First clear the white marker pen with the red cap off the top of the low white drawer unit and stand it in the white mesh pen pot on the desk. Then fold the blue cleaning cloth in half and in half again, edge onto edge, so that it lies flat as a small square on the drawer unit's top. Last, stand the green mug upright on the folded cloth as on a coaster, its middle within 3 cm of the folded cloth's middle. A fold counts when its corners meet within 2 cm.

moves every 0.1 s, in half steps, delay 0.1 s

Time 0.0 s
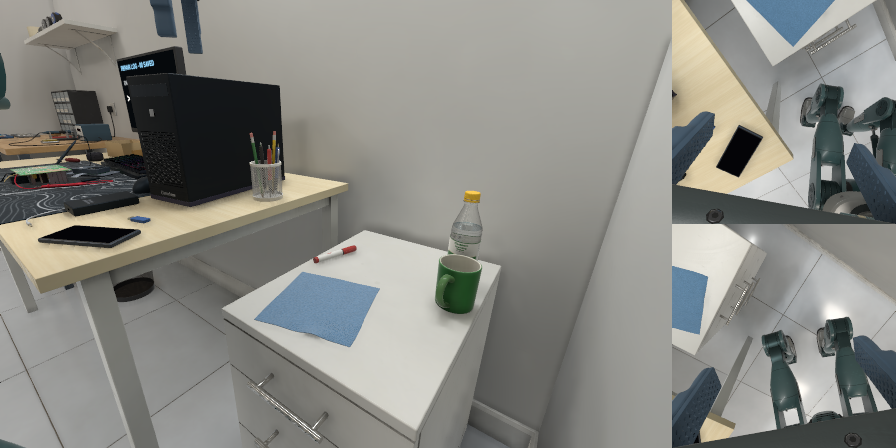C520 R496479296500600500514500401110e474437226 L449479372500600500514500401110e377437385

hold
L505518509502510499500
L514548522504524498500
L524578535504536498500
L528598544505546497500
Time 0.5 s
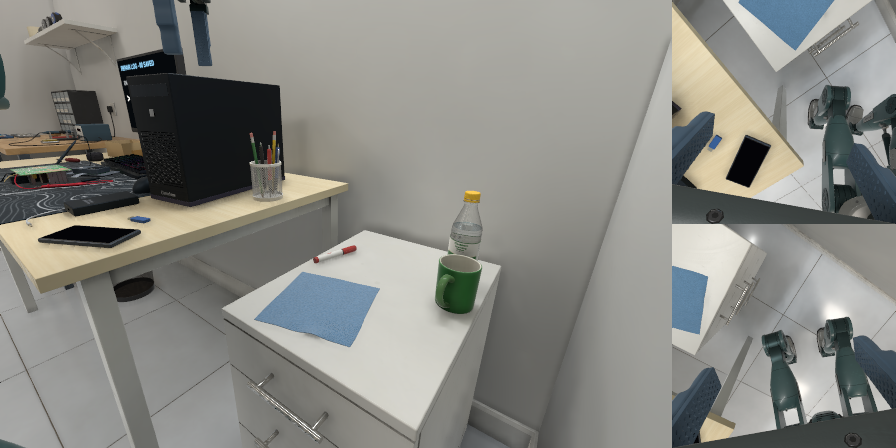C520 R496479296500600500514500401110e474437226 L451485375501600501503501400110e378440387

L533608548505552497500e520568550
L533610548506554494490e518568542
L534610550507556496500e517564536
L534608550507558496476
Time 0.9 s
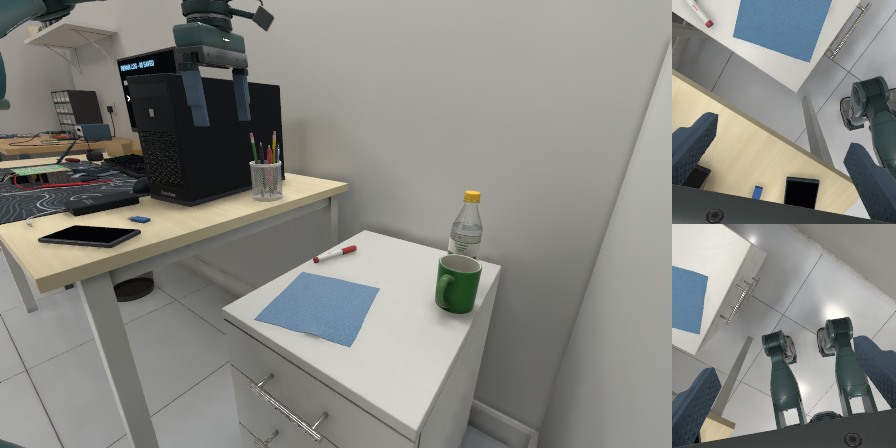C520 R496479296500600500514500401110e474437226 L458508384505600504466505406100e382454397

L535606552510558497500
L535606552510560497468
L536602553512562498500
L536600553512562498473
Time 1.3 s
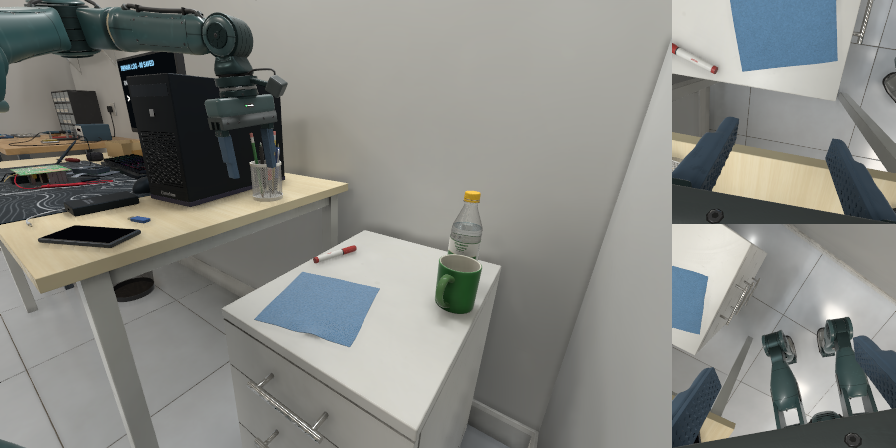C520 R496479296500600500514500401110e474437226 L466530395509599506430511429068e386467403

L535594552512562498500
L534588550513562500487
L534580550514562501500
L535572547514560501500
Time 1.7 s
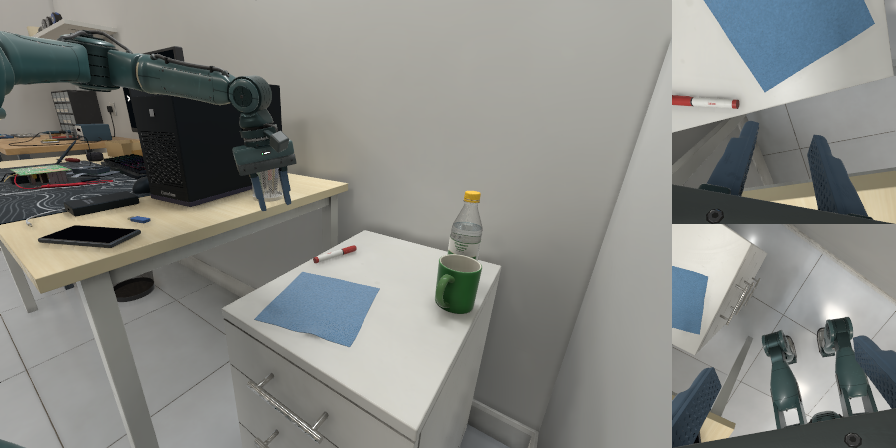C520 R496479296500600500514500401110e474437226 L473549405514598510407517468042e391480407

L532566546516560500500
L534562545516560500500
L533558544516560500500
L533554544517560502500
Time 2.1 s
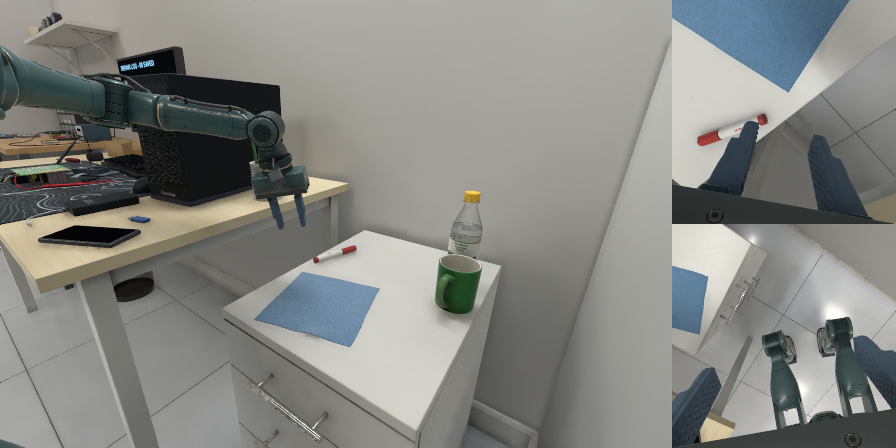C520 R496479296500600500514500401110e474437226 L481563414519597513402517513042e395497407

L532546542518562504500
L533542539518562504500
L532538537520560503500
L529536537520560503500
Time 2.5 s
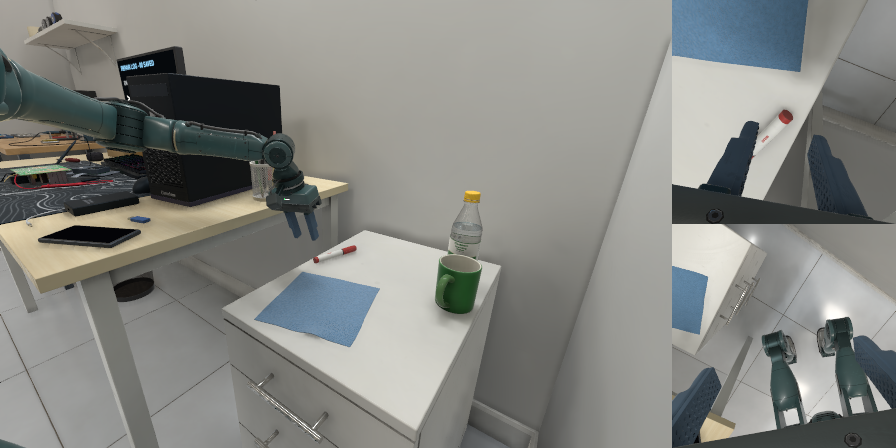C520 R496479296500600500514500401110e474437226 L488573423524596517417511555042e400509404

L527530533518554504500
L521522527515542503500
L513514516510526501500
L506506506504512500500
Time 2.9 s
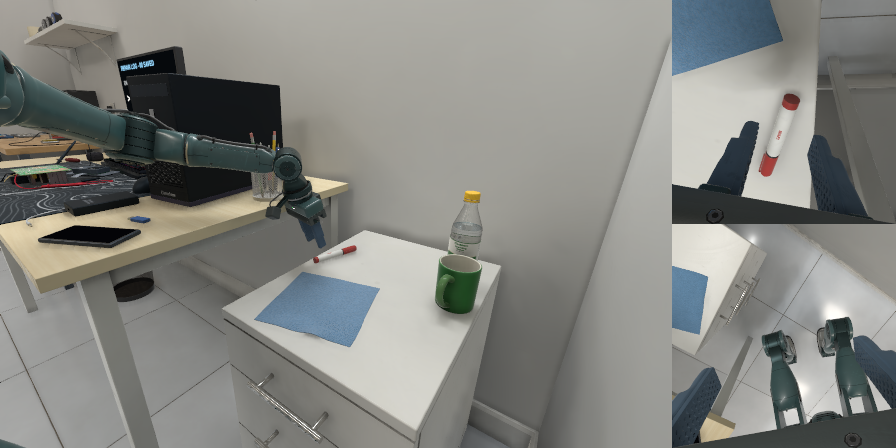C520 R496479296500600500514500401110e474437226 L493579429528594519441501581042e405514402

hold
hold
L501504502
L508524507500504500500
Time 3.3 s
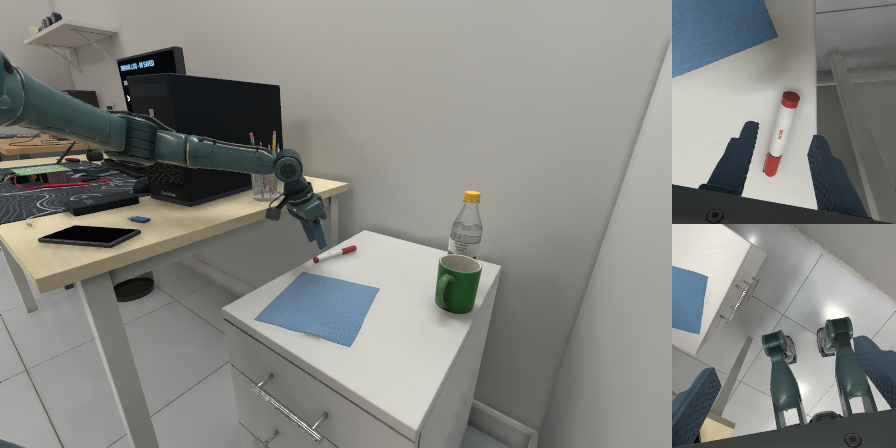C520 R496479296500600500514500401110e474437226 L493579429528594519444500583042e405515402

L515546510498506501500
L514554508498506501500
L507550505500504500500
L504540503
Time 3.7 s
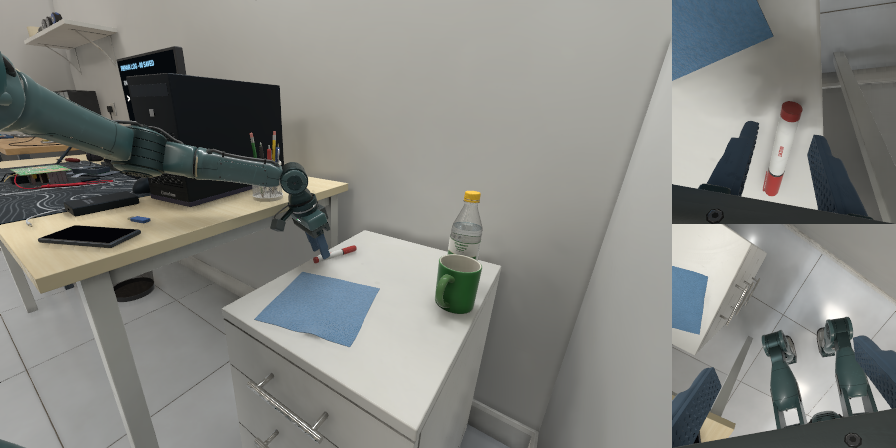C520 R496479296500600500514500401110e474437226 L496588431529594518447500585042e409519400

L501532502
L500518500
hold
hold
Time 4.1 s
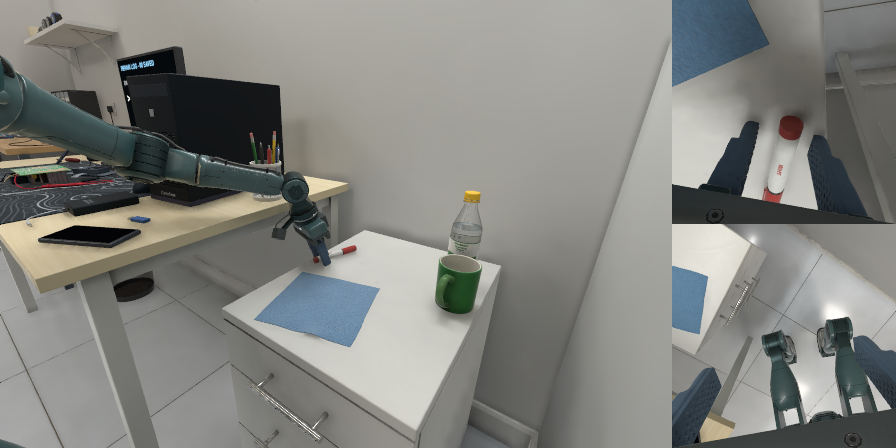C520 R496479296500600500514500401110e474437226 L496592431530594518447501585042e411522398

L498504501501502502491
L500498500501502502482
hold
hold
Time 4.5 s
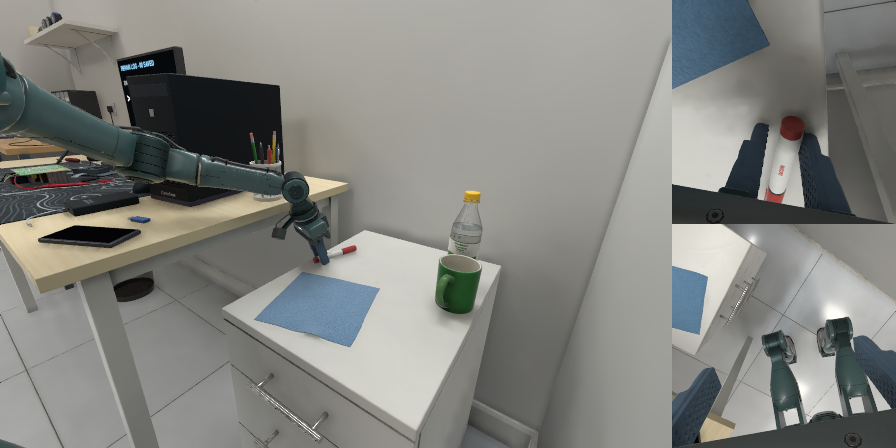C520 R496479296500600500514500401110e474438226 L496592431529594517448500585024e411522398

L499498498
L499498498500500500485
hold
hold
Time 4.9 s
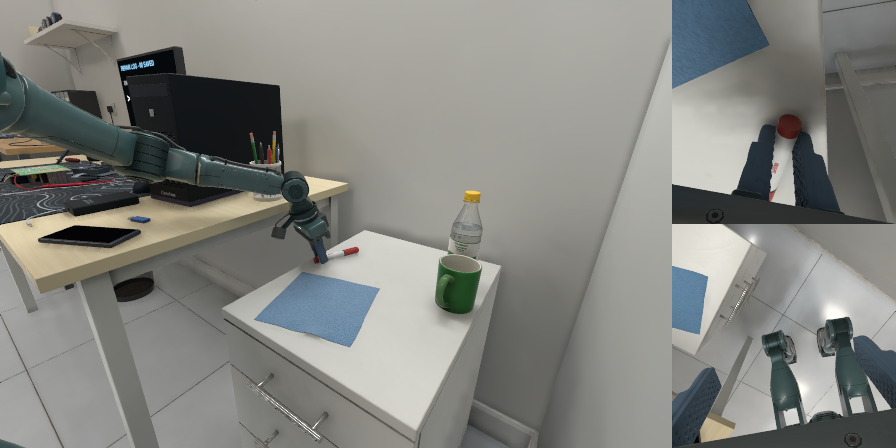C520 R496479296500600500514500401110e474437226 L496592431529594517448500585016e411522398

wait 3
R500496500 L500496500
R500482500e500482500 L500482500e500484500
R500464500e500464500 L500464500e500466500
R500452500e500454500 L500452500e500454500
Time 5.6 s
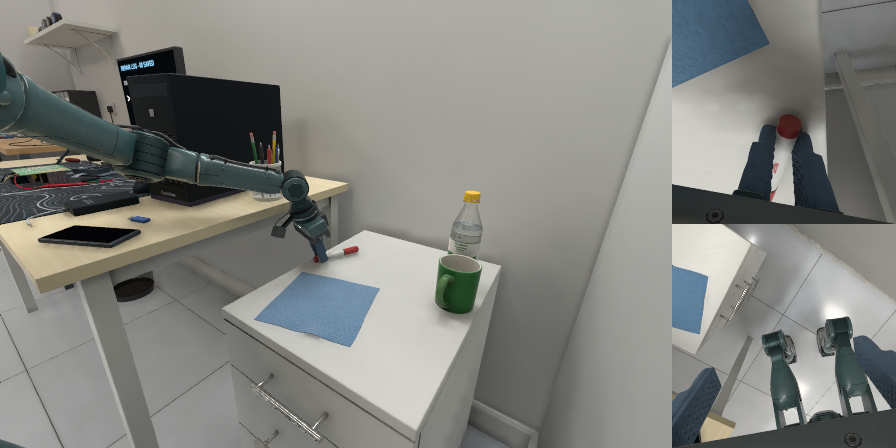C520 R496477296500600500514500401110e474436226 L496590431529594517448500585015e411521398

R500448500e498454501 L500448500e499452503
R500450500e498456501 L500450500e499452503
R500456500e500458500 L500456500e500456500
R500468500e502460499 L502466499e503462496
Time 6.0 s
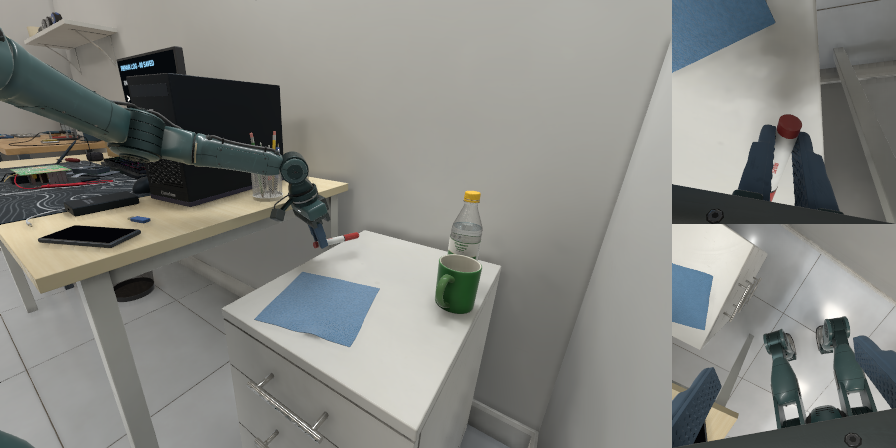C520 R496467296500600500514500401110e473427227 L496580431529594518448500585015e410511399

R500482500e503470496 L502482499e503474496
L500496500
hold
hold
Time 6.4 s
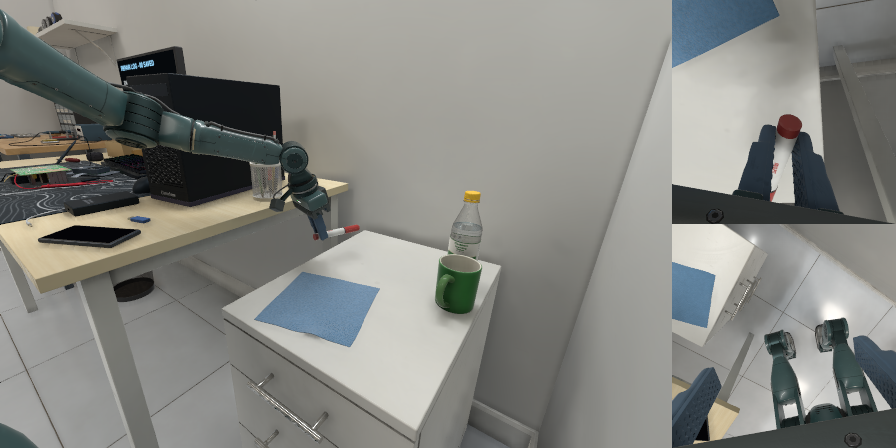C520 R496462296500600500514500401110e474421226 L496575431529594517448500585015e411505398

hold
L496466502500490496500
L496434505500480491500
L490404507499472489500
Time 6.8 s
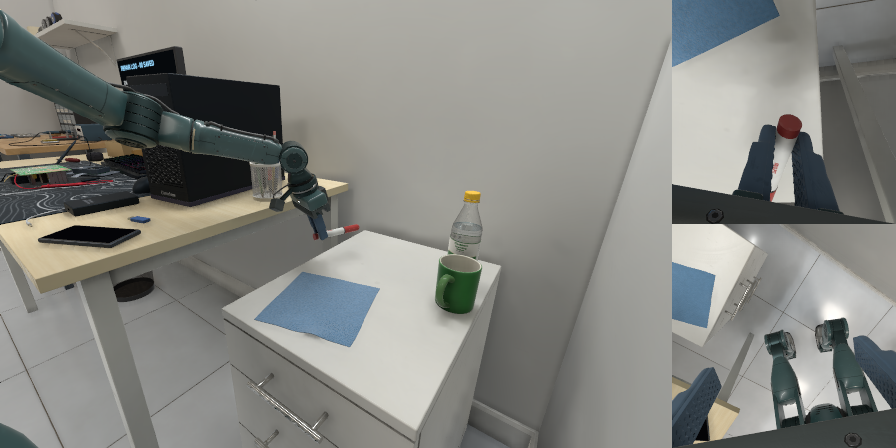C520 R496462296500600500514500401110e474421226 L496573431530594518446501584015e410504399

R500500500 L490390507496468488500
L490382510495466487500
L490382507495466487500
L489382508497466486500
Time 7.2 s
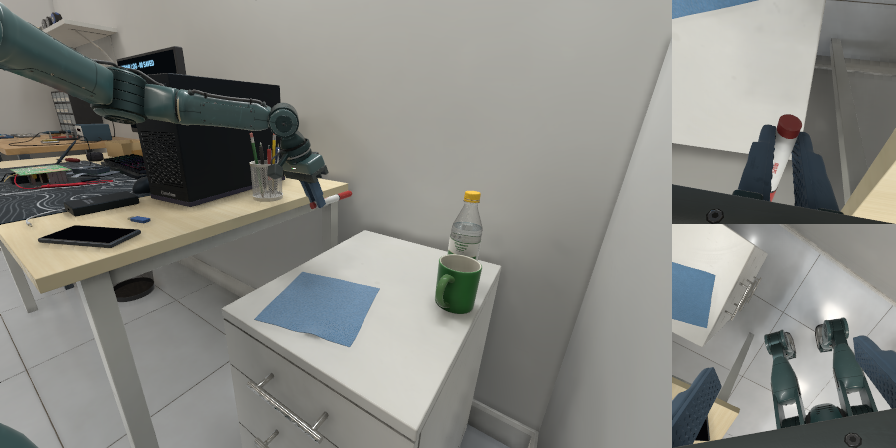C520 R496462296500600500514500401110e474421226 L494551433533591523429508570015e403493404

L489382508497466486500
L489382508497466486500
L489382508495466487500
L489382508496466488500
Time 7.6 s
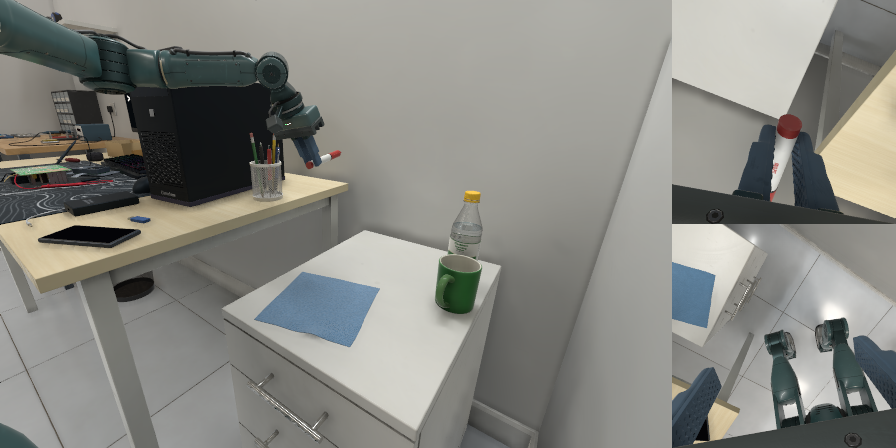C520 R496462296500600500514500401110e474421226 L491524435536588530414519548015e397478407

L489382508497464486500
L487384509496460484500
L483388511494456481500
L483406514493452474500
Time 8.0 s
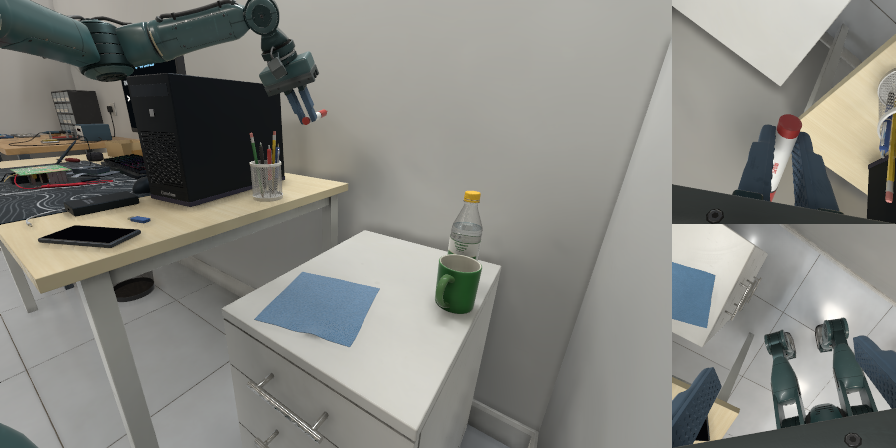C520 R496462296500600500514500401110e474421226 L488499436536586537407530522015e398476407

L481424515493450470500
L480442513494450467500
L480456513494452467500
L480462513492452468500
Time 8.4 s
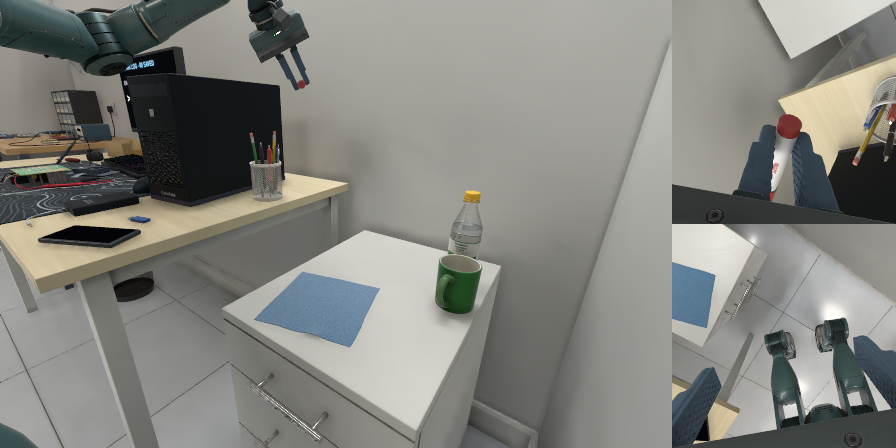C520 R496462296500600500514500401110e474421226 L484485439539581544412547491015e395471407

L480464513491452466500
L480468513492452464500
L478474514492452464500
L479482511489454463500
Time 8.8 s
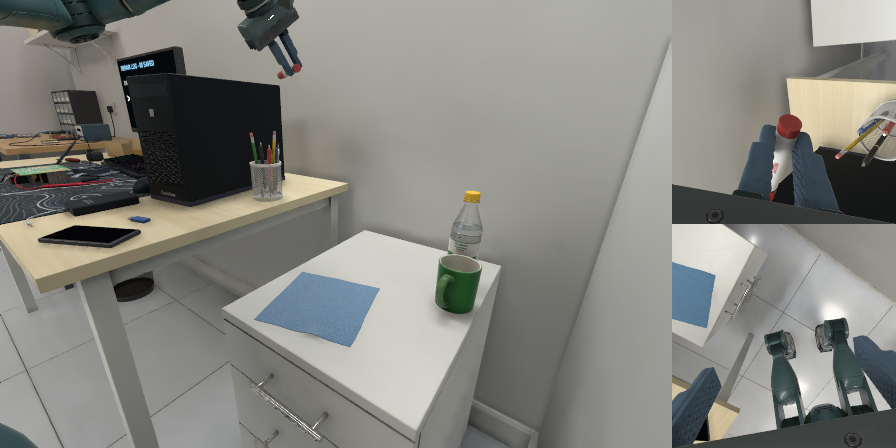C520 R496462296500600500514500401110e474421226 L479477442541573555439566457015e385457405

L480492513490456460500
L478500514491458457500
L477506512491458457500
L479508511491458457500
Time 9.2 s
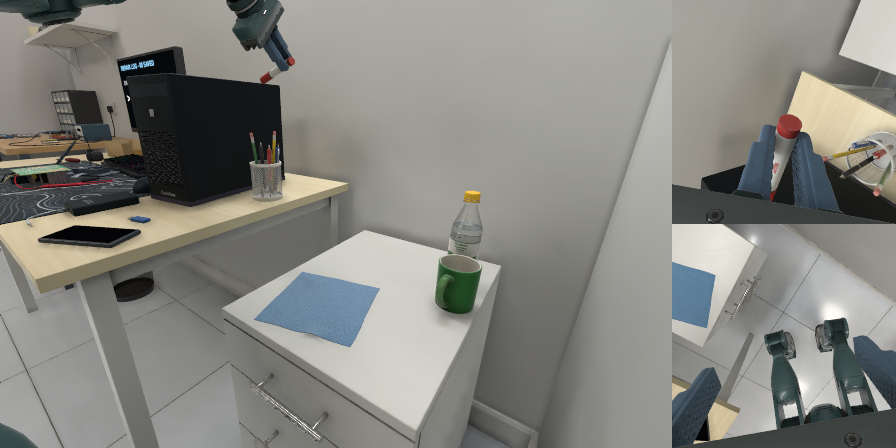C520 R496462296500600500514500401110e474421226 L475476444542567561471574439015e379453403

L479510511490460456500
L479510511490460456500
L477510512490462456500
L479508511489464454500
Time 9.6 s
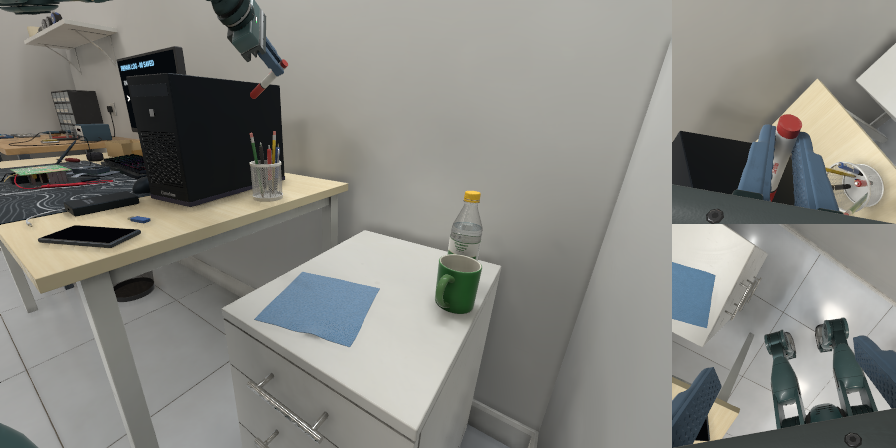C520 R496462296500600500514500401110e474421226 L471478447543558569514571431015e373451400

L477506512488466452500
L477504512488466449500
L479504511488468449500
L479502511490470448500
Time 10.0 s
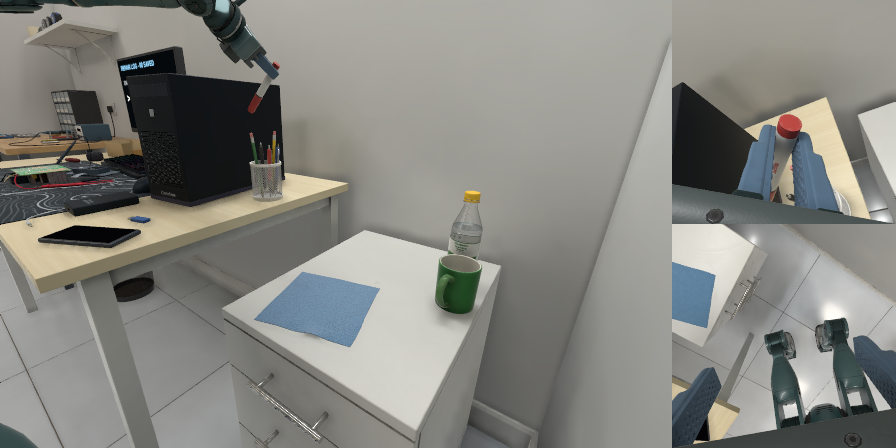C520 R496462296500600500514500401110e474421226 L466479450543550575553553434015e368452398

L479502511490470448500
L479502511490470448500
L479502511488472449500
L481500510491476457500
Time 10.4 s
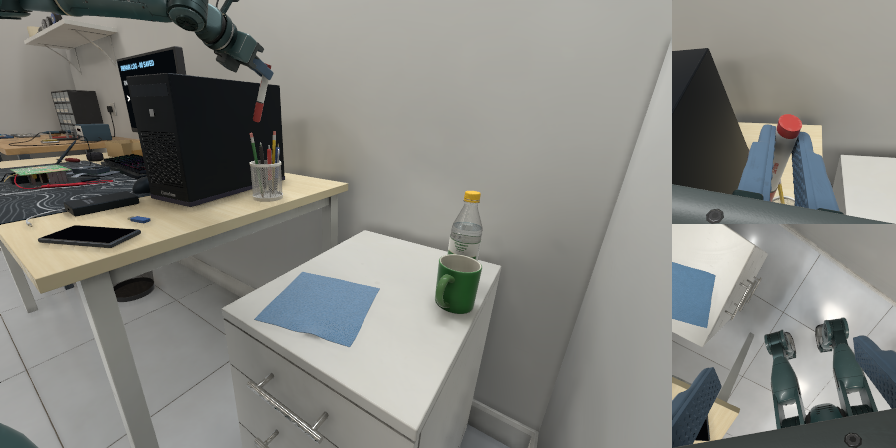C520 R496462296500600500514500401110e474421226 L461480452543539582583519448015e363455397

L486500508494482469500
L493502504498490483500
hold
hold
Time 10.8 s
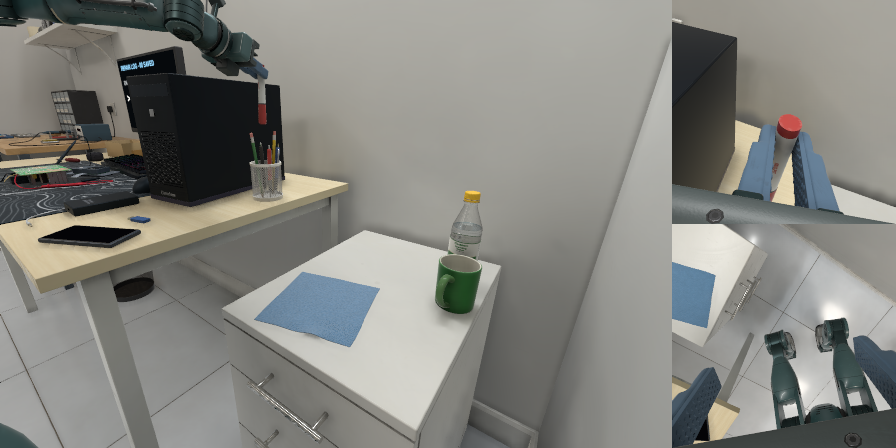C520 R496462296500600500514500401110e474421226 L459480454541534585590501456015e362456397

hold
L496528502
L496560505
L497578504
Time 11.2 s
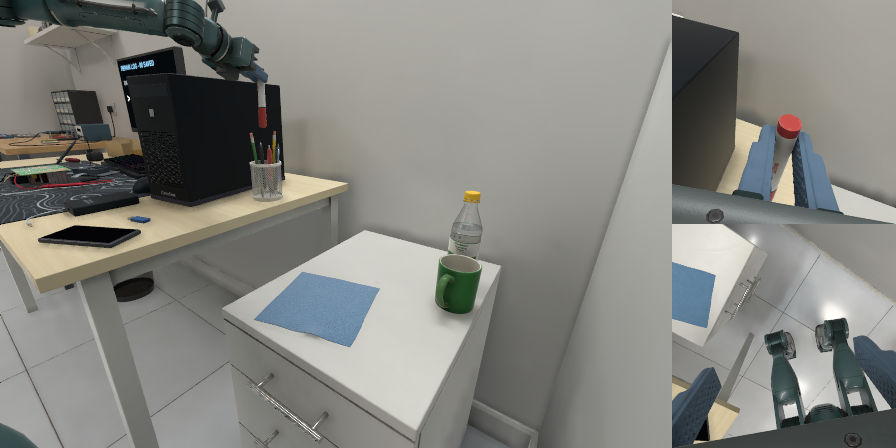C520 R496462296500600500514500401110e474421226 L459484454541534585590500457015e362457397

L500578500
L499576498
L500574500
L500570500
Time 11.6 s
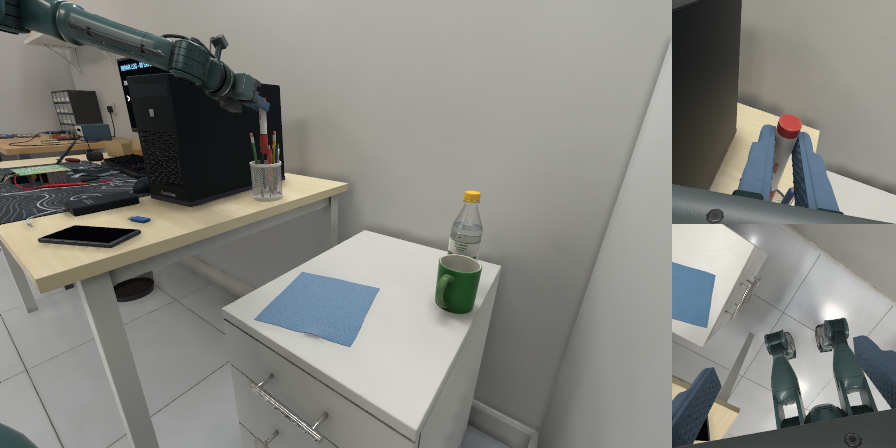C520 R496462296500600500514500401110e474421226 L458500454541534585590500457015e365458398

L500564500
L499558498
L500556500
L500554500
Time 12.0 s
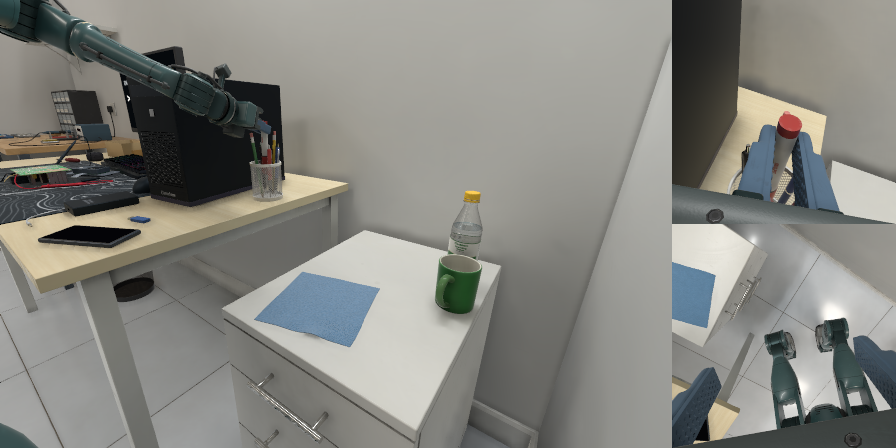C520 R496462296500600500514500401110e474421226 L458513454541534585590500457015e369461400

L500554500
L499550498
L499544498500500500510
L498528501500500500508
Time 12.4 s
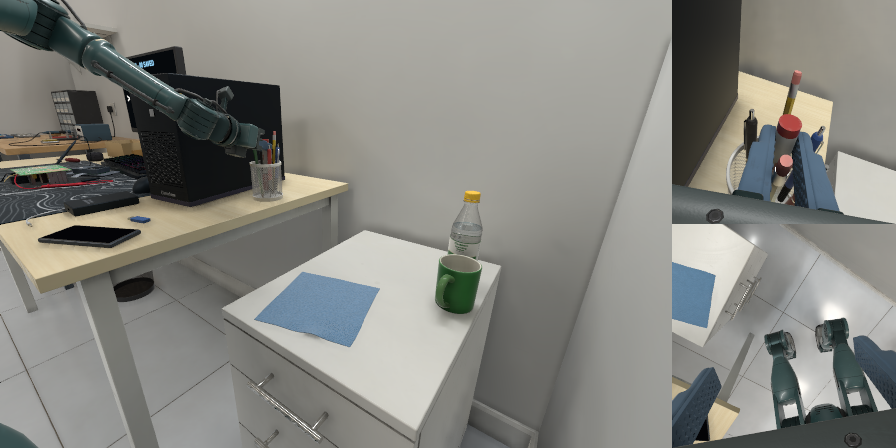C520 R496462296500600500514500401110e474421226 L459524454541534585590500457015e373463402

hold
hold
hold
hold
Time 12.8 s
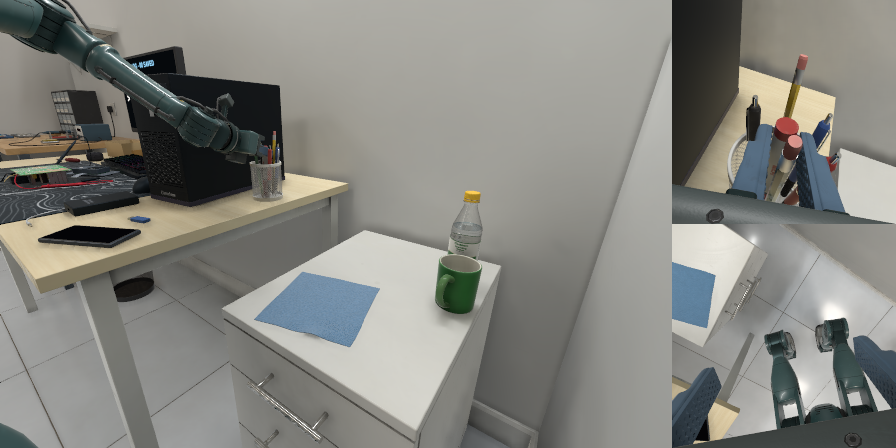C520 R496462296500600500514500401110e474421226 L458527454540534585590500457023e375464403

hold
hold
hold
hold
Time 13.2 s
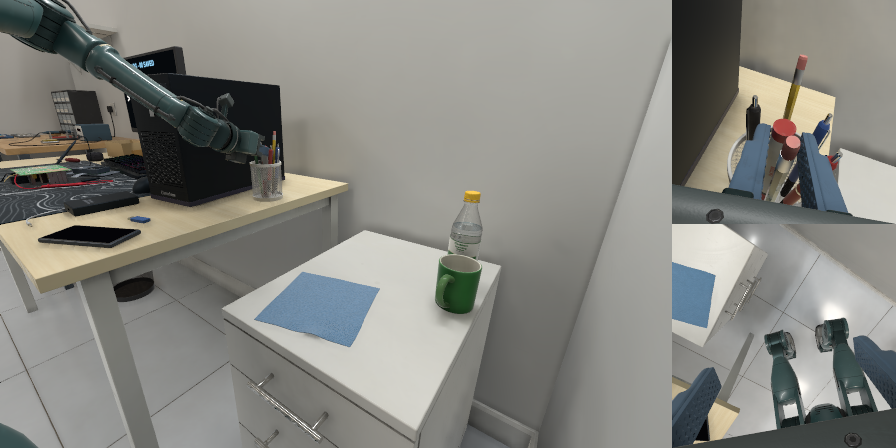C520 R496462296500600500514500401110e474421226 L458526454540534585590500457023e375464403

hold
hold
L500470500
L503440496e471490488
L514422483495500503500e468490488
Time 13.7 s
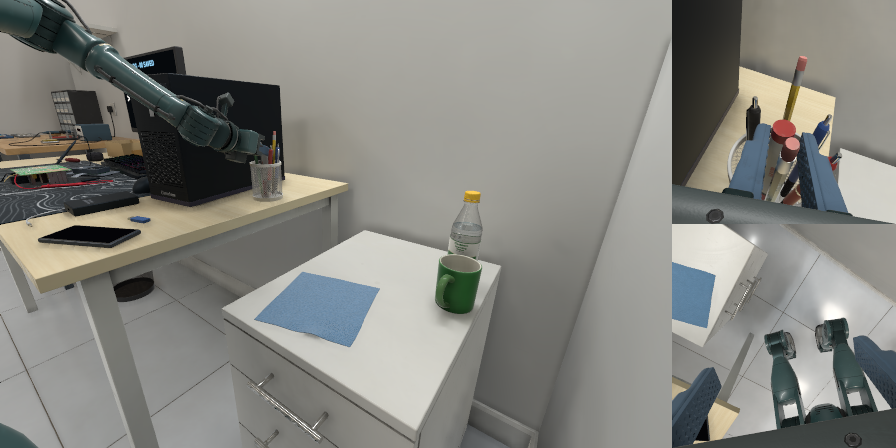C520 R496462296500600500514500401110e474421226 L458525454540534585590500457023e374463403

L528430467486498508500
L543480445477496512500
L554534427472496515503
L559566420470496516500
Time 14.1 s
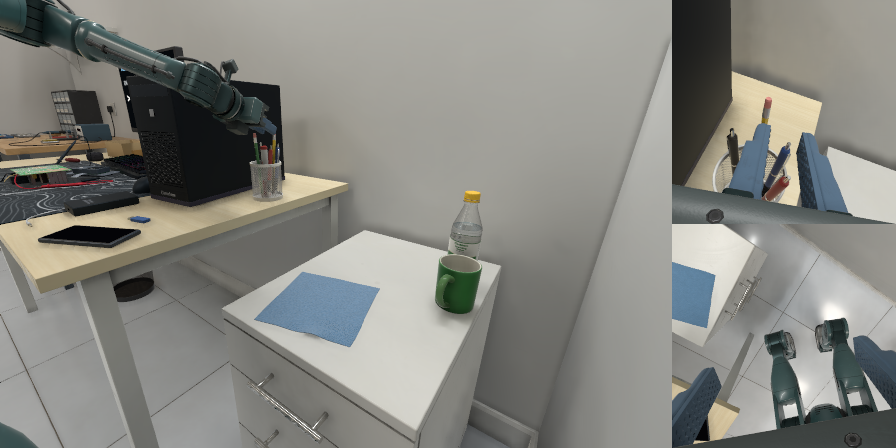C520 R496462296500600500514500401110e474421226 L463512448538544582591501458023e372463402

L557572421470496516509
L557572421472496515500
L557572421472496515516
L556572422470496516500
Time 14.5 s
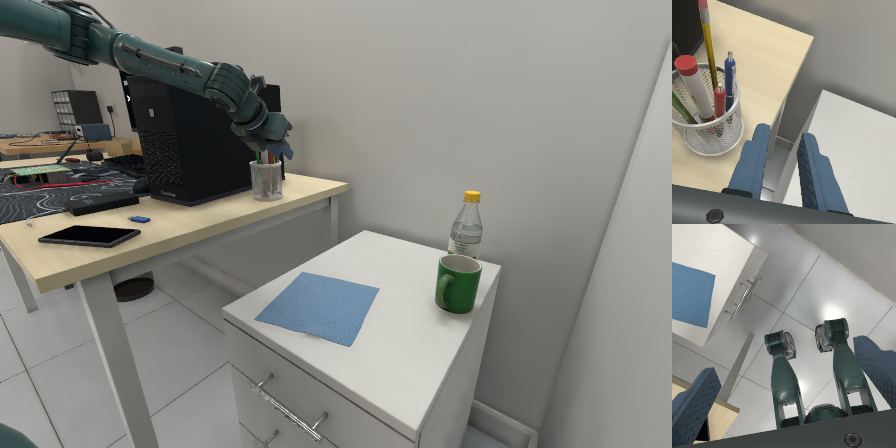C520 R496462296500600500514500401110e474421226 L475526431529564571592503460029e389470407

L555572420470496516505
L555570420470496516500
L556570419470496516500
L556568419469498514500
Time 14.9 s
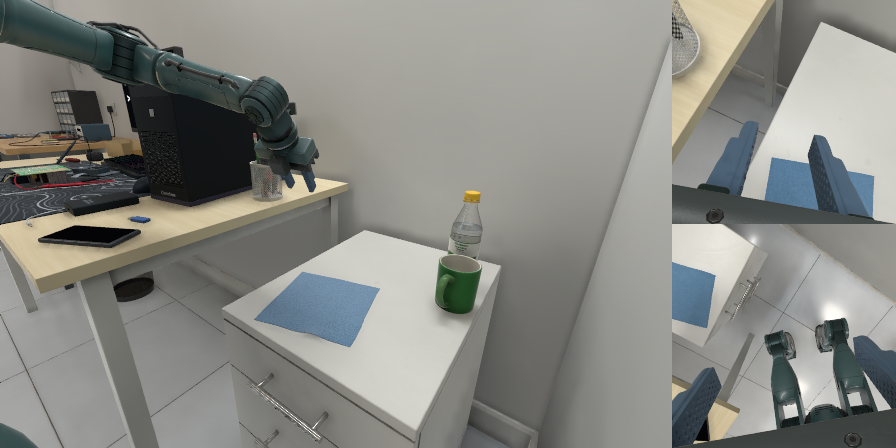C520 R496462296500600500514500401110e474421226 L488543412517582554592506462043e412481405

L555568418469498514500
L555568420472496515500e585534468
L555568420472496515500
L556566419469496514500
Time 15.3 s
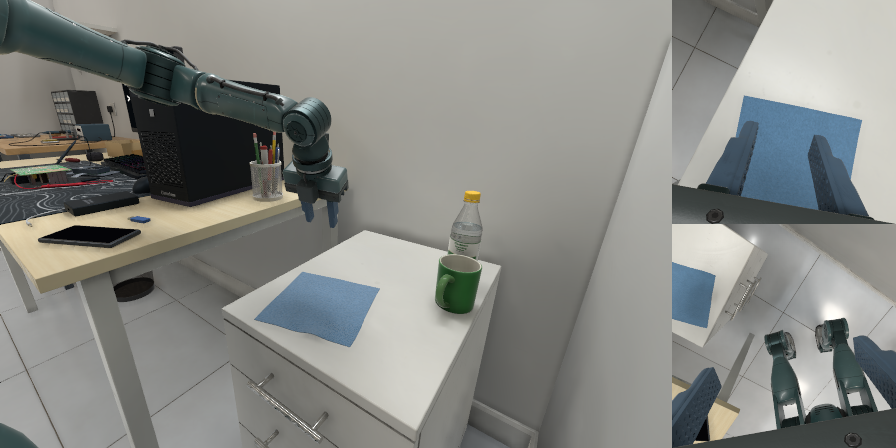C520 R496462296500600500514500401110e474421226 L498556397507592538592508462043e426487401

L554566419469496514500
L554564419472498515500
L551560422474498514500
L541550437476498511500
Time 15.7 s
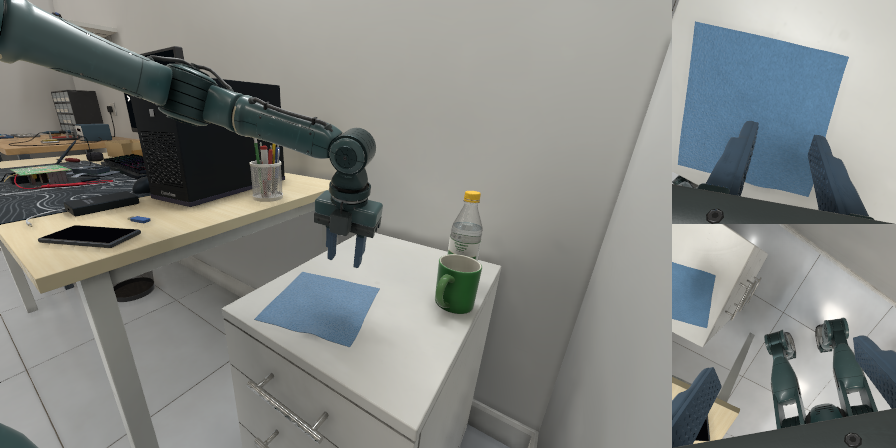C520 R496462296500600500514500401110e474421226 L510570380495598517592511462043e442496389

L529534457483498507500
L515518478493498504500
hold
hold
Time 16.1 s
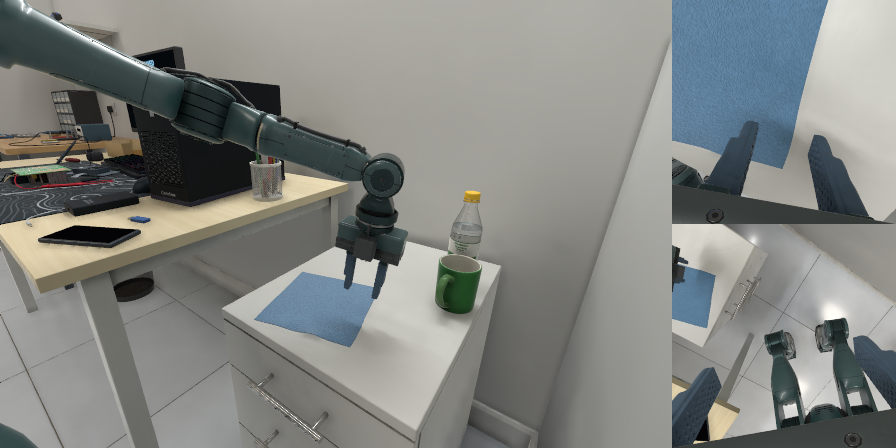C520 R496462296500600500514500401110e474421226 L517577370488599505592513462043e452501378

hold
hold
hold
L499500503
hold
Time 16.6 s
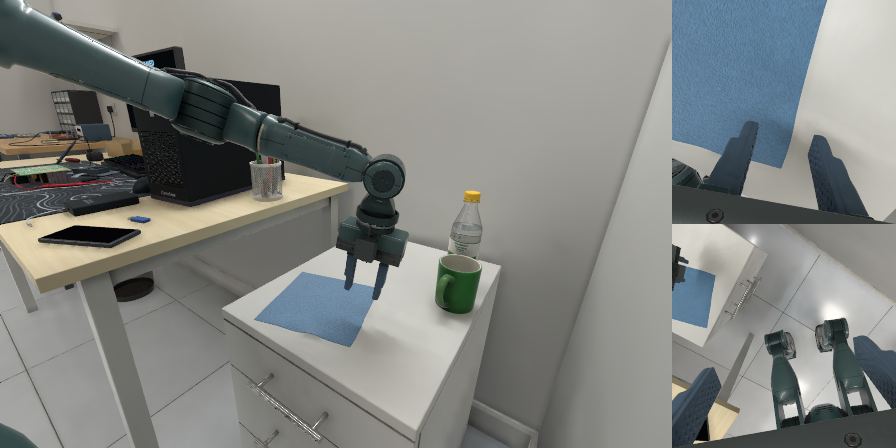C520 R496462296500600500514500401110e474421226 L517577370489599505592512462043e452501378

L501500502
hold
hold
L499526503
L498552505500498500500
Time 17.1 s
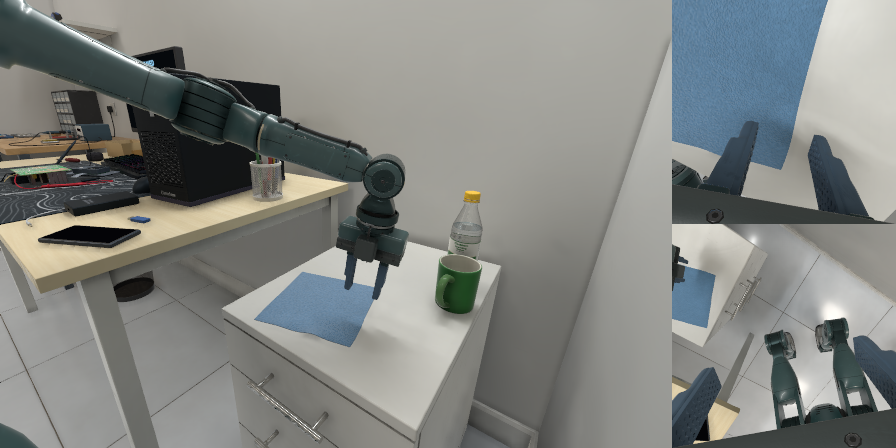C520 R496462296500600500514500401110e474421226 L517577370489599505592512462043e452501378

L496564505
L499558503
L500548500
L501534502
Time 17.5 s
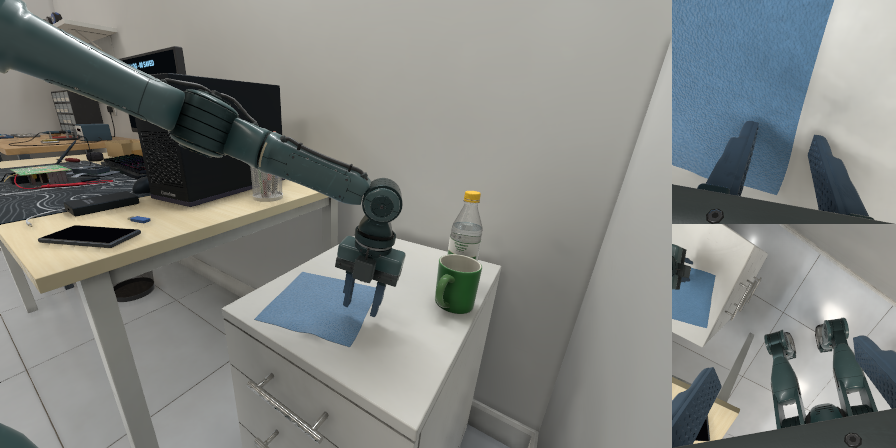C520 R496462296500600500514500401110e474421226 L516590371488599505592513463043e454507371

L501518502
L498510501500500500503
hold
hold
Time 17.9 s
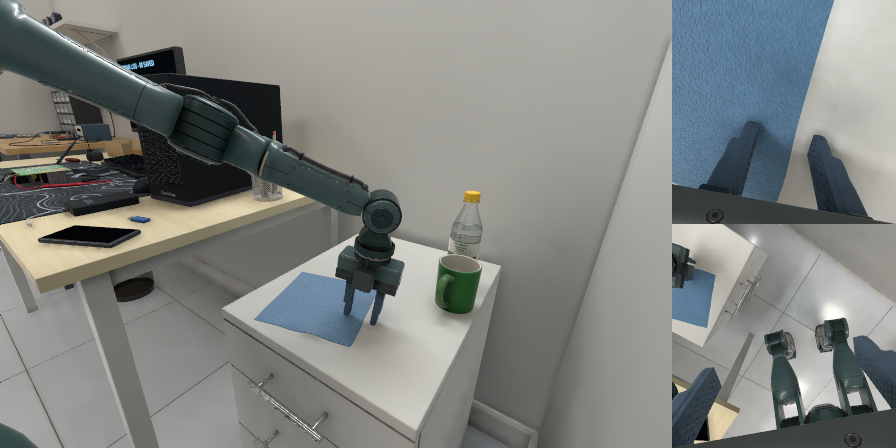C520 R496462296500600500514500401110e474421226 L516592371489599504592512463044e454508371

hold
hold
L493508504498500496500
L485504506499500494500e475494534
L478502510
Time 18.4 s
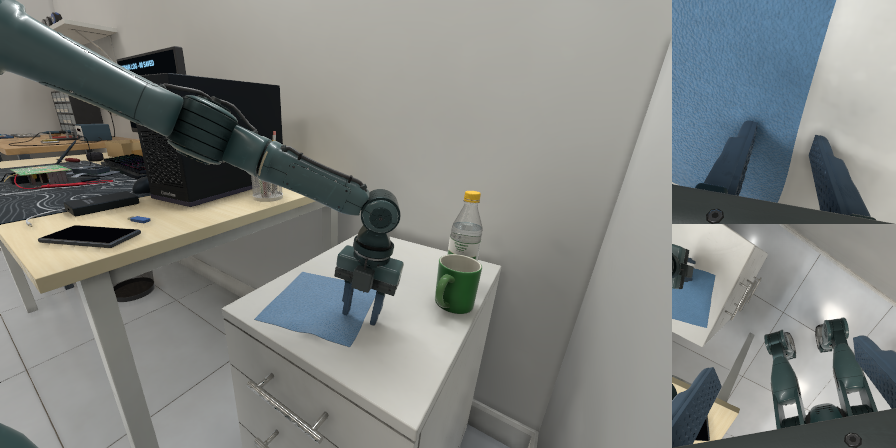C520 R496462296500600500514500401110e474421226 L516592371490599503592510463045e453508372

L476500511501498502492
L483494507501498506500
L490488503504500512487
L496484500506500515500
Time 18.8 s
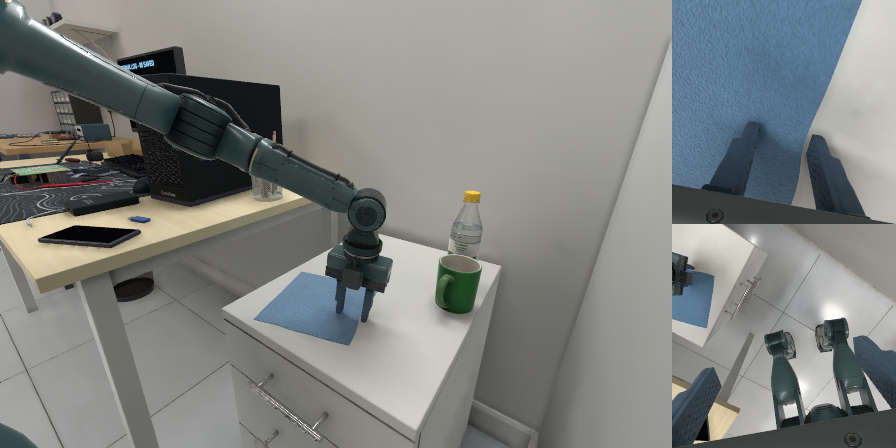C520 R496462296500600500514500401110e474421226 L512592373491599504593510464037e449507377

L494484501507500517494
L493486504507500517500
L494488501506500515492
L495496503
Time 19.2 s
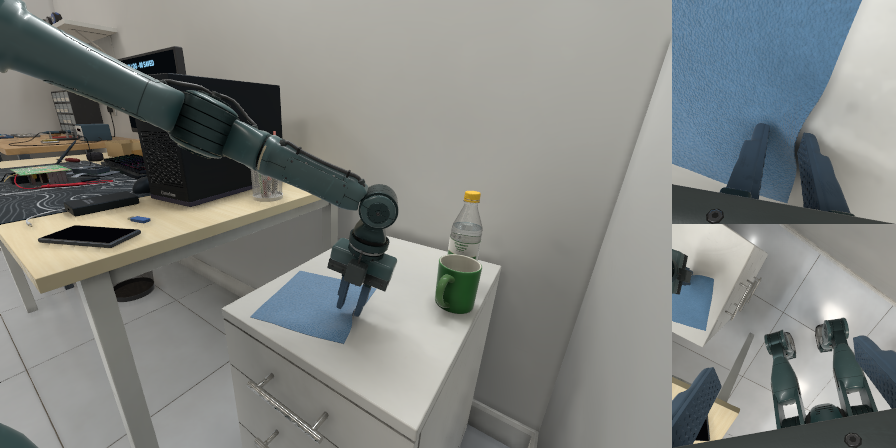C520 R496462296500600500514500401110e474421226 L511589373480598508591522464025e453506373

L493504504501500502492
L495508503497500495500
L502506499496500488491
L506502499494500485500
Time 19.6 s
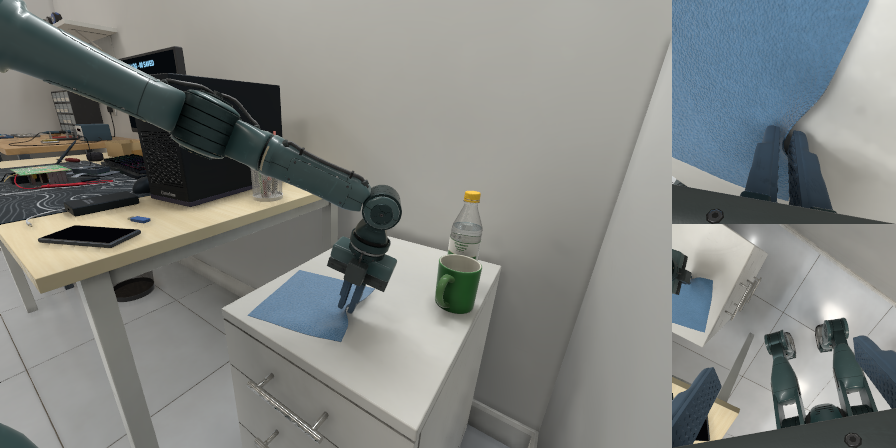C520 R496462296500600500514500401110e474421226 L510589374477597509590524464009e454506373

L507500496494500485500
L505502497496500488500
hold
hold
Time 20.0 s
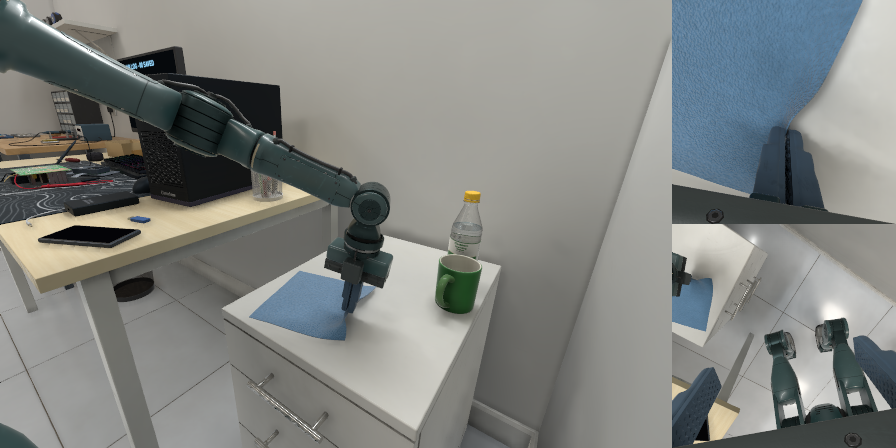C520 R496462296500600500514500401110e474421226 L511589373487599505592514464002e449506378

hold
L495498503495500487500
L488492507489500476500
L482488510487500468500
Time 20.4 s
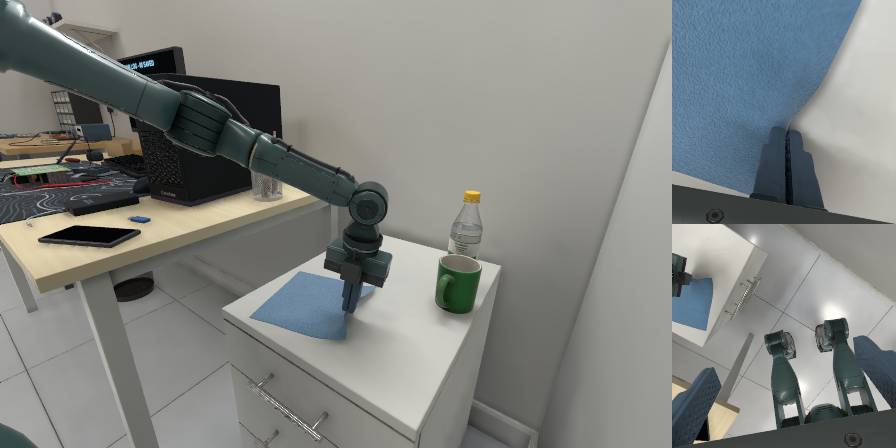C520 R496462296500600500514500401110e474421226 L510589374493600503593508463002e444505383

L483486507486500466500
L481488506486500466500
L477490508486500466500e426478547
L475492509486500466500
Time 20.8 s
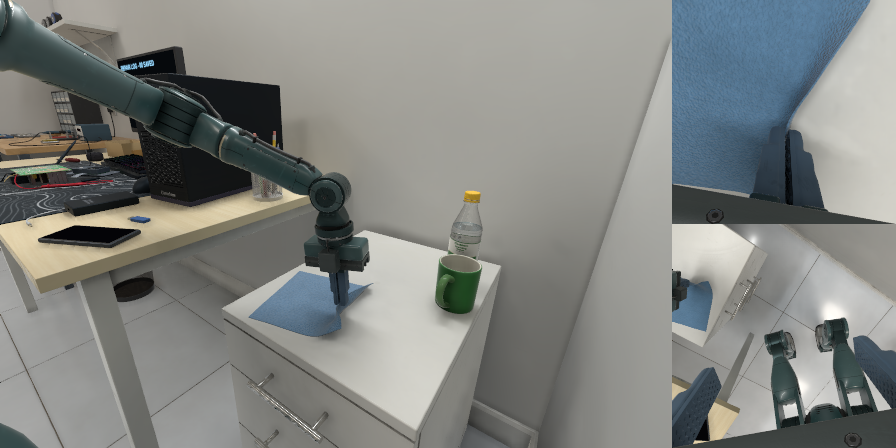C520 R496462296500600500514500401110e474421226 L507586375513599495592486464002e432503392

L472492511486500466500
L465490515488502470500
L455488518489502476500
L450484518
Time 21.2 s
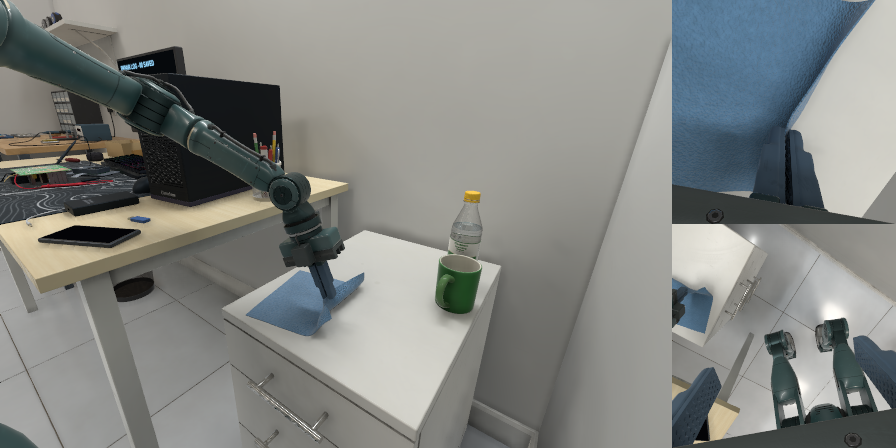C520 R496462296500600500514500401110e474421226 L501584377536592486586462466002e416498400

L449482519
L450482520501500502500
L448484521502500504500
L451486520
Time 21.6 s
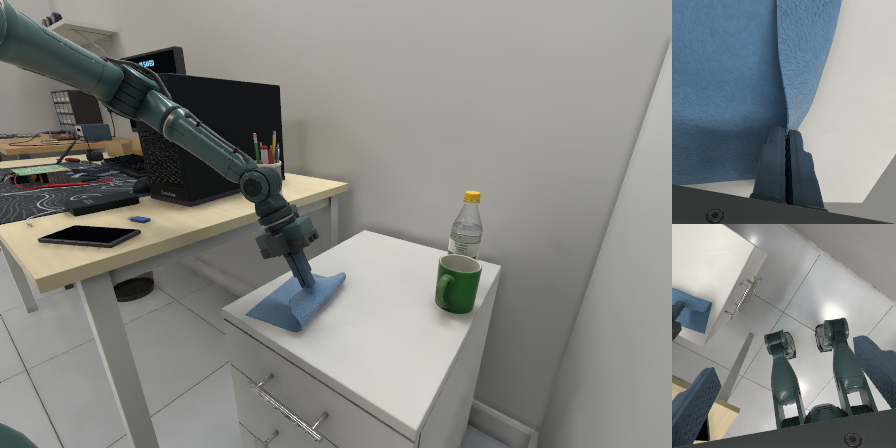C520 R496462296500600500514500401110e474421226 L490581382540590484584456467002e406491404

L457492517
L473496510
hold
hold
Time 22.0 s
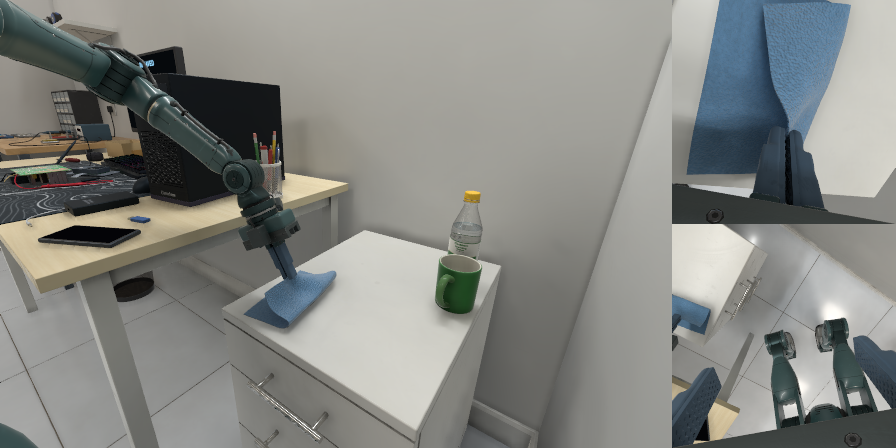C520 R496462296500600500514500401110e474421226 L482579385539591485584458466002e400485406

hold
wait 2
L501500497
hold
hold
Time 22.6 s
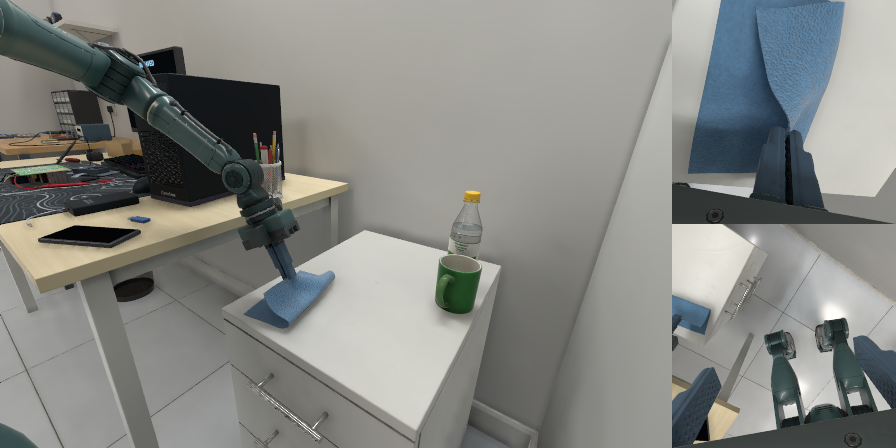C520 R496462296500600500514500401110e474421226 L482579385539591485584458466002e400485406

hold
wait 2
L486508508502506504500
L471516514502510508500
L462520518503512510500
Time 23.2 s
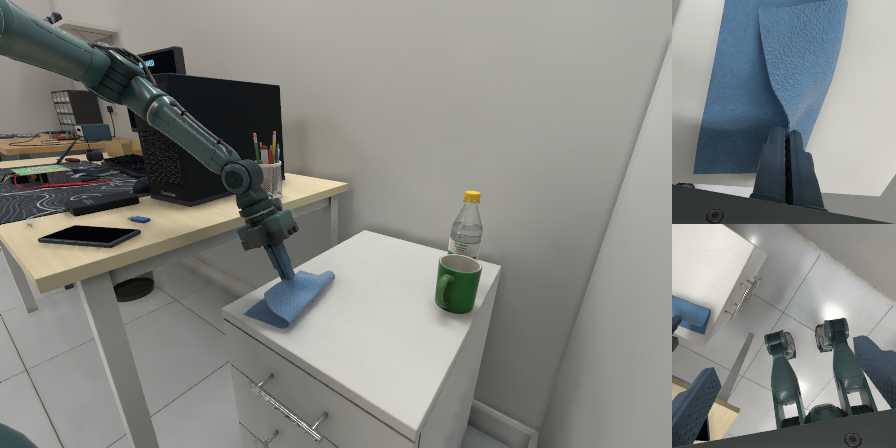C520 R496462296500600500514500401110e474421226 L480580386537591484584460464002e400485406

L464520517505512509500
L468522517504510507500
L473528513
L481534508501502502500
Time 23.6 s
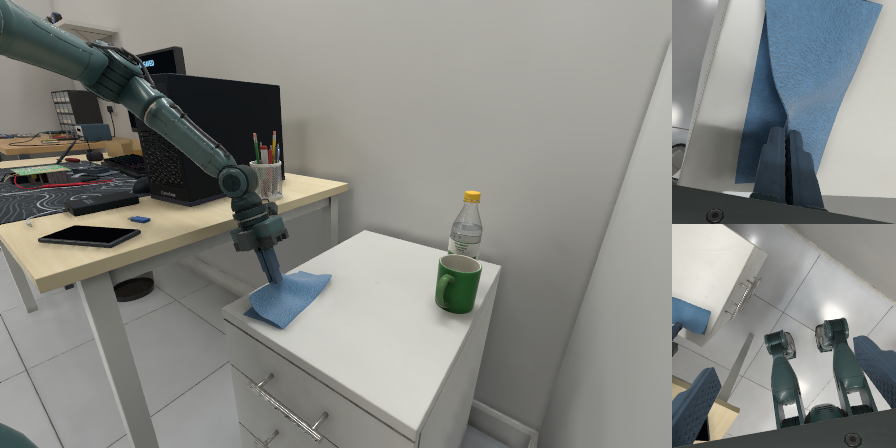C520 R496462296500600500514500401110e474421226 L473584389531594484583465457002e399485406

L489534506501500502512
L496520502
L498508501
L500500500
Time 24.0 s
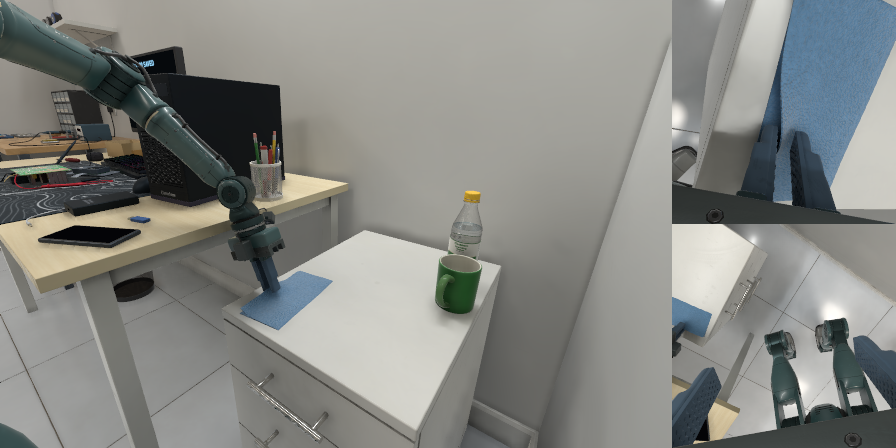C520 R496462296500600500514500401110e474421226 L471590390530594484584466457014e400487406

L500500500500500500508
L500498500
hold
hold
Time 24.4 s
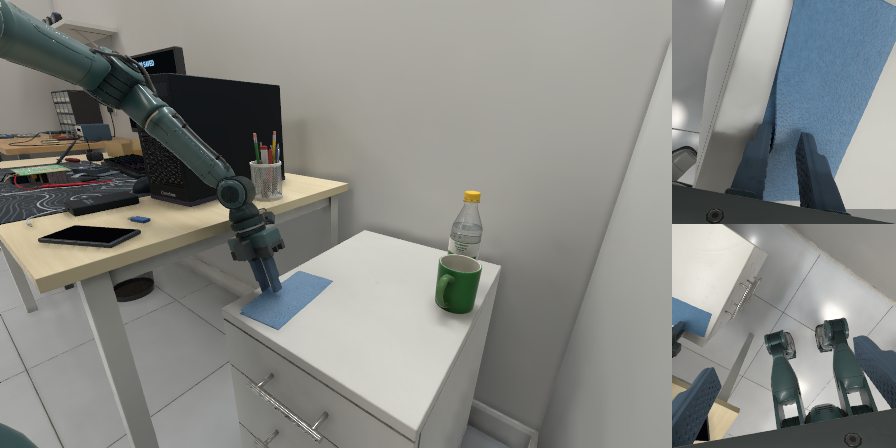C520 R496462296500600500514500401110e474421226 L471590390530594484584466457022e400487406

hold
L503470501502504499500
L506444503503510501500
L517448511508528502500
L526472515512546505505
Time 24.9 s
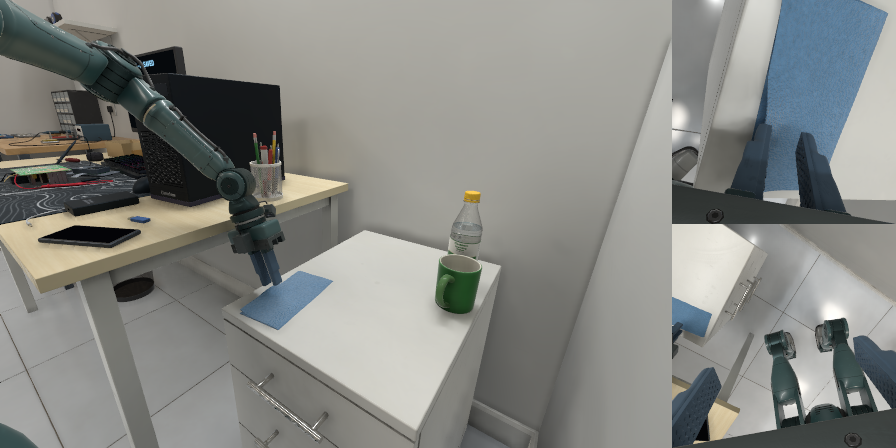C520 R496462296500600500514500401110e474421226 L472583391529594484581467452022e398483406

L531490520514554504500
L532494521514556504509
L532496521514558504500
L532496521515558506507
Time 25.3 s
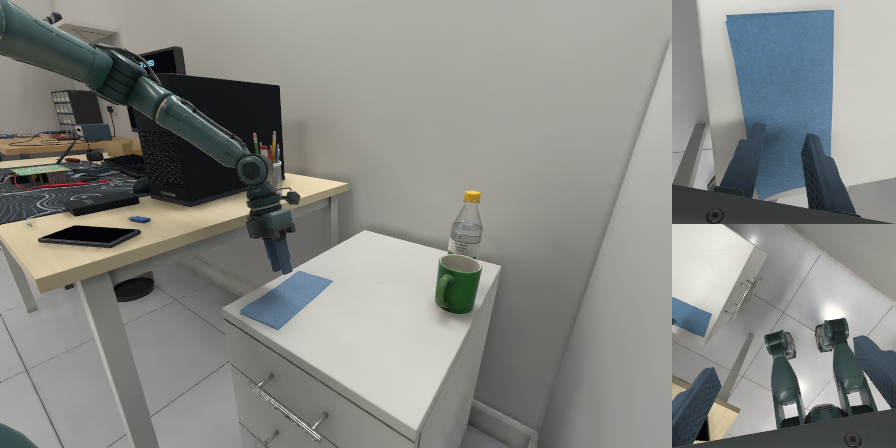C520 R496462296500600500514500401110e474421226 L477580394522596484561474425035e402486406

L532496521512558505500
L532496521510558506500e543514491
L532496521507558505500
L532496521507558505500
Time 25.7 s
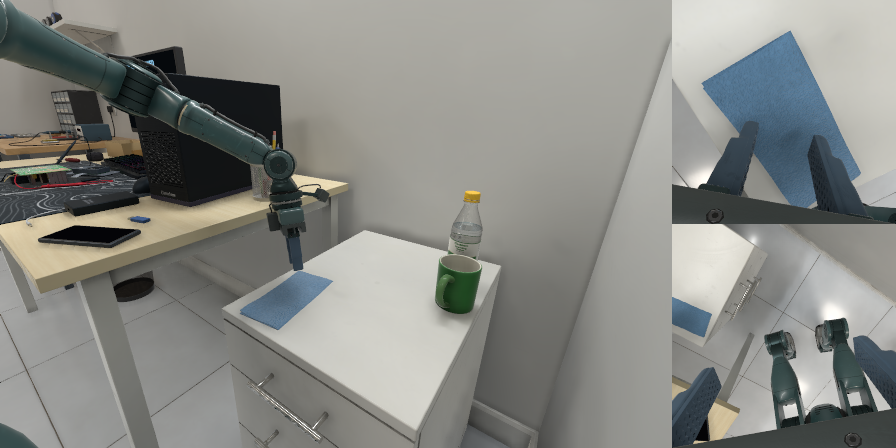C520 R496462296500600500514500401110e474421226 L484579399512598486525483405042e411491404

L529496520506558506500
L529496520504560507500
L532494521504560507500
L531496520503556505500
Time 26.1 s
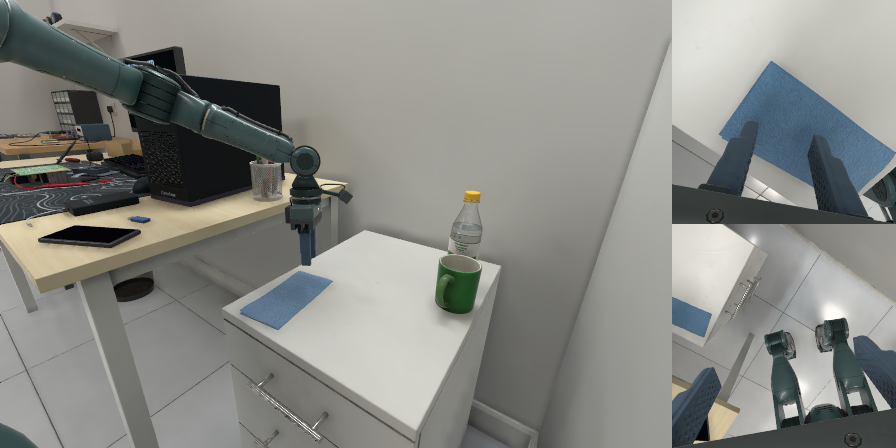C520 R496462296500600500514500401110e474421226 L491578403502599487484487402042e421495400

L526496518501548506500
L518498513500536504500
L511498508501520502500
hold
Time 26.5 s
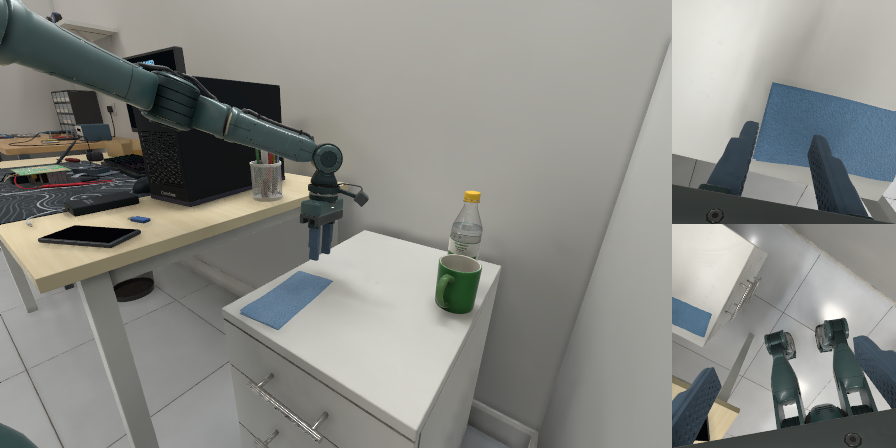C520 R496462296500600500514500401110e474421226 L496577406494599489452487413042e431497395

hold
hold
L500526500500500500503
L500552500
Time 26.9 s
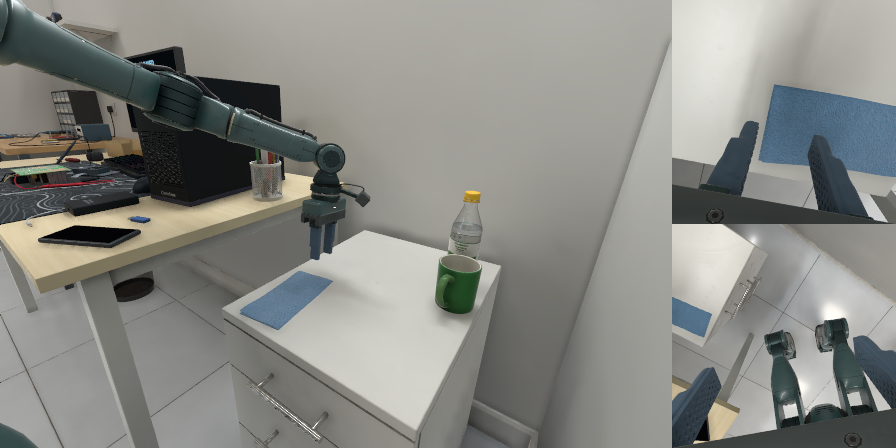C520 R496462296500600500514500401110e474421226 L497578407494599489449488415042e432497395

L501562497
L500556500
L500544500
L500532500
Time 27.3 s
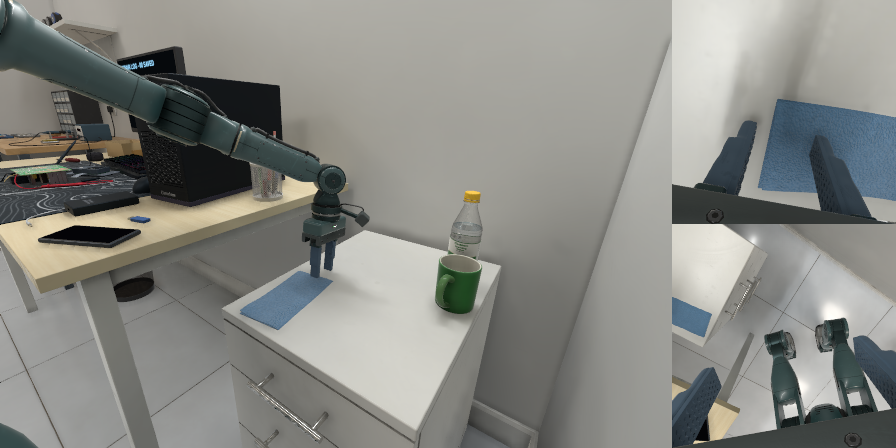C520 R496462296500600500514500401110e474421226 L497590407493599489449487415045e436503390

L500518500
hold
hold
hold
L497506495505500497500
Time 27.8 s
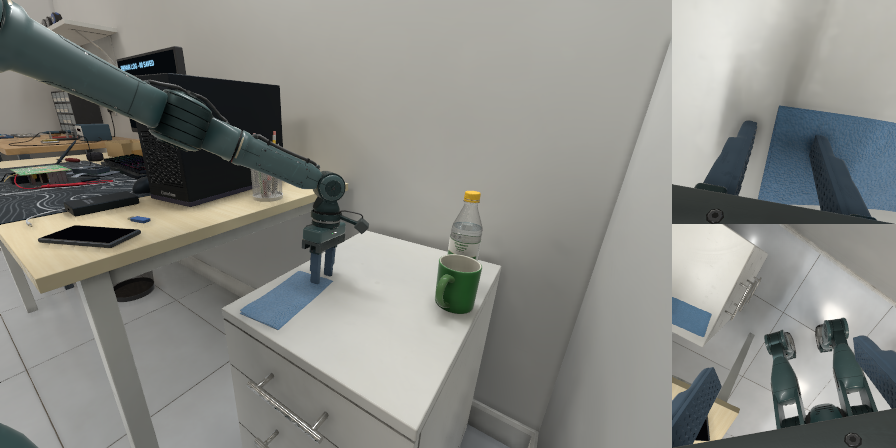C520 R496462296500600500514500401110e474421226 L497592407494599490449488415045e437505388

L493506488509500495488
L490506482507500496500
L490504482502500499490
L492498486
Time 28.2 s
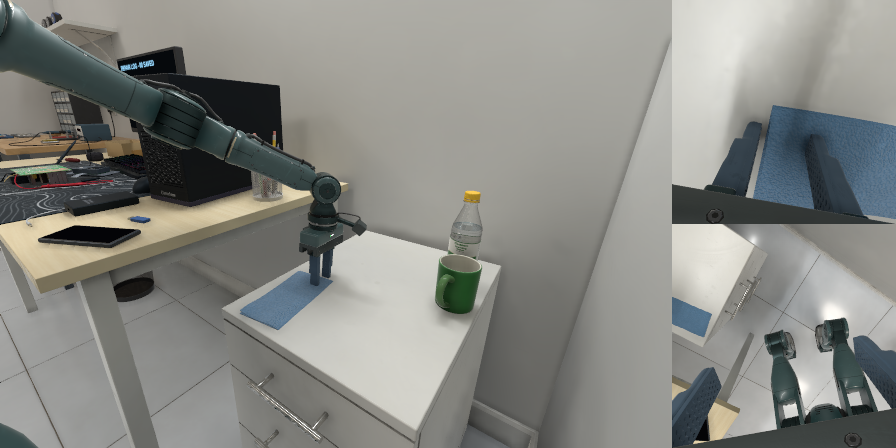C520 R496462296500600500514500401110e474421226 L496593405497600495449494414033e433504391

L492494489496500502497e496488509
L493488490493500504500
L495482491486500508494
L494480489481500510496
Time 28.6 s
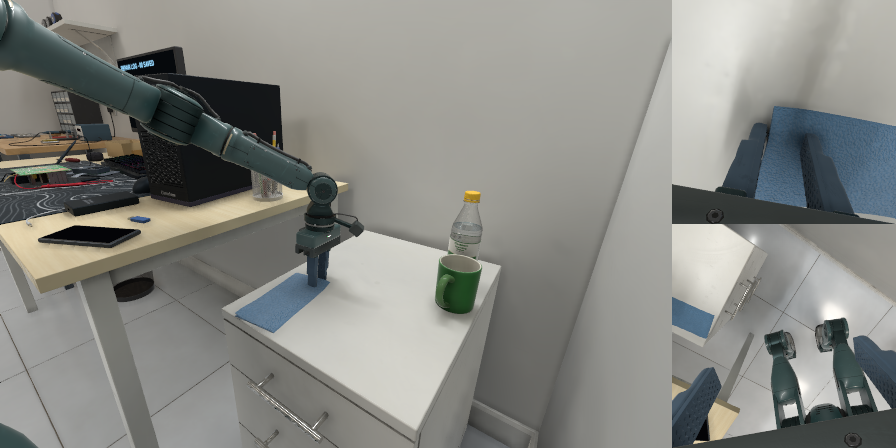C520 R496462296500600500514500401110e474421226 L494592403496600492449491414029e431502393

L495480491481500510492
L497484495484500509500
L500492496490500507487
L499500498499500503500
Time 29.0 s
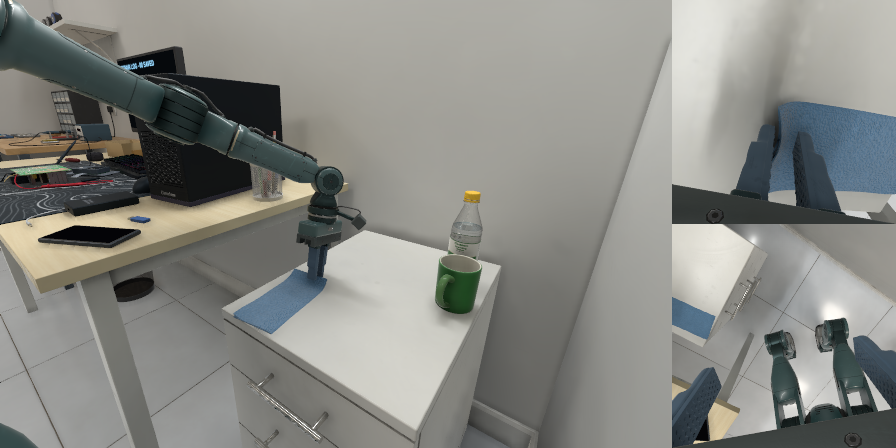C520 R496462296500600500514500401110e474421226 L493588401489597480450477417015e435503391

L500504500505500497492
L500506504509500495500
L503504505511500494500
L502504504509500495500
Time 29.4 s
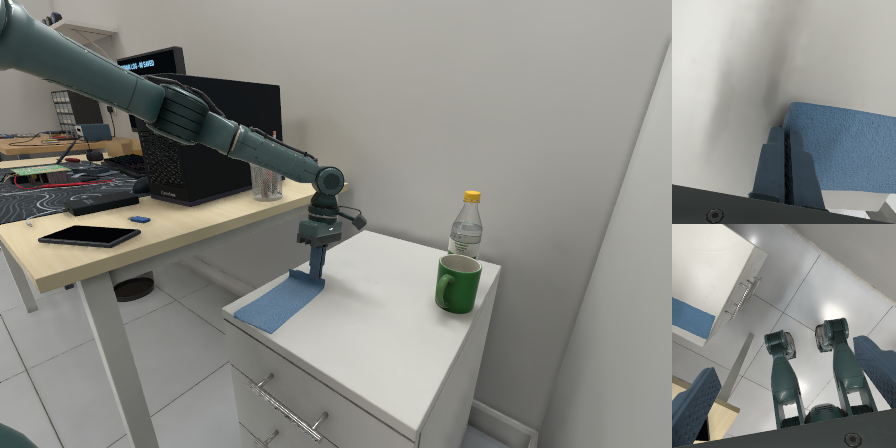C520 R496462296500600500514500401110e474421226 L493588401489598482450479416002e434502391

hold
hold
hold
L507498517502500499500
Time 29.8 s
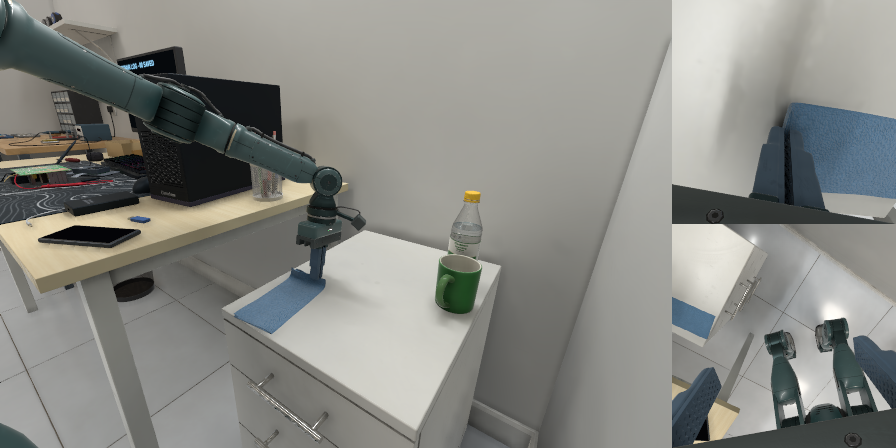C520 R496462296500600500514500401110e474421226 L494588401491598485450483415002e433502392

L513494532505500497500
L513482527514500492500
L506470511520502487500
L494460494524502485500
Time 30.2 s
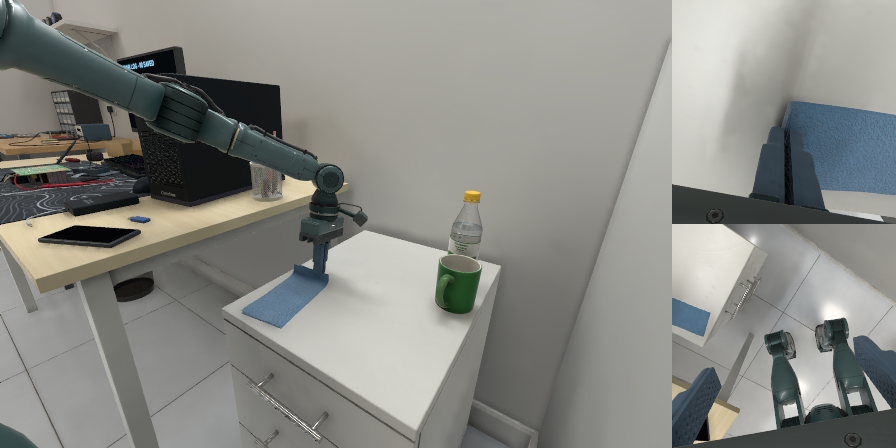C520 R496462296500600500514500401110e474421226 L496587406493599490449488415002e433501392

L486460478522500486500
L482462467520500487500
L479464461519500490500
L478468460518500490500
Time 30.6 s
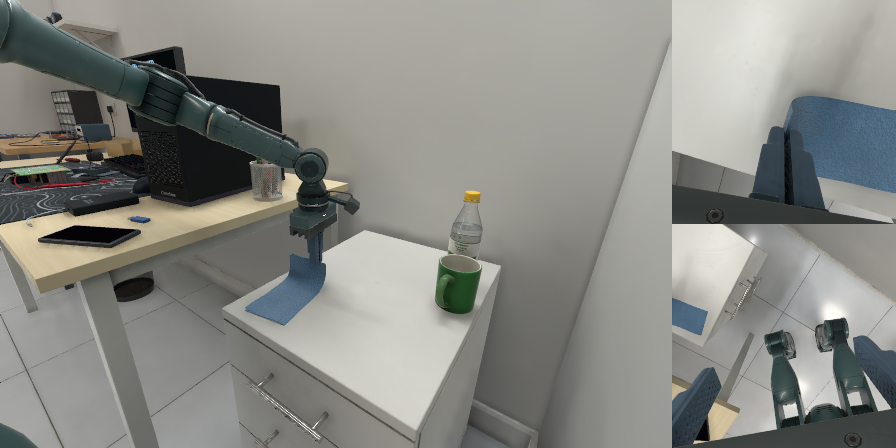C520 R496462296500600500514500401110e474421226 L493579402504600506449507415002e422494400

L477474458517500489500
L474482457519500490500
L474490457525500487500
L476500456528500485500
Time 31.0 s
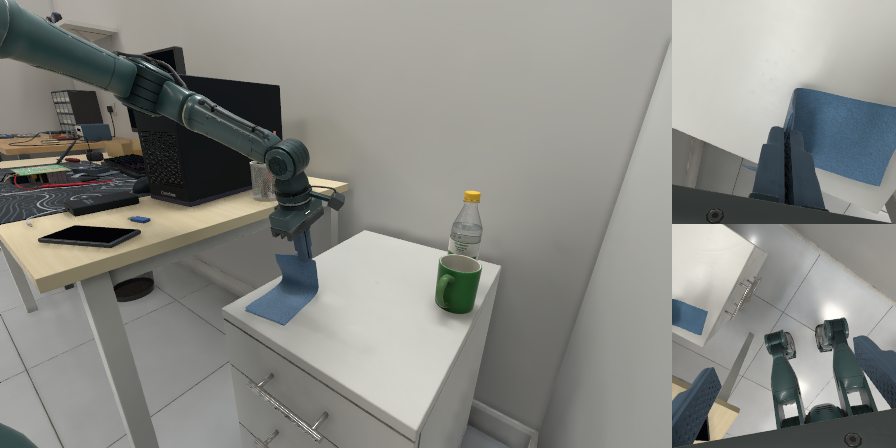C520 R496462296500600500514500401110e474421226 L488573393512597519450522416002e415490403

L474508457527500483500
L479512461525500484500
L483512468522500486500
L491508480514500492500
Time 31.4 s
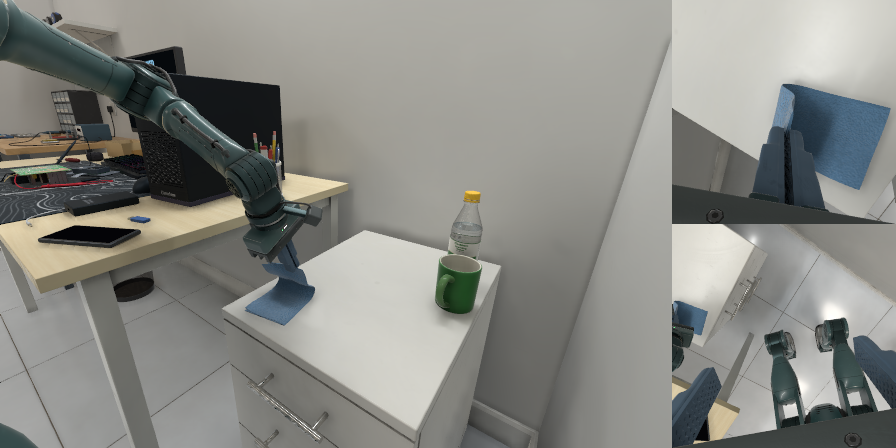C520 R496462296500600500514500401110e474421226 L483574385522590537454543423002e414493403

hold
L500500500
hold
hold
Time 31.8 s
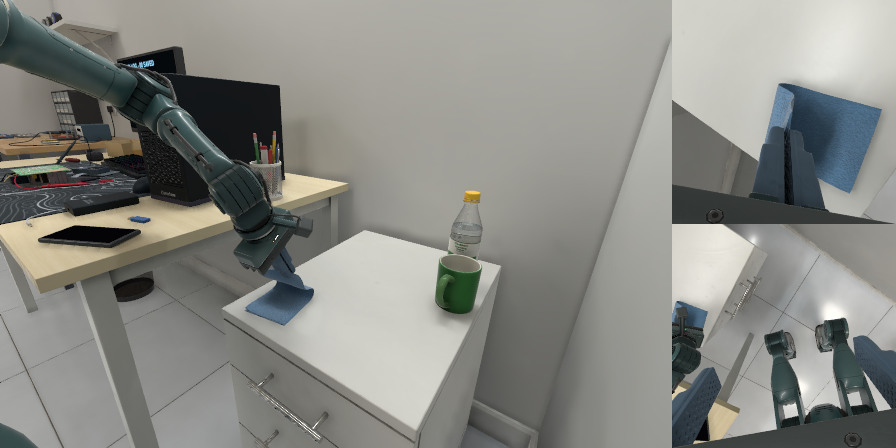C520 R496462296500600500514500401110e474421226 L481575382525587543455550426002e415495402

hold
hold
L496508488506498494500
L489518476513496491500e518522488
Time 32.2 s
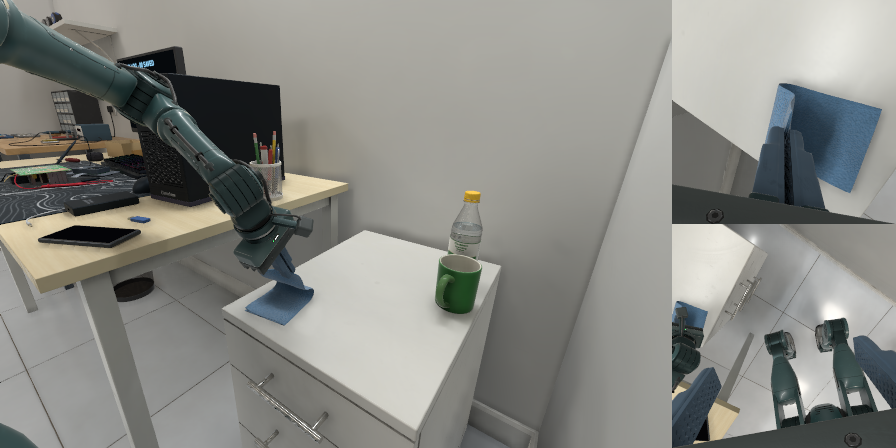C520 R496462296500600500514500401110e474421226 L481575382525587543456550426002e415495402

L486524469516494491500
L489522472514492492500
L488526474512494493500
L488528474511496494500
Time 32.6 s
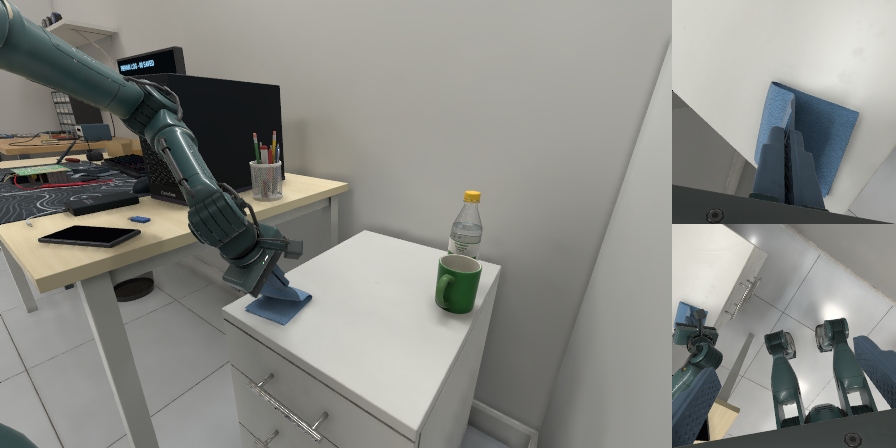C520 R496462296500600500514500401110e474421226 L479580376528580553463560429002e419501399

L487530475507498496500
L488532477505500497500
L490534482
L491530484501500502511
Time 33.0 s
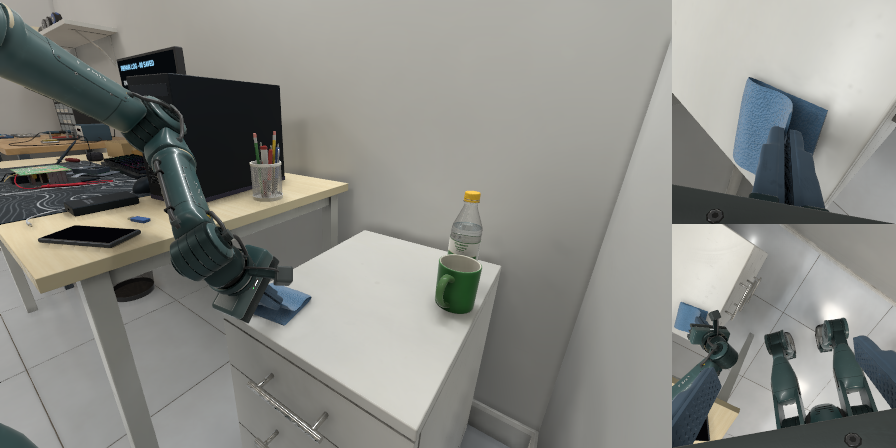C520 R496462296500600500514500401110e474421226 L476586371530577557465564432002e421508394

L495518491
L498506496500500500500
hold
L500500500500500500508
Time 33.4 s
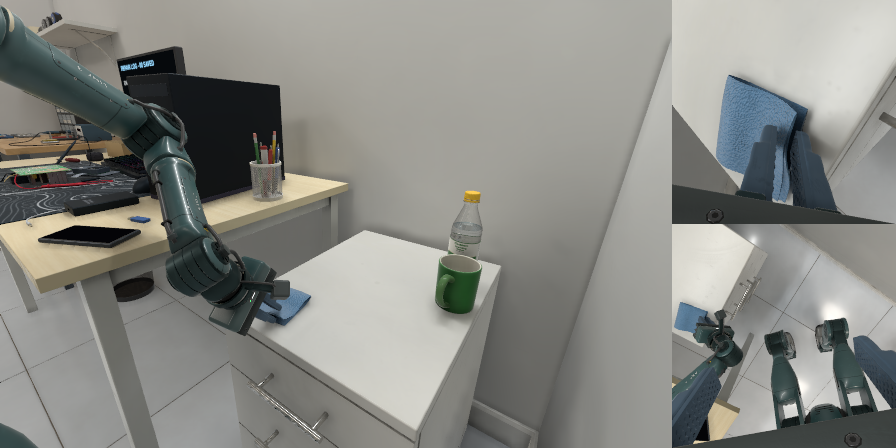C520 R496462296500600500514500401110e474421226 L475590370530577557465564432013e422511392

hold
hold
L501498502
hold
hold
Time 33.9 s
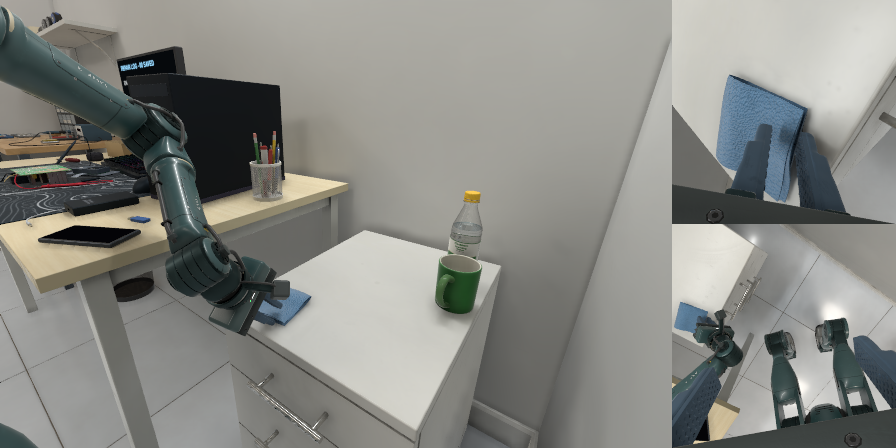C520 R496462296500600500514500401110e474421226 L475589370529577557465564432021e422511392

hold
L495470487499500498500
L497440477498498496500
L532426483491494484500
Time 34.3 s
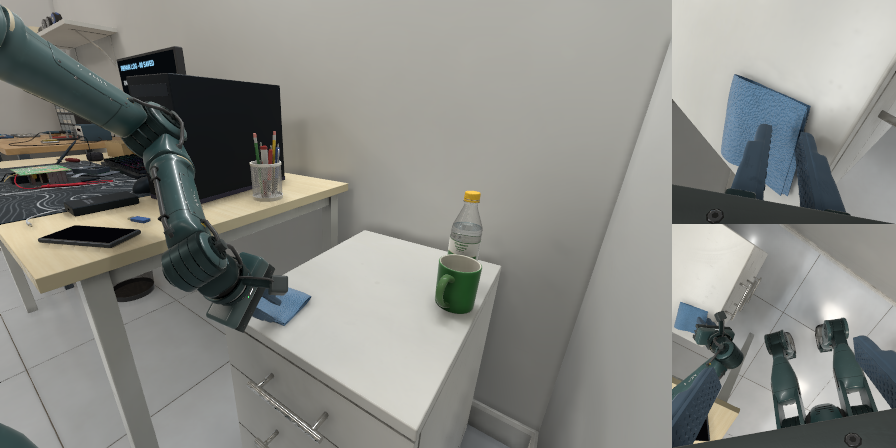C520 R496462296500600500514500401110e474421226 L475583368530577557466564431021e421509394

L574432498486488469521
L602444513481486460500e512476509
L612454519477484458540e515480506
L617458523474484457540
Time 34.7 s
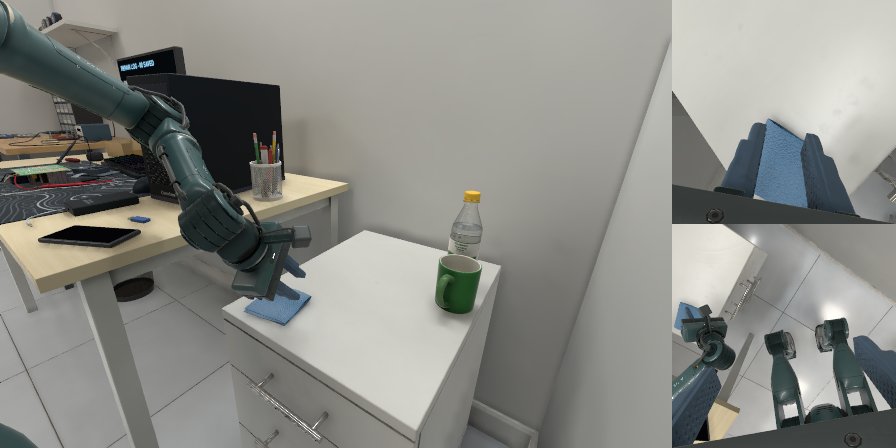C520 R496462296500600500514500401110e474421226 L494571369544574550489560421039e424504395

L617460523473486458540
L619458522471486459540
L619458522469486460540
L617460523467488461537e526500488
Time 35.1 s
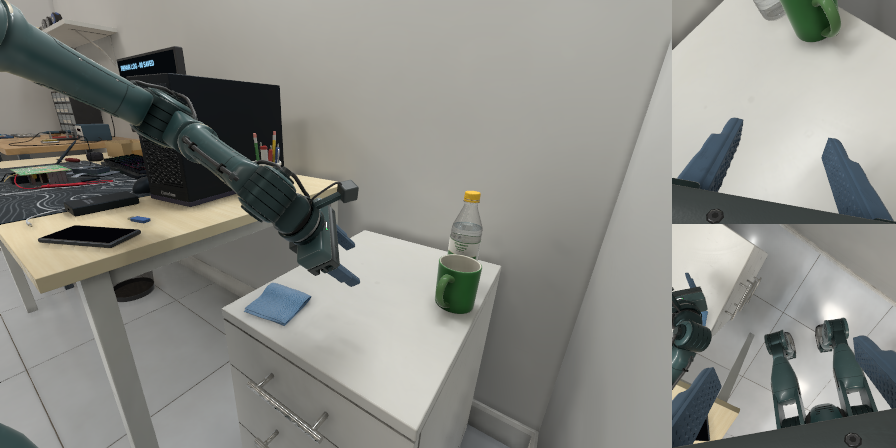C520 R496462296500600500514500401110e474421226 L518562374560569541513542410075e427504394

L616460521467488464500e531500486
L616458521465490464500e535504481
L612460519466490466500e535508476
L591466517470492471500e533506477
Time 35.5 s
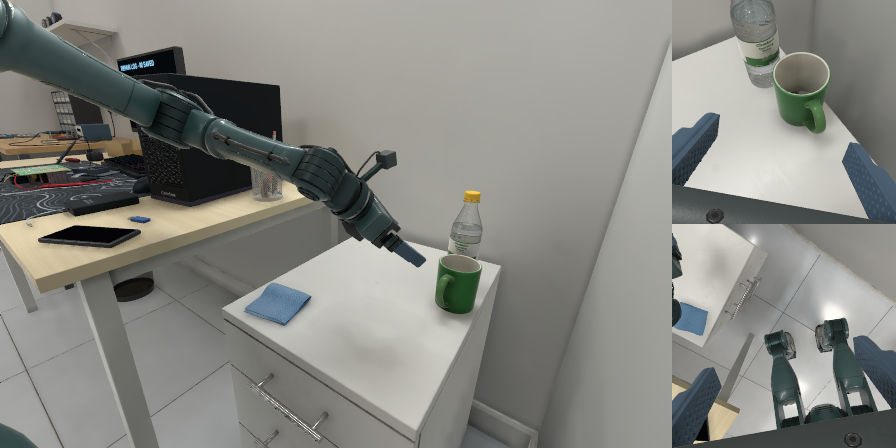C520 R496462296500600500514500401110e474421226 L540554378572562531527517405103e432504392

L566476512477494478500
L535488506487498489500
hold
hold
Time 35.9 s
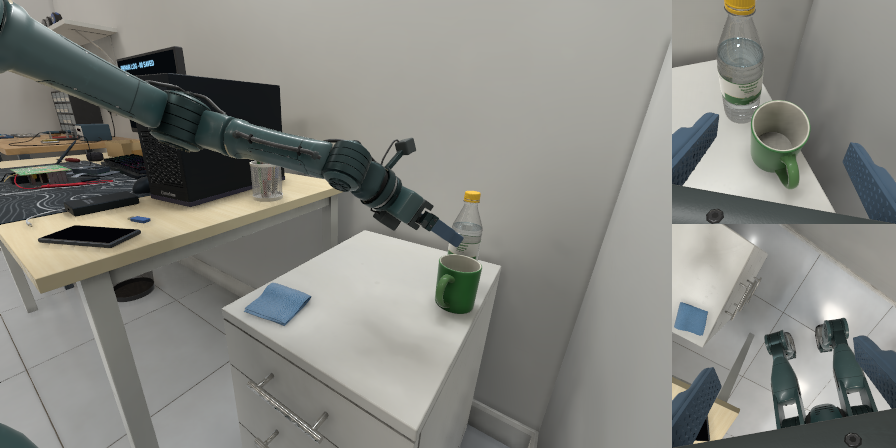C520 R496462296500600500514500401110e474421226 L551550380579556526531500405103e437505388

hold
L500502500
R500502500
R500510500e500510500 L500510500e500512500
R500524500e500526500 L500526500e500526500
R500536500e498538501 L500538500e500538500
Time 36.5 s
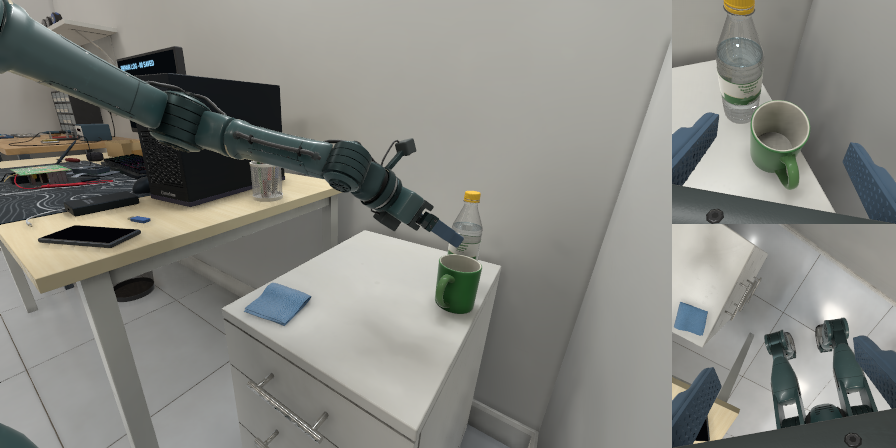C520 R496463296500600500514500401110e474421226 L551550380579556526531500405103e437506388

R500534500e498536501 L500534500e500536500
R500522500e498524501 L500520500e500524500
Le500508500
hold
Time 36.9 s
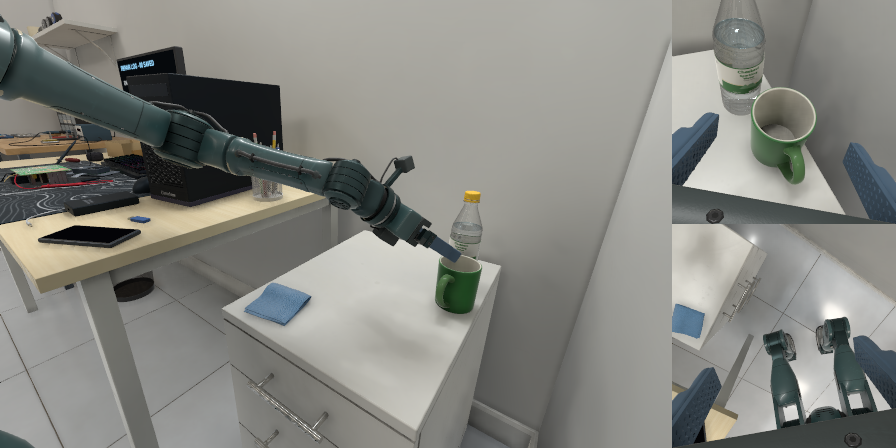C520 R496469296500600500514500401110e474428226 L551557380579556526531500405103e437513388

hold
hold
hold
L519520506
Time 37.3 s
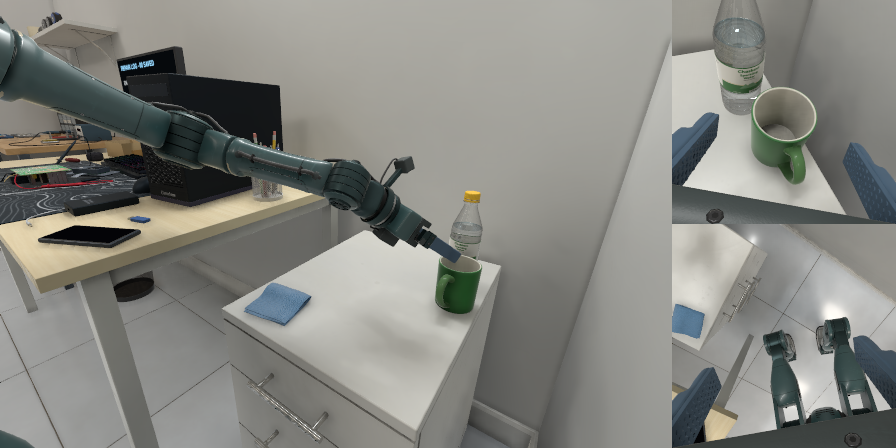C520 R496470296500600500514500401110e474428226 L551557380579556526531500405103e437513388

L540538510500500500497
L551548514
L547546515500500500497
L543544516
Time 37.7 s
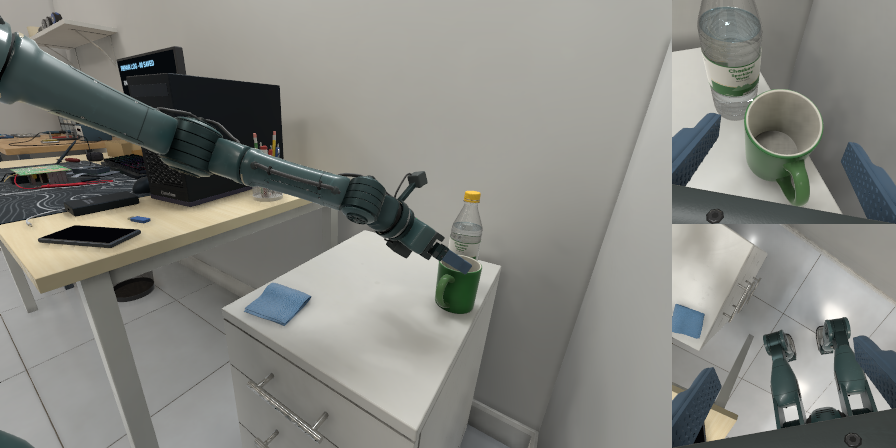C520 R496470296500600500514500401110e474428226 L559565382579556526531500405098e443515382

L539542513
L533536511
L528528510
L516518505
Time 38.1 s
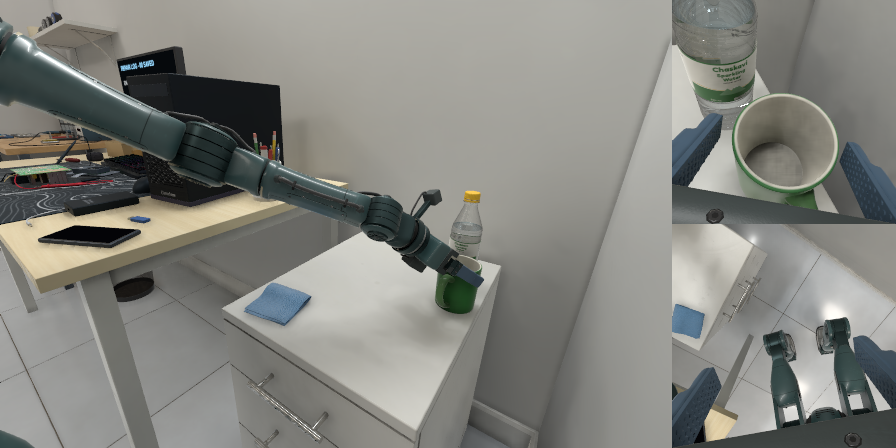C520 R496470296500600500514500401110e474428226 L568574385579556526531500405098e454517369

hold
hold
L498500501500500500464
hold
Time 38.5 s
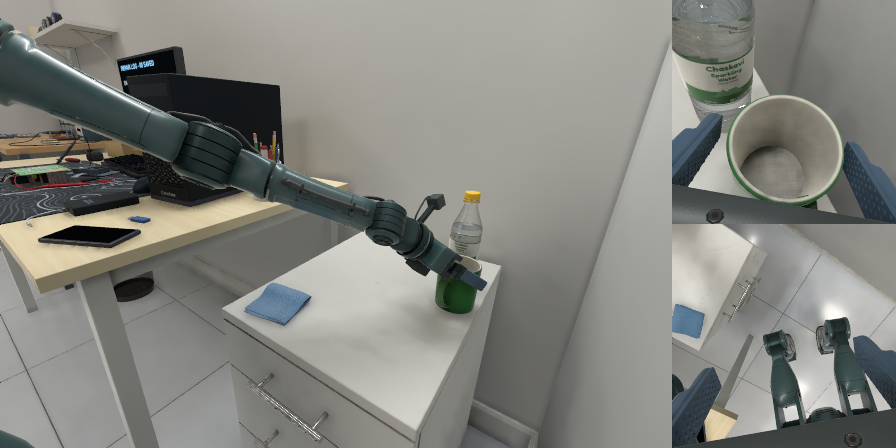C520 R496470296500600500514500401110e474428226 L569574385579556526531500405096e455517367

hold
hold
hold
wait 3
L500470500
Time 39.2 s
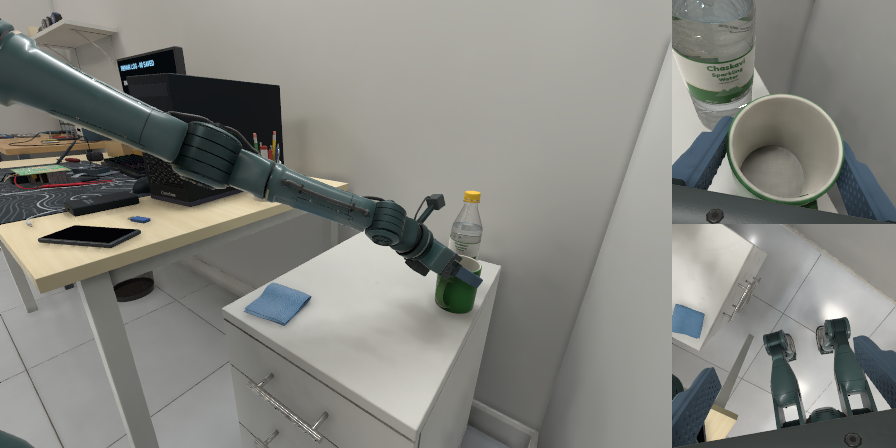C520 R496470296500600500514500401110e474428226 L569574385579556526531500405077e455517367

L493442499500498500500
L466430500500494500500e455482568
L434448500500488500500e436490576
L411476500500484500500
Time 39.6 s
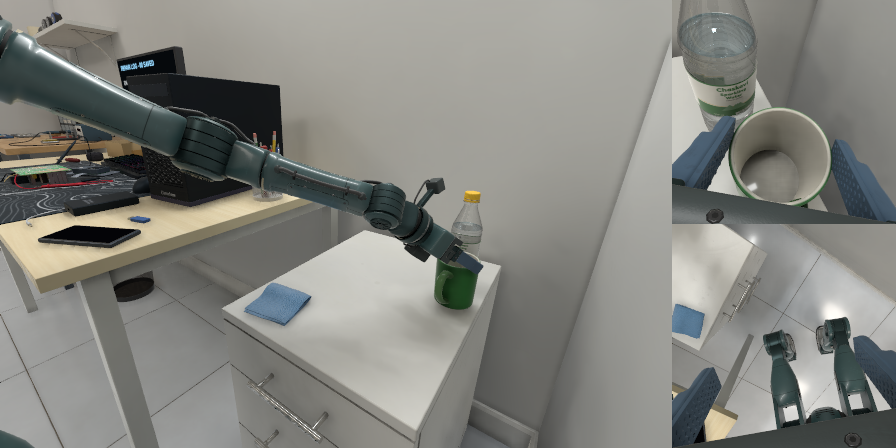C520 R496470296500600500514500401110e474428226 L566565385578556527533500406078e450514375

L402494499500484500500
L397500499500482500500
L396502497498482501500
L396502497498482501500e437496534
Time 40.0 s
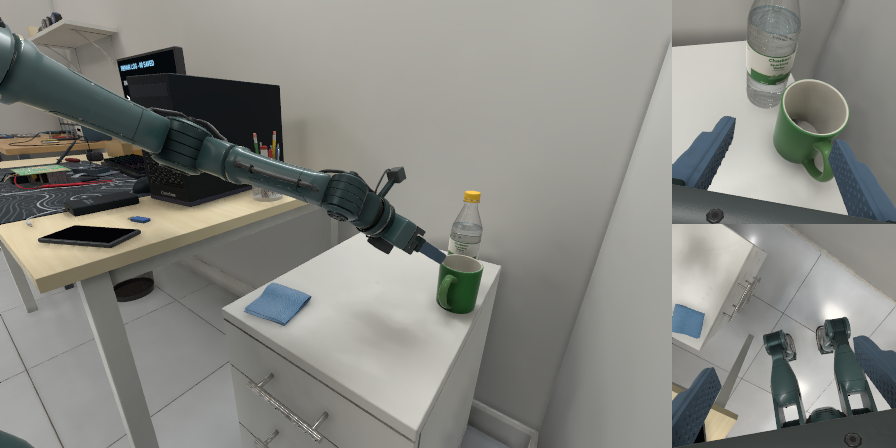C520 R496470296500600500514500401110e474428226 L546562385574557536544500410078e435516388

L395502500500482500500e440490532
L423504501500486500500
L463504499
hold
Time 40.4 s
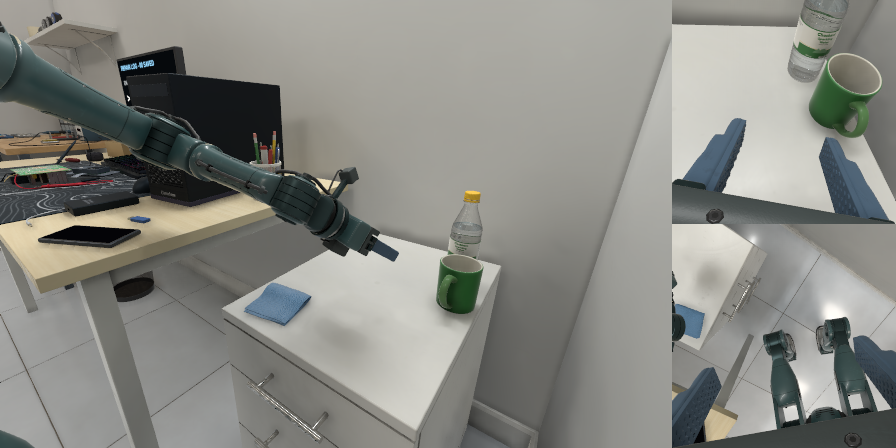C520 R496470296500600500514500401110e474428226 L526562384569557544554499416062e423514394

hold
L527488495500502500505
L553476489500506500538
L575468487502508499500
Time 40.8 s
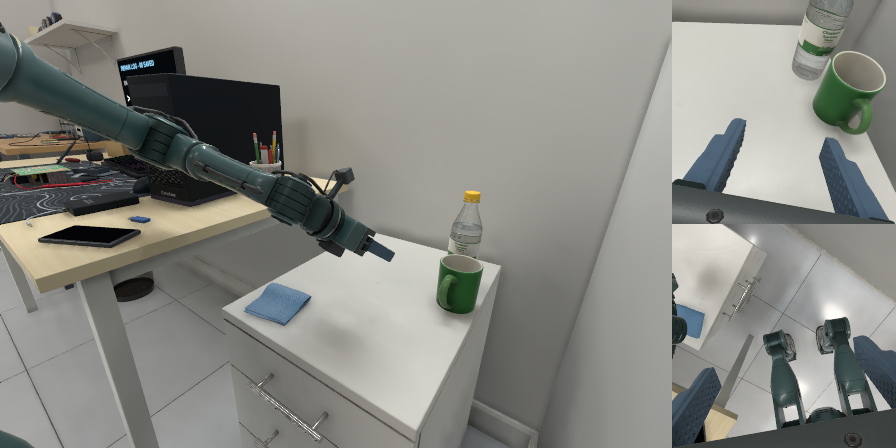C520 R496470296500600500514500401110e474428226 L528561384570557544553499415070e426515393

L581468486502510499529
L584464484502510499500
L583464485500510500500e560488472
L573468488500508500500e554486473
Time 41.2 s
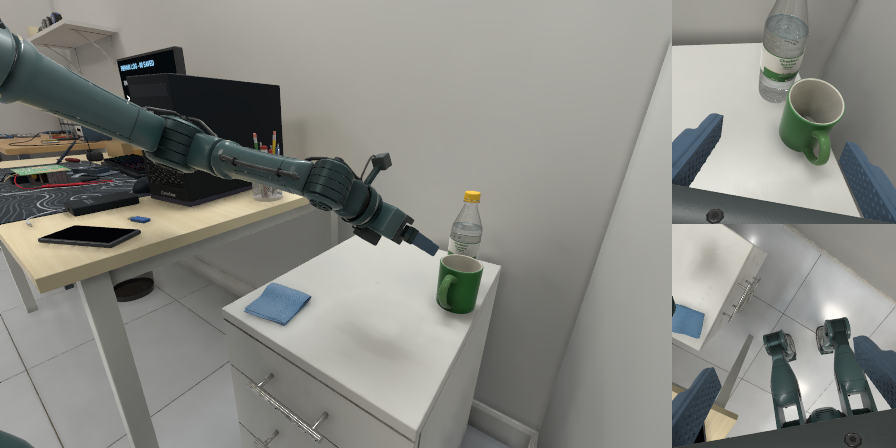C520 R496470296500600500514500401110e474428226 L543555381572556540548500412101e434515388

L558476489502506499500e544486476
L533486494e524494485
L512494498499502498500
hold
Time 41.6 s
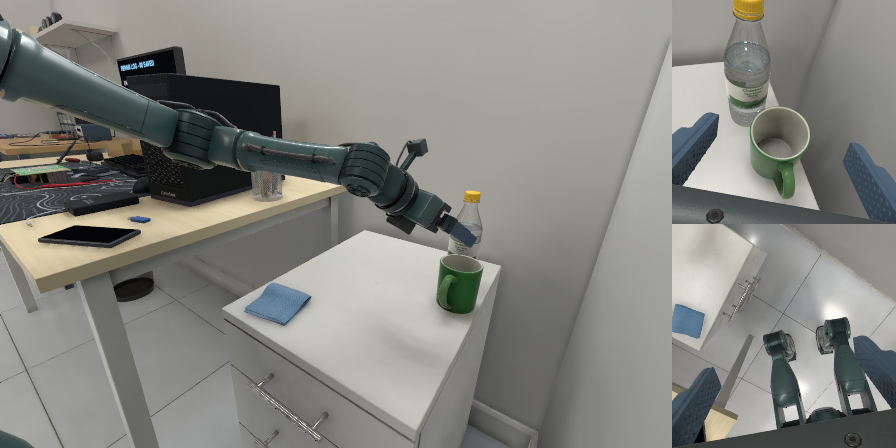C520 R496470296500600500514500401110e474428226 L555549379574556537544501410103e444512383

hold
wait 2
L498502501
hold
L498500501
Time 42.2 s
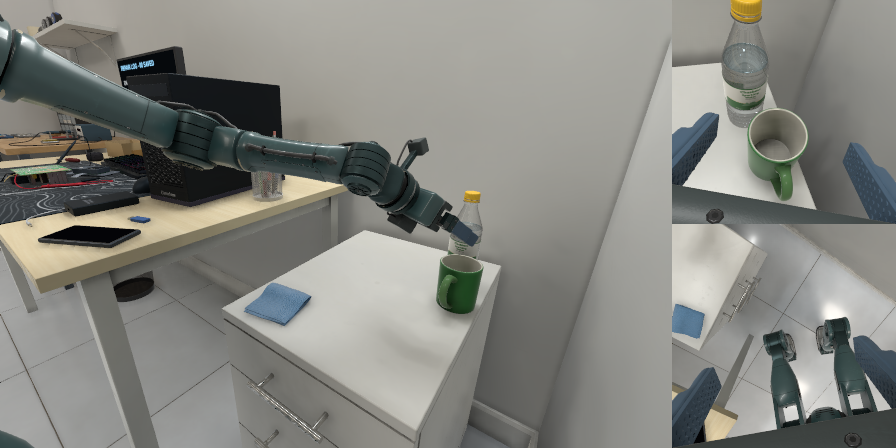C520 R496470296500600500514500401110e474428226 L555549379575556536544500410103e443513384

L498500501
hold
hold
R500506500 L500504500
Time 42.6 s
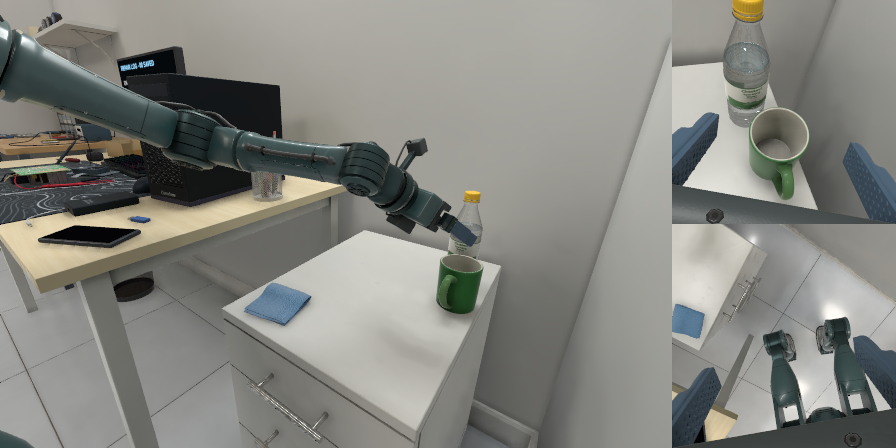C520 R496470296500600500514500401110e474428226 L555549379575556536544500410103e443513384

R500518500e500516500 L500518500e502516499
R500534500e500534500 L502534499e502534499
R500542500e500544500 L502544499e500544500
R500538500e498542501 L500538500e500542500
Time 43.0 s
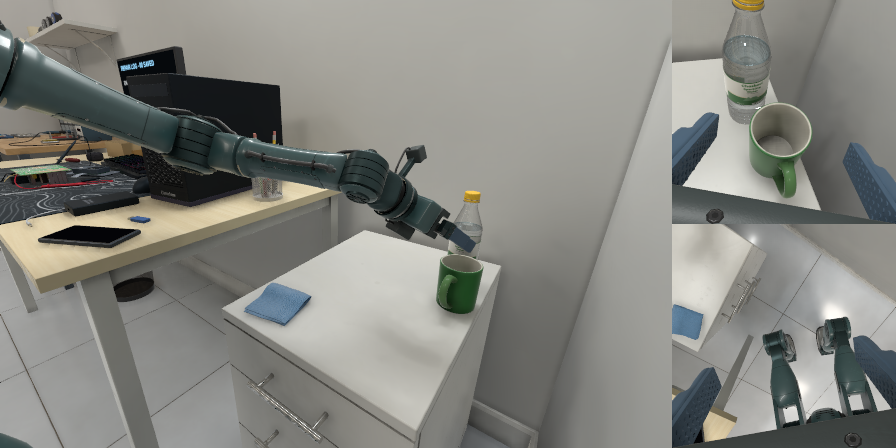C520 R496475296500600500514500401110e474434226 L555555379575556536544500410103e443518384

R500526500e498528501 L500526500e500528500
hold
L500500500
hold
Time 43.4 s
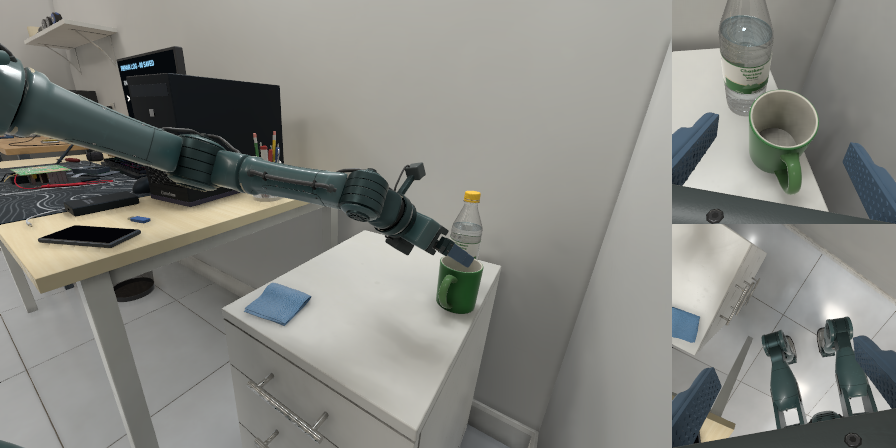C520 R496479296500600500514500401110e474438226 L555559379575556536544500410103e443522384

hold
hold
L516520509
L535538518501500502497
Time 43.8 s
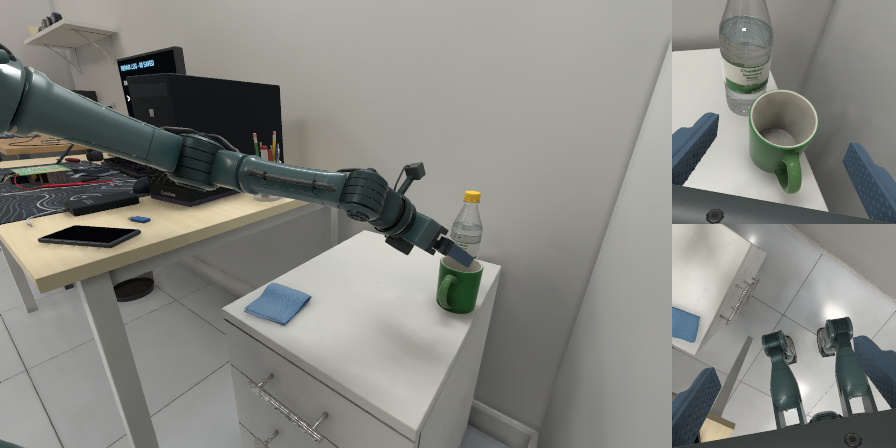C520 R496479296500600500514500401110e474438226 L555559379575556536544500410103e443522384

L543548520
L543546520
L540544519
L536540517499500498497
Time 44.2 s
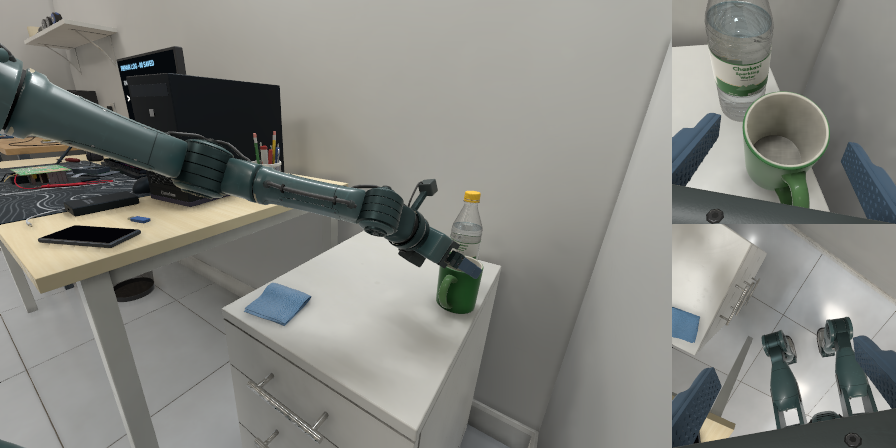C520 R496479296500600500514500401110e474438226 L563568383574556537544500410100e449524376

L531536515
L526530513
L515518508
hold
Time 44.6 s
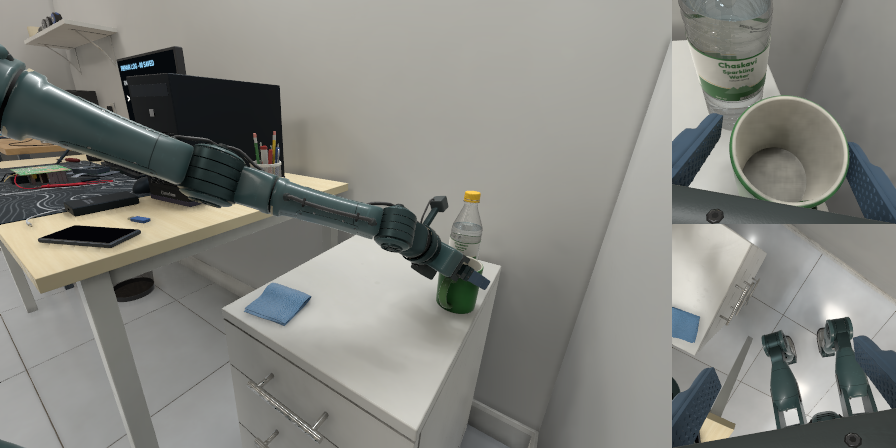C520 R496479296500600500514500401110e474438226 L570576386574556537544500410097e457524367

hold
L500500500500500500465
hold
hold
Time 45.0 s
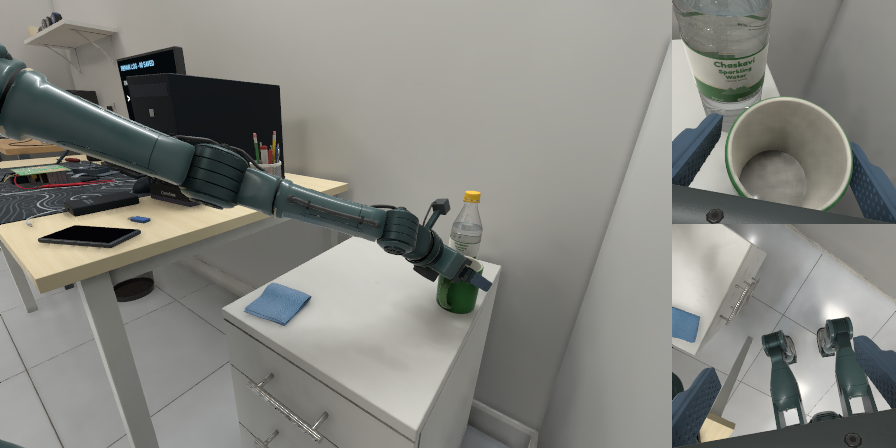C520 R496479296500600500514500401110e474438226 L571576387575556537544500410095e458524366

hold
hold
hold
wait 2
L498470501
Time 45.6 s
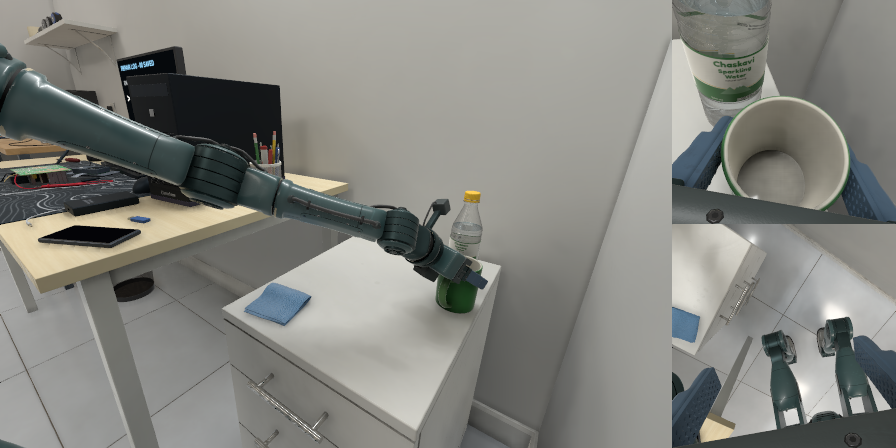C520 R496479296500600500514500401110e474438226 L571576386575556537544500410078e458524365

L491440500500498500500
L466430500498490501500
L433448498499480503500e450494563
L407472500499474503500
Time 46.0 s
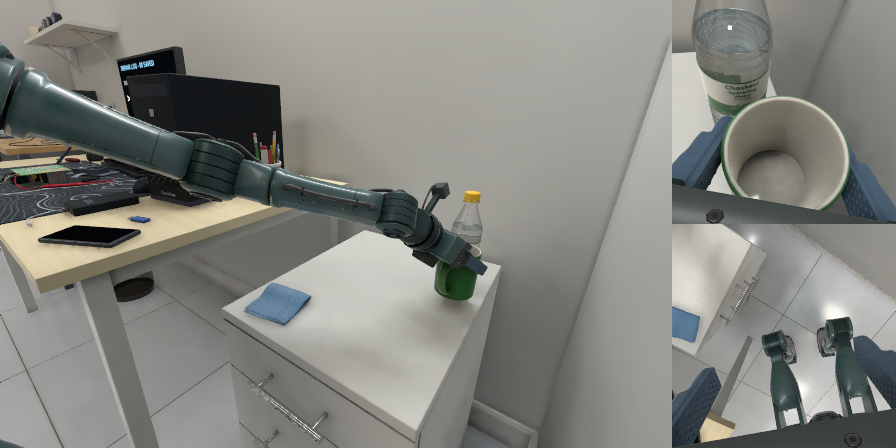C520 R496479296500600500514500401110e474438226 L568567386573556538547500412078e454523372

L398488501498470501500
L394500501496468502500
L395500500496468502500
L394500501498470501500e454504529
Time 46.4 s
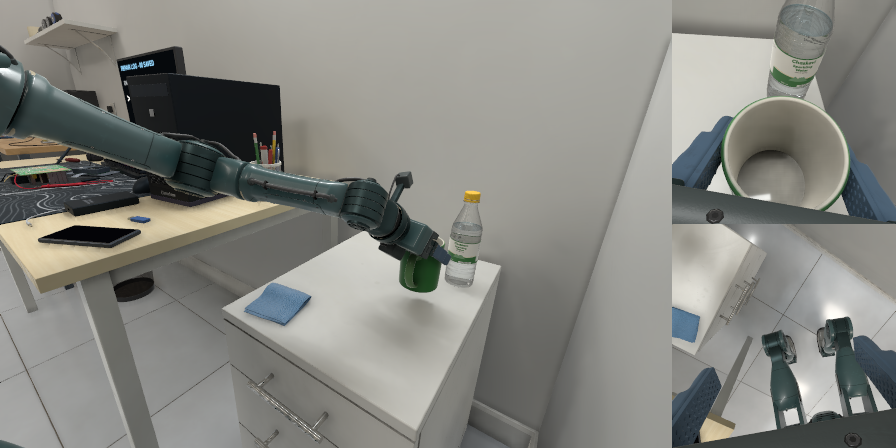C520 R496479296500600500514500401110e474438226 L547564386563559551563500423078e442525383

L394498501500468500500e457502526
L394500501501468502500e460504522
L393500499501468502500e460506519
L391500500502468499500e459504517
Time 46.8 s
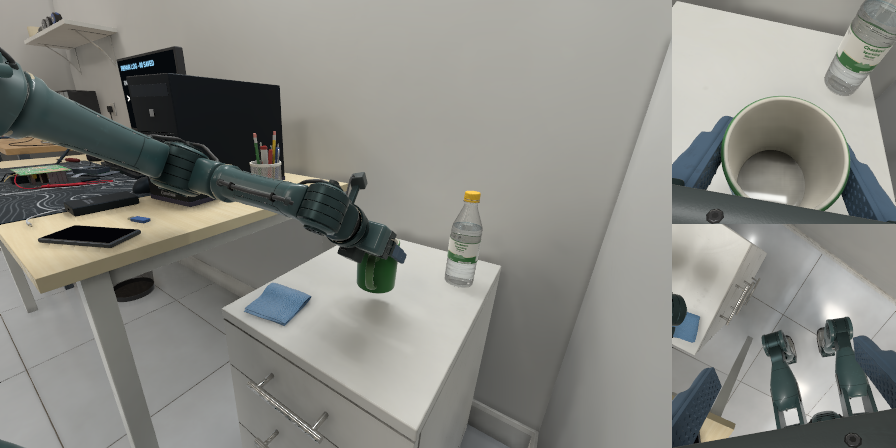C520 R496479296500600500514500401110e474438226 L525565387549560563579500438078e432526389

L391498500504468498500e460504515
L393498499504468498500e464504513
L392500497504468498500
L392500497504468498500
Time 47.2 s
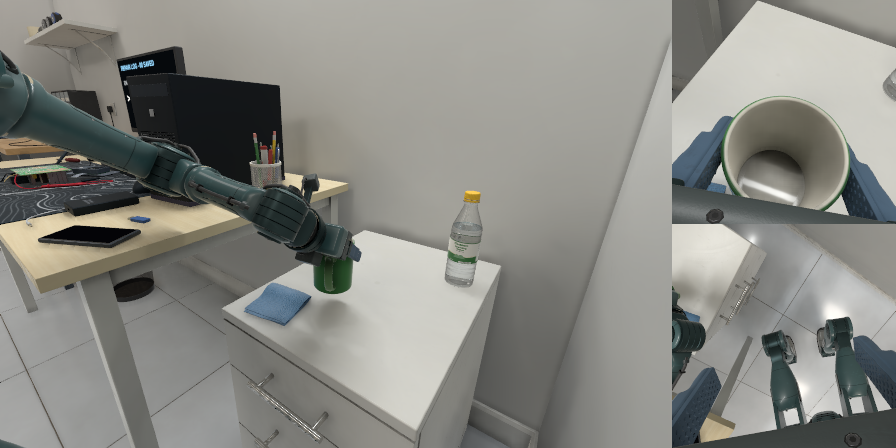C520 R496479296500600500514500401110e474438226 L502565387535559573590500457078e424527392

L398498496504470498500e470498512
L428496493504478498500e503462521
L453498498504486498500e530428527
L465498503502488499500e538420525
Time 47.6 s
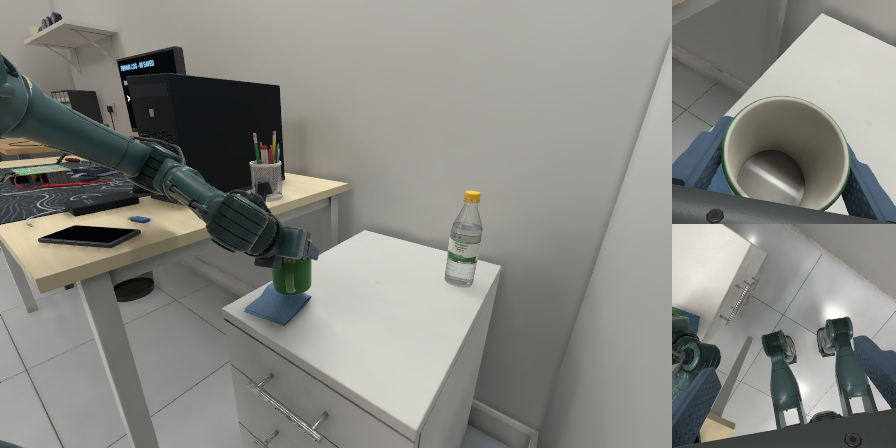C520 R496479296500600500514500401110e474438226 L482565385520557580597500476078e421520397

L466498505502490499500e529436516
L480498502e517466507
L494498501500496500500
hold
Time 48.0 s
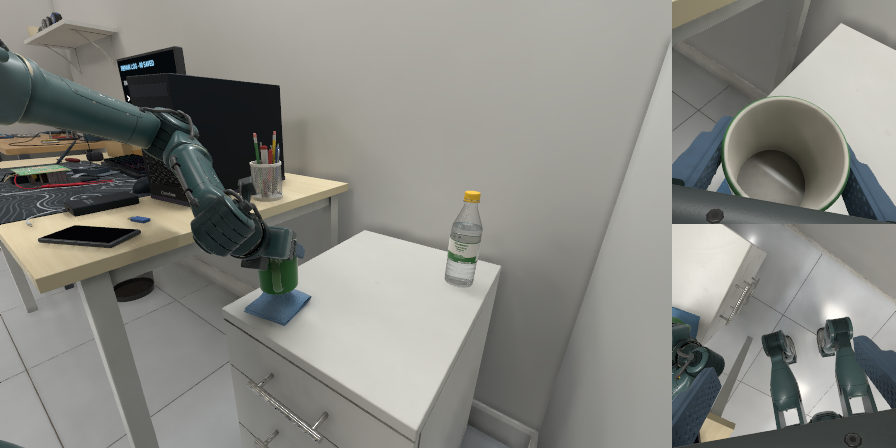C520 R496479296500600500514500401110e474438226 L477565386516555582598500481078e425512399

L500498500500500500500
L500506500
L498522501
L498536501
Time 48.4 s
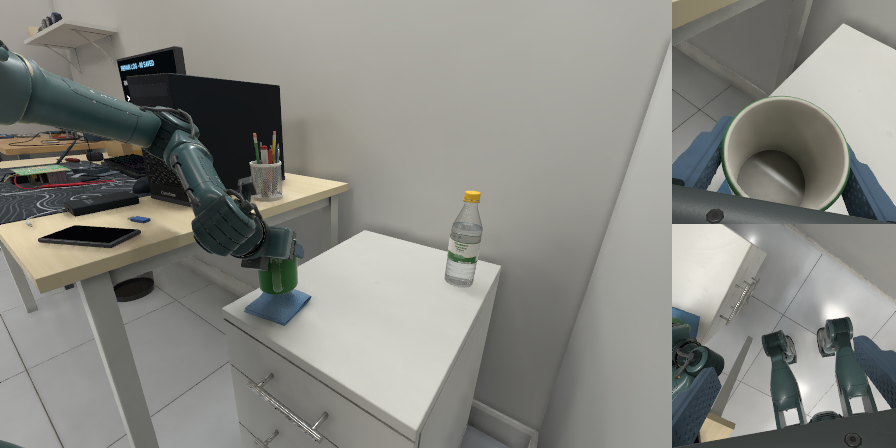C520 R496479296500600500514500401110e474438226 L476565386515556582598500482078e425512399

L496538502
L498532501
L499526498
L499518498
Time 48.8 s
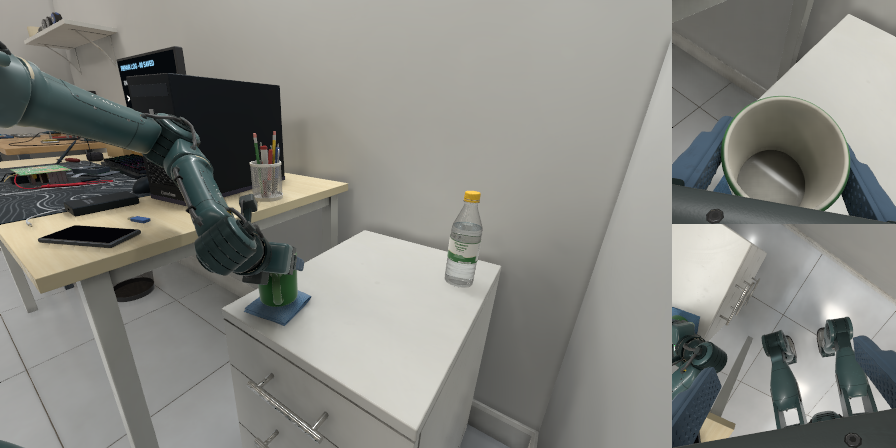C520 R496479296500600500514500401110e474438226 L476573387515556582598500482078e425515398

L500510500
hold
hold
hold
L500502500498500501525
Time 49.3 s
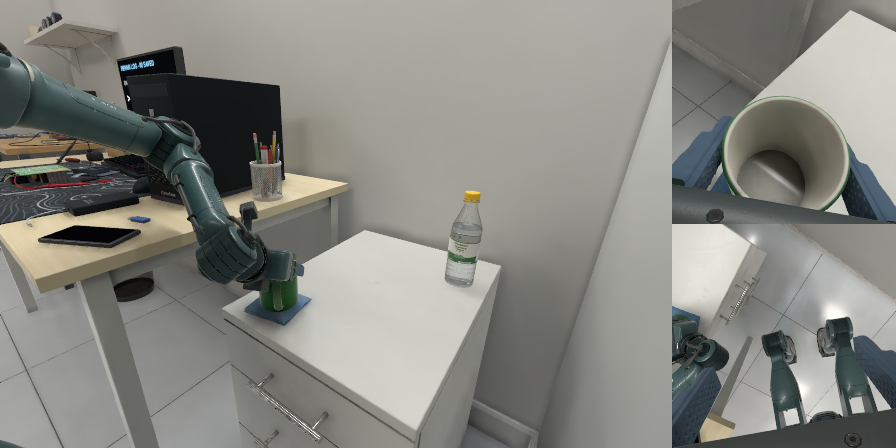C520 R496479296500600500514500401110e474438226 L476575387515555582598500482078e426516397

hold
L500500500
hold
hold
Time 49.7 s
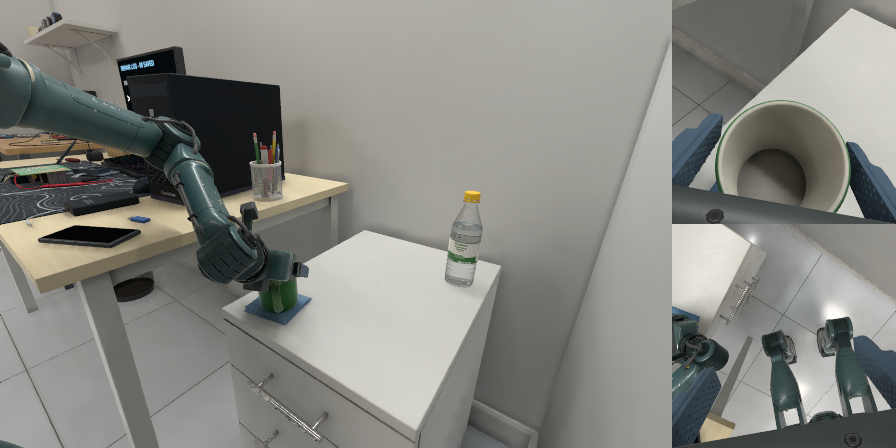C520 R496479296500600500514500401110e474438226 L476575387515556581598500482102e426516397

hold
L500496500
L500476500496500500500
L502450499489500501500
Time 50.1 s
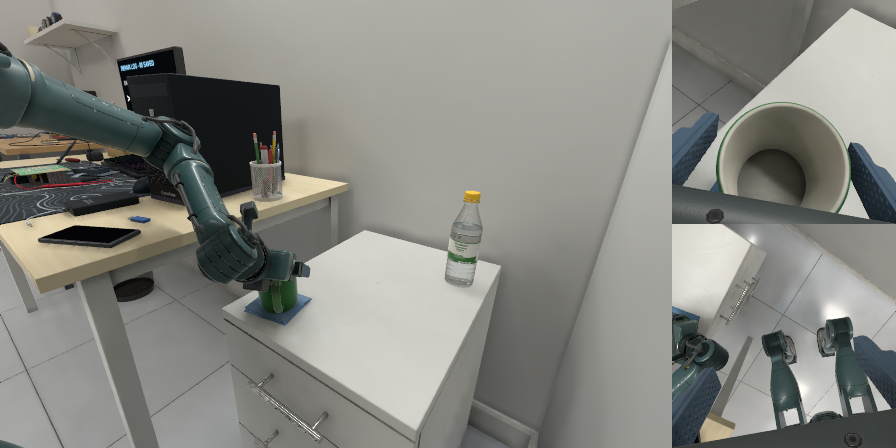C520 R496479296500600500514500401110e474438226 L476575387515556581598500482103e425516397

L512432496486504503500e491458516
L527430492484510504500
L556444486483520507500
L580462484486528508500
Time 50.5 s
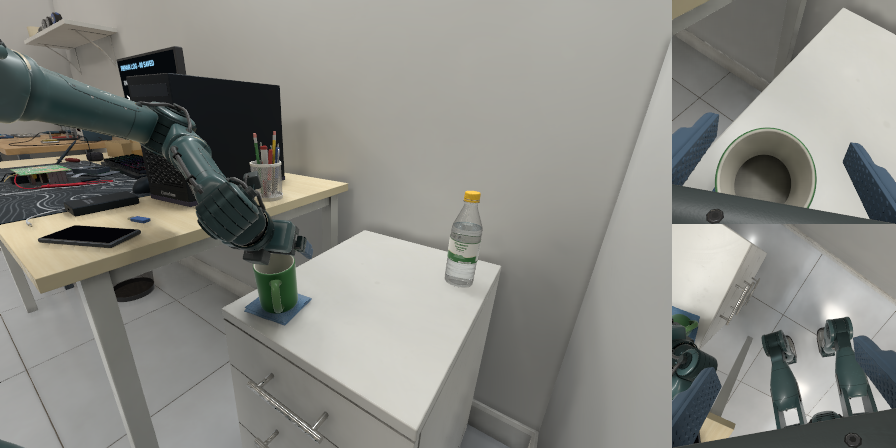C520 R496479296500600500514500401110e474438226 L480561385518565574597500477103e424507401

L594474481486532508500
L596476480485534506500
L595474478485534506500e530482493
L592474477487534505500
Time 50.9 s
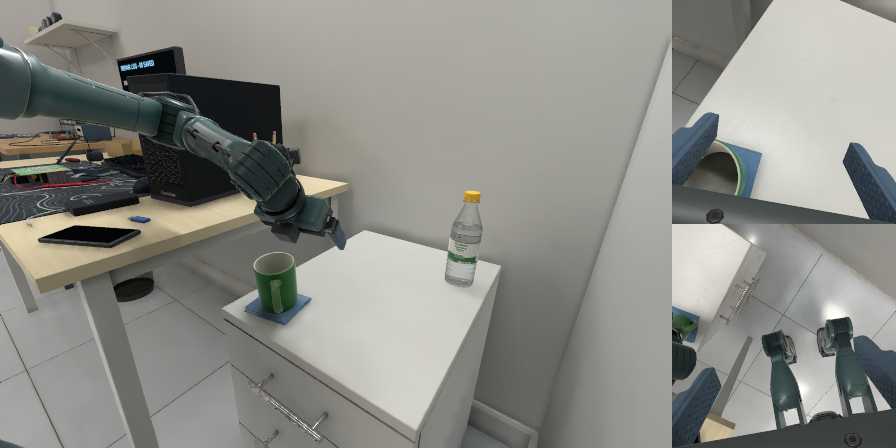C520 R496479296500600500514500401110e474438226 L497556382529572563590502457103e428506399

L579478482488530504500
L560484485490522503500
L534490491494512501500
hold
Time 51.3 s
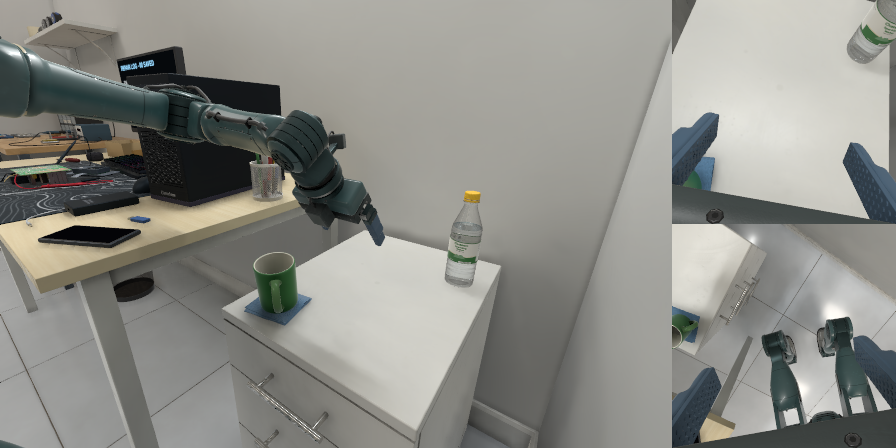C520 R496479296500600500514500401110e474438226 L514551377538578549579500438103e435503397

L500500500500502500500
hold
hold
hold
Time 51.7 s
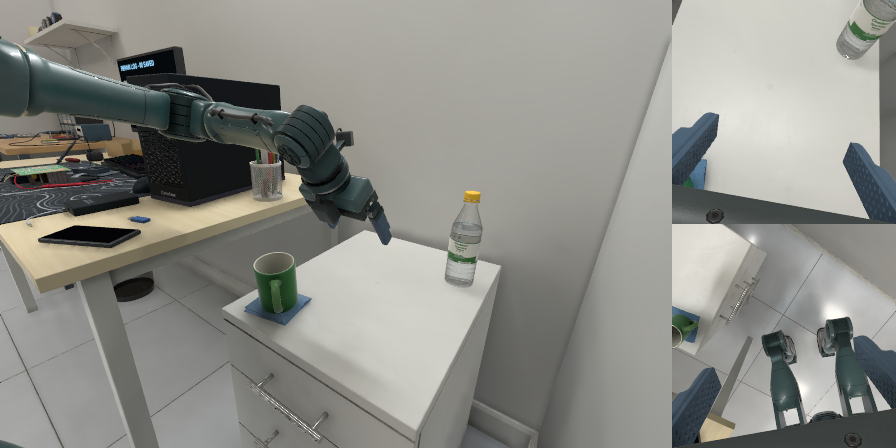C520 R496479296500600500514500401110e474438226 L515551377539579548578500437103e434503397

hold
hold
hold
hold
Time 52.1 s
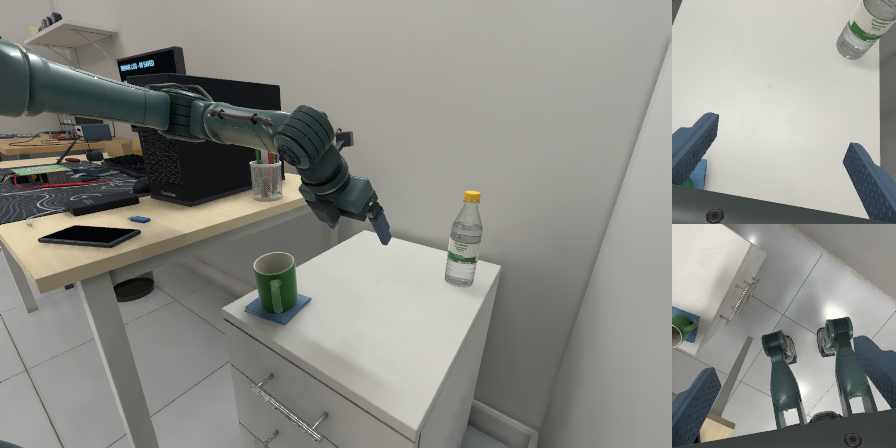C520 R496479296500600500514500401110e474438226 L515551377539579548578500437103e434503397

hold
hold
hold
hold
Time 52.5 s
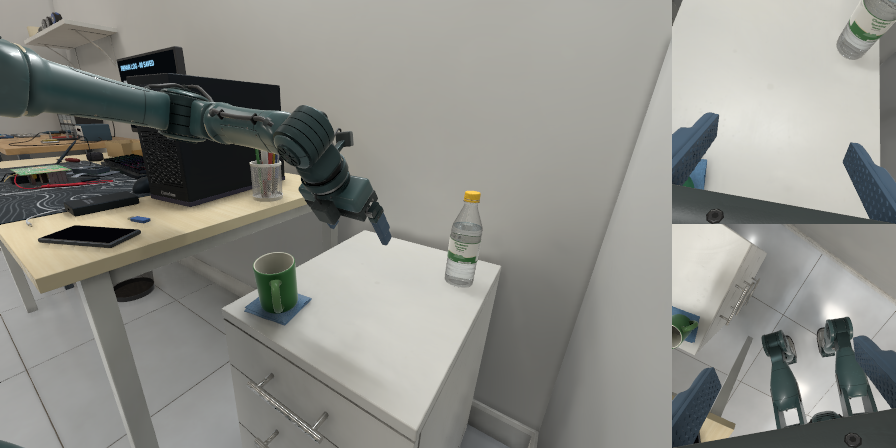C520 R496479296500600500514500401110e474438226 L515551377539579548578500437103e434503397

done
